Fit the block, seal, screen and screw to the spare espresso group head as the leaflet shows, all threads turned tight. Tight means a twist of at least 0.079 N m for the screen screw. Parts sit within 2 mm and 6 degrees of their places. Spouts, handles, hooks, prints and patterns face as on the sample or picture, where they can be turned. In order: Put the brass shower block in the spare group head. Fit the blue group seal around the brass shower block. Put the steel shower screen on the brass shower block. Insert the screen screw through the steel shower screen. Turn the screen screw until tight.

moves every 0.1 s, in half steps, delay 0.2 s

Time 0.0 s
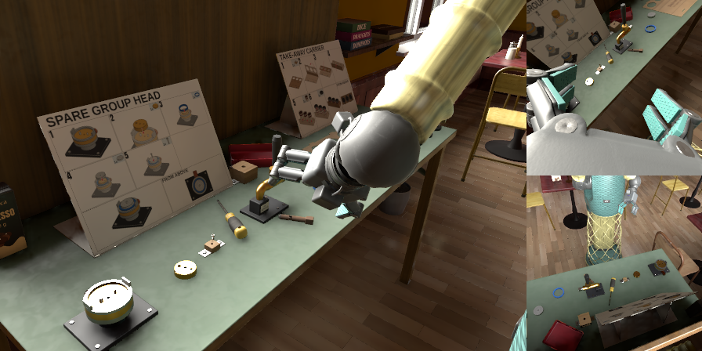C527 R526584405479564574591540491112e613467412

hold
B505500505
B518500518
R496502502 B533501533
B541502542
R489506504 B540502541
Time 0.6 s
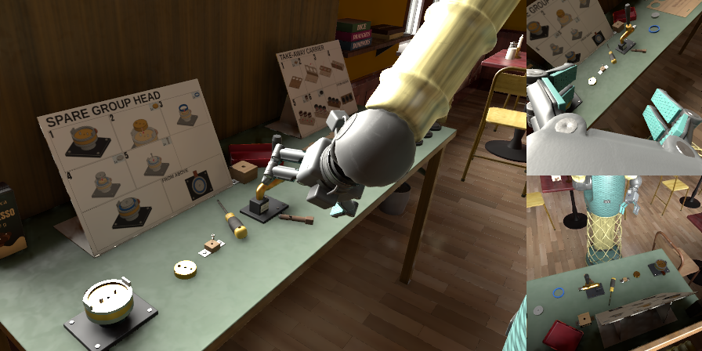C527 R519583405475564573591541496112e604467417

B530501530
B515500513
R512494495
hold
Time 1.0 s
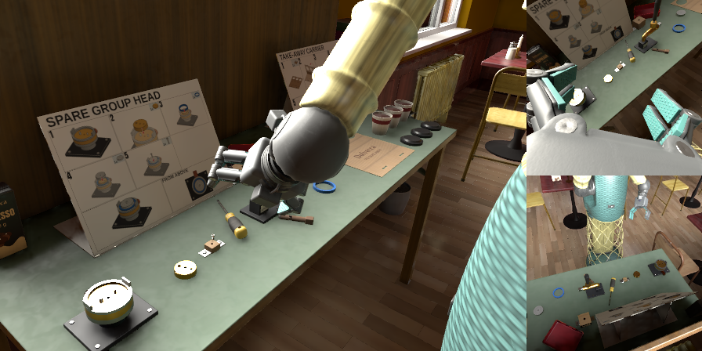C527 R501585405469564570592540503112e587467423

hold
hold
R497500500
hold
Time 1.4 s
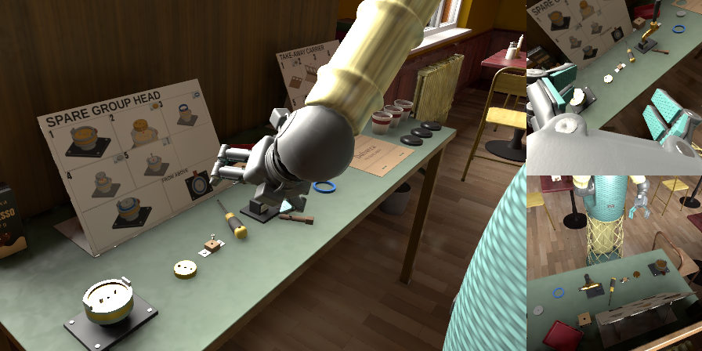C527 R502584405469564570592540504112e587467424

hold
hold
hold
R489512515493502505500
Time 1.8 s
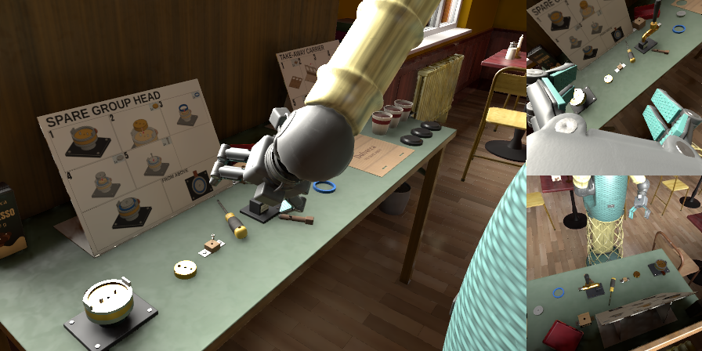C527 R503584405469564570591540504112e588467424

R479526532486506509500
R466546556475508513500e491534576
R454558572468510517500e491548602
R449566581464514519500e494560615
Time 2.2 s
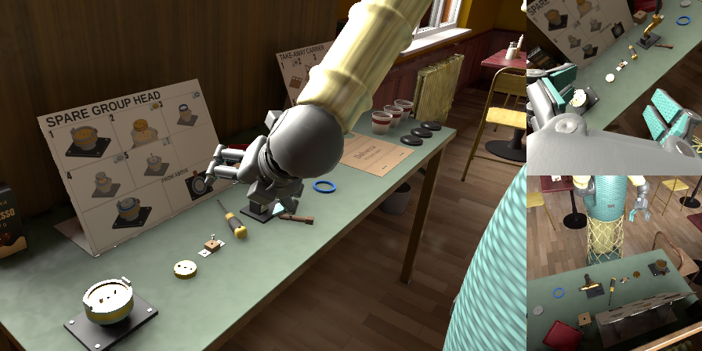C527 R498589411468569565589545496112e586470432

R448566582463514518500e498566613
R448568582463514518500e502574615
R447568584463516518500e506580613
R447568584461518516500e509584607
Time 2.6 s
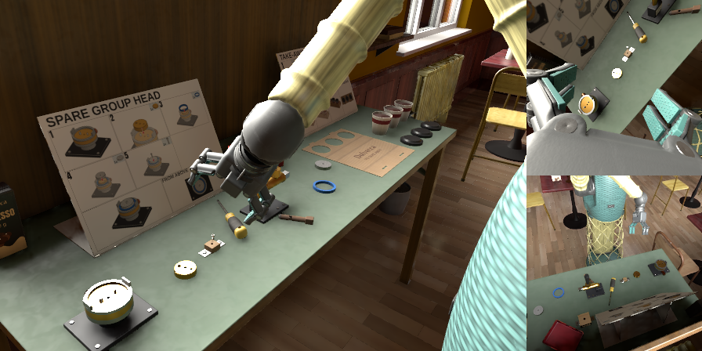C527 R487603429465580549581552473112e585484456

R446566584463518515500e513588600
R448566579464516513500e514590593
R452562575465516512500e513588584
R460550563469514510500e511576566
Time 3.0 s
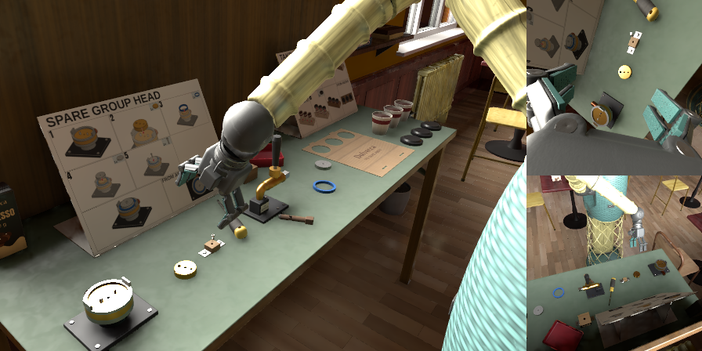C527 R476618446462587530571549449112e587503477

R467538549476510508500e511560548
R478524531485508505500e507542531
R487516521492506503500
R491510510495502503500
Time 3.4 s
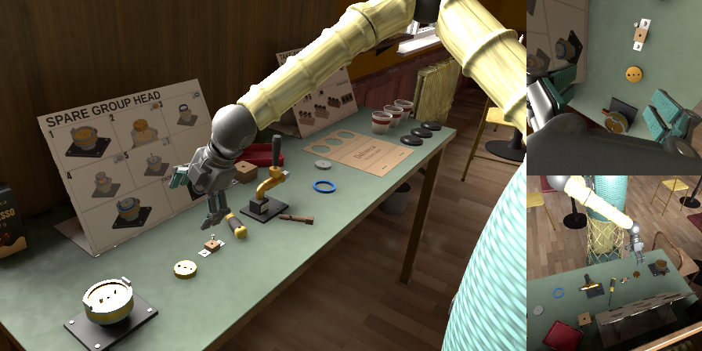C527 R468627458459590518563542435112e588516488

R495506506496502502500
hold
R499498501
hold
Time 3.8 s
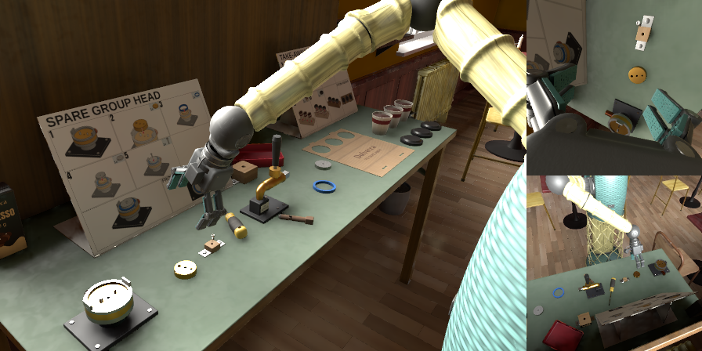C527 R467628459459590516562540432112e589518489

hold
R498516496494508495462
R497534492487520488500
R491558486478534480500e452542497
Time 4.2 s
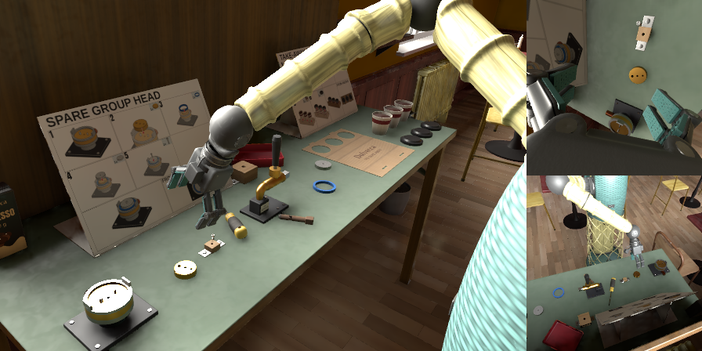C527 R467629459460590515561538430111e588519489

R486572482473546473500e437558495
R488580481474552472500e430562488
R489574482480550471500e431560484
R492560485484540475500
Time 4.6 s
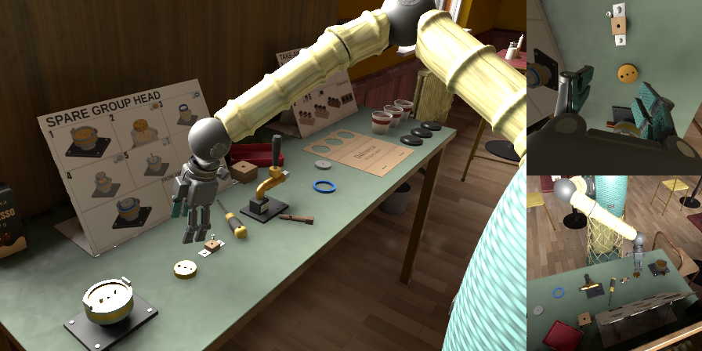C527 R465644456481598507540515410074e575530488

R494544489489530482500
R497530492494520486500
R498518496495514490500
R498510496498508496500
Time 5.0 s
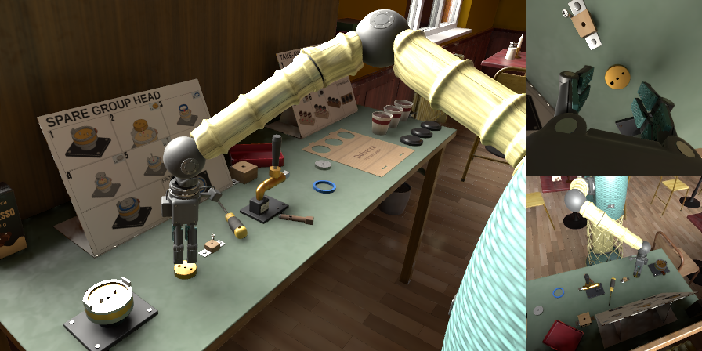C527 R464654454497600501518502402074e566539485

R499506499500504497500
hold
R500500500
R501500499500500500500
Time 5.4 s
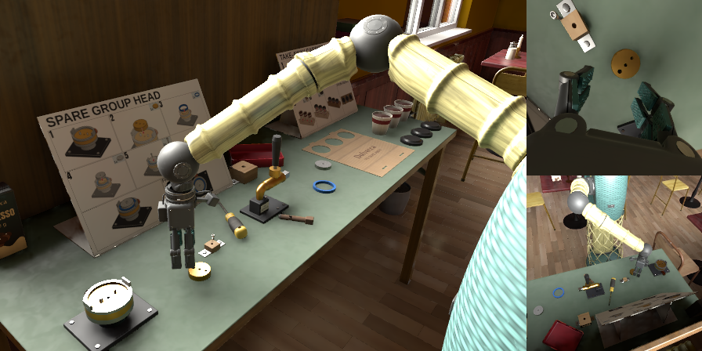C527 R463656453500600500514500401074e564540484

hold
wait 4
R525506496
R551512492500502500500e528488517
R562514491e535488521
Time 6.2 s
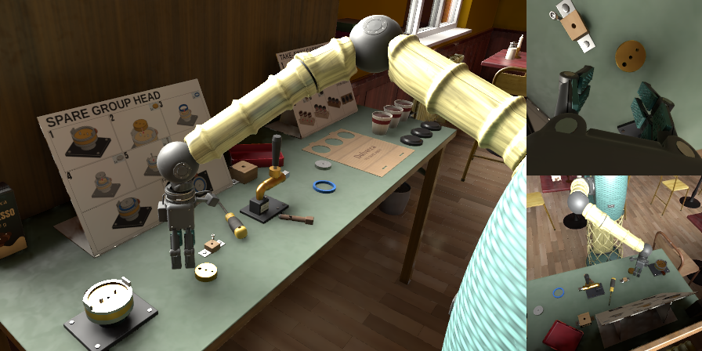C527 R464656453500600500514500401074e565539484

R558512493e531488517
R535508494
hold
R499502499
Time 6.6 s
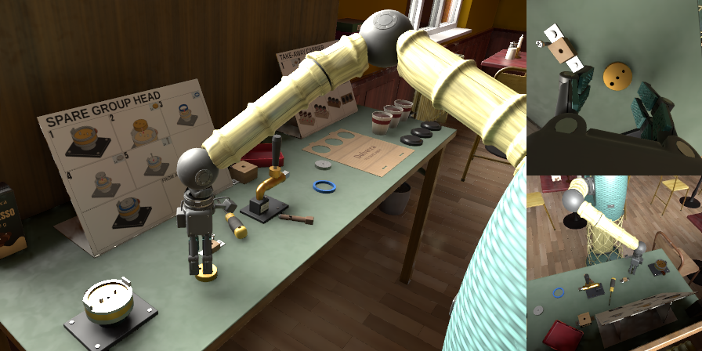C527 R476659451500600500513500401074e571537488

hold
hold
hold
hold
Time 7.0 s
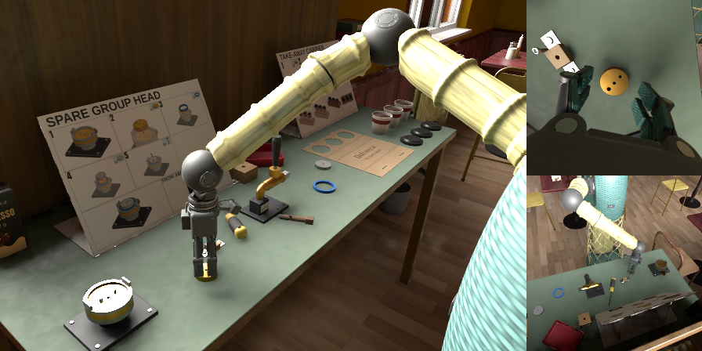C527 R476659451500600500513500401074e571537488

hold
R501514499
R501528499
R500532500
R500528500
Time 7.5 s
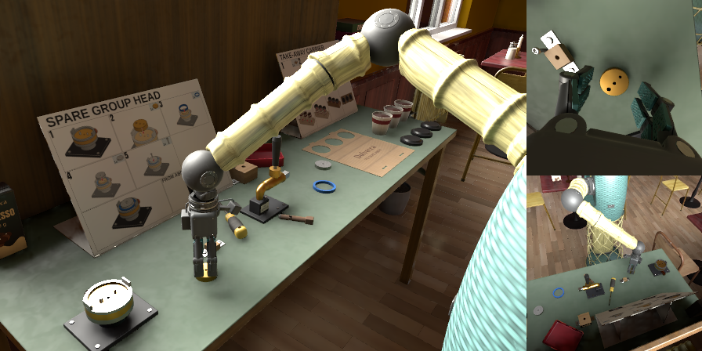C527 R476661451500600500513500401074e570538487

R500516500
hold
hold
R500498500500500500460
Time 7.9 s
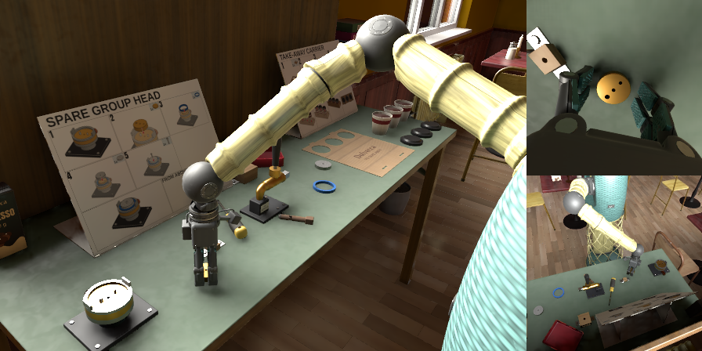C527 R476666451500600500513500401074e568540487

R500500500500500500460
R500500500500500500460
R500500500500500500460
R499500499500500500490
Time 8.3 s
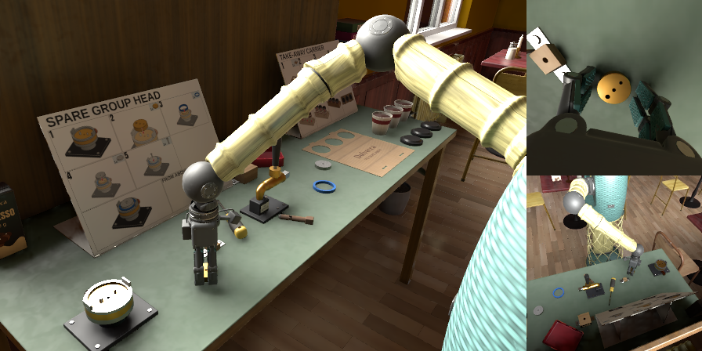C527 R476666451500600500513500401052e568540487

R499500499500500500490
R501500499500500500490
hold
hold
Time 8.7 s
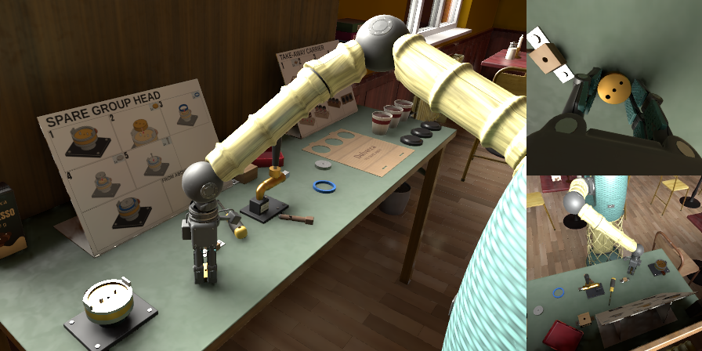C527 R476666451500600500513500401051e568540487

hold
R499474499e512492505
R497448497500498500500e517478505
R487426488500490500500e512466495
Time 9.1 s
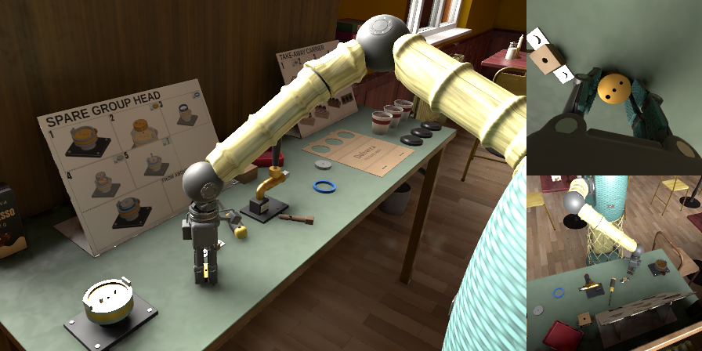C527 R476664451500600500513500401051e569540488

R474422472500478500500e498470485
R449436449500462500500e470490473
R427454429500446500500e446506462
R416468420500438500500e431522454
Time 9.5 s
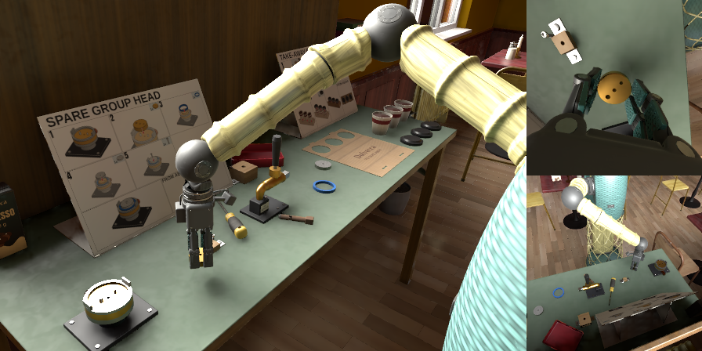C527 R470649445500600500529500404051e568534485

R415470415500434500500e429522447
R415472415500434500500e429528444
R415474415501434501500e427532440
R416482417501436501500e431534439
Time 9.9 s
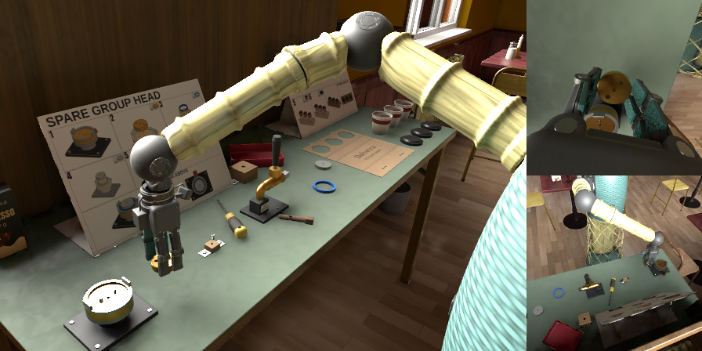C527 R452642428501600500570499429051e553539474

R422486422499440501500e436532437
R437494438499454501500e449528446
R452500452500466503500e461524457
R469508469500480503500
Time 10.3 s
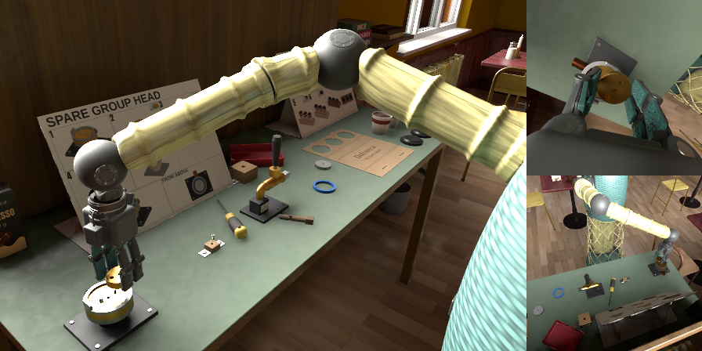C527 R437639413501600500592499461051e542545464

R480512480500490500500
R488510489500494500500
R494506495
R499502499
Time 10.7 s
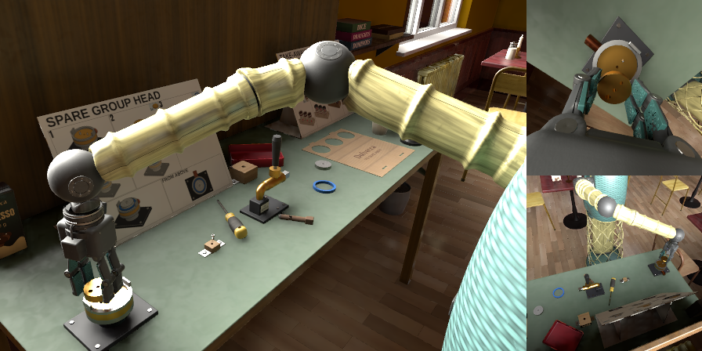C527 R431642407501600500597499474051e535550455

hold
hold
hold
hold
hold
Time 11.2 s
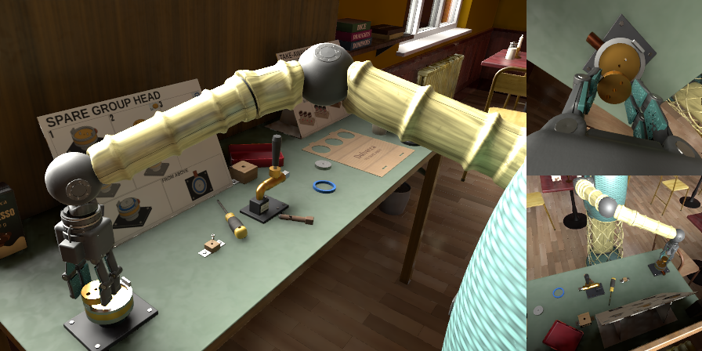C527 R430642407500600500597500475051e535550455

R507504519
R513512539
R513518539e516510527
R508522524e508516518
R502522510
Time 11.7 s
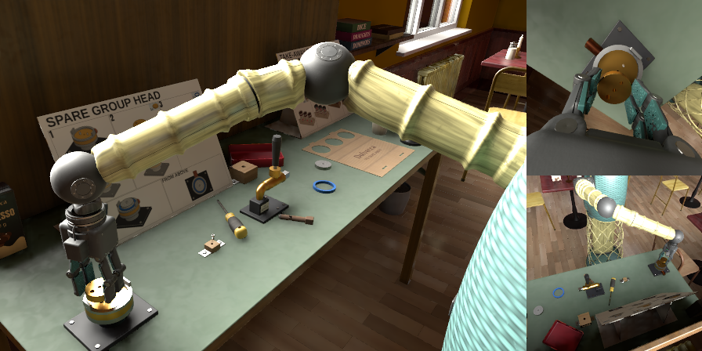C527 R432644412500600500597500475051e537551459

R500520500
R500516497
R500514500
R500508500
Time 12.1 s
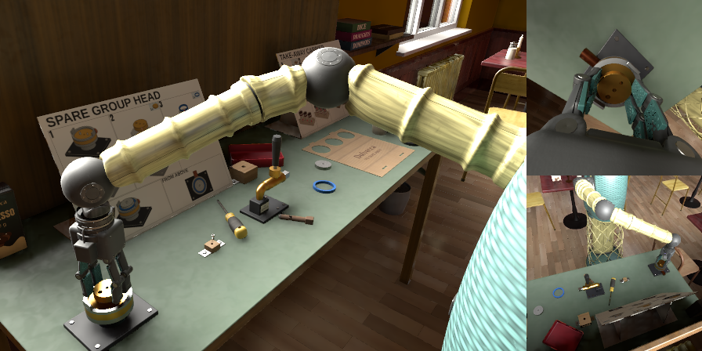C527 R433649414500600500597500475051e537553460

hold
hold
R500504500500500500510
R500504500500500500509
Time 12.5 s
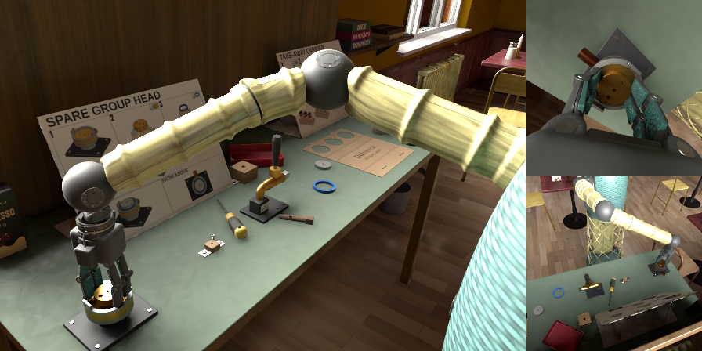C527 R433650414500600500597500475051e537554460

hold
hold
R503488500
R504466501
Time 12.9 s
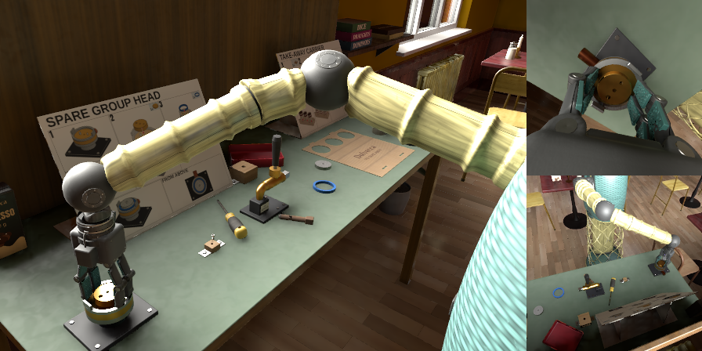C527 R433650414500600499597500475060e537554460

R522454517503500500500e522470520
R552462541506498500500e542464543
R578480562507496501500e563458562
R590492573507494501500e572458567
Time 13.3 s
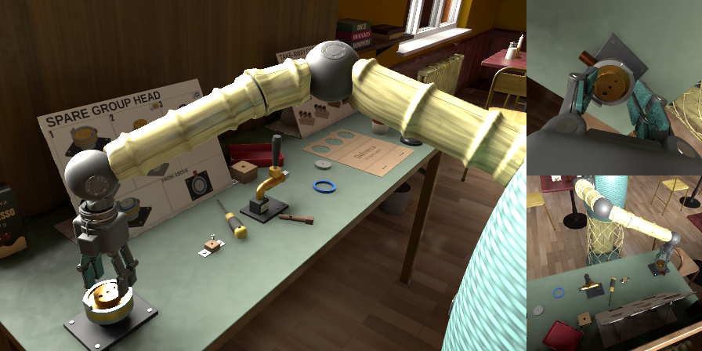C527 R438643418500600502597500475060e542548465

R597500571507494498530e576462565
R599502570507494498500e577464561
R600502565507494498500e580468558
R601502567508494500500e581470554
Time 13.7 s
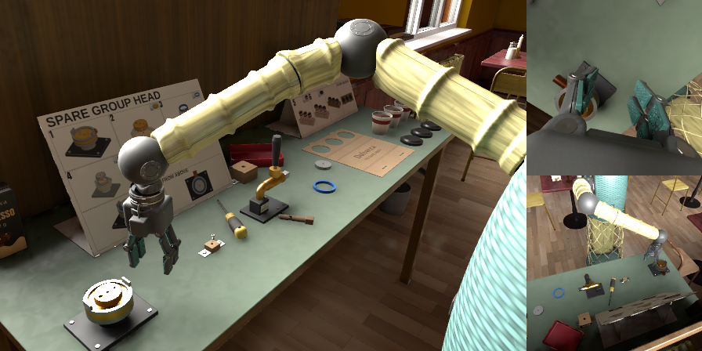C527 R458642433499600507598503480078e558539478

R603502568508494500500e583472551
R600502568508494497500e583476548
R599502570508494497500e585478544
R595504574508494497500e587480541
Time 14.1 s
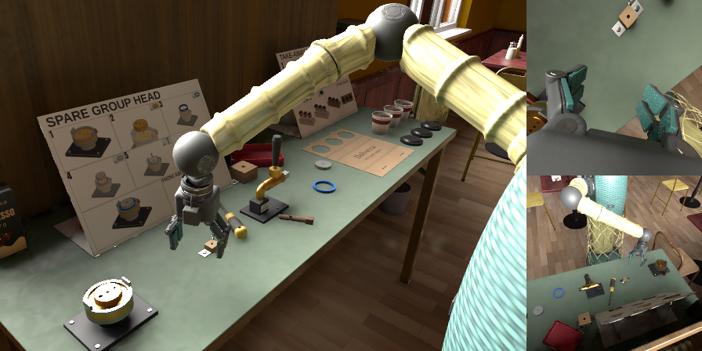C527 R479642447498599513599504484090e576533490

R592502577507496498500e589484539
R589502580508496500500e591486536
R588504582510494498500e591490533
R588504582508494497500e592494529
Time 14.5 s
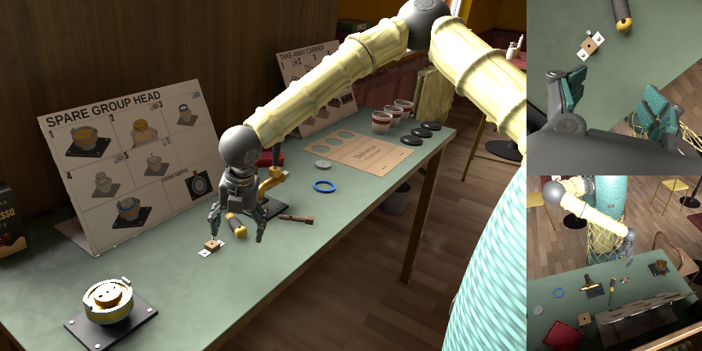C527 R499643464497598519599505488090e596529498

R588504582508494497500e596494527
R588504579510494498500e596498524
R591502579510494498500e597502520
R591502576508496497500e603500517
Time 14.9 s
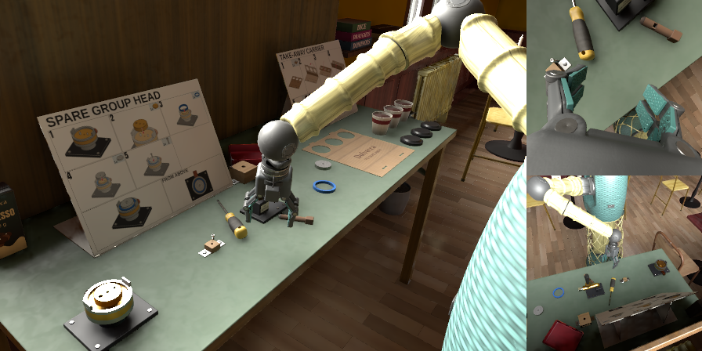C527 R518644481497597525600505494090e617529505

R592504574508496497500e603508514
R592504574510494498500e607508510
R588504582510494498500e605512506
R581504586508496497500e599516503
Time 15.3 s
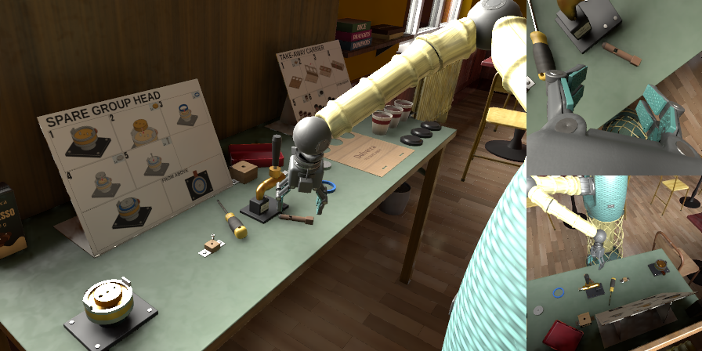C527 R538645497497595531600504498090e640530508

R569506594508496497500e589520502
R555508603510494498500e575520500
R541510610510494498500e557520500
R527510613508496497500e534518501
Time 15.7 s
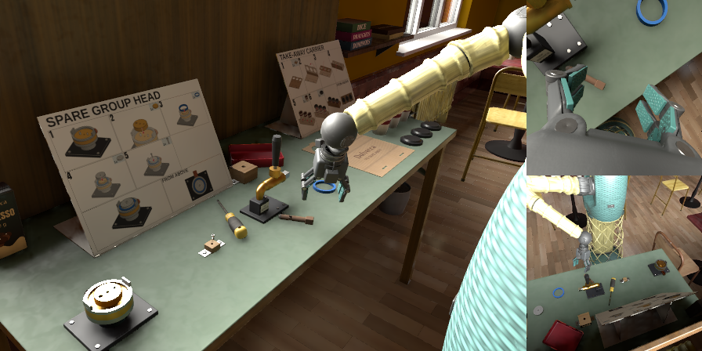C527 R553646518496593536600503502090e660535508

R515508618508496497500e516516503
R505508617508496500500e499514504
R501510613508496500500e492514506
R497514605507498498500e482516508
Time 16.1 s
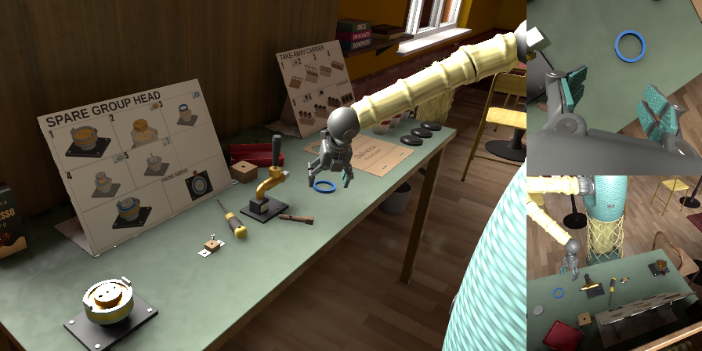C527 R558649543496591541600501506090e665538509

R499518588506498500500
R505522566506498500500
R510522546
R509518529
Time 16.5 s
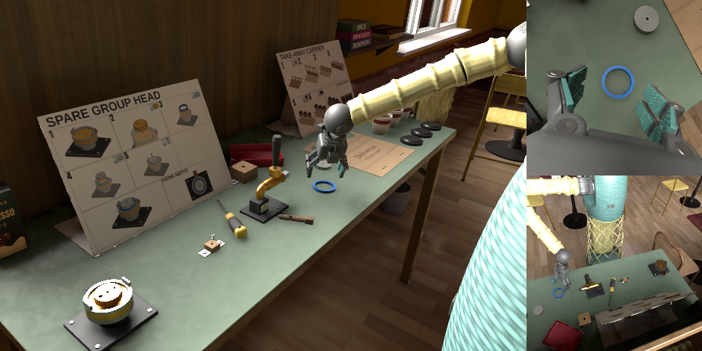C527 R559653562496590544600500508090e662542510

R504514517
R502508510
R500502506
hold
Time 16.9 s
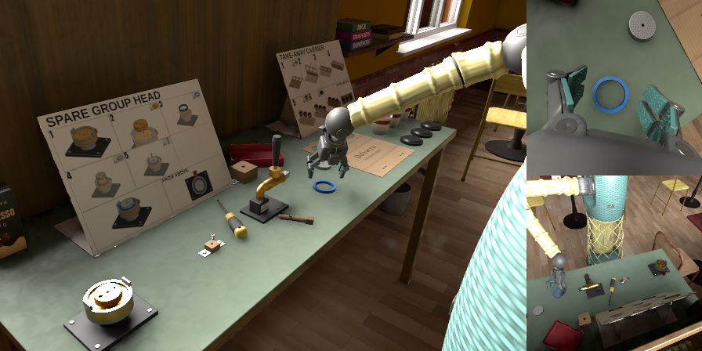C527 R560657567496589544600500508090e661543511

hold
R499498499500498500500
hold
hold
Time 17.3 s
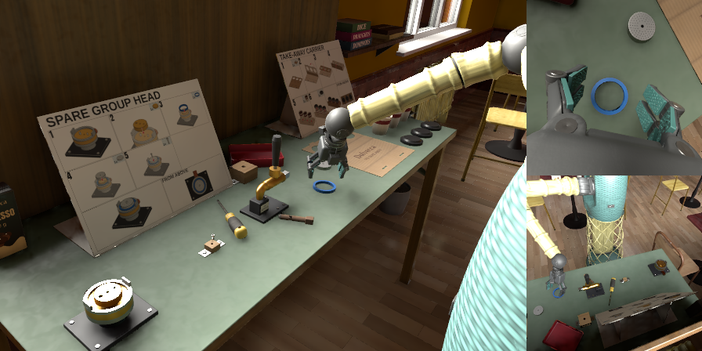C527 R560657567496589545600500508090e661543511

R500518500e496514504
R499538504e488520508
R500544506e485520508
R500534503e489516506
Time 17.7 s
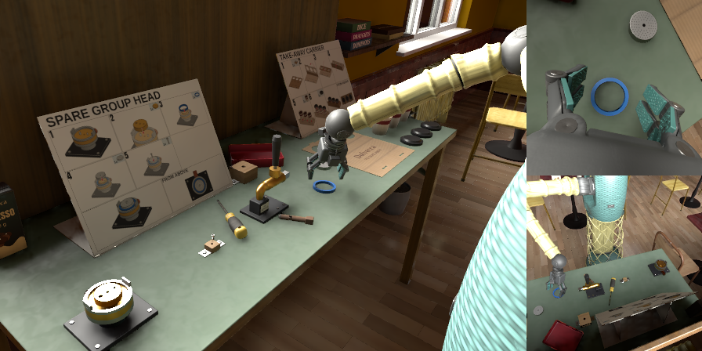C527 R560661568496589544600500509090e660546512

R501518499
R500504497503500500500
hold
R499498499500500500481
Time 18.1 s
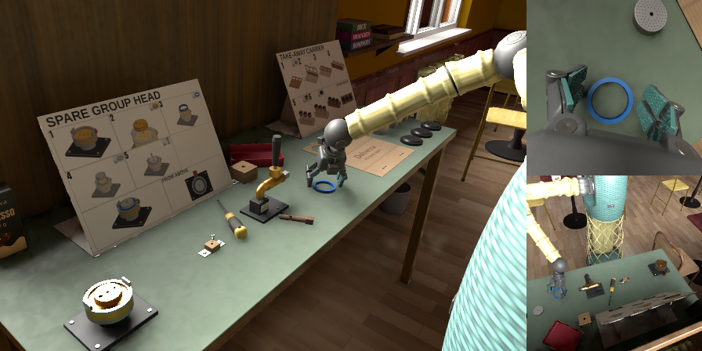C527 R561666568496589545600500509090e659548513

R500500500
hold
hold
hold
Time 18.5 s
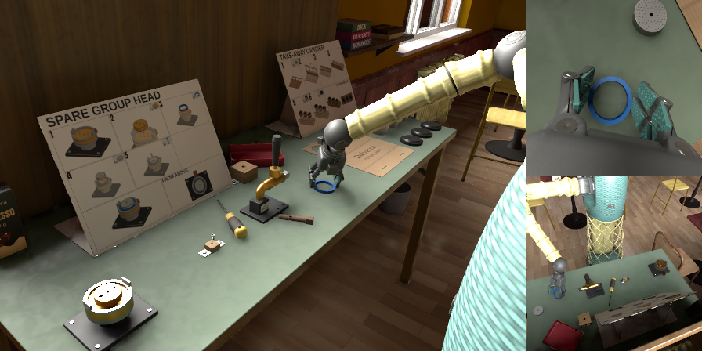C527 R561666568496589545600500509072e659548513

hold
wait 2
R499476499
R498450496
R498428482e526474489
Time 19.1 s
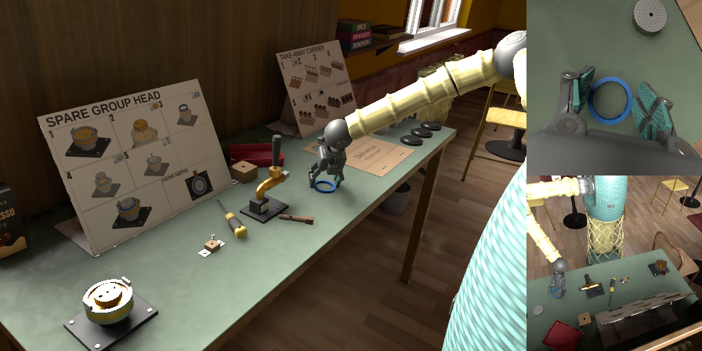C527 R561665568496589545600500509071e659548513

R495424461500502500500e528472487
R489444428e516470488
R483466399500504500500e502474491
R477482385e487476494
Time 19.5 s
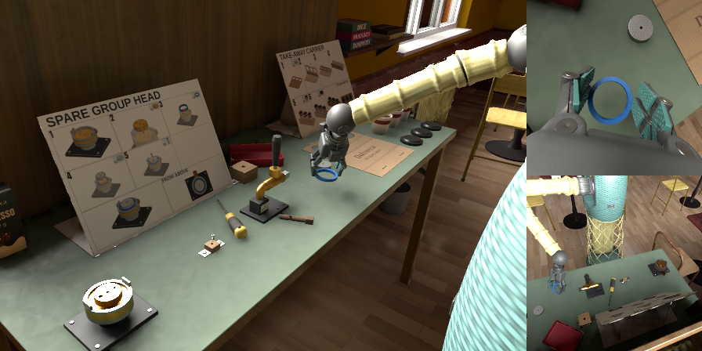C527 R559650560496589545600501508071e664541510

R471486383499506499500e471474496
R464488384499506499500e456474498
R454488389499504499500e442474499
R443490393499504499500e423474499
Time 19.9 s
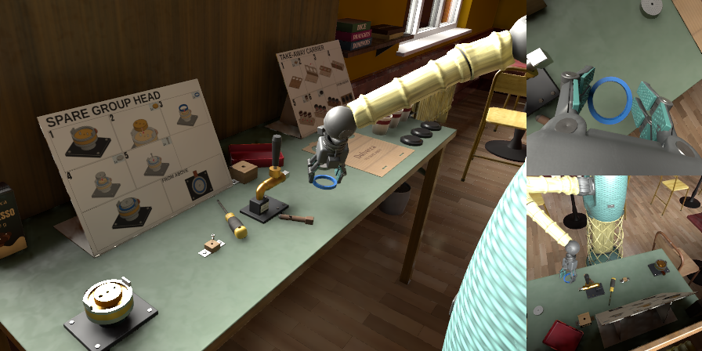C527 R554646536498589545600501504071e659535509

R435494396499506499500e409474496
R425494404e399476493
R420494409500504500500e393480490
R416494414500506500500e389484486
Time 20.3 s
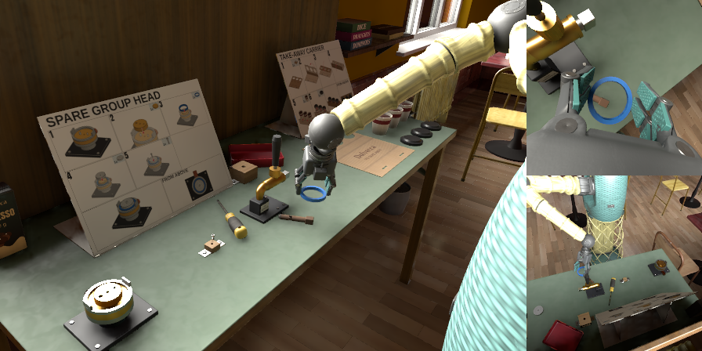C527 R540644514500589545600500501071e641530508

R413494417e387488482
R412494418500504500500e390490476
R413494417499506501500e391492472
R413494417499506501500e393496469
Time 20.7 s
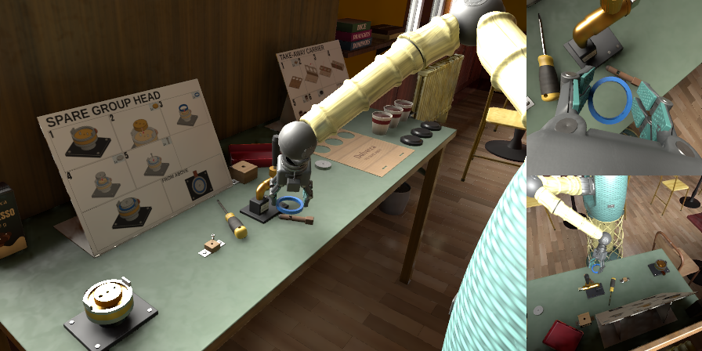C527 R522643496501589546600500497071e617527504

R415492418500504500500e395500465
R416494417500504500500e399500460
R416494417499504501500e403500456
R412494418499504501500e404502451
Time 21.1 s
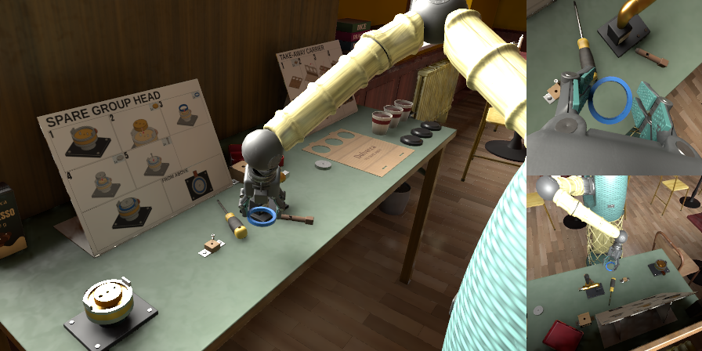C527 R504642478503589545600500493071e594526496

R411494420500504500500e405510450
R412494421500504500500e408514447
R411496423499504501500e412516445
R409494424500504503500e413518441
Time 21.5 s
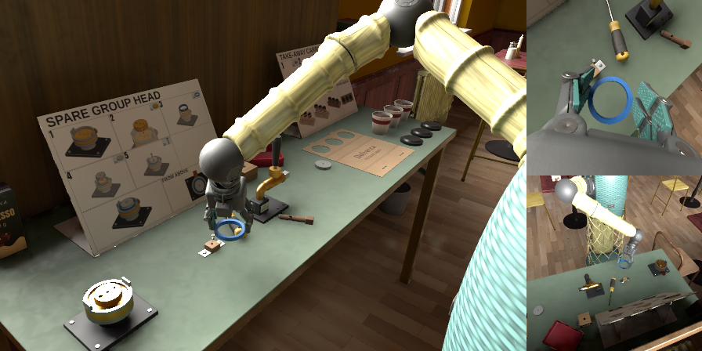C527 R485641461505589545599499490071e573528485

R408496426501504501500e414520437
R407496424500504500500e417524434
R407496427500504500500e420526431
R408496426501504501500e424528426
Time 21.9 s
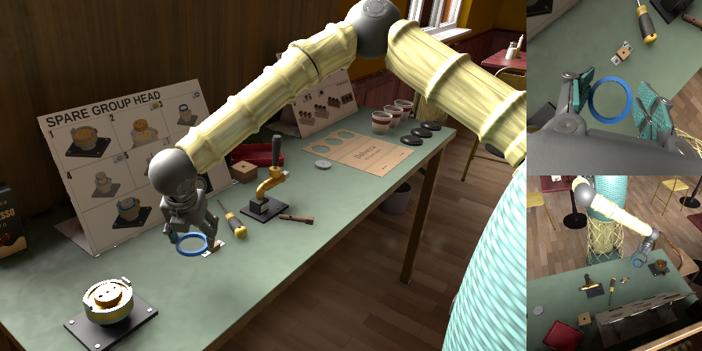C527 R465640445507589544599499486071e554532471

R409494424500504503500e428530425
R412496424500504503500e432532423
R418498429501504501500e438532423
R436508443e450530433
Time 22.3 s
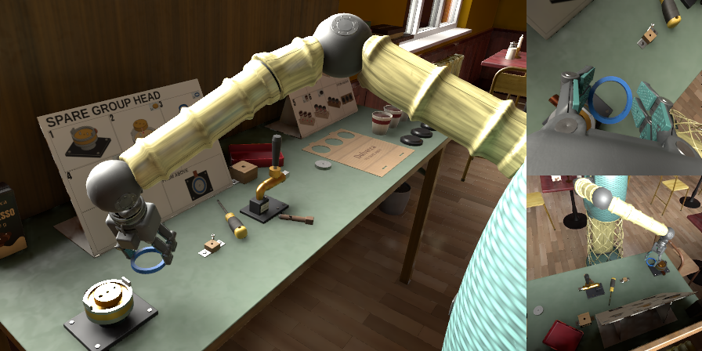C527 R446639429509589544598499482071e538539455

R454516456e463530451
R470518470500500503500
R482516481
R491512489
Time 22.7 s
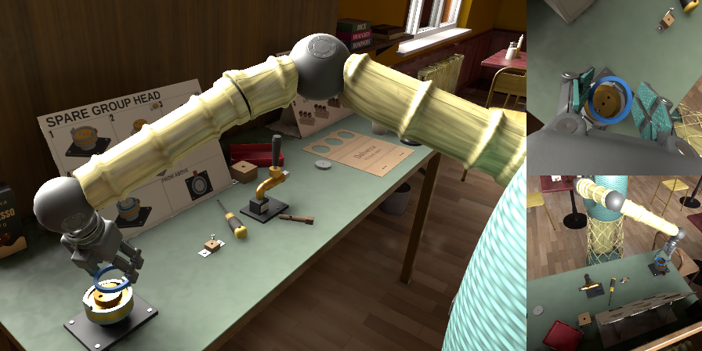C527 R435642418509589544598499481071e529545443

R495508493
hold
R500500500
hold
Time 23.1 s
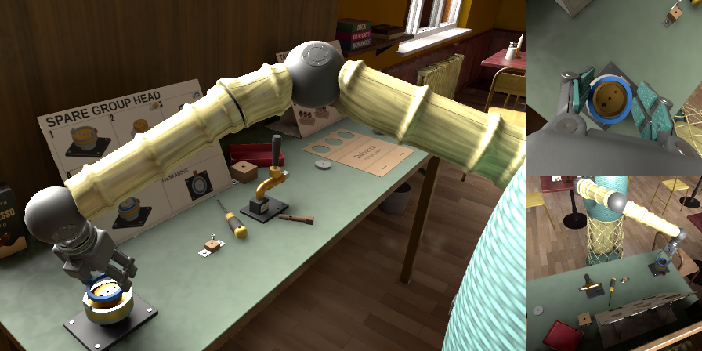C527 R433644417509589545598500481071e528547441

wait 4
R499510501
R499520501
R500524500
R500520500
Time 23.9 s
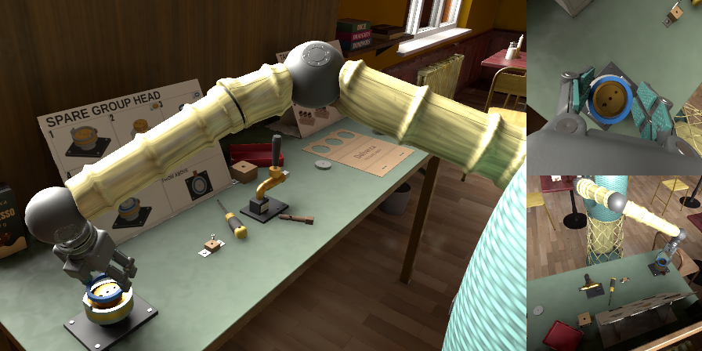C527 R433645417508589544598500481071e527548441

hold
R501504499500500500511
hold
hold
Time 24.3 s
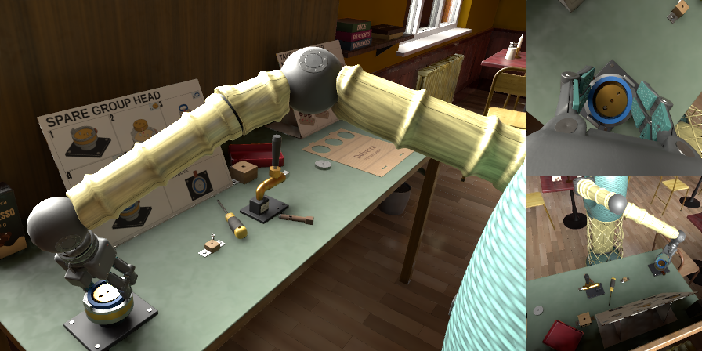C527 R433648417508589544598500481071e527549441

hold
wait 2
R501490501
R502484504e505494507
R502484504e505496507
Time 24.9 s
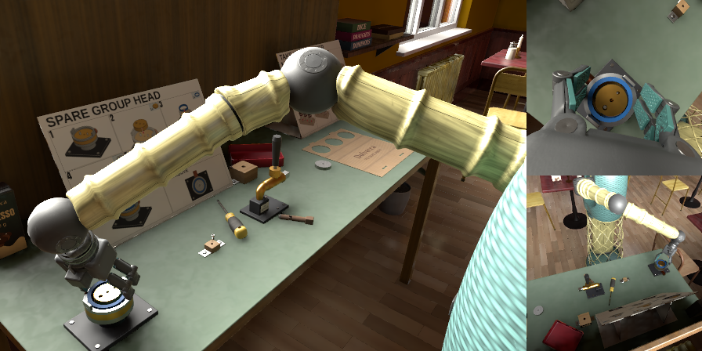C527 R433648417509589544598500481082e527549441

R501490501e500500503
R500494500
hold
R500500500500500500478
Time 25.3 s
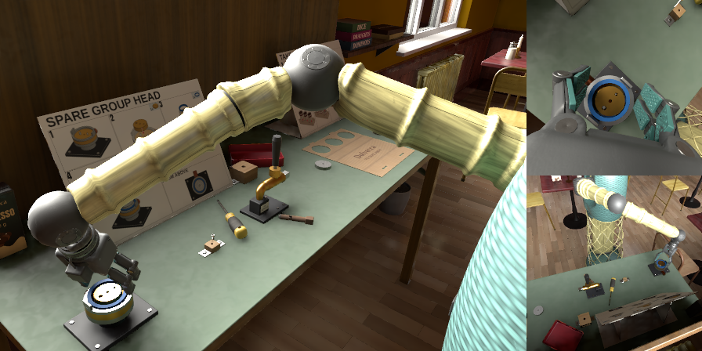C527 R433645418509589544598500481082e528548442

hold
hold
hold
hold
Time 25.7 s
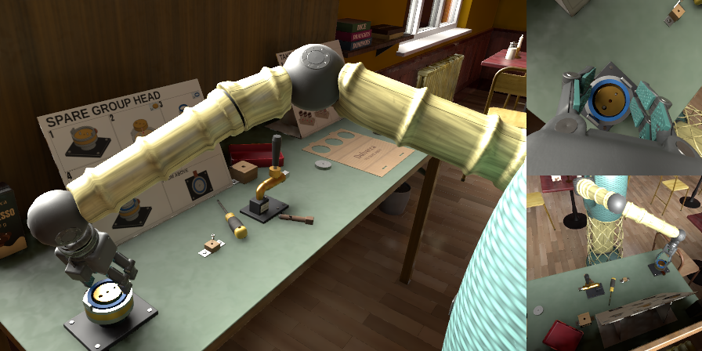C527 R433645418509589544598500481060e528548442

R500504500
R500508500
R501510499
R501508499
R501506499
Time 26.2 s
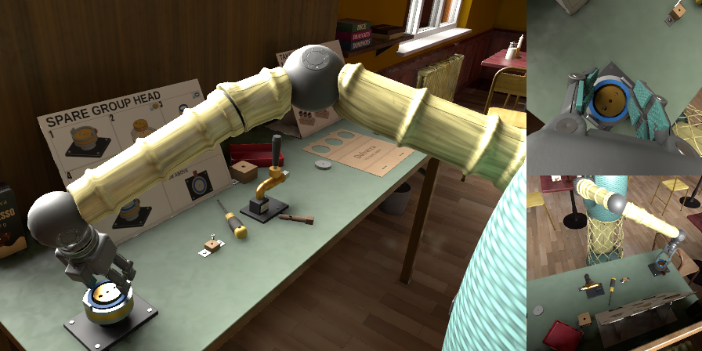C527 R433647418509589544598500481060e527549442

R501508499
hold
hold
R503484500
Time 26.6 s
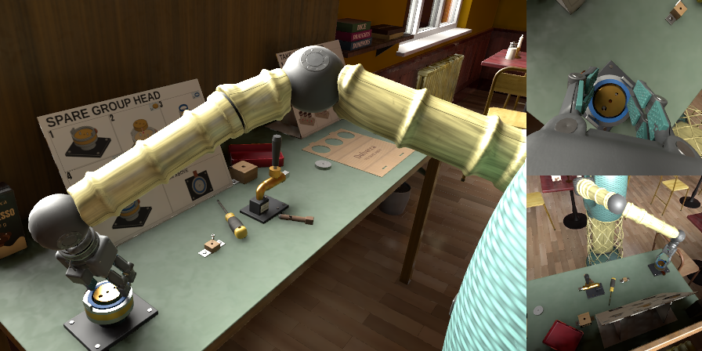C527 R433647417508589544598500481061e527549441

R510464507
R537458528e532460539
R568468550e549456565
R586486569500498500500e561456579
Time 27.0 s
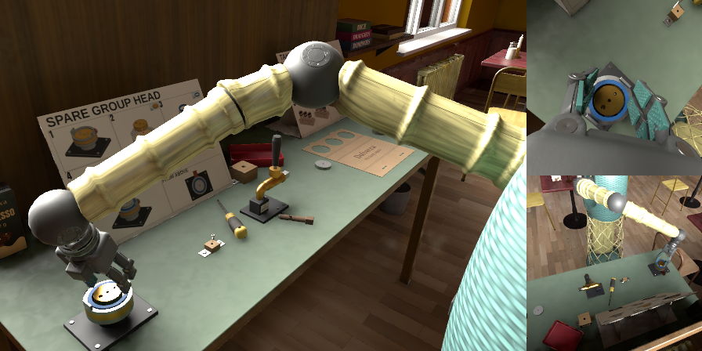C527 R435643418508589545598500481060e531544445

R592498574500498500515e567462581
R593504573499498499500e570470581
R593502573500498497500e574470577
R592502574e575470570
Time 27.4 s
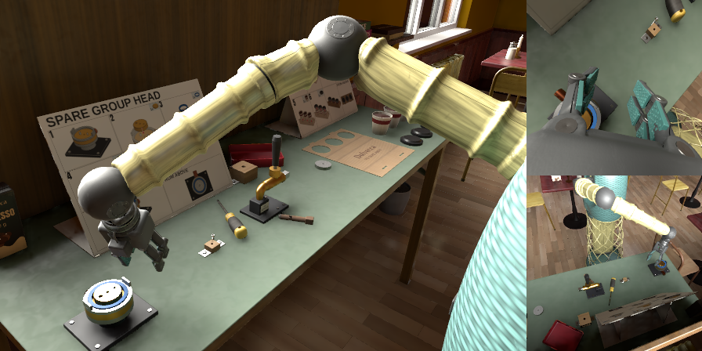C527 R453640433507589545598501483070e545535462

R593502576501498499500e579474568
R593502576e582478568
R592502577499498499500e584482565
R589502577499498499500e587482559
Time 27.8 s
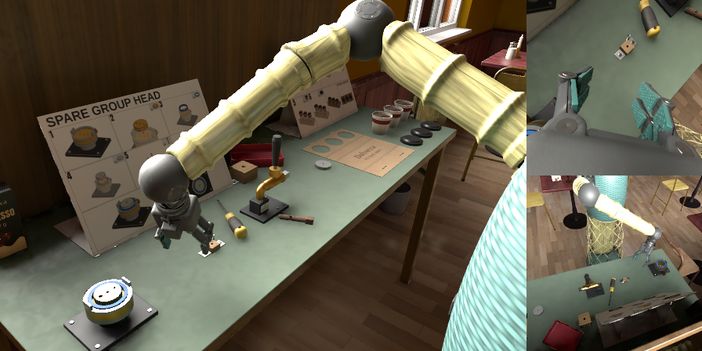C527 R473641448506589545599501485075e562530477

R591504576e588486555
R591502576501498499500e589488553
R589502577e592490550
R588504576501498499500e595494547
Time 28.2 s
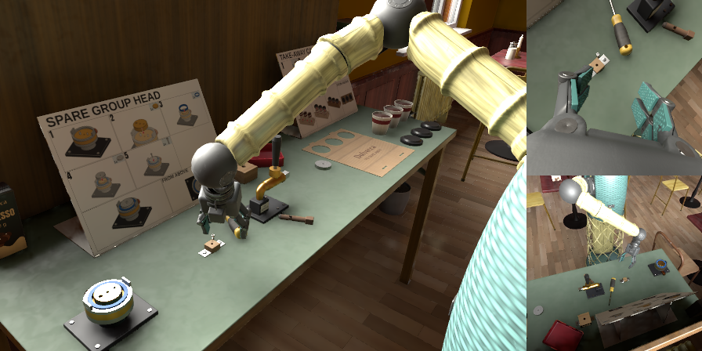C527 R492641465506589545599501486076e581526489

R588504576500498497500e597494541
R588502579499496499500e603494538
R589502577e605498535
R588502579501498499500e605504532
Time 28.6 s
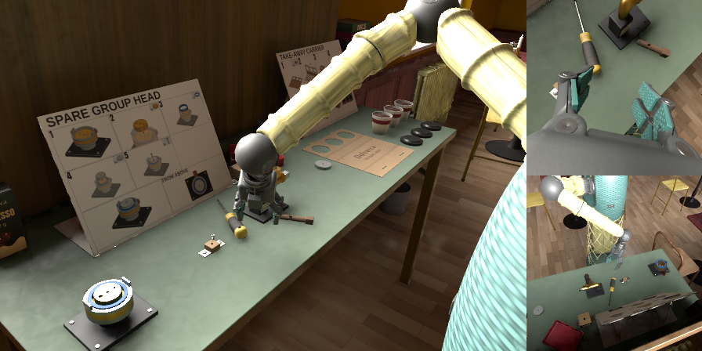C527 R511642482505589545599500488075e602525499

R584504580501498499500e602508527
R580504582e605508524
R580502585500498500500e609512520
R577504588e603514514
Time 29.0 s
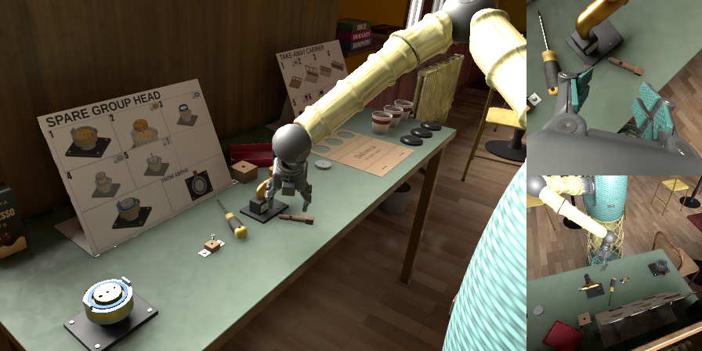C527 R529643499504589545600500491075e626526505

R572502591503498500500e598516510
R563502597e590520508
R558502600501496499500e580520504
R551502605e570520503
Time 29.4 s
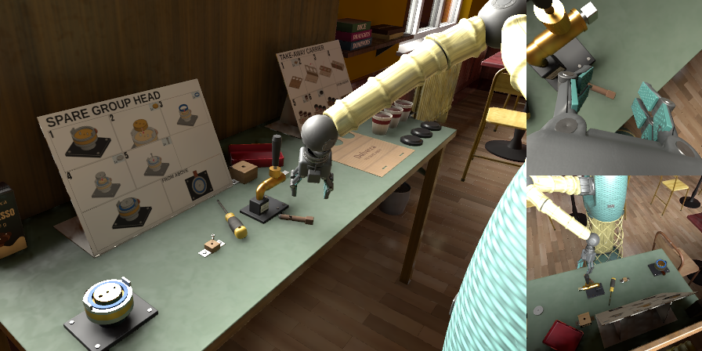C527 R546644518503589546600501492075e647530508

R544502607501498499500e557522503
R534504609503498500500e541522502
R526504612503498500500e527520503
R519504614501496501500e514520505
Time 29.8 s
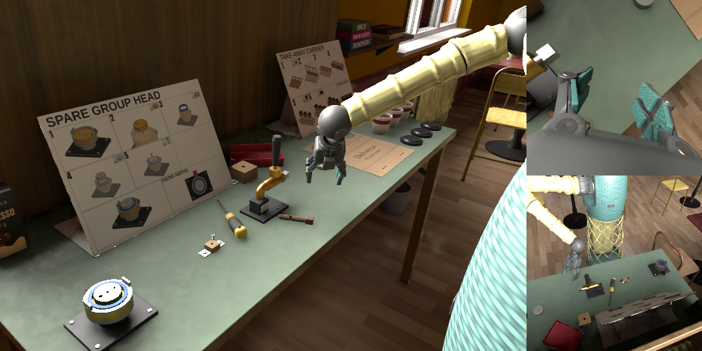C527 R556645541503589546600500495076e660535508

R513504614e502520507
R508506614501498499500e489520509
R503506616503498500500e478520510
R498506616e469520510
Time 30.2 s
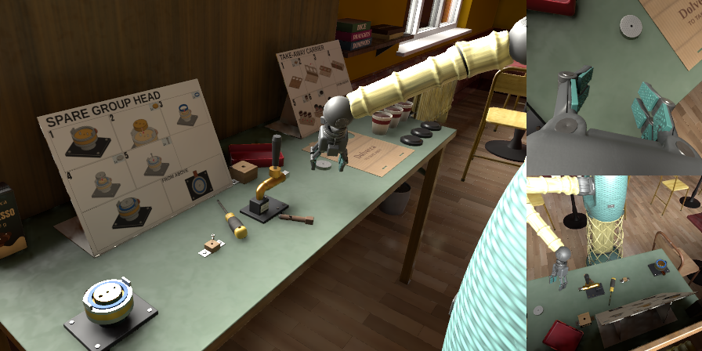C527 R561646566501589546600500497075e661539510

R498506613503498500500e462526512
R496508604e462528512
R498512592501498501500
R505518572501498501500
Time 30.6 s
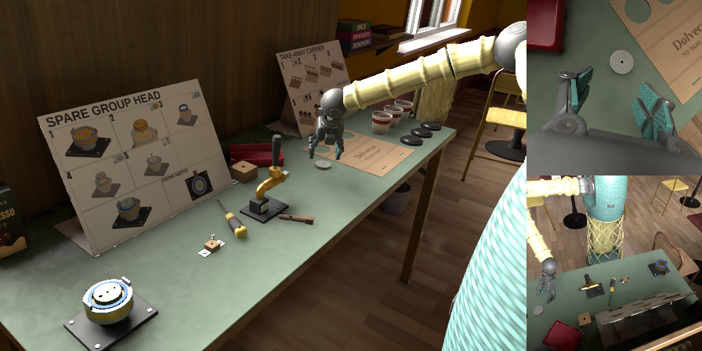C527 R561648591501589546600499498075e654545512

R511522550
R512520532
R510516519
R505510510
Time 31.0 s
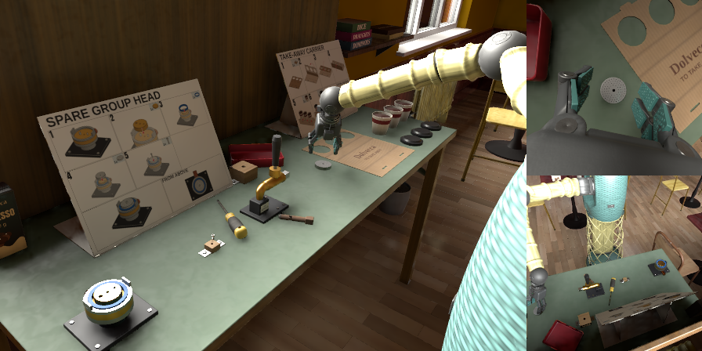C527 R563652606501589546600500499076e650550514

R503506505
hold
hold
hold
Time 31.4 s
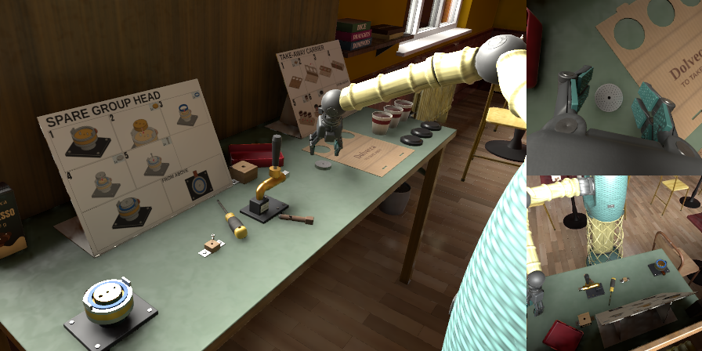C527 R565655608500588547600500499076e649551514

hold
hold
hold
R500496497
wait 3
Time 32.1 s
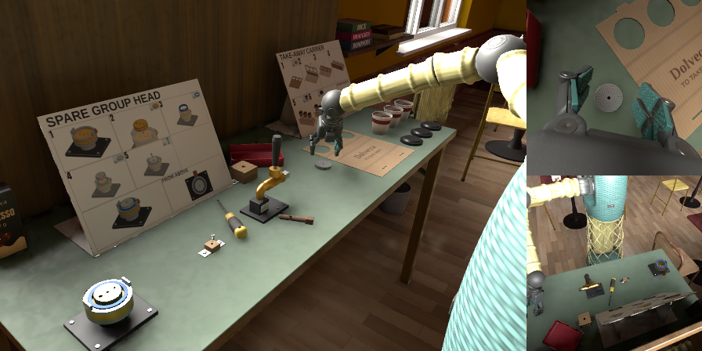C527 R565655608500588547600500499076e649551514

R499520499500498500500e497512503
R499540499e492524506
R499548499e490524505
R497536500e489516503
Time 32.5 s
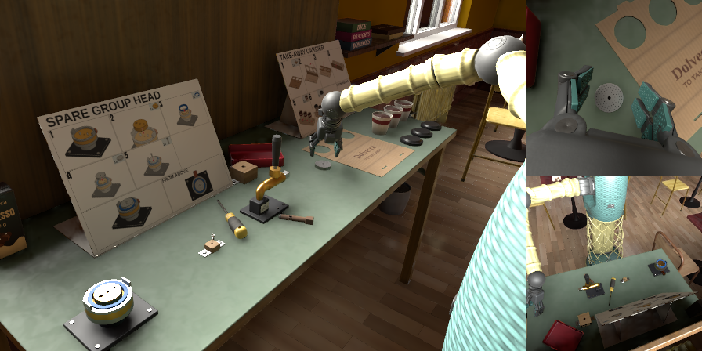C527 R565659608500588547600500499075e649553515

R500520497e492510503
Re499504501
hold
R499498499500500500460
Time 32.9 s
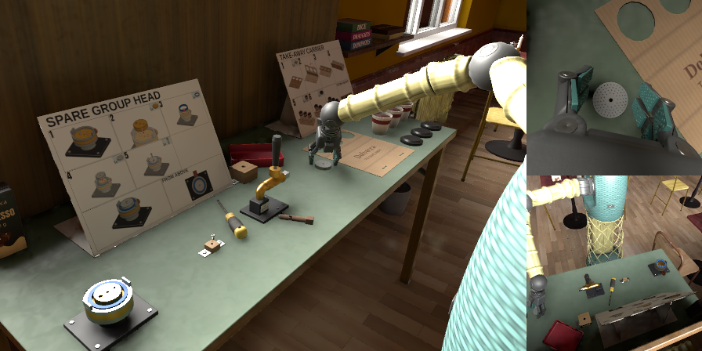C527 R565664608500588547600500500076e647556515

R499500499500500500460
R499500499500500500460
R501498499500500500490
R501498499500500500490
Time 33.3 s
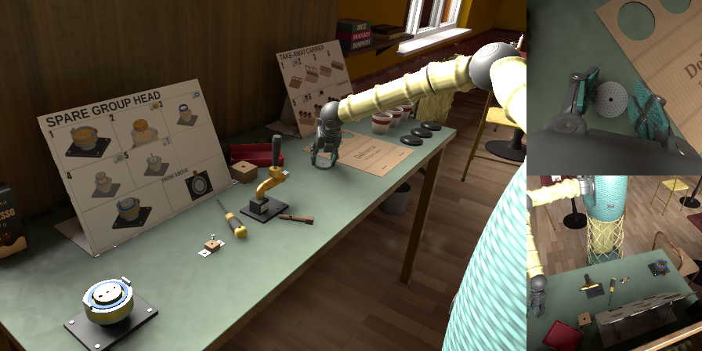C527 R565664608500588547600500500058e647556515

R499498499500500500490
hold
hold
hold
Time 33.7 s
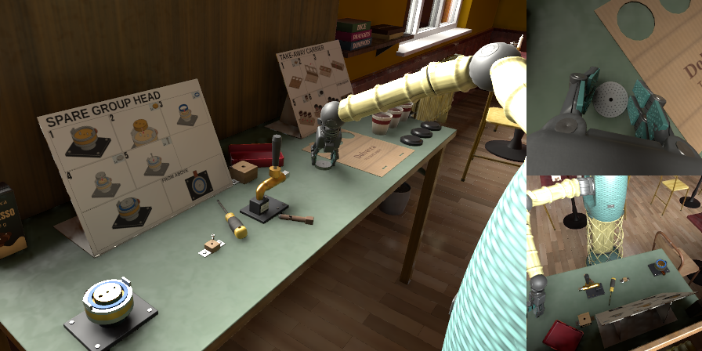C527 R564664608500588547600500500058e647556515

R501474499
R501450496
R499428480e526466491
R496424459501502499500e535460488
R493442427e536458487
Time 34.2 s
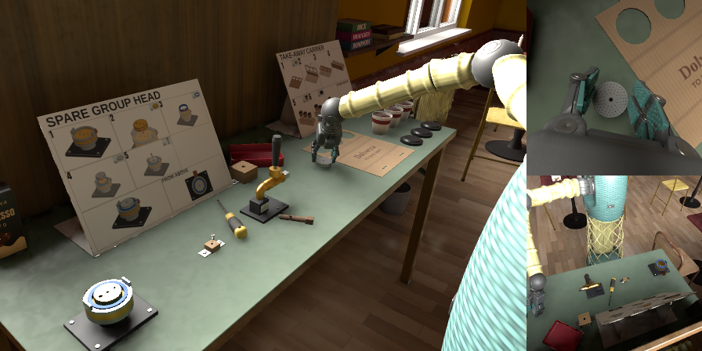C527 R565658608500588547600500500058e650551514

R489470396499502499500e536464487
R488486382e533468487
R488488379499504499500e526472489
R486490378
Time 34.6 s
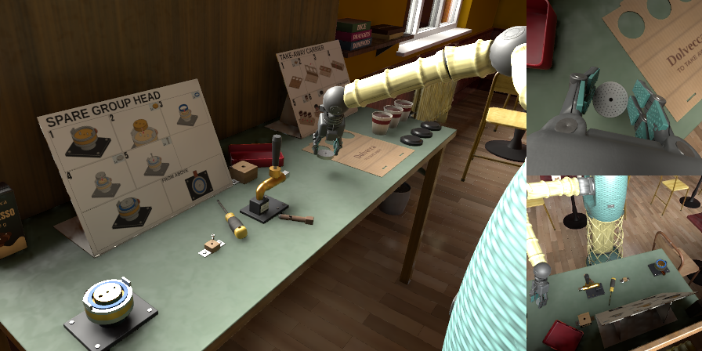C527 R563648590501588547600500498058e658543511

R483492378
R479492379497502500500e502478491
R475494381497504500500e494482495
R471494383e480478495
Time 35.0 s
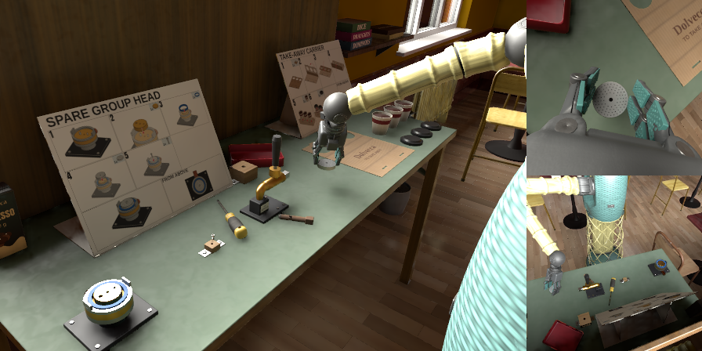C527 R560645565502588547600500497058e661537509

R465494383499502499500e466476496
R458496385500504500500e452478497
R451496387e440478498
R444496391499502499500e428478497
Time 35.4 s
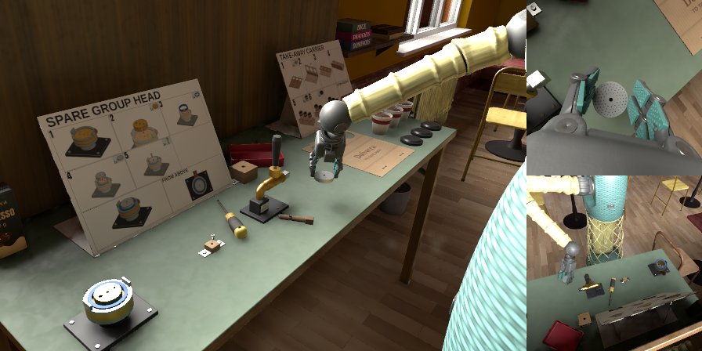C527 R554644540502588547600500495058e655533508

R439496394499502499500e416478495
R433496397499504499500e406480491
R428494403e402482487
R421494405499502501500e397484483
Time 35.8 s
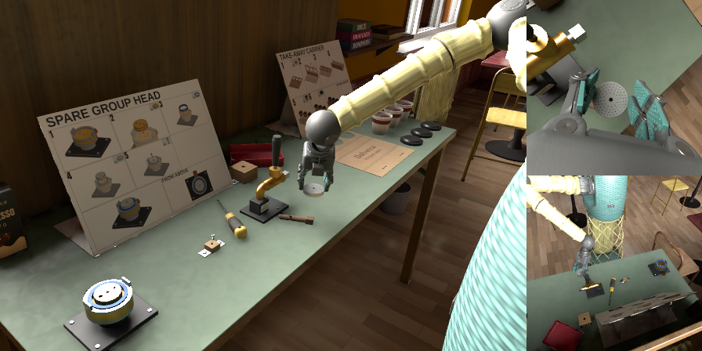C527 R542643518504588547600500492058e638528507

R419496411499502501500e394488480
R415494415500502500500e392492476
R413494417500502500500e392494471
R412494418e396496466
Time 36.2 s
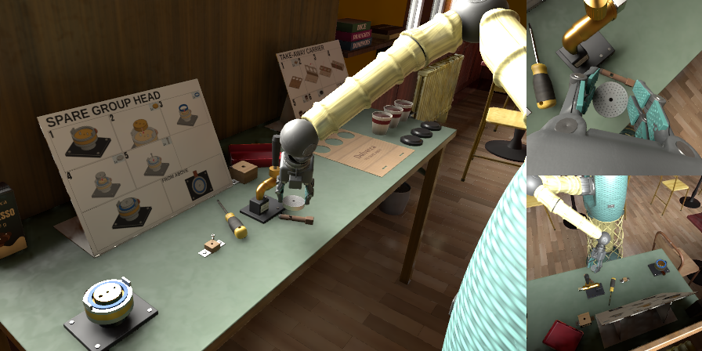C527 R525642498505588547600500490058e615525502

R411492420499504501500e399500463
R411494420e399504460
R411496420500502500500e400504456
R411496420e403508453
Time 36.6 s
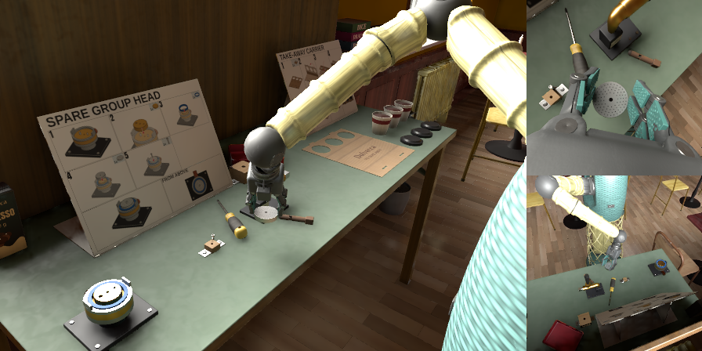C527 R506640481506588546599500488058e592525494

R411496420501502501500e408510450
R409494421e411512447
R411494423499502501500e413514444
R412496421499502501500e416516441
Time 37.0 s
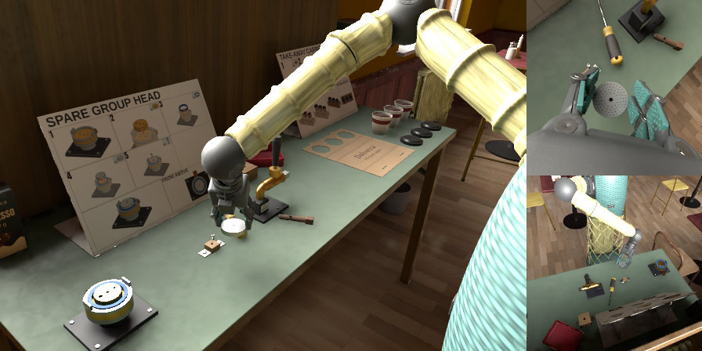C527 R487639464507588547599500486058e571527483

R411496420e417520437
R409496421501502501500e418524432
R408494423e424524429
R408494426500502503500e425528428
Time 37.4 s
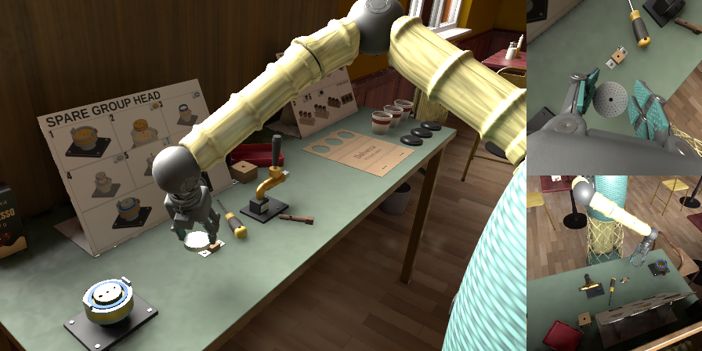C527 R468639447508588546599499484058e553531470

R408496426500502503500e428530425
R411496428501502501500e432532423
R417498431500502500500e438536423
R432506441e450534433
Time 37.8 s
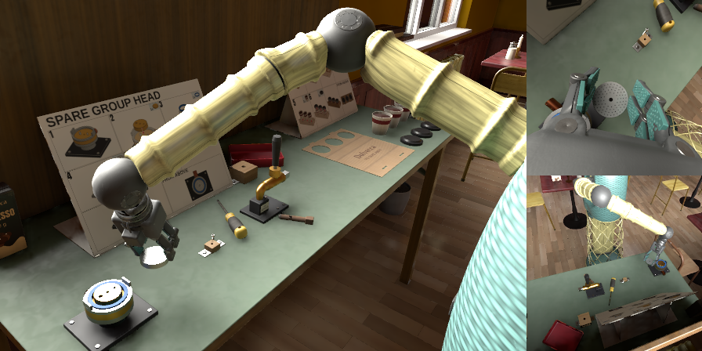C527 R448638431509588546598500482058e538538453

R452516454e462532450
R473518470500500503500
R485516481
R491512489
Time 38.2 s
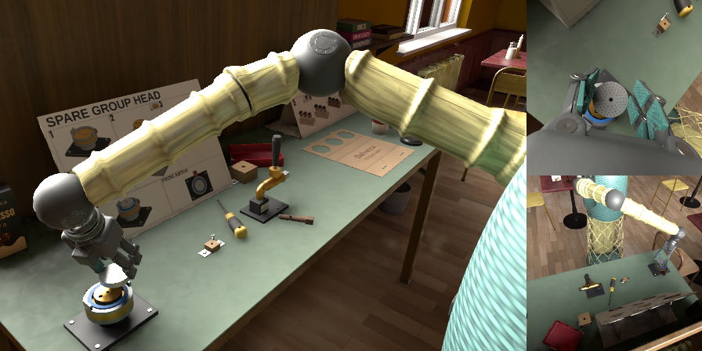C527 R435640419510588546598499481058e529544441

R495508493
hold
R500500500
hold
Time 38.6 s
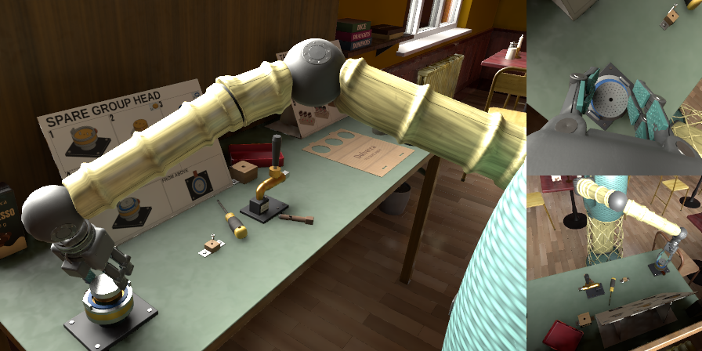C527 R433642416509588546598500481058e527546440

hold
hold
hold
R501500501
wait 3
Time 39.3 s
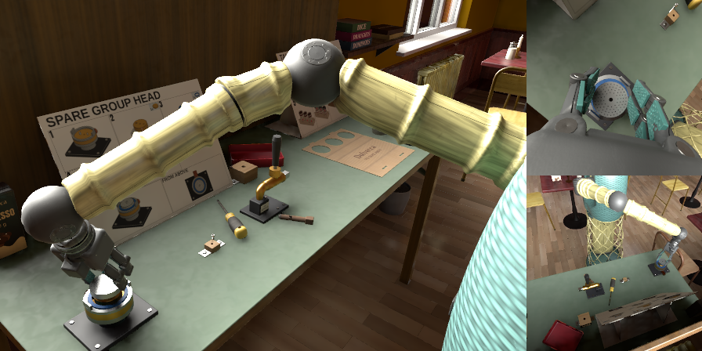C527 R433642417509588546598500481058e528546440

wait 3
R501508501
R501514501
R503516500
R501512499
hold
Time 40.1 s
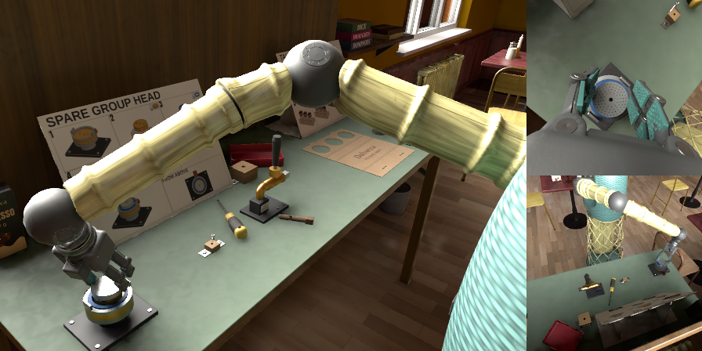C527 R433644417509588546598500481058e527547440

R500502500
hold
hold
R500504500
R500510500
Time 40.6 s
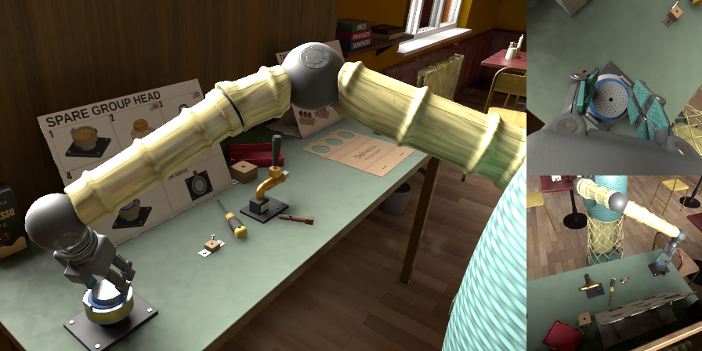C527 R433646417509588546598500481058e527547440

hold
hold
hold
hold
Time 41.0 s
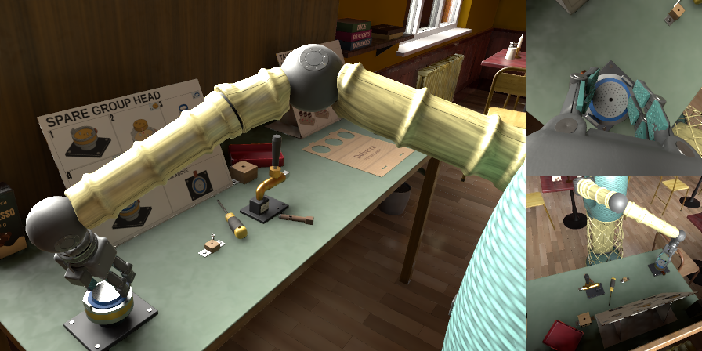C527 R433647417509588546598500481058e527548440

R500500500500500500510
R500500500500500500509
hold
hold
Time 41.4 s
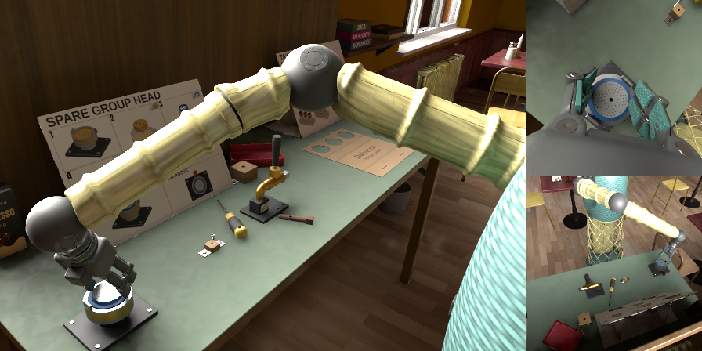C527 R433647417509588546598500481067e527548440

R503488500e503498505
R503466503e509486511
R520456520494492497500
R545468549485480492500
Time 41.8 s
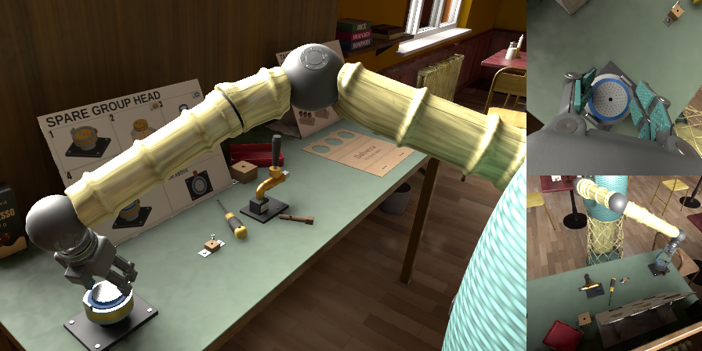C527 R434644417509588546598500481067e528547441

R569490573478470488500e570478608
R578504586474466487500e583496626
R581512589474464487460e592506625
R583514588474462490460e599512621
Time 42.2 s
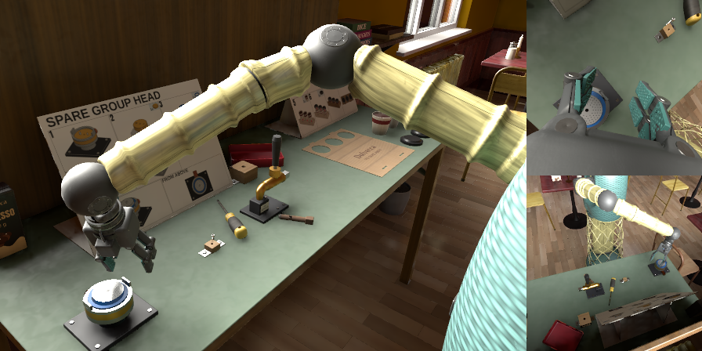C527 R446640430507593535600492501067e541542461

R583516585474462490461e604516612
R583516585474462493500e608522605
R580520585476460494500e607532596
R580520585476460497500e611536589
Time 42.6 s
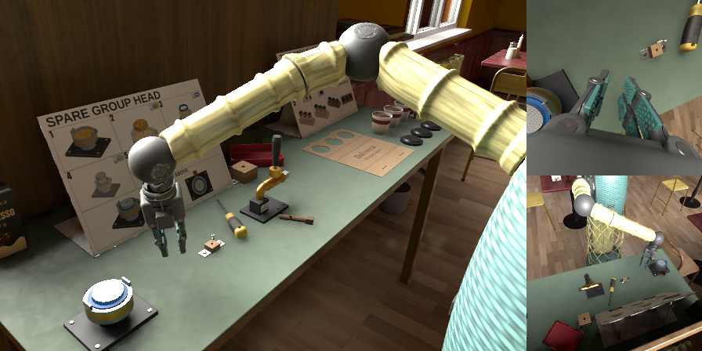C527 R464643449505598519594489531026e563545485

R577522579476464497500e605536575
R569524570480470498500e594534560
R554524557486476501500e573532544
R543528544490482499500e557528532
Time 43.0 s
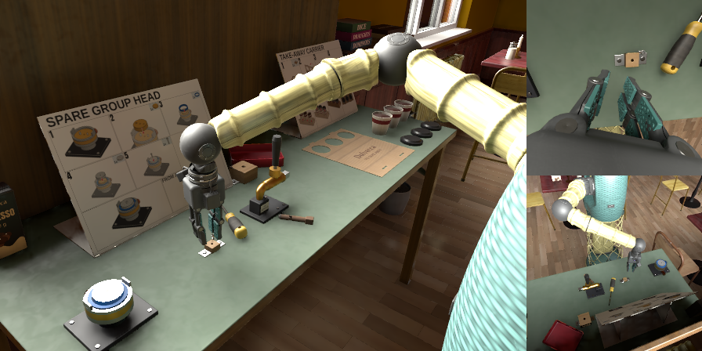C527 R480648466503600503582496557026e585552501

R532526534493488499500e539522522
R521522524e523516513
R514514515497498500500
R507510507
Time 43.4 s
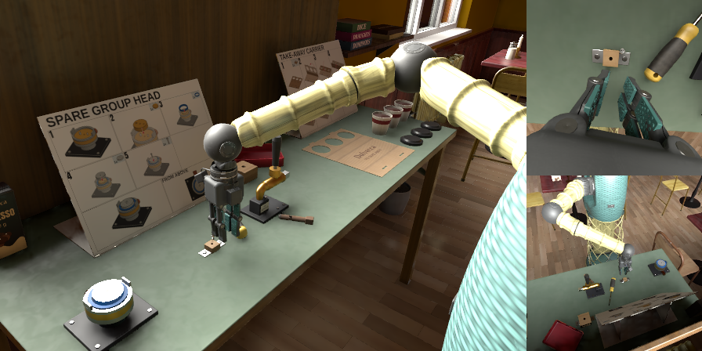C527 R487653474502600498577499564026e595557507

R504504504
hold
hold
hold
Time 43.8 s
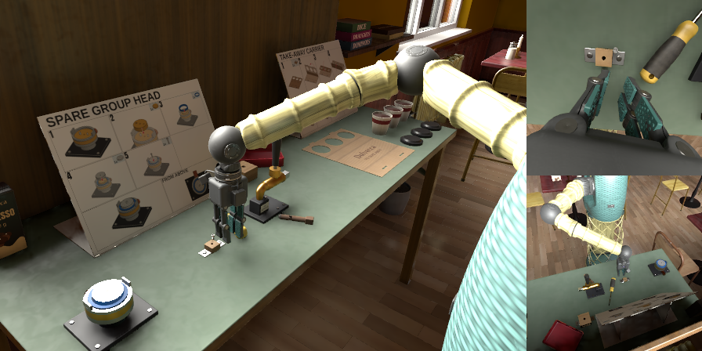C527 R488655475502600497576500565026e596558507

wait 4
R481506510
R464514519
R457520521500498500500e468520490
R463522518501498501494e473522492
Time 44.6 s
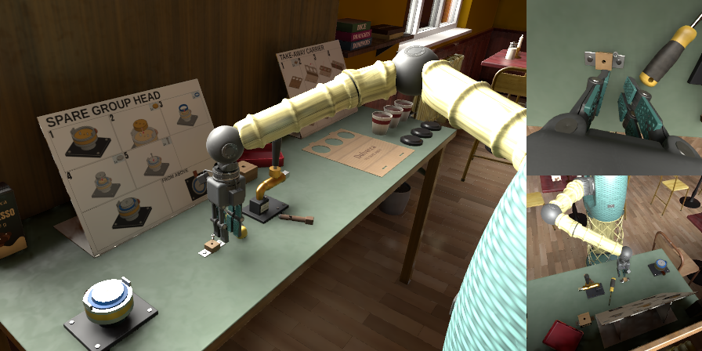C527 R485656477502600497576500565026e593559506

R479524511e483520495
R493522505
R499514501
R499506499
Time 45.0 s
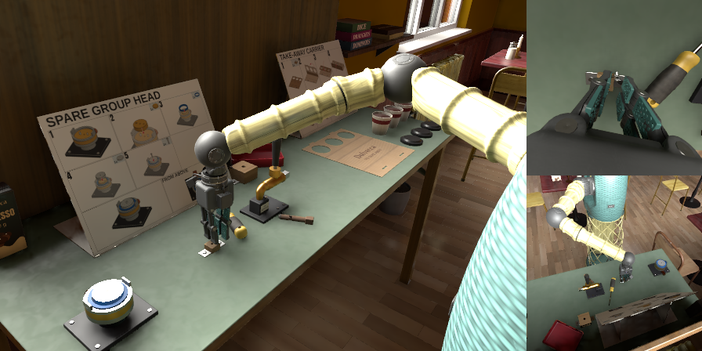C527 R480661480502600497576500565020e589563505

R500502497
hold
hold
R500500500500500500480
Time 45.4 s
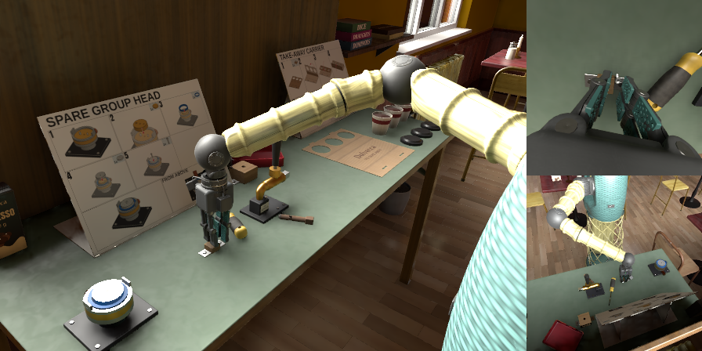C527 R480662480502600498576500565020e589564505

R500500500
hold
hold
hold
hold
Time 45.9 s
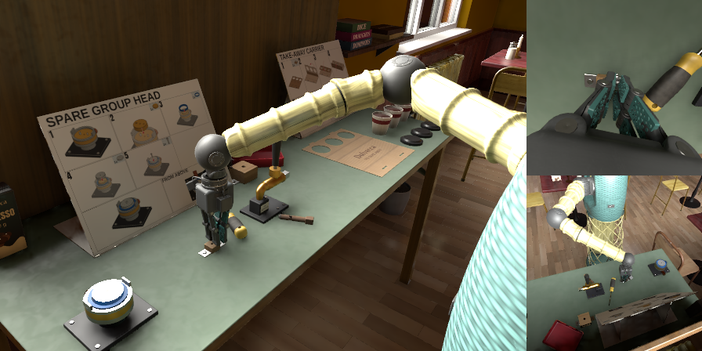C527 R480662480502600498576500565008e589564505

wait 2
R500478500
R499456499
R495440493500498500500e503472497
R492438485500494500500e498476496
R481442467500488500500e484474488
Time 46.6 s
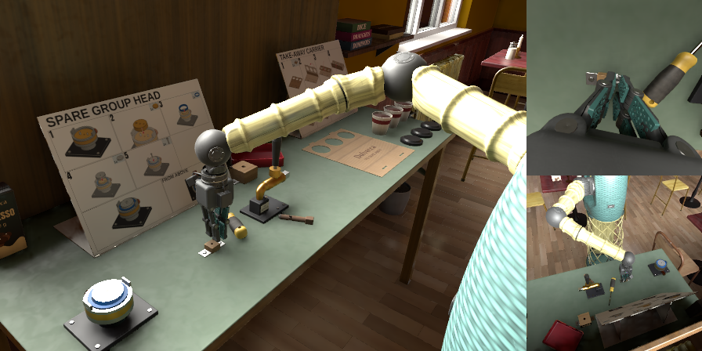C527 R479656480502600498576500565008e590559505

R467450447501480499500e465478479
R453464423501472499500e444484469
R443474408500464500500e431492463
R439482403500462500500e424496456
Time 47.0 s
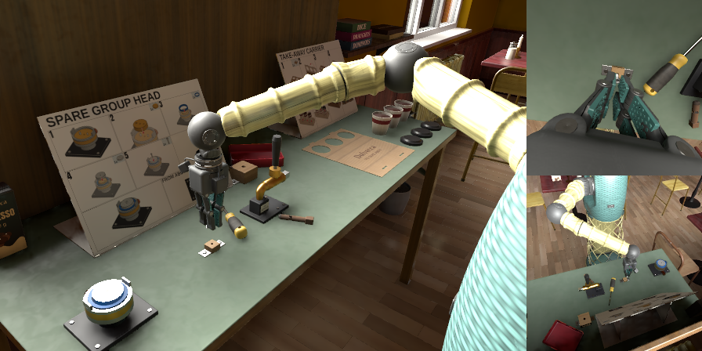C527 R474644471502600498568500574008e583555501

R439482403500462500500e428498454
R439484400500462500500e426502450
R439484400500460500500e425504446
R439482400500460500500e427504443
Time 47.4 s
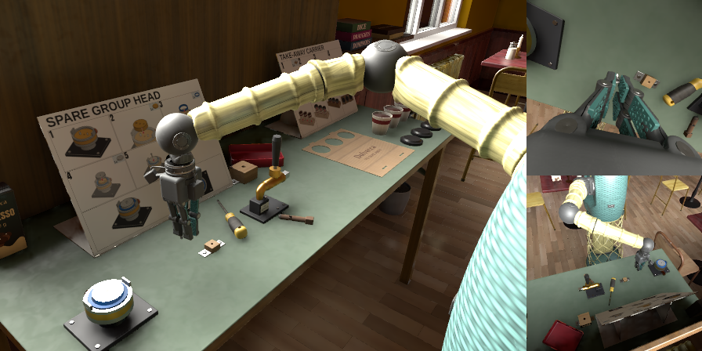C527 R462640451503600499544499590008e567554491

R441484401499462501500e430502440
R444486407499464501500e436500440
R449490416500468500500e440506441
R457498432500476500500e451512450
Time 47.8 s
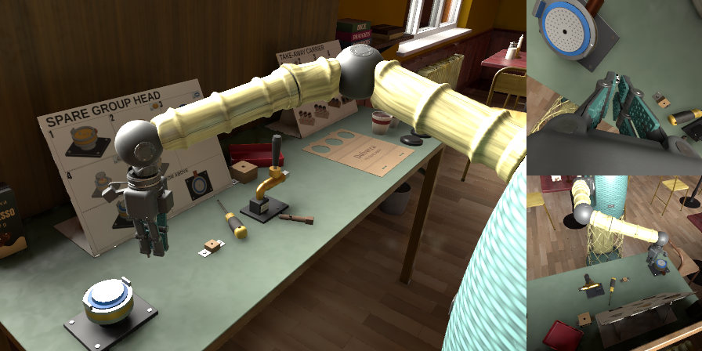C527 R449637430503600500517500599008e552555478

R467508447500482500500
R480514466
R487516478500496503500
R492510488500496503500
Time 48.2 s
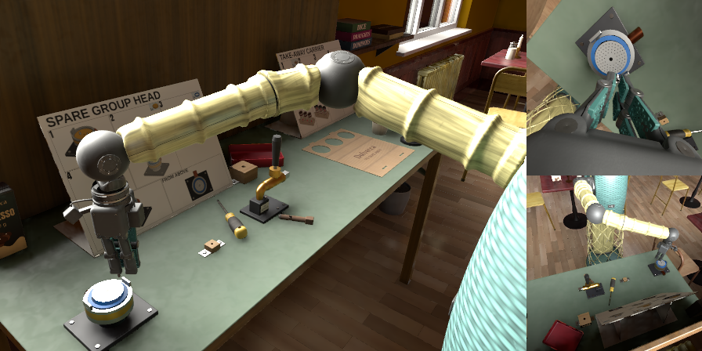C527 R441637417504600500501500600008e544556470

R497506492
hold
hold
hold
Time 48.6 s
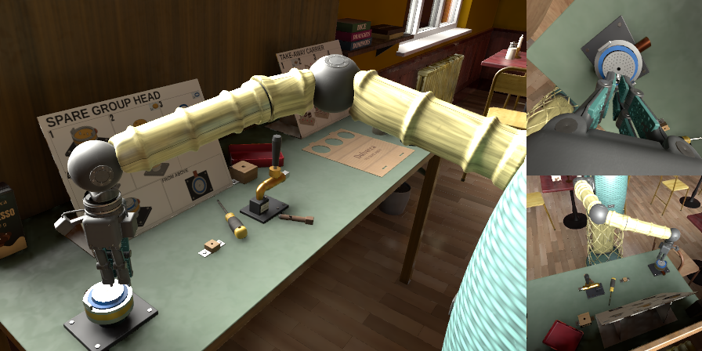C527 R439639413503600501498499600008e541558467

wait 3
R492502500
R485506502499500499500
R487510502
R493510502
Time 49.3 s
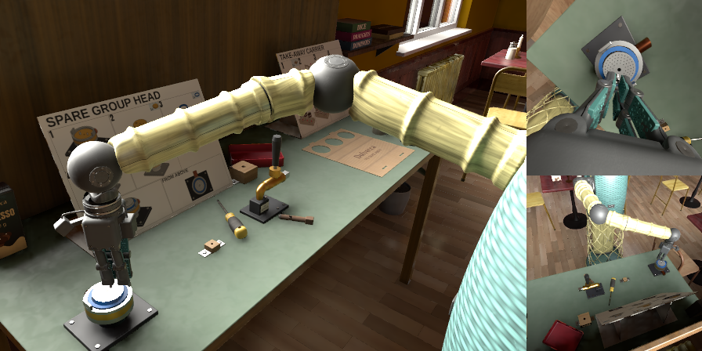C527 R438640414503600500498500600008e540559466

R499508501501500501500
R501508501
hold
hold
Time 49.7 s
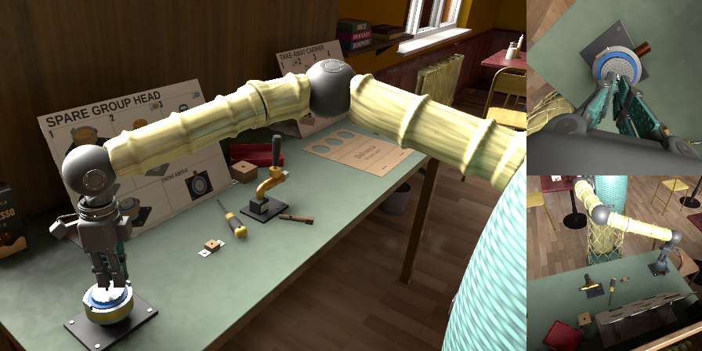C527 R436642414503600500498500600008e540559466

hold
hold
R500508500e499512501
R500516500
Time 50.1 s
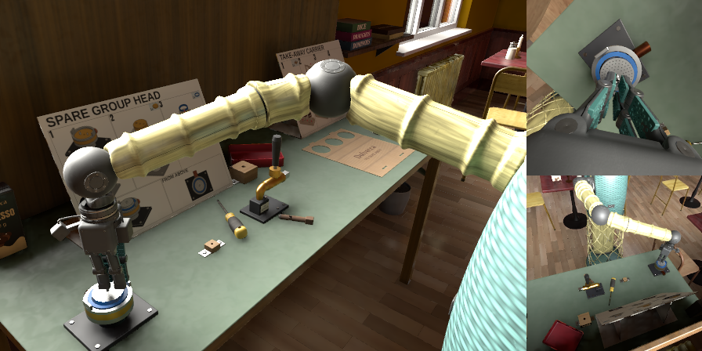C527 R436642414503600500498500600008e540560466

R500518500
R500512500
R500510500
R500510500
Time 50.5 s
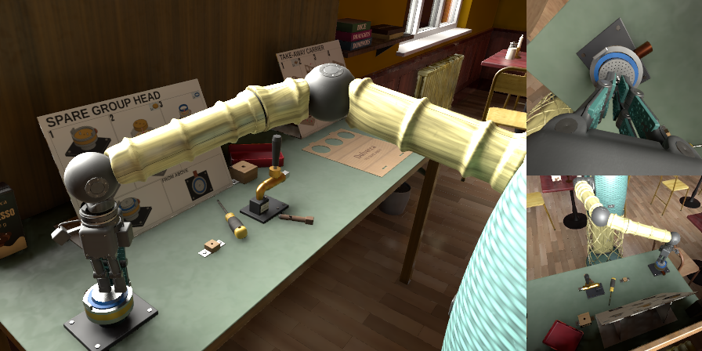C527 R436646414503600500498500600008e539562466

hold
hold
R500502497500522500500
R500502494500546500500e497500497
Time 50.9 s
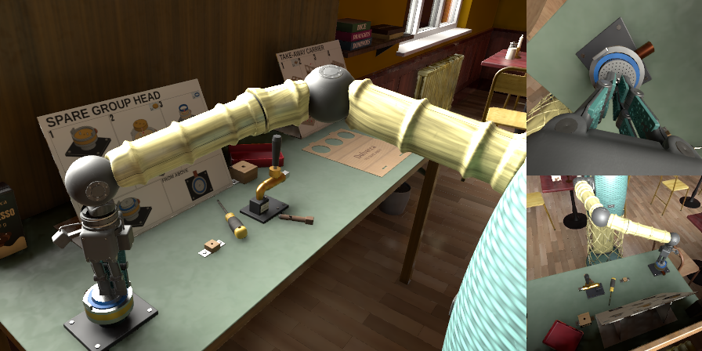C527 R436647414503600500498500600008e539562466

R497502492500572500500
R497502489500594500500e498488493
R494502489501604501500e495486490
R492502491501606501500e495486490
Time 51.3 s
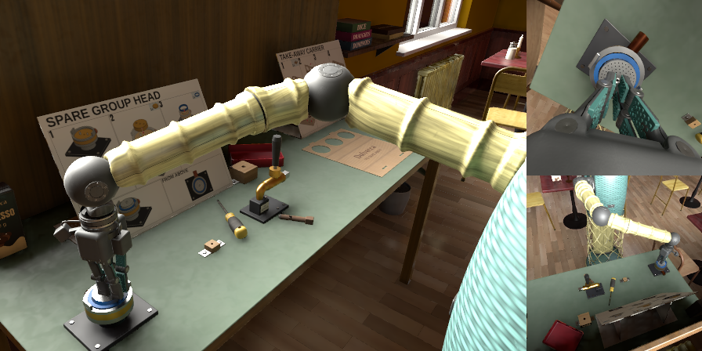C527 R436647412503600499537500593008e539561465

R490502493499608501500e494484489
R488502495499608501500e495480488
R489502498501608501500e495476485
R489500501501606501500e494480486
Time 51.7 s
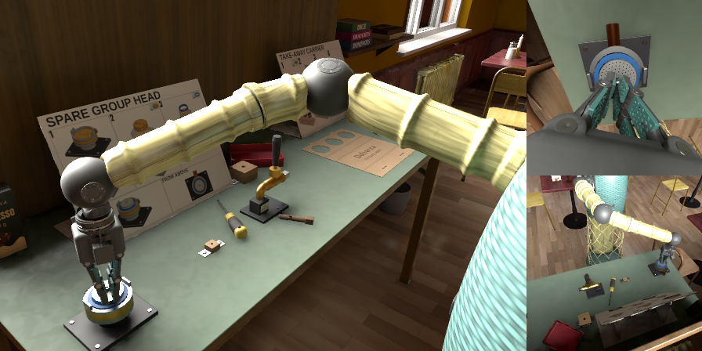C527 R434647410501600496595500530008e538557462

R487500502501606501500e496478486
R489500506501606501500e495472482
R489500509501606501500e496468480
R491500510501606501500e496468480
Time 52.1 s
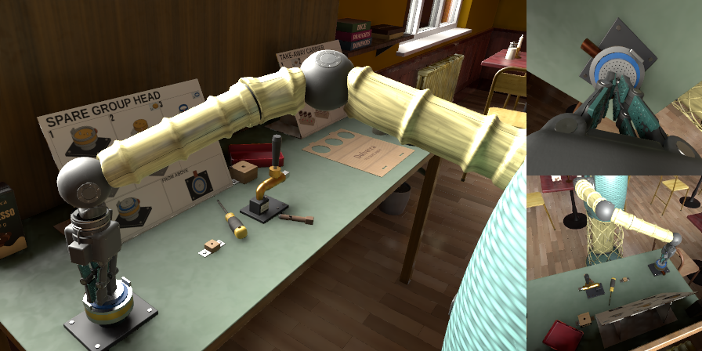C527 R431647410499600497589500454008e536553459

R494500513501606501500e496468480
R495498514501608501500e497466479
R498498514501610501500e497462476
R501498514501610501500e496462475
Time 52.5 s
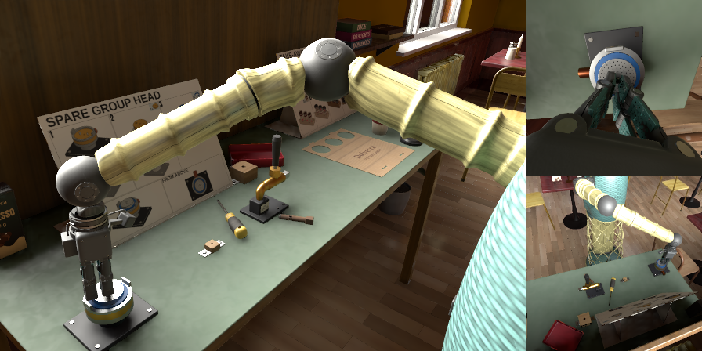C527 R429647413497600498530499405008e535546455

R502498515503612500500e496464472
R506498514503612500500e495462469
R509498514501610501500e497458468
R511498512501610501500e497458465
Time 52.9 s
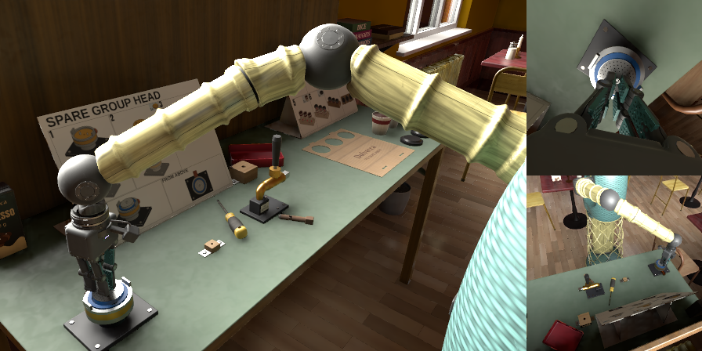C527 R429647415497600501450500413008e535539449

R512498511501612499500e495462461
R513498506501612499500e496462459
R514496505501612501500e496460456
R514496502501616501500e496460451
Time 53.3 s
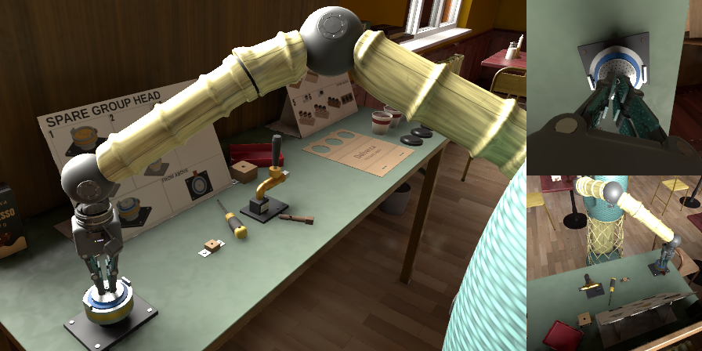C527 R432647417499600503402500478008e534531442

R514496499503616500500e494464446
R513496498503604500500e493468451
R507496498501582501500
R506496500501554501500
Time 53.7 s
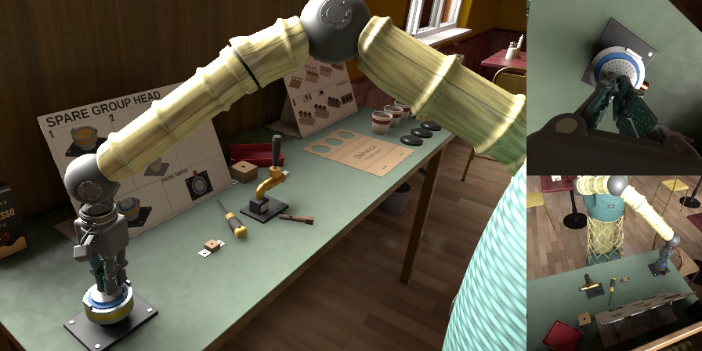C527 R435647416502600502417500556008e533524432

R501496501501524501500
hold
R499496504
hold
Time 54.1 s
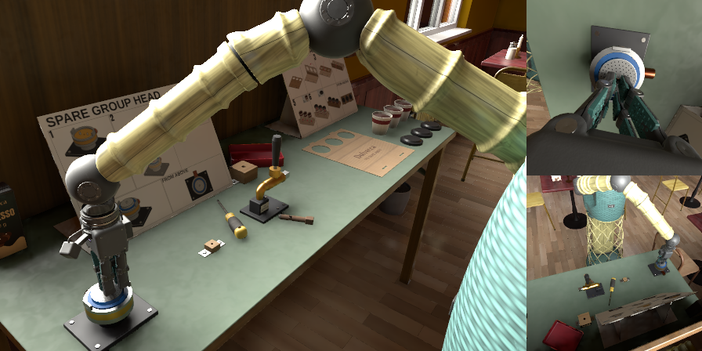C527 R436647416503600502434500575008e533522428

R497496506501484499513
R496496510501452499500
R492496512500420500500e508520542
R490498505500398500500e507530552
R486500504500388500500e506536551
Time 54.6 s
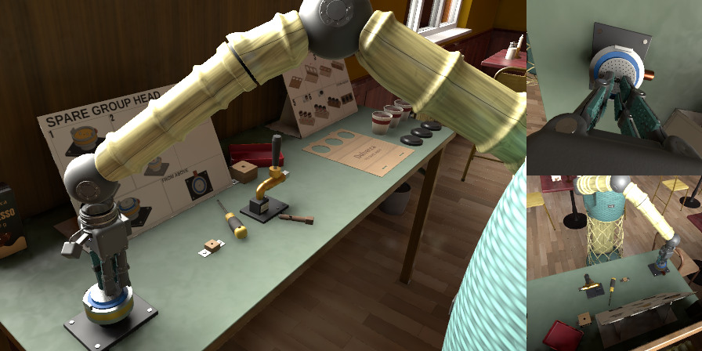C527 R435646417503600503418500557021e533524433

R482500500500386500500e504546555
R481500497500388500500e504548552
R484500494500388500500e502542540
R487500491500390500500e502538531
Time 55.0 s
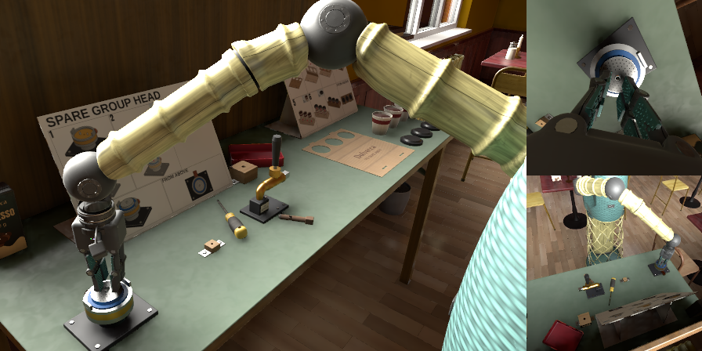C527 R432646418500600503402500479021e534533444

R491500486500390500500e500538530
R491500484500390500500e500538527
R493502483501392499500e500536521
R498502485501390499500e501534520
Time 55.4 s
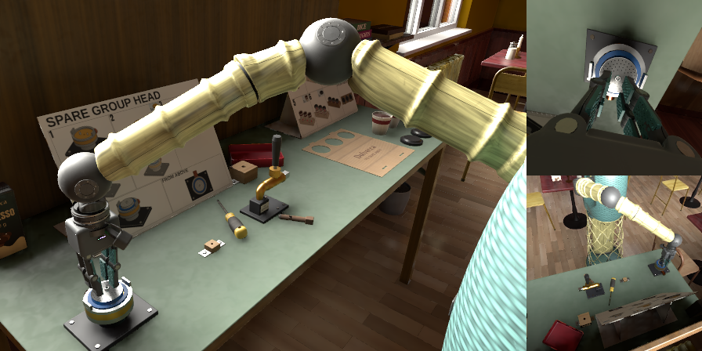C527 R429646416497600502448500414021e535541451

R501500484499390499500e503532521
R505500483499390499500e503532521
R506498484500392500500e504528520
R511500485500390500500e504528520
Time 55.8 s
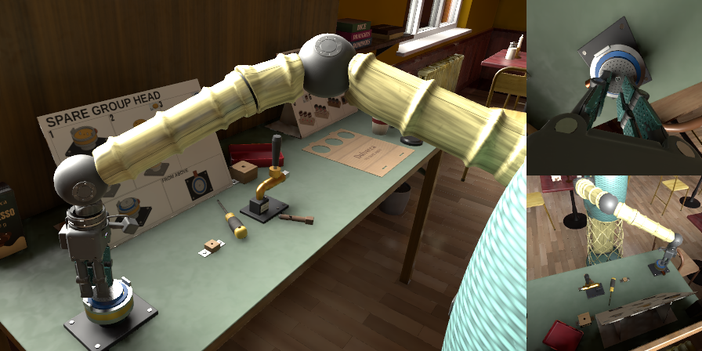C527 R428646412497600499527500404021e535548455

R514500488500390500500e504528520
R516502491499392499500e505526518
R517500493499392499500e508522518
R515498498500392500500e508520518
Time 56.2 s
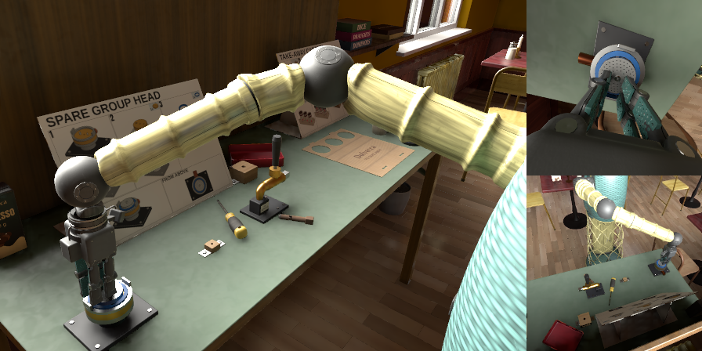C527 R431646410498600497588500453021e536554459

R516500501501394499500e505524515
R516500503501396499500e505524515
R515500508500394500500e507520517
R513500509499394499496e508518515
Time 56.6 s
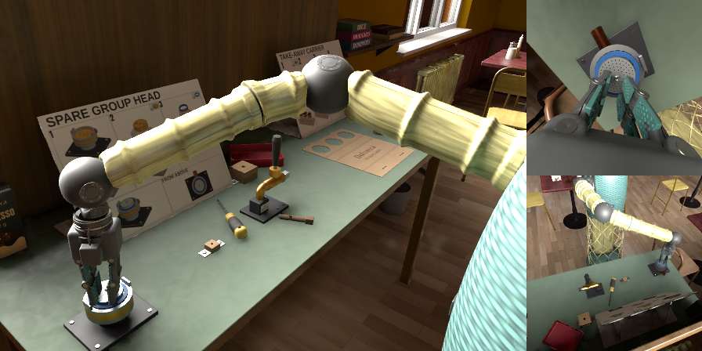C527 R434646409501600497596500530021e538558463

R512500514499396499500e505518512
R508502512500398500500e508514512
R505502512500402500500e505514510
R503502511501414499500e505512507
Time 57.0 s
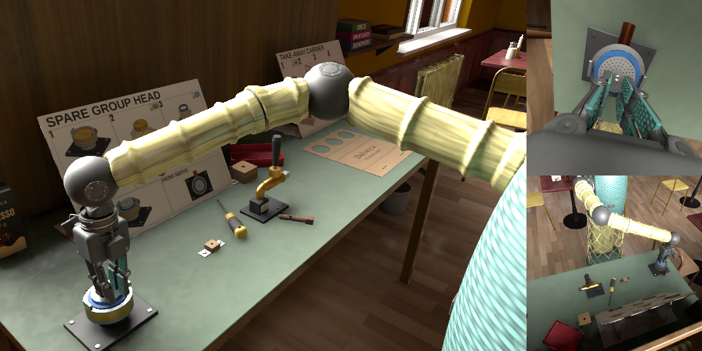C527 R437646412503600498547500588017e540562466

R502502507501450499500
hold
R500500500500498500500
hold
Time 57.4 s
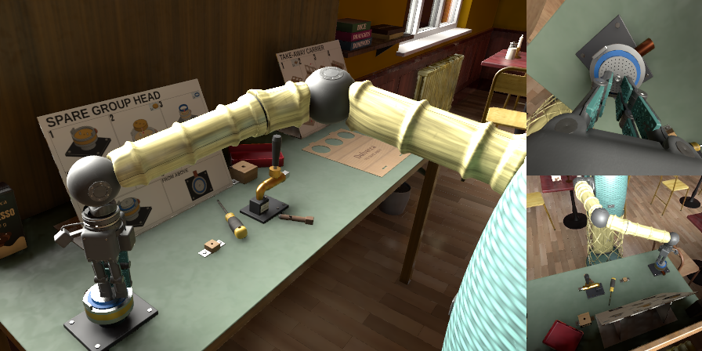C527 R437647414504600500500500600017e540564467

hold
R500500494500534500483
R498500487500570500500
R495500485500592500500
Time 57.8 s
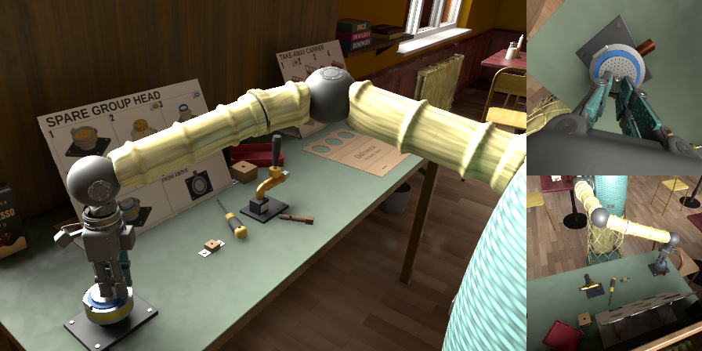C527 R437647414503600500502500600017e540563467

R494500486500600500500
R489500488500604500500e491480484
R488500489501606501500e494484486
R485500492500606503500e494482486
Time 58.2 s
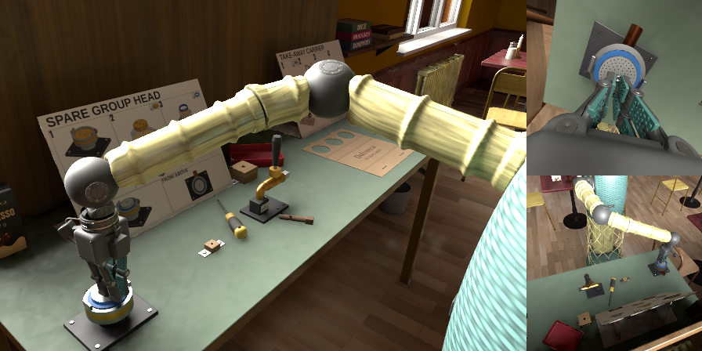C527 R436647411503600498565500576008e538558463

R484500497500608503500e493476483
R483500498501610501500e495476482
R483500501501610501500e492476479
R485500505501608501500e495476482
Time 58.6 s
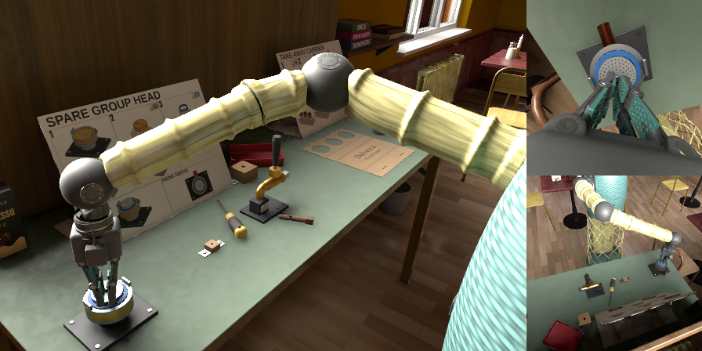C527 R433647409501600496600500507008e536554459

R485500508501610501500e495472479
R488500511501610501500e494466476
R491500513501610501500e494468476
R492500515501610501500e496468478
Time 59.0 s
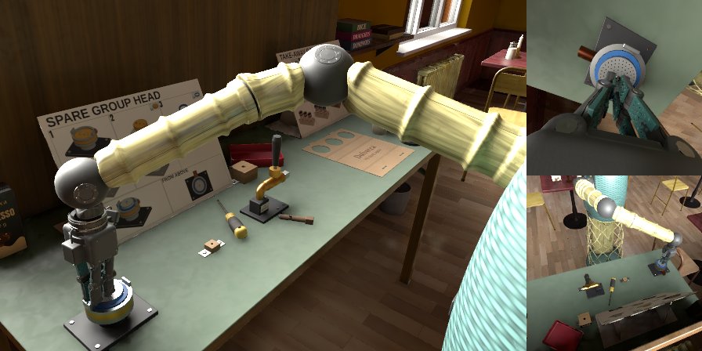C527 R429647410498600497574499433008e535548455

R497500516501610501500e496466475
R499500516501608501500e496466475
R504500517501608501500e497464473
R507500517501610501500e497460470
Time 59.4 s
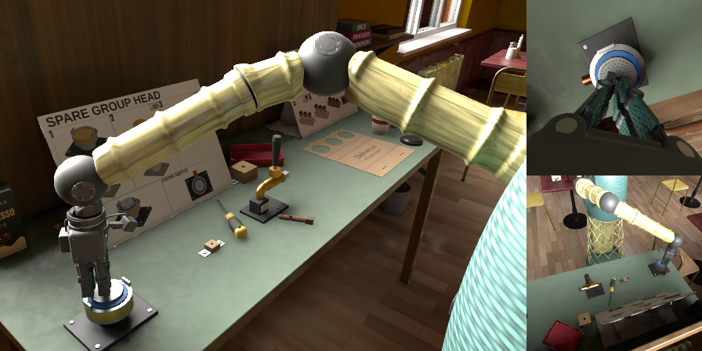C527 R428647413497600499512499401008e534543452

R509500514503610500500e495462466
R511500512503610500500e497462465
R513500509500610500500e497462462
R516500506500612500500e496460456
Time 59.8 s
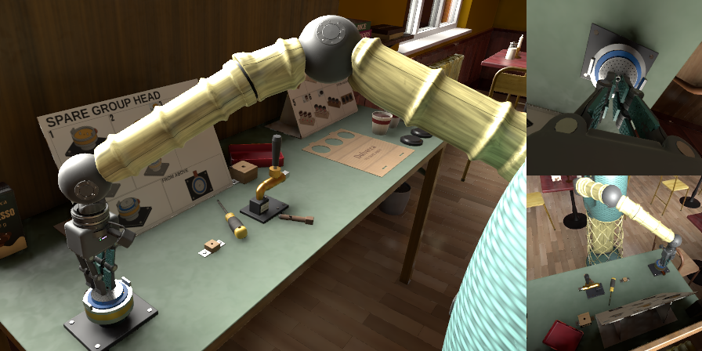C527 R429647417497600502429500430008e534534444

R517500505503614500500e496460453
R517500499503616500500e496462451
R517500496501616501500e496466451
R514500494500610500500e498474458
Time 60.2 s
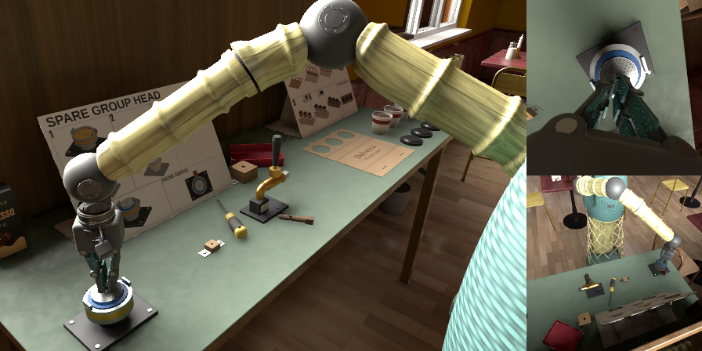C527 R433647418500600503400500506008e533526435

R512498492500594500500e496478462
R507498495501558501500e494486473
R501498499503524500500
hold
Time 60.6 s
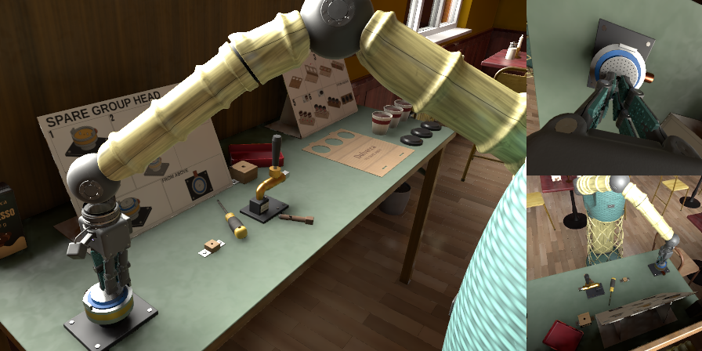C527 R436647417503600502430500571008e533521428

hold
R495496503500466500513
R491496508500430500500e503518535
R486496509500404500500e505526548
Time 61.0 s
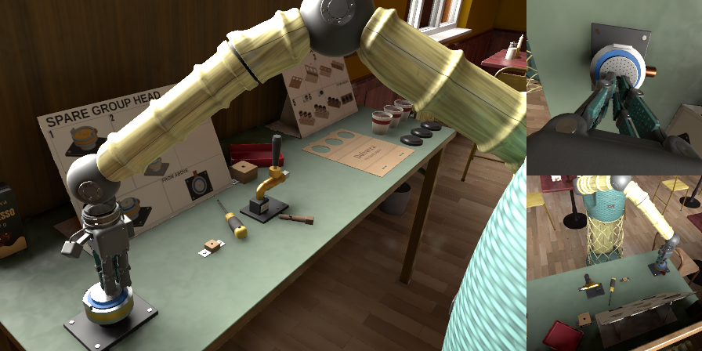C527 R436647416503600502432500573008e533522429

R485500505500392500500e504534549
R483500501500386500500e504542555
R481500497500386500500e504548555
R483500495500386500500e504544547
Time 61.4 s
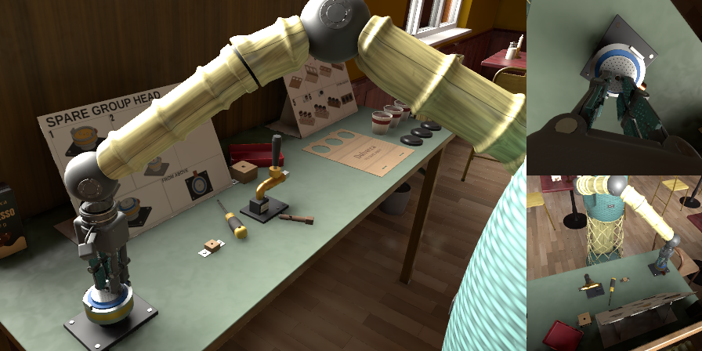C527 R433646418501600503400500509021e534529439

R485500492500390500500e502540537
R488500486500390500500e502538531
R491500486501390499500e502538528
R492500485501390499500e501538525
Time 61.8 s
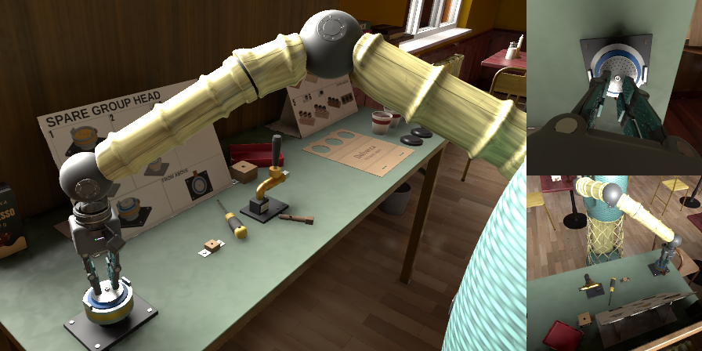C527 R429646417498600502426500432021e535538448

R496500483499390499500e500536524
R499502483499392499500e503534524
R502500483500392500500e503532521
R506502481500390500500e504530520
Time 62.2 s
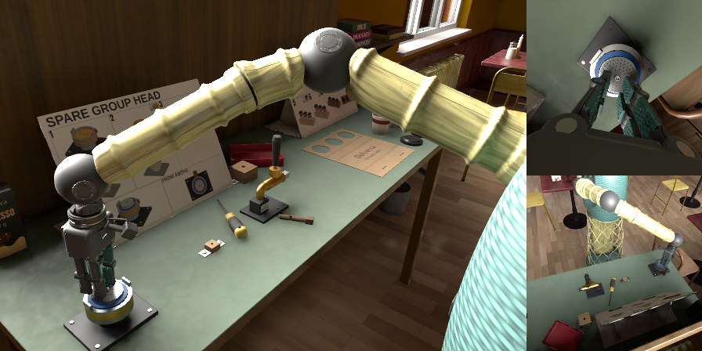C527 R428646414497600500498500400021e535545453

R511500485500390500500e505528521
R512500489500390500500e504526520
R514500491499390499500e505526518
R516500491500390497500e505528518
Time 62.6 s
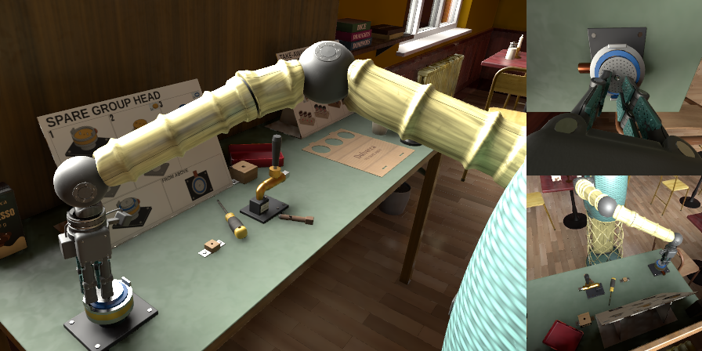C527 R430646410497600498571500430021e536551457

R515500495500392500500e507526519
R516498501500394500500e507524519
R517500505500394500500e505518515
R514500505499396499500e506518514
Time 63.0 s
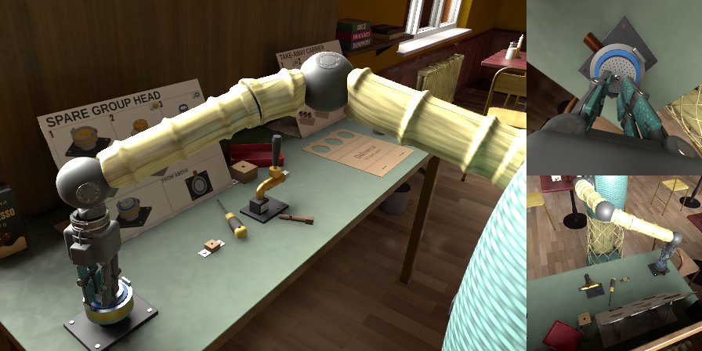C527 R433646409500600497600500503021e537557462

R515500508500396497496e506520514
R512500511500396500500e505522515
R509502514500396500500e509522516
R508504512499400499500e508530515
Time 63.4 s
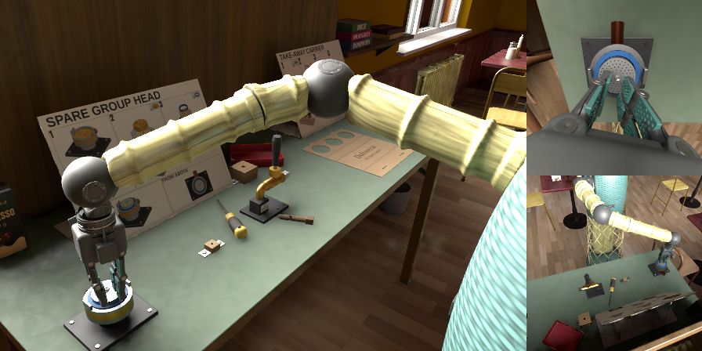C527 R436646411503600498569500572017e539561465

R505506512500408497500e502532510
R500504508501436499500
R500506503500472500500
hold
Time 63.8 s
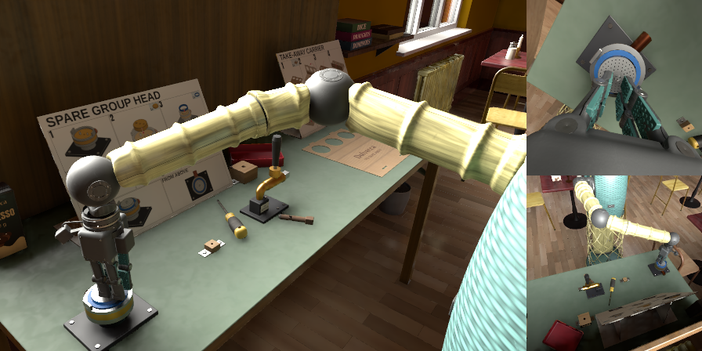C527 R437647414504600500507500600017e540566467

hold
R500502494501534499483
R499500489501570499500
R495500485501592501500
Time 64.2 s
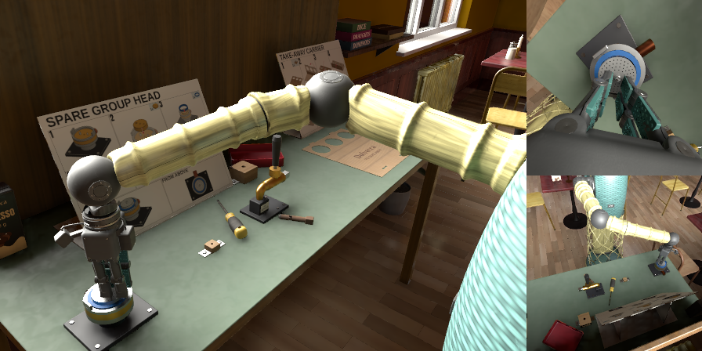C527 R437647414503600500503500600017e540565467

R494500486501602501500
R489500488500604500500e491482484
R488500489500604500500e494486486
R485500492501606501500e492486485
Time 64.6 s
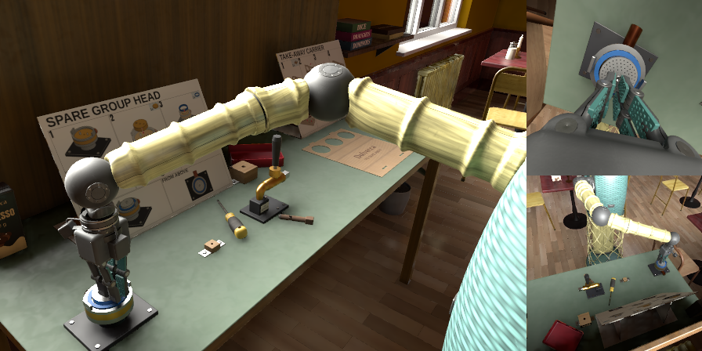C527 R436647411503600498565500576008e538560464

R486500495501604501500e493478483
R484500497500606503500e492480485
R483500501501608501500e493480483
R483500504501610501500e493476481
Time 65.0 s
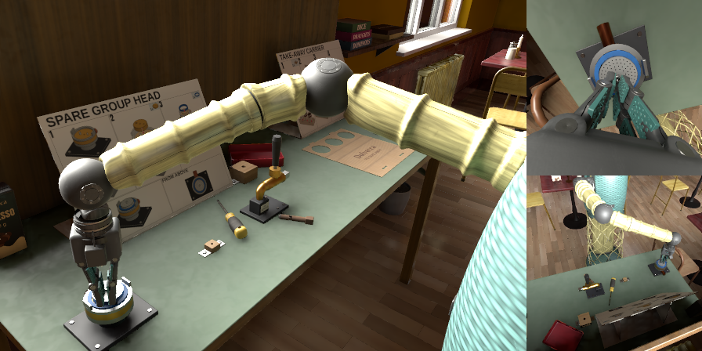C527 R433647409501600497600500509008e537556461

R485500508501610501500e493474481
R488500511501610501500e496474483
R491500513501610501500
R492500515500610503500
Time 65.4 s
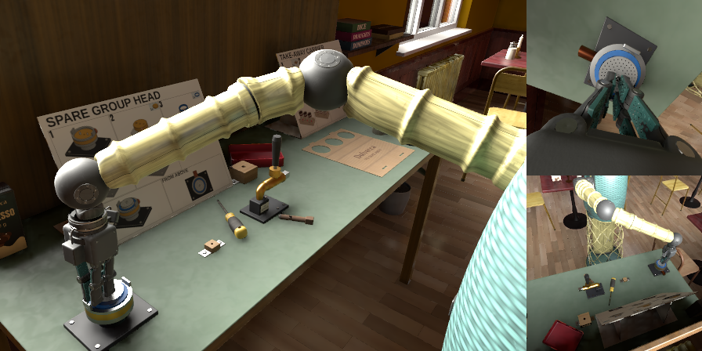C527 R430647410498600498575500434008e535552457

R497500516501610501500e496470480
R499500516501610501500e498470482
R502500515501610501500e499464477
R505500515501608501500e497466476
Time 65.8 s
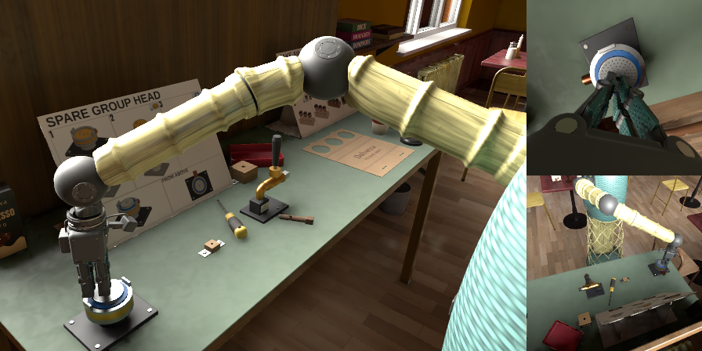C527 R428647413497600500503500400008e535545453

R509500514501608501500e499464475
R511500512501610501500e500460473
R515500511501610501500e498460469
R516500506501610501500e498460466
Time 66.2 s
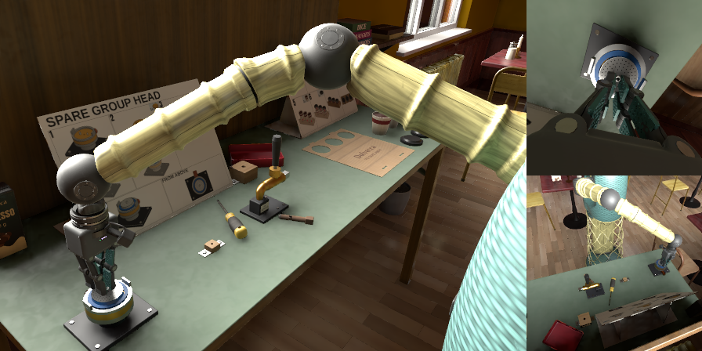C527 R429647417498600502430500428008e534537448

R516500503501612501500e496460462
R517500499503612500500e495460455
R517500496501612499500e495462452
R515500495500606500500e495466452
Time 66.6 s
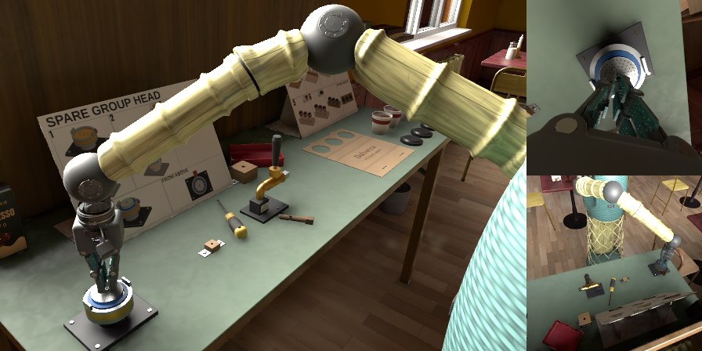C527 R433647418500600503400500502008e534529440

R512500492501598501500e496468453
R508500494501570501500e494482468
R503500497501532499500e498492485
hold
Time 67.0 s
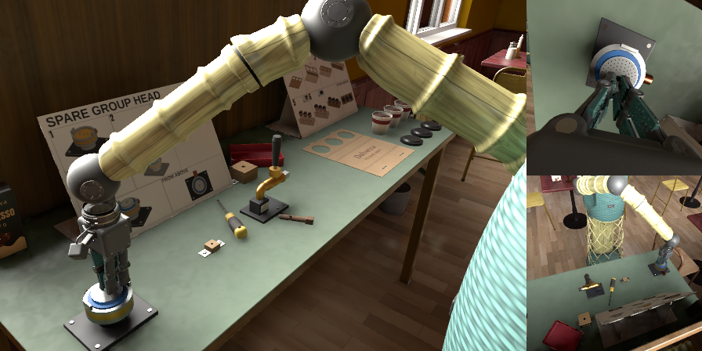C527 R436647417502600502428500569008e533523432

R499500501500500500500
R499500501500500500513
R497498503500486500500
R496496504500466500500
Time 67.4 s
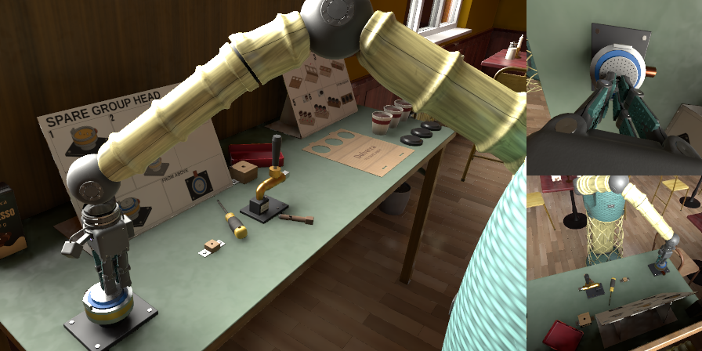C527 R436647416503600502433500574008e533523432

R492498506500436500500
R486498506500406500500e504528541
R485498505501390499500e504538547
R483500501500388500500e502540545
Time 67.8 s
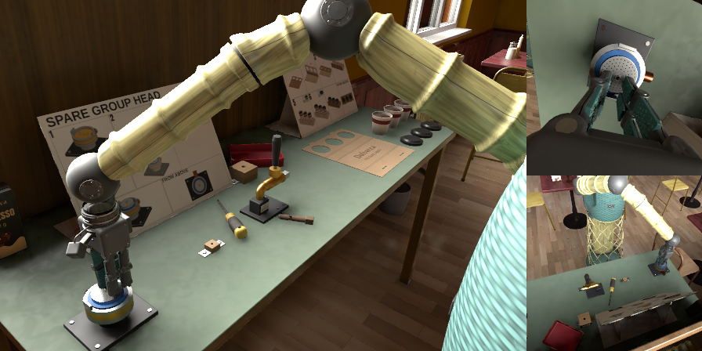C527 R435647417502600503412500547021e534526437

R483502498500390500500e502538540
R483500495500390500500e501538535
R487502491500388500500e500540533
R488500489500388500500e502536528
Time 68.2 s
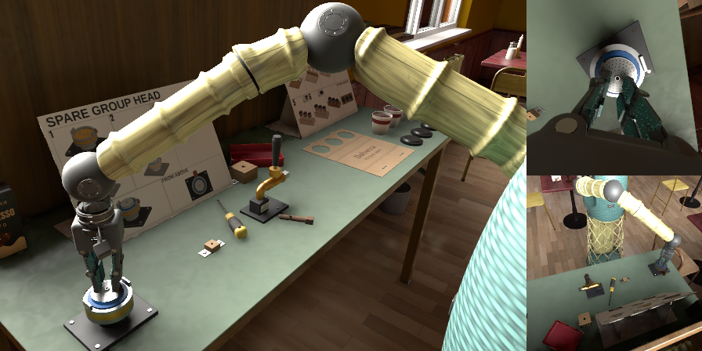C527 R431646418499600504406500467021e534534446

R491500486501388499500e500540527
R492500482501388499500e500538524
R495500482499390499500e501536523
R499500483499392499500e503532521
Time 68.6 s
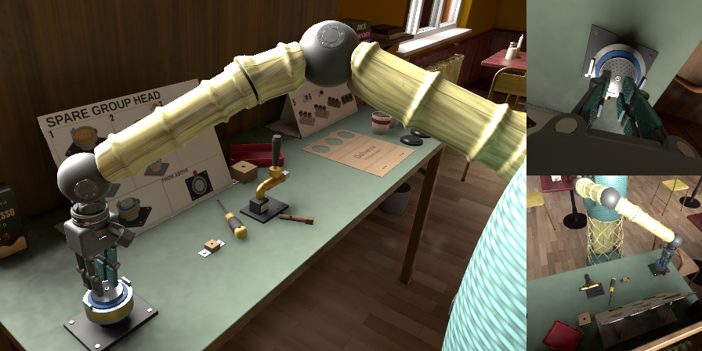C527 R429646415497600502461501408021e535543451

R503500484500392500500e504528520
R506500484500392500500e504528520
R511500485500392500500e503532521
R512500487500392500500e502528518
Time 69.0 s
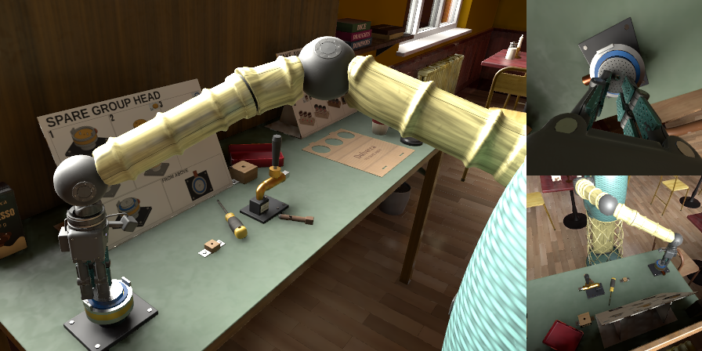C527 R428646412497600499539500408021e535549456

R514500491501394499500e504528517
R515500492500394497500
R517500496499394499500
R516500501499392499500e508522518
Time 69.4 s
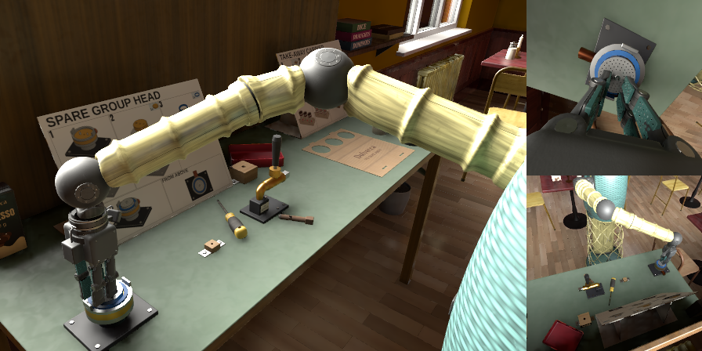C527 R431646409499600497593500463021e536555460

R516500503500394500500e507528519
R516500503500394500500e507522517
R515500508500394500500e506514514
R512500511501394499496e508514512
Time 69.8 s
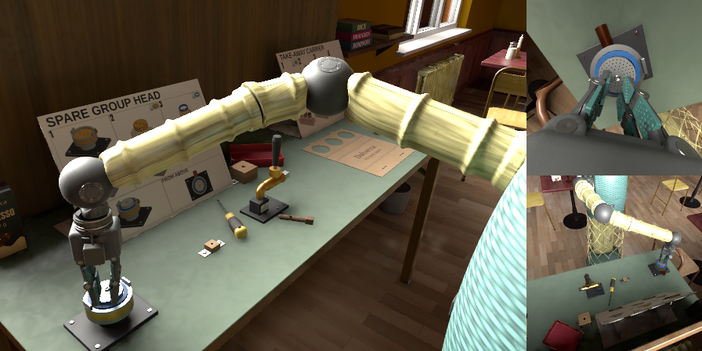C527 R434646410501600497591500540021e538559464

R509500514500394497500e506518511
R506502514499396499500e508516512
R504504514499412499500e505516510
R502504510501434499500e502512504
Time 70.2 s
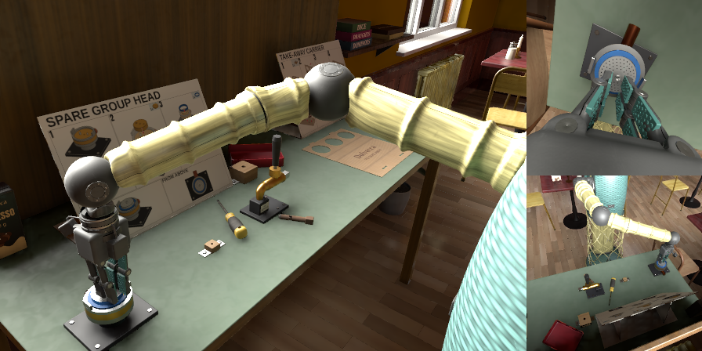C527 R437646412503600499536500593017e540562466

R500502506501464499500
R501502501500488500500
R500502500
hold
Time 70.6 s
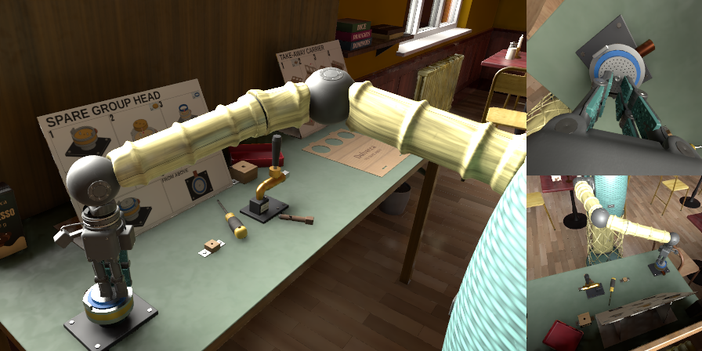C527 R437647414504600500496500600017e540564467

hold
R501502496500520500491
R500502492500546500483
R497502489500574500500e494494492
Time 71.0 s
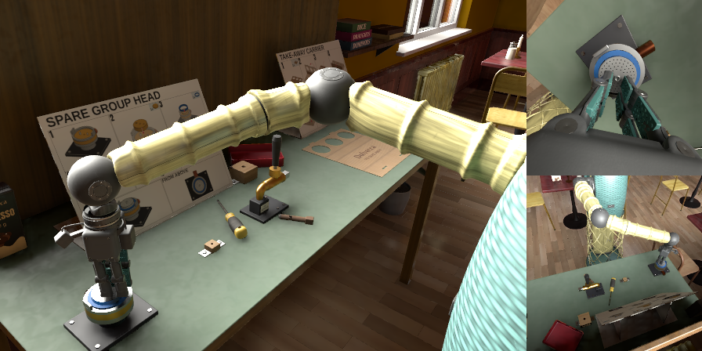C527 R437647414503600500498500600017e540564467

R494502486500594500500e492496491
R491502486500604500500e492488488
R489502488500608500500e494482486
R487504491500608500500e492482485
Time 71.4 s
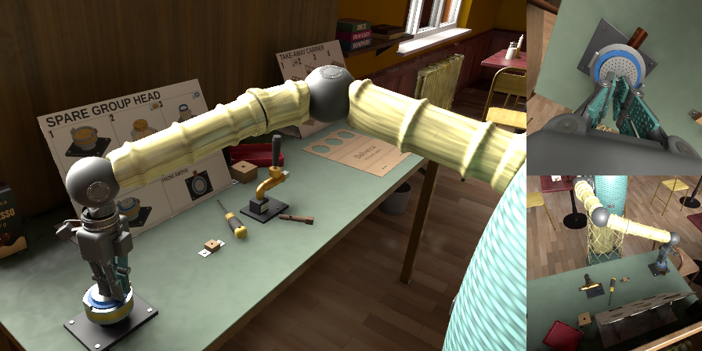C527 R437647411503600498552500585008e539561465

R485504492500608500500e492484485
R484504497501608501500e492484485
R484504499501606501500e492484485
R485504502500606500500e493480483
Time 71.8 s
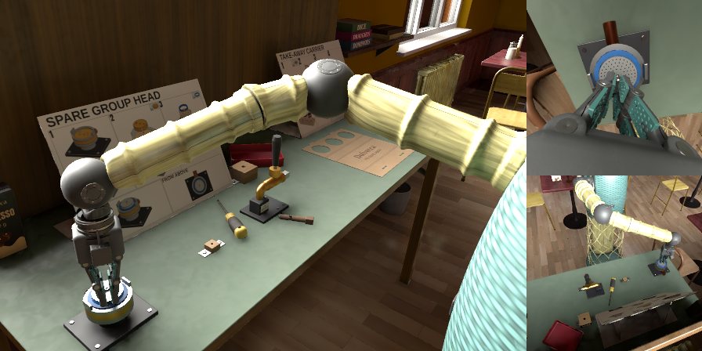C527 R434647409501600496597500522008e537558462

R485504505499608501500e493478483
R485504508501608501500e496476483
R488504511501606501500e496474483
R491504513501608501500e496474483
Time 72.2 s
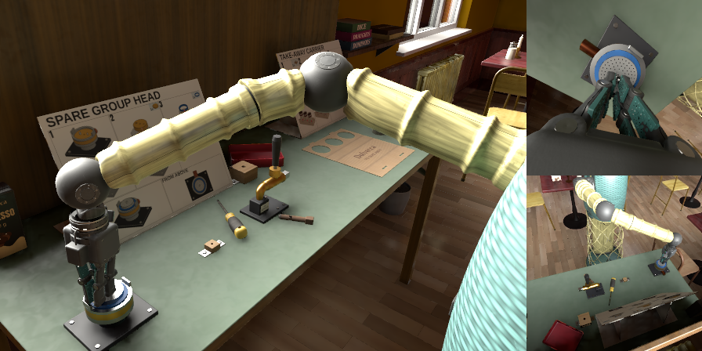C527 R430647410498600497585500447008e536553458

R492504515501608501500e498472482
R497504516501608501500e498470482
R499504516501606501500e498470482
R502504515501608501500e499466480
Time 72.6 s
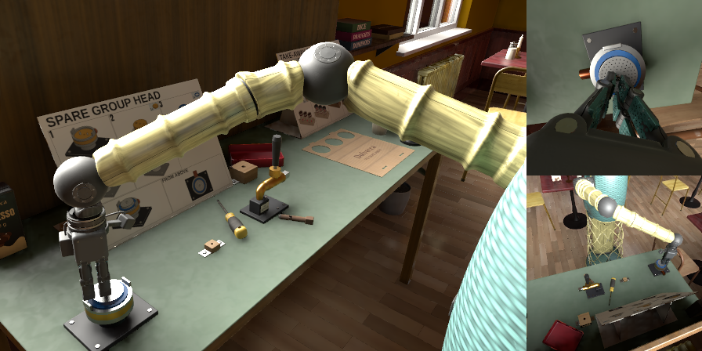C527 R428647413497600499522500403008e535547454

R505504515501608501500e497464476
R509504514501608501500e499462475
R511506512503606503500e498462472
R513506509501610501500e498460469
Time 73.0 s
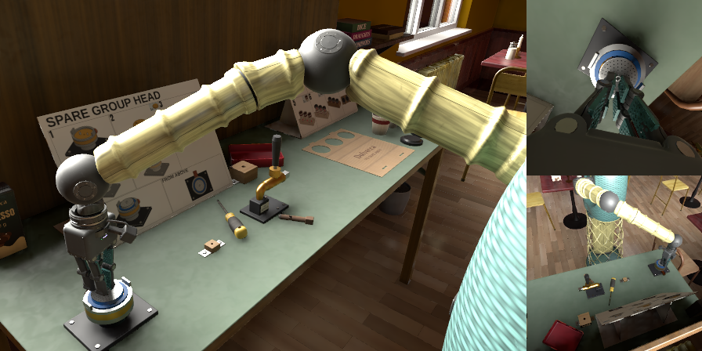C527 R429647416497600501446500416008e535540450

R516506506501612501500e497460465
R516506503503612500500e495462461
R517506499503612500500e495462458
R517506496503614500500e495462452
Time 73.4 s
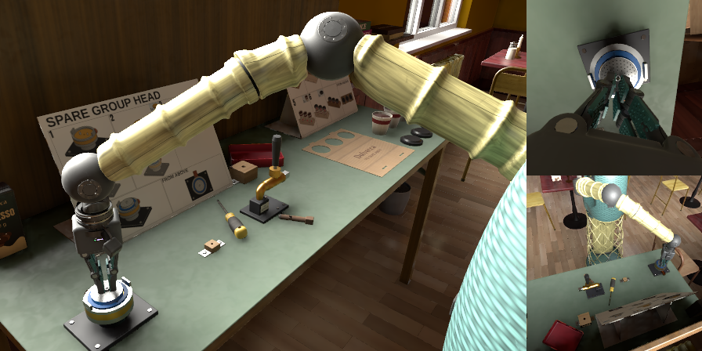C527 R432647418499600503402500480008e534532444

R517506493503612500500e493466451
R512506492503592500500
R508506494501566499500
R503506497501534499500
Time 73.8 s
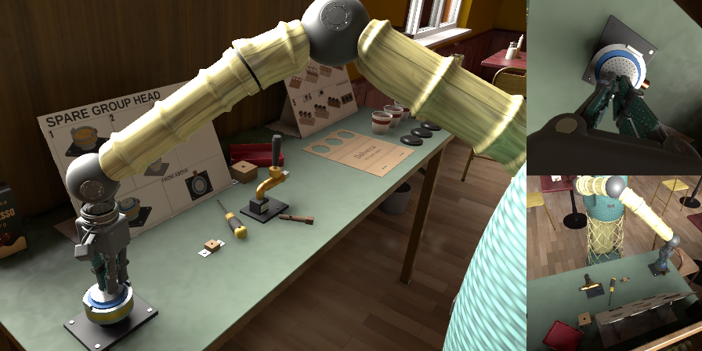C527 R435647417502600503418500558008e534525435

R501506499503512500500
hold
hold
R497500503500478500513
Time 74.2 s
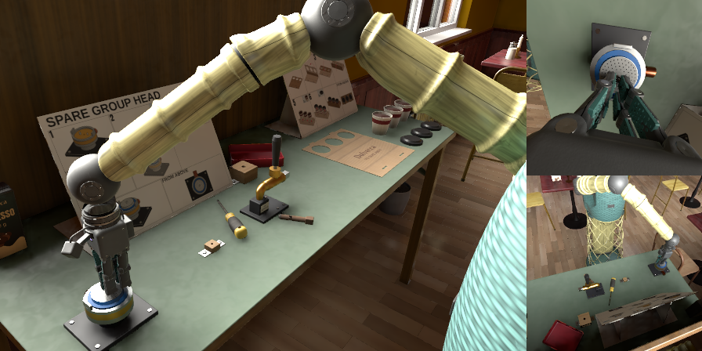C527 R436647416503600503433500575008e533523432

R493496505500452500500e504514525
R489496506500422500500e503524538
R485498508501396499500e504534544
R482498505501386499500e502538542
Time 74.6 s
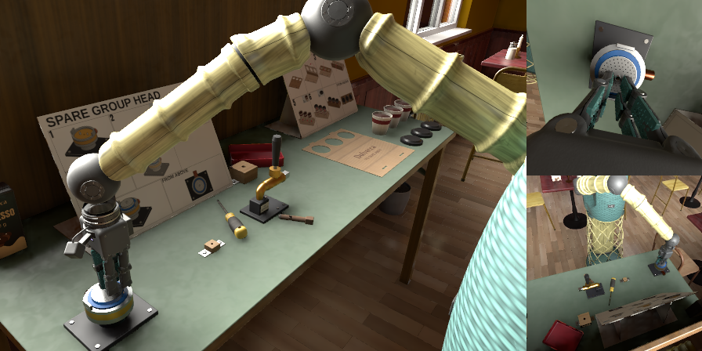C527 R435647417502600503422500563022e534524435

R482500500501388499500e502540540
R484500497500388500500e502538537
R485502492499388499500e503538532
R487500491499388499500e502538528
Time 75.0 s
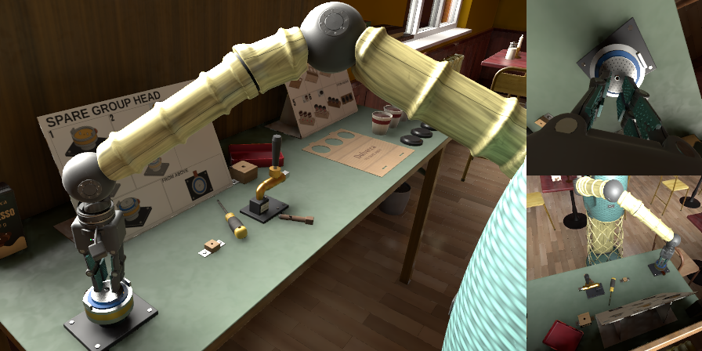C527 R431646418499600504402500479021e535534446

R487500488500388500500e500538527
R491500484500390500500e500536524
R493500483500392500500e500534521
R498500485500394500500e501532520
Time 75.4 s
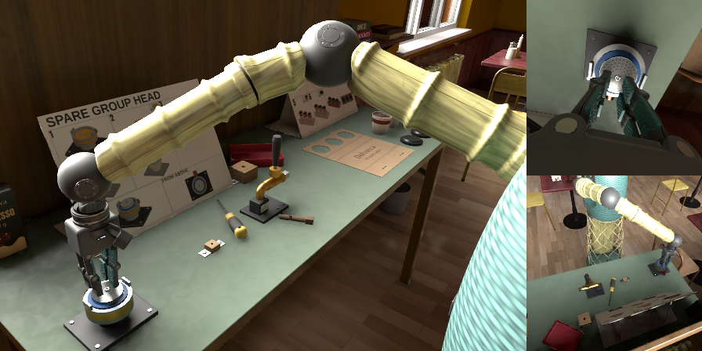C527 R429646416497600502450500414021e535542451

R501500484500394500500e500532518
R505500483500394500500e500532518
R508500485501394499500e502530518
R511502485501394499500e504528517
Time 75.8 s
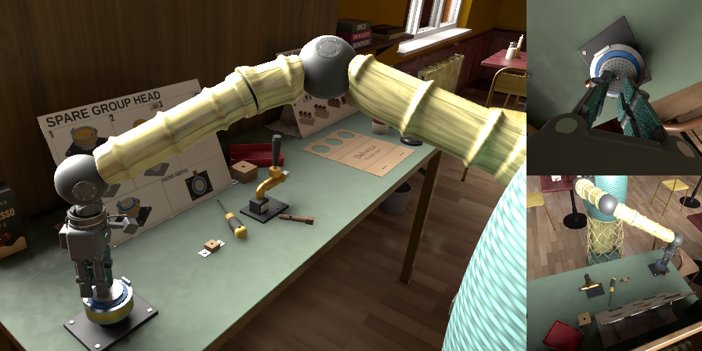C527 R428646412497600499526500403021e535549456

R512500487499394499500e504528517
R514500491499394499500e507522517
R515500495500394500500e508520518
R517500496500394500500e508520518
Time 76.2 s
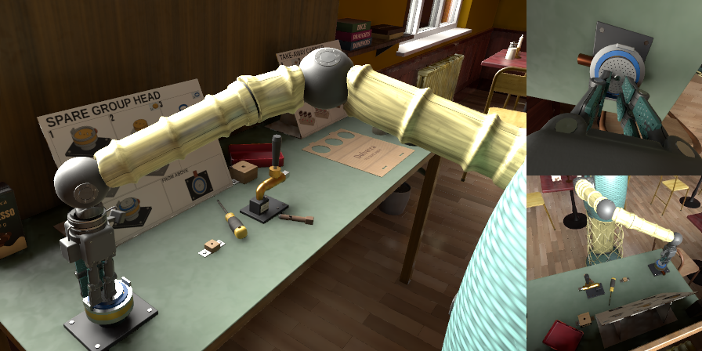C527 R430646410498600497587500450021e536554459

R518502500500392497500e507524517
R516500503500392497500e508520515
R515500508500394500500e507522517
R513500509500394500500e506516514
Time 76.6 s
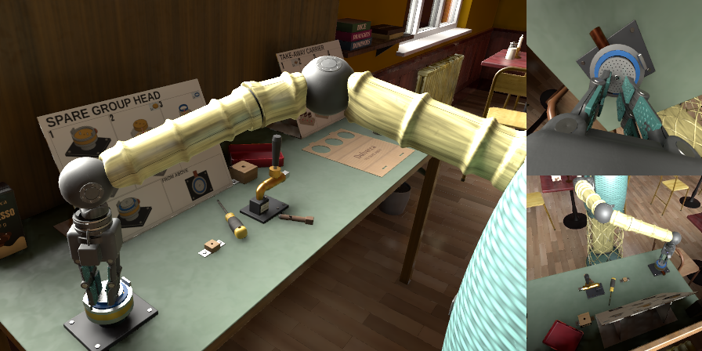C527 R434646410501600497596500527021e538559463

R511500512500396500496e505518512
R508500512499396499500e506514511
R506502514500400497500e502516507
R505506512500416497500e503512505
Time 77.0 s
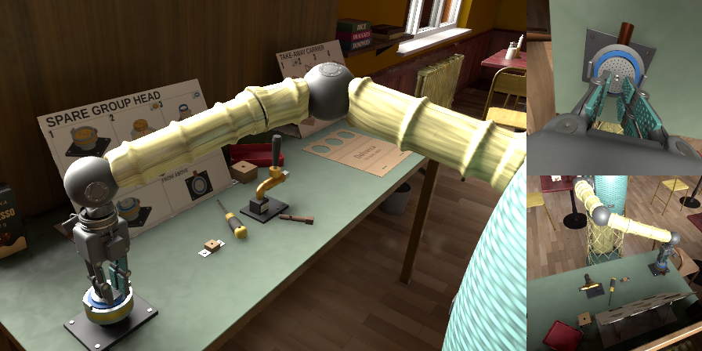C527 R436646412502600498550500587017e539562466

R502508510501440499500e500514503
R500508506501468499500e500508500
hold
R500508500499498499500
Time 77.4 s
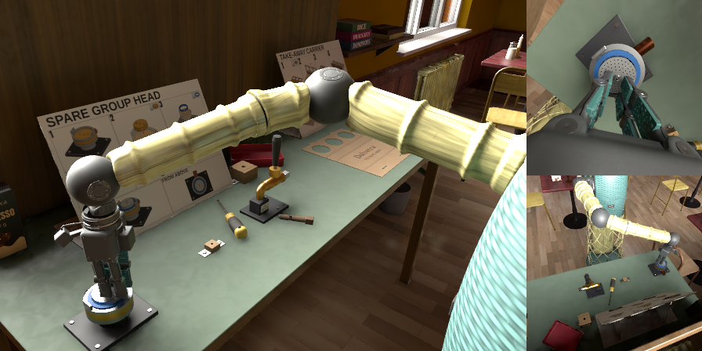C527 R437647414504600501497500600017e540565467

hold
hold
R500508494501522499491
R500508492501546499491
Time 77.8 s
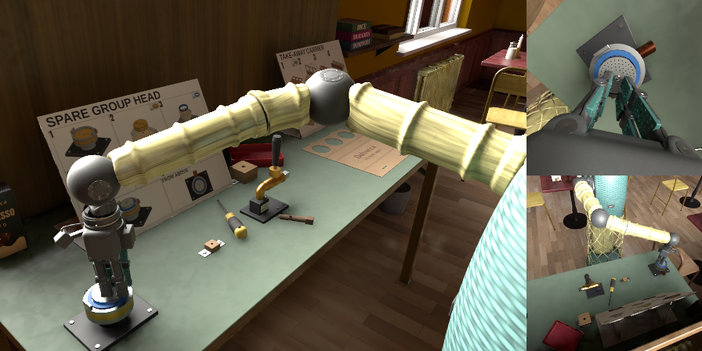C527 R437647414504600500494500600017e540565467

R497508489501574499487e489466479
R495506488501596499500
R492506485500608500500
R489506488500610500500e495478485
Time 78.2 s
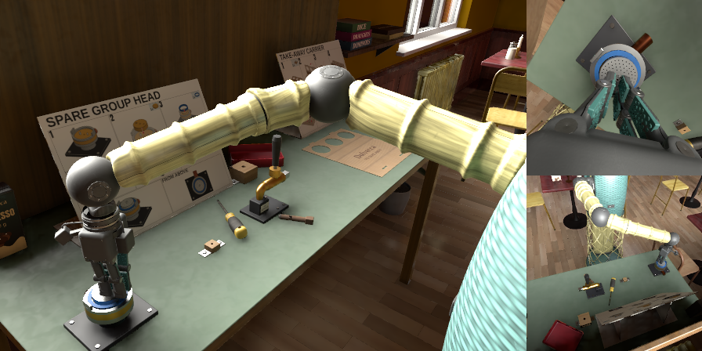C527 R437647412504600499533500594009e539559464

R487506491500610500500e491486484
R485506492500610500500e493482483
R483506495500610500500e492478479
R483506498500612500500e492478479
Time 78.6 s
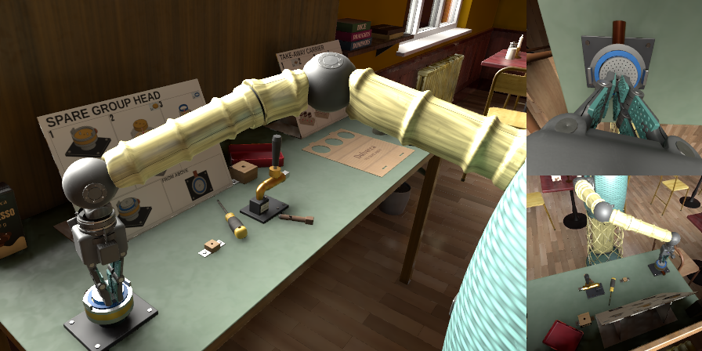C527 R435647410502600497590500543008e537554460

R485506502500610500500e493478481
R485506505501612501500e495474479
R485506508501612501500e495482482
R488506511500606503500e495486488
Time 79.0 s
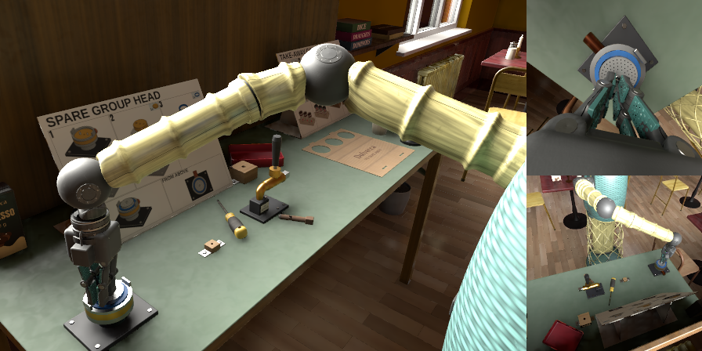C527 R431647409499600496594500466008e535549456

R489506512500600503500e498482487
R494506513500600503500e496472480
R495506514501606501500e497468476
R498506517501610501500e496466472
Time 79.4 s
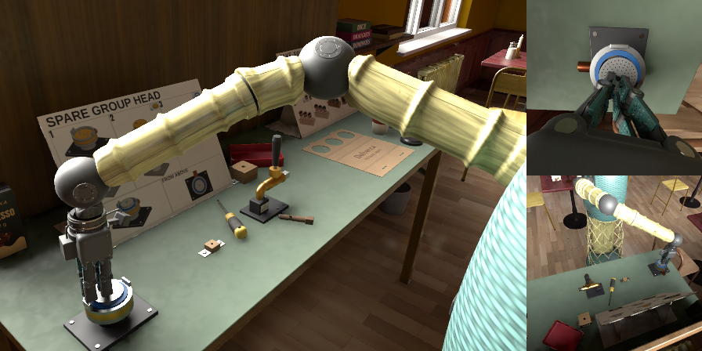C527 R429647412497600498545500411008e535545452

R501506517501614501500e497464470
R505506518501616501500e497462468
R508506515501614501500e497460465
R512506514503614503500e496460462
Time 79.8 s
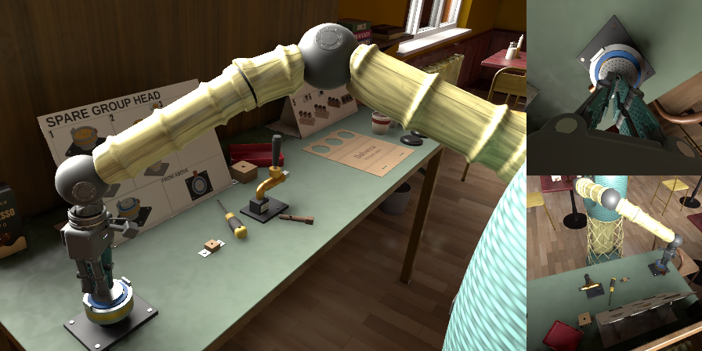C527 R428647415497600501467500406008e534538447

R515508511504614501500e496460456
R515508508503614500500e493462451
R517510505503618500500e491464447
R517510502503616500500e491466444
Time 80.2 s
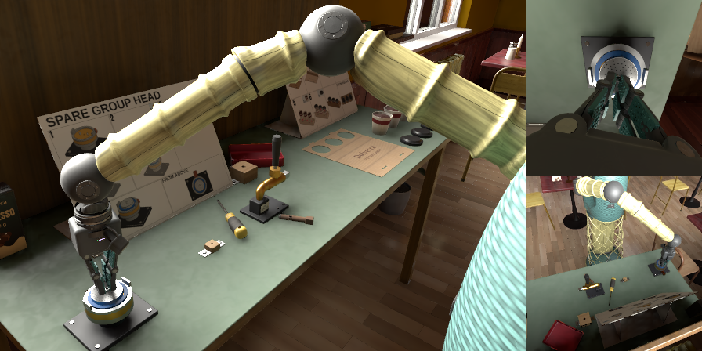C527 R431647418498600503408500460008e533529439

R515510498503608500500e491472447
R514510496503598500500e490478451
R511512494503586500500e494492476
R508512494503572500500e497504497
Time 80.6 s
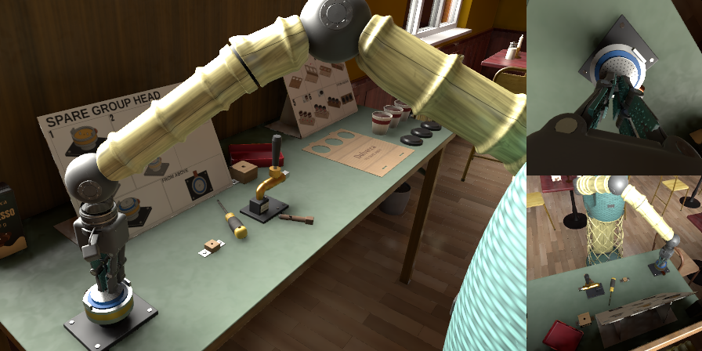C527 R434647418501600503407500538008e533523430

R505512497501550499500e497506497
R501512499501524499500e495504493
R500512500
hold
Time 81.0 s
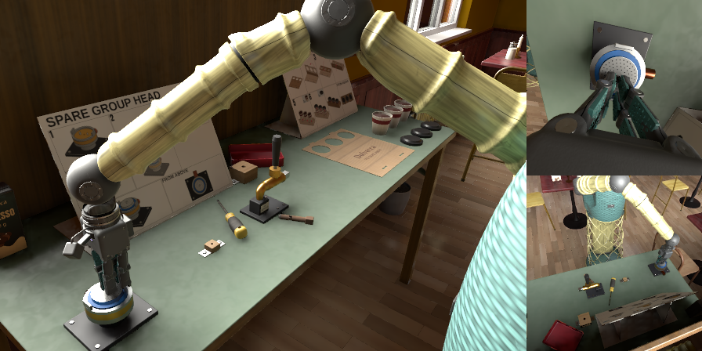C527 R436647416503600502432500573008e533522430

hold
R497504503501482499513
R493496505500456500500
R489496506500424500500e506520538
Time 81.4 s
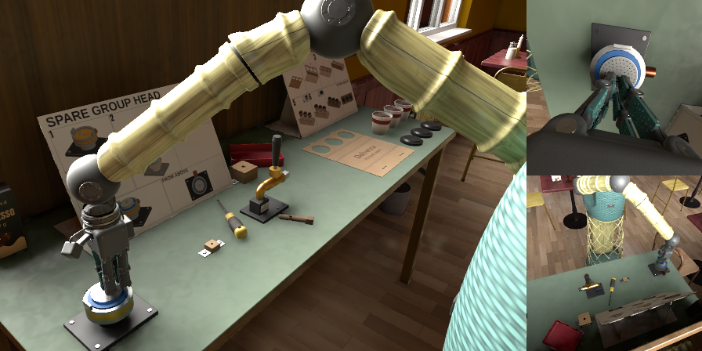C527 R436647416503600503432500573008e533522430

R488498508500398500500e504532549
R483500507501386499500e504538549
R480500501501384499500e501542544
R483500495500386497500e502542540
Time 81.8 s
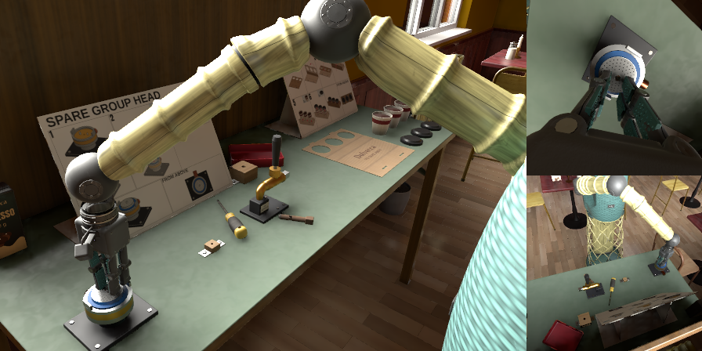C527 R434646418501600503402500520021e534528440

R484500494499390499500e503538535
R487500491500390500500e502536531
R489500488500388500500e502536528
R492500485500390500500e502536528
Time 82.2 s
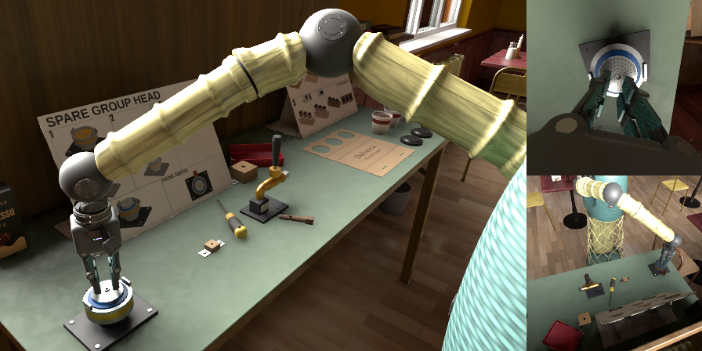C527 R430646417498600503419500441021e534537447

R495502482500390500500e501536525
R496500483500390500500e501534523
R500502482499388499500e503534521
R505500483500388497500e504530520
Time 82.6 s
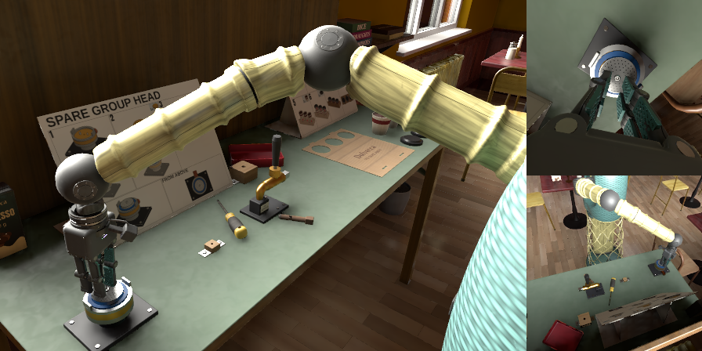C527 R428646414496600501488500401021e535544453

R506500484500390500500e502528518
R511500485500390500500e504528520
R515502489500390500500e507528522
R515500492500390500500e508530524
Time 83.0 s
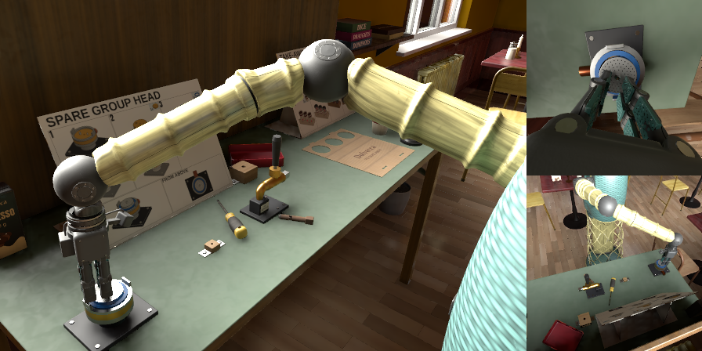C527 R429646411497600498565500424021e536551457

R515500495499394499500e507526519
R517500499500394497500e508524518
R517500502501394499500e505522515
R517500502500394500500e509516516
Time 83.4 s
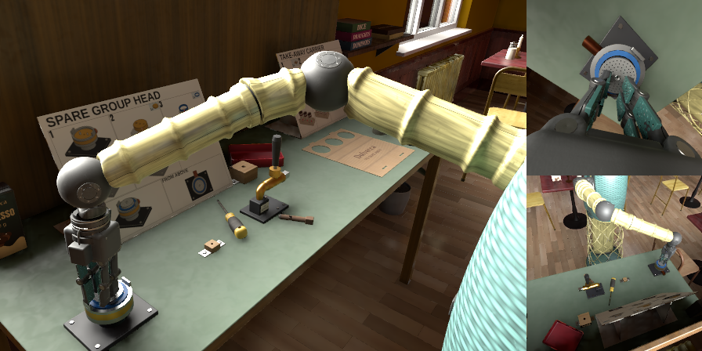C527 R432646409500600496600500494021e537556461

R515500508500394500500e506514514
R513500509499394499496e508518515
R511500512500394497500e505522512
R508502515501396499500e505522512
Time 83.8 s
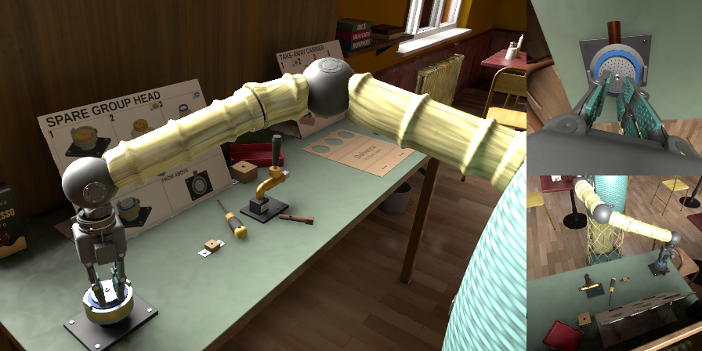C527 R436646411502600498575500567021e539560465

R505506512500408500500
R502514510500428497500
R500514506500456497500
R500514503500482497500
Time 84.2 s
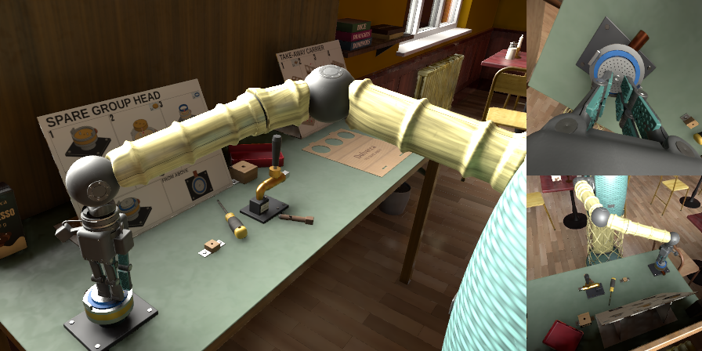C527 R437647413503600499519500598017e540563466

R500514503500496497500
hold
R500514500500500497483
R500514497500522497500e497510497
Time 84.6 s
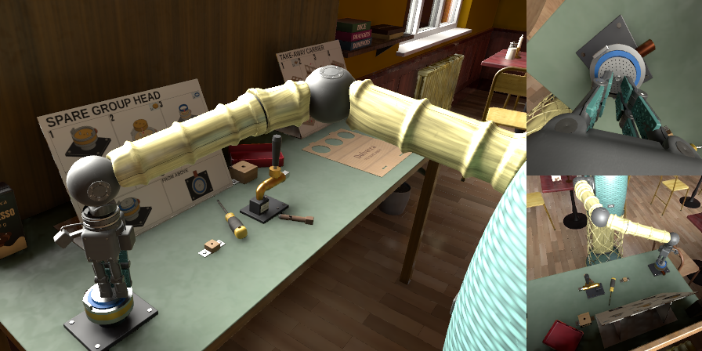C527 R437647414504600500499500600017e540563466

R500514492500556497500e497504495
R497514489501584499500e492482485
R494514486501600499500e490474481
R491514486500606497500e492486485
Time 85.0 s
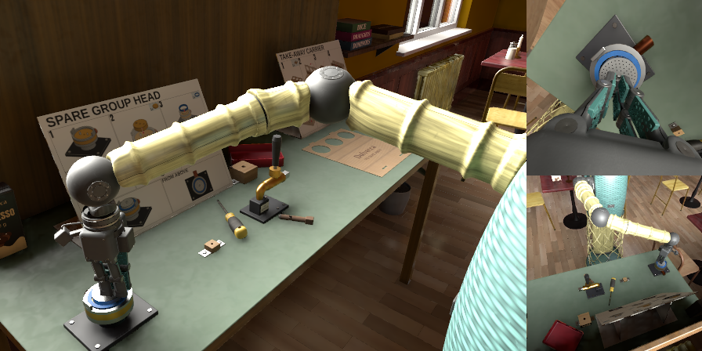C527 R437647413504600499524500597008e539561465

R488514489499608499500e491492486
R487514491499608499500e492488485
R484514494499606499500e493484483
R484514497499608501500e492484485
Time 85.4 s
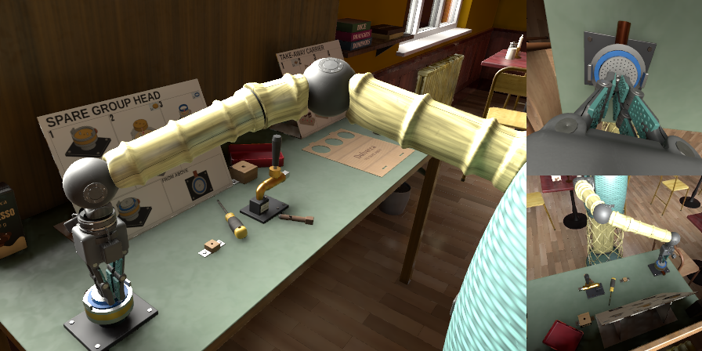C527 R435647410502600497584500554008e538557462

R484514499499610501500e492484485
R483514504499612501500e492480482
R483514507499612501500e492482482
R486514509499612501500e493476481
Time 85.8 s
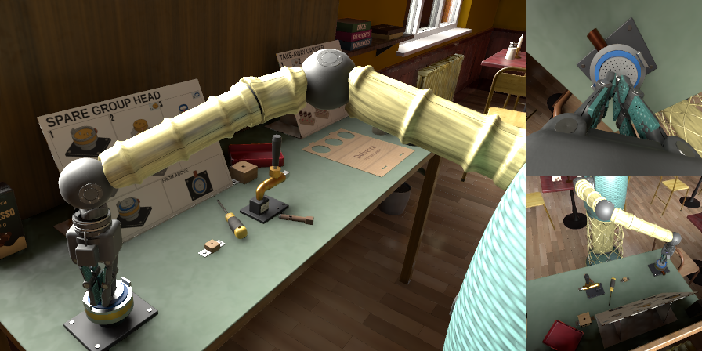C527 R432647409499600496598500478008e536552458

R489514512499612501500e495472479
R491514513500614503500e494470476
R494514516501612501500e494472476
R498514517500612503500e493470475
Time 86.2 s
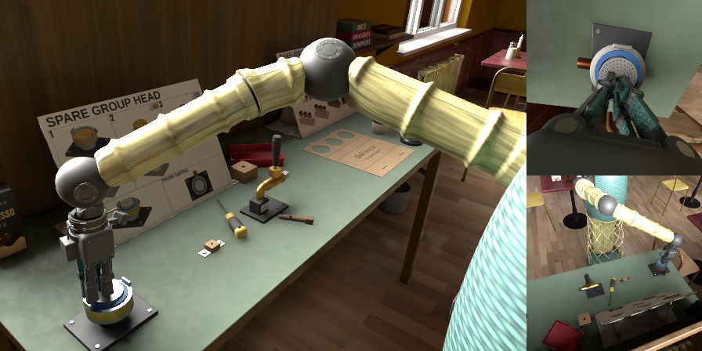C527 R429647411497600498552500414008e535545453

R501514517500612503500e496466472
R505514515501614501500e495464466
R509514514501614501500e494464465
R512514511501612501500e495460461
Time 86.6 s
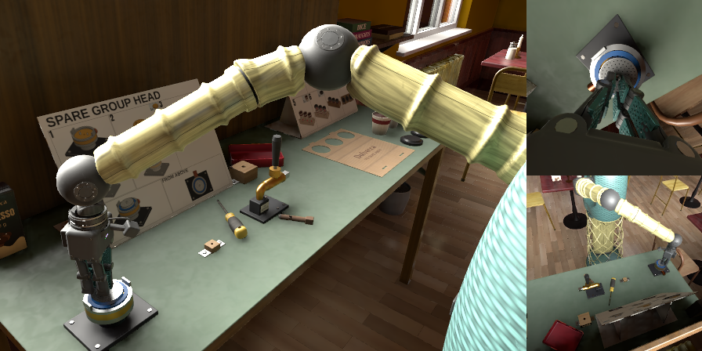C527 R428647415496600500473499404008e534538448

R516514506503612500500e490464454
R517514502503612500500e489466450
R517514496503616500500e491466447
R517514493503618500500e491468444
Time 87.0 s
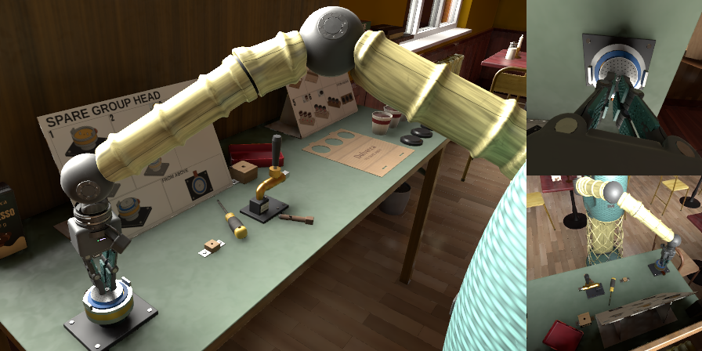C527 R431647417498600503411499454008e534530440

R514514491503620500500e488472438
R511514488500618500500e490482454
R509514487500608500500e493498483
R502514489500580500500e494504492
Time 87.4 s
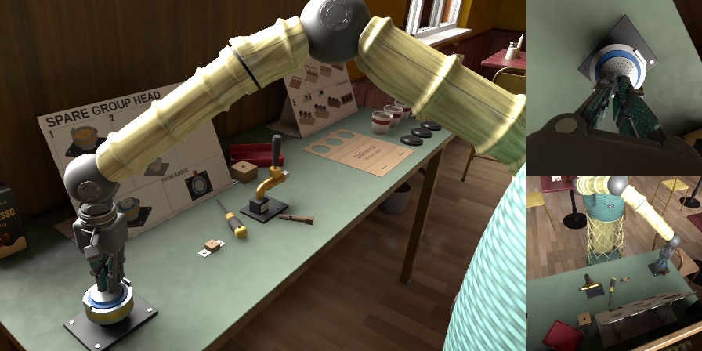C527 R434647417501600504407500536008e532524430

R498514490500542500500e494506492
hold
hold
hold
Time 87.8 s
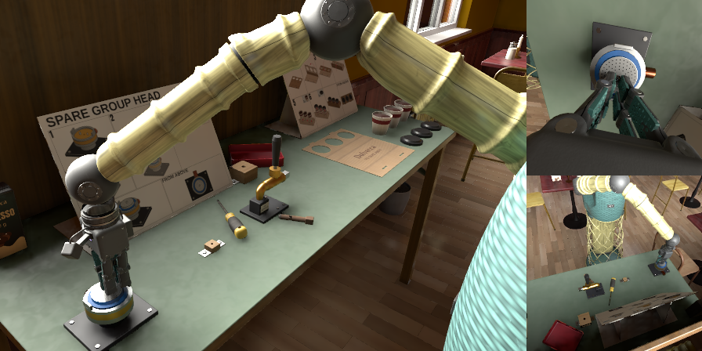C527 R436647416504600503432500574008e532523430

R494504500500482500513
R493498505499456501500
R491496508499424501500e509516541
R489498509500400500500e507530549
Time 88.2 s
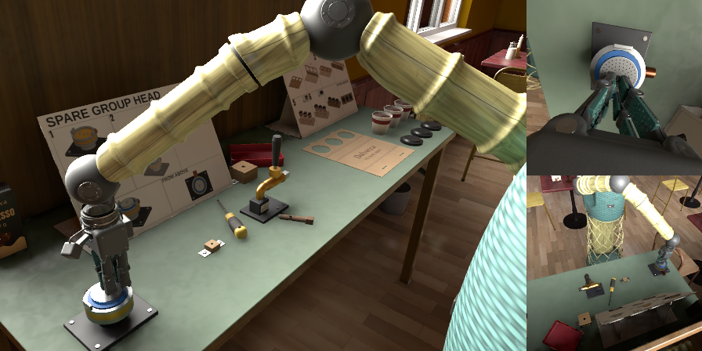C527 R435647417503600503425500567012e533524432

R486498506500390500500e504536549
R482500502500388500500e502538545
R481502497500390500500e501538538
R483502492501390499500e500540533
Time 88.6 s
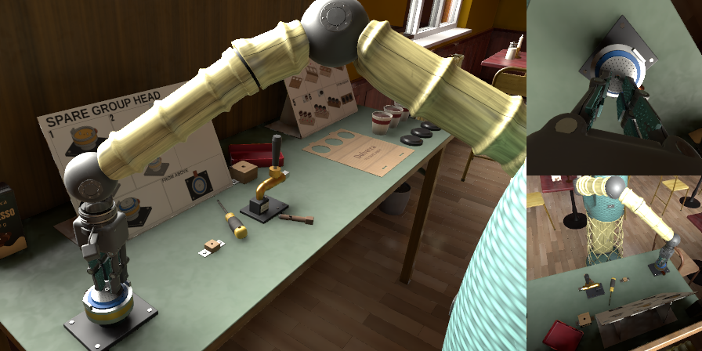C527 R433646418500600504400500500021e534531442

R487500491501390499500e500540530
R489500488499388499500e502538528
R491500486499388499500e503536527
R493502483500390500500e500536524
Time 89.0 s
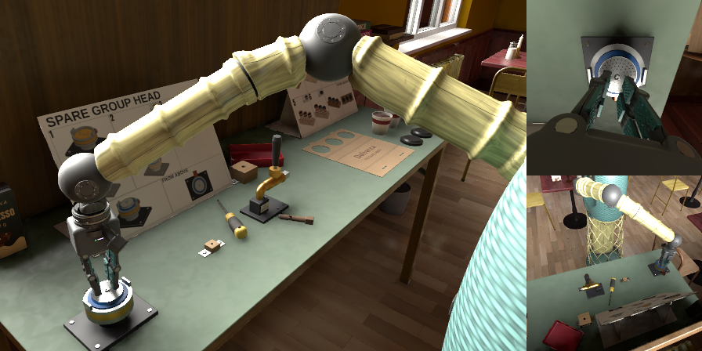C527 R429646417498600503432501427021e535539449

R498500482500390500500e501532523
R500500482500390500500e501534523
R505500483500390500500e501536523
R506502484500388500500e504530520
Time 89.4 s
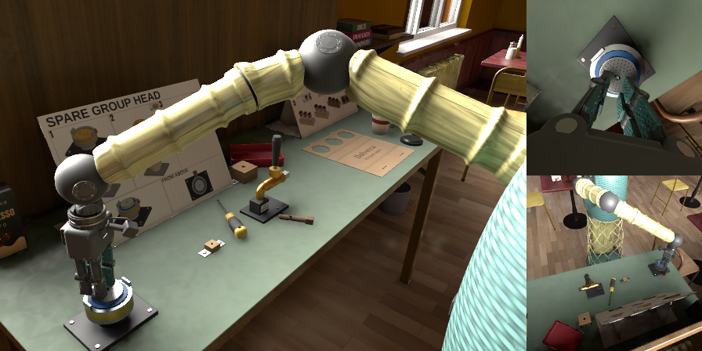C527 R428646413497600500507500400021e535546454

R511502485500388497496e507530519
R514500488500390497500e505528518
R514504491500398500500e505526518
R512512495499420501500e505526518
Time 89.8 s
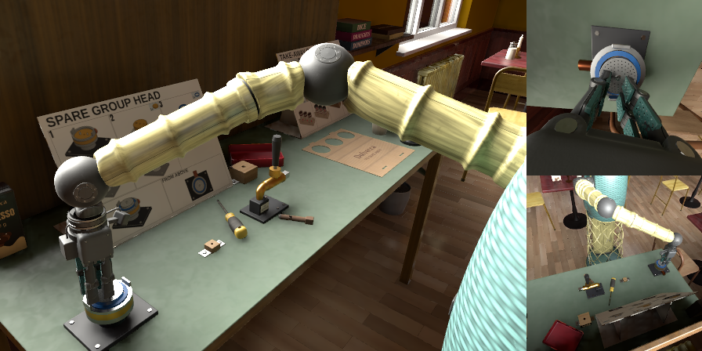C527 R430646410498600498578500438018e536553458

R510516498497446500500
R503516500497474500500
R500516500
R500516500499500499500
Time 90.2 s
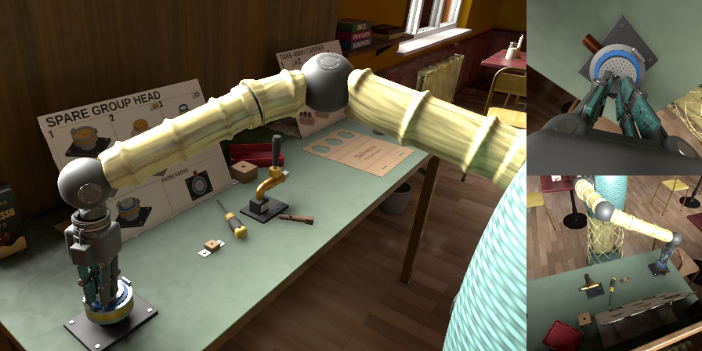C527 R432647409499600496599500485017e537556461

hold
R499514499499508499491
R494514500497528500491
R492514503497554500491e498498496
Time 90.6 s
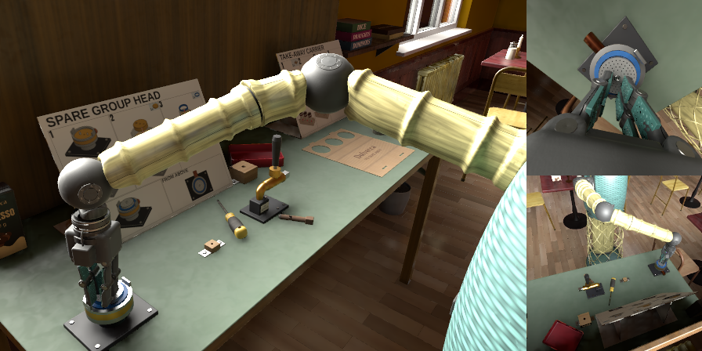C527 R432647409499600497599500486017e537556460

R489514506499582501500e495490490
R488514508499600501500e495484488
R488514511499608501500e495480485
R491514513499610501500e496476483
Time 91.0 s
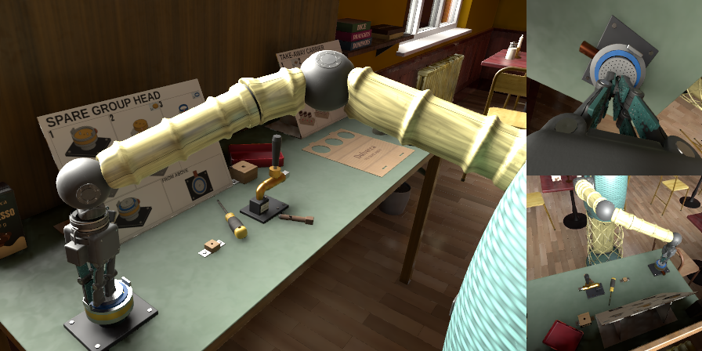C527 R430647410497600497583501444009e536552458

R494514516499610501500e496476483
R497514516499610501500e496472480
R499514516500610503500e496468478
R502514515501610501500e497468476
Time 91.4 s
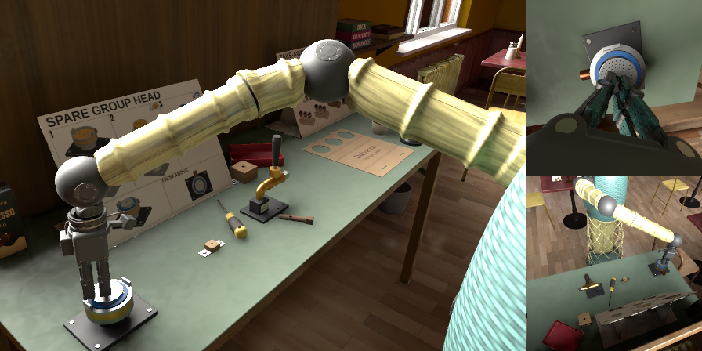C527 R428647413496600499519500402009e535546454

R506514514501610501500e496468475
R511514512501610501500e496466472
R515514508501610501500e495462466
R516514503501612501500e494464462
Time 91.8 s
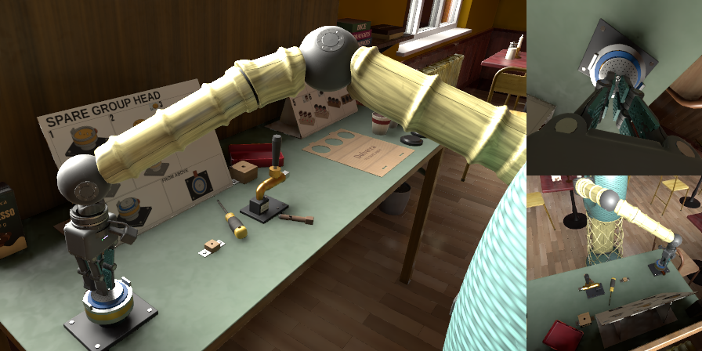C527 R429647416496600502444500417009e535539449

R515514498503614500500e493464456
R517514493503618500500e489468452
R515514492501620501495e489468450
R514514491500620500495e489470447
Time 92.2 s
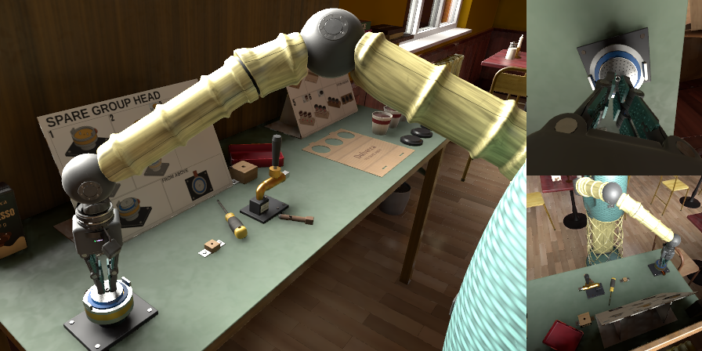C527 R432647418499600504401500484009e534531442

R509514490500612500500e489476447
R507514490501590499500e489484455
R502512491503562500500e490492467
R498512493503532500500
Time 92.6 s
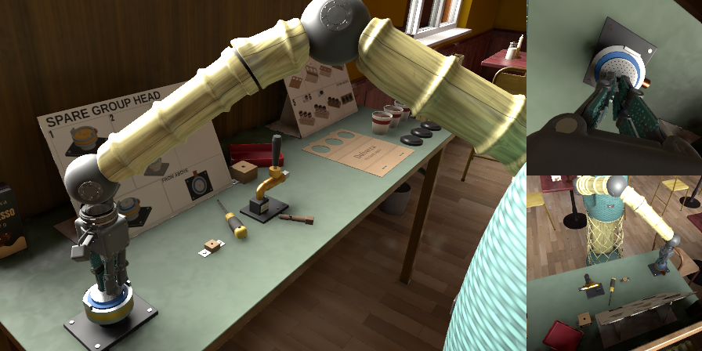C527 R435647416503600503421500562008e533525433

hold
R496514496500504500500
hold
R496510499500496500511
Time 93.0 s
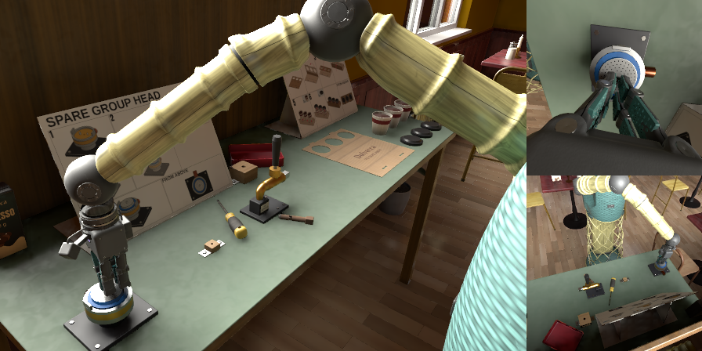C527 R436647416504600503435500576008e533524431

R497502503500478500500
R496494507500452500500
R493492507501420499500e508516536
R488492508501396499500e505526542
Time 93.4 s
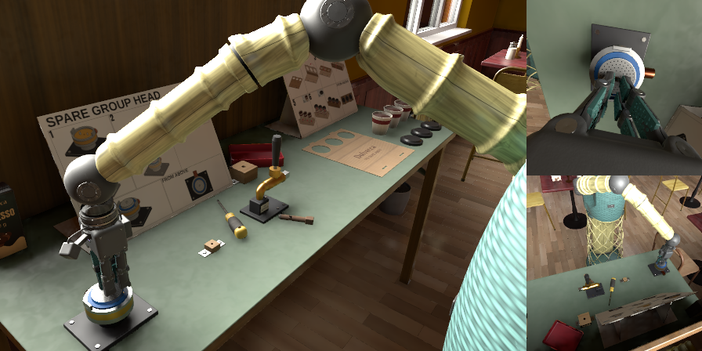C527 R435647416503600503426500567019e533524433

R485496505504386498500e502528537
R482500500506384500481e502528534
R481500494506384500500e503528532
R486500495504394501500e506526532
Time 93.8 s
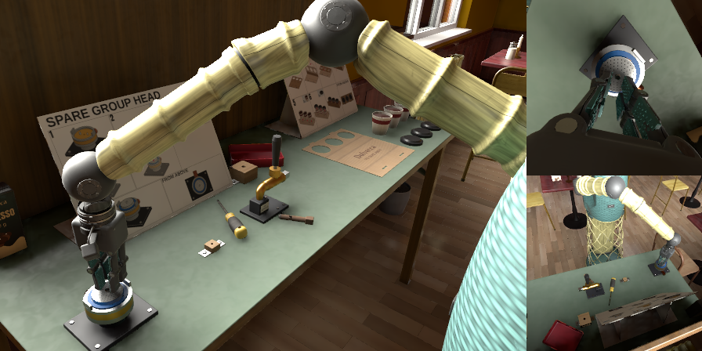C527 R433645418500600507400500498019e534530441

R491500495504416501500e506520527
R494504495503442503500e504512517
R498510496501470501500e500508508
R501520499500498500500
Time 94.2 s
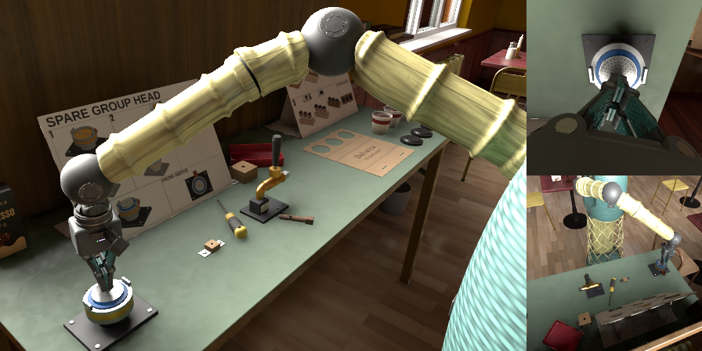C527 R430645417494599508425500434000e535534447

R504530501500522500500
R506540503500548500500
R510548504500578500500e483500466
R513554504503600500500e481498456
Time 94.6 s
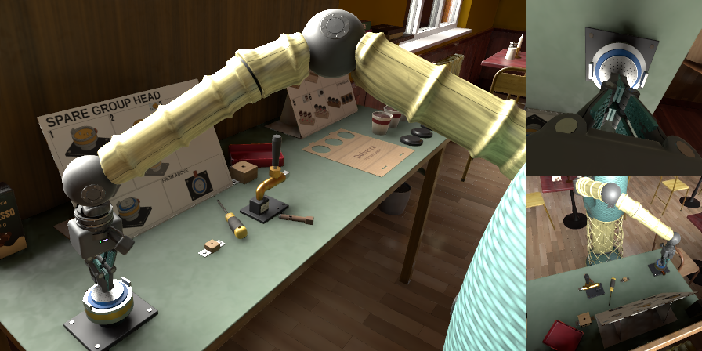C527 R430646417493599508423499436000e534533445

R516554501506608500500e476496446
R515554498507610498500e477494442
R515554495505612497500e475496440
R514552494505606497500e475498440
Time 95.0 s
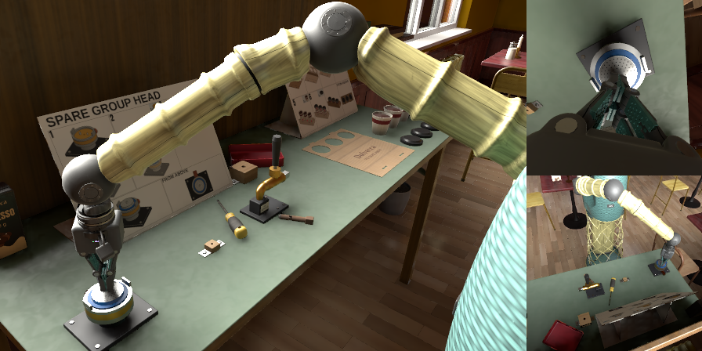C527 R433646418499600508400499502000e533529439

R509552492507584495500e477506450
R504552493507556495500
R501552496505530494500
hold
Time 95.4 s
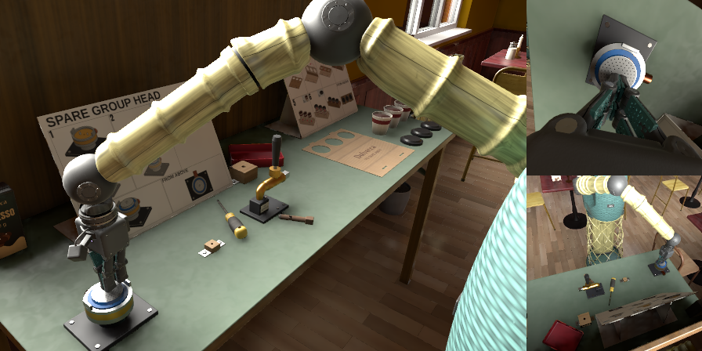C527 R436646417504600506422499563000e532525432

hold
R497530497
R497504497
R497472497e505482486
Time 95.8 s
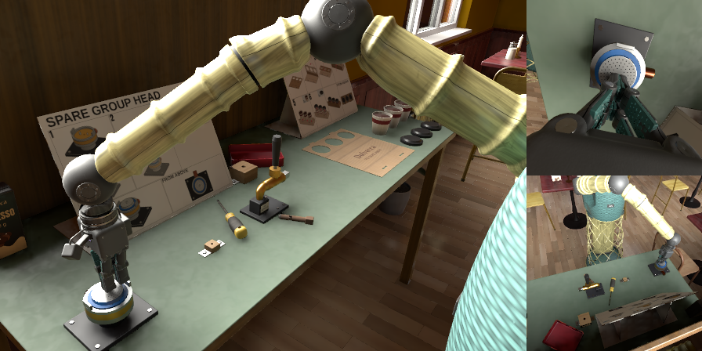C527 R436646417504600506427499568000e532525431

R501440499501498501500e520462499
R518426498499480513500e544436520
R531434498498462523500e563420535
R538452497500450530500e573418541
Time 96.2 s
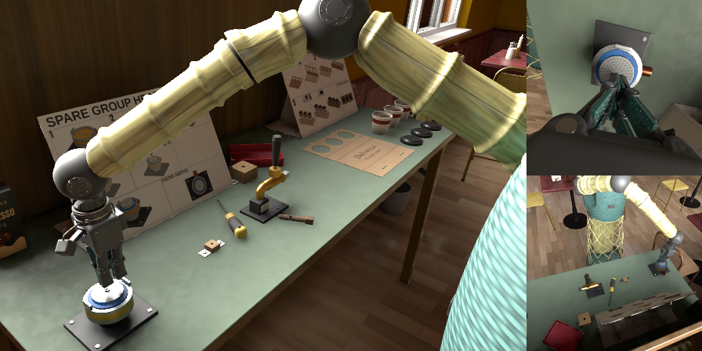C527 R436638416505600508425499567000e536517431

R539464495502444534540e574426540
R536472492505450531540e564440530
R529476494506462524540
R520484496505474515535
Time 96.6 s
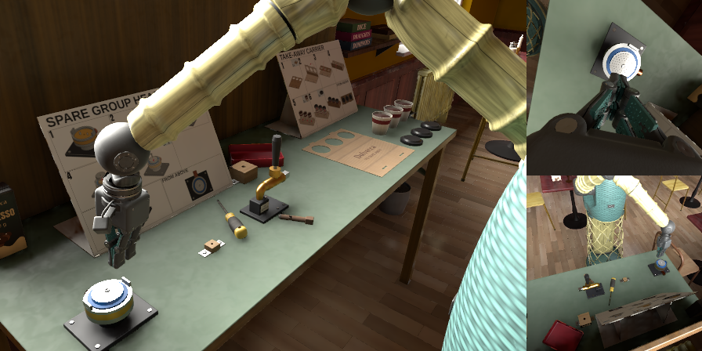C527 R444628415479598506409479535001e551501438

R513492498505482510500
R506496500502488507500
R506498500502494504500
hold
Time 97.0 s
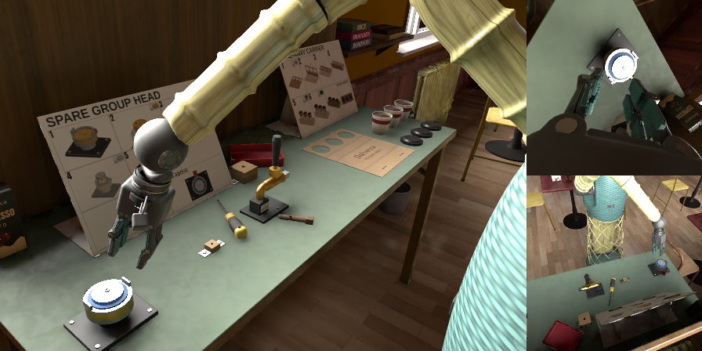C527 R448625414467594505407467517045e557495439

hold
hold
hold
hold
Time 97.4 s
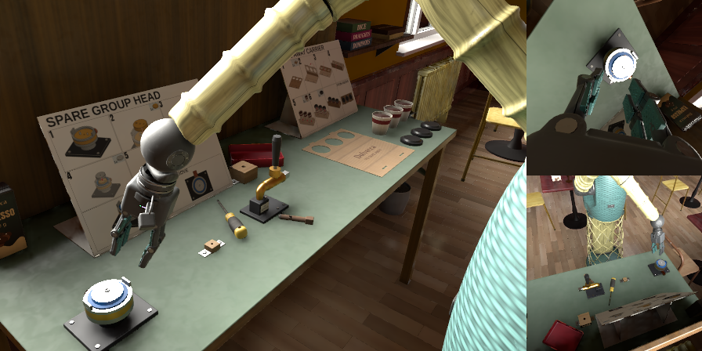C527 R448625415466594505407466515045e557495438

hold
hold
hold
hold
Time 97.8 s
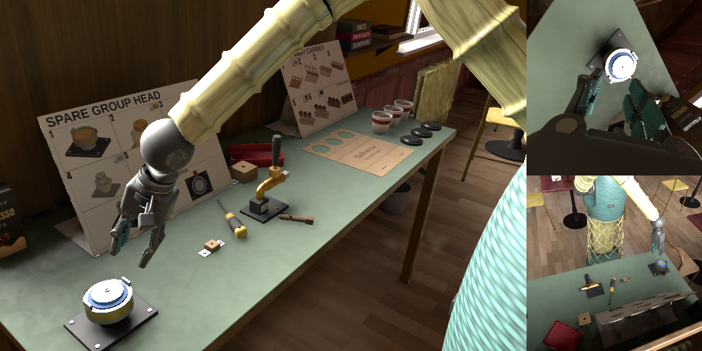C527 R448625415466594505407466515045e557495438

hold
hold
hold
hold
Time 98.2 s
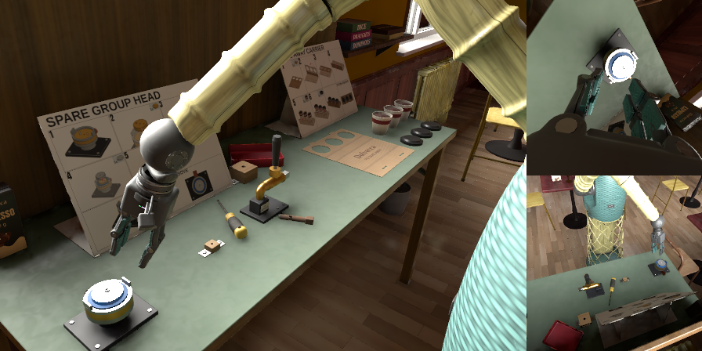C527 R448625415466594505407466515045e557495438

hold
hold
hold
hold
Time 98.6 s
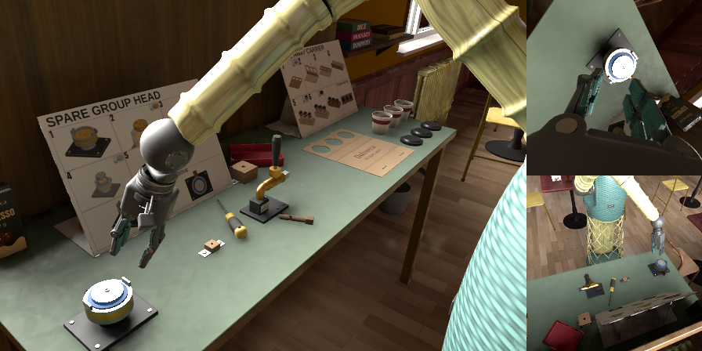C527 R448625415466594505407466515045e557495438

done
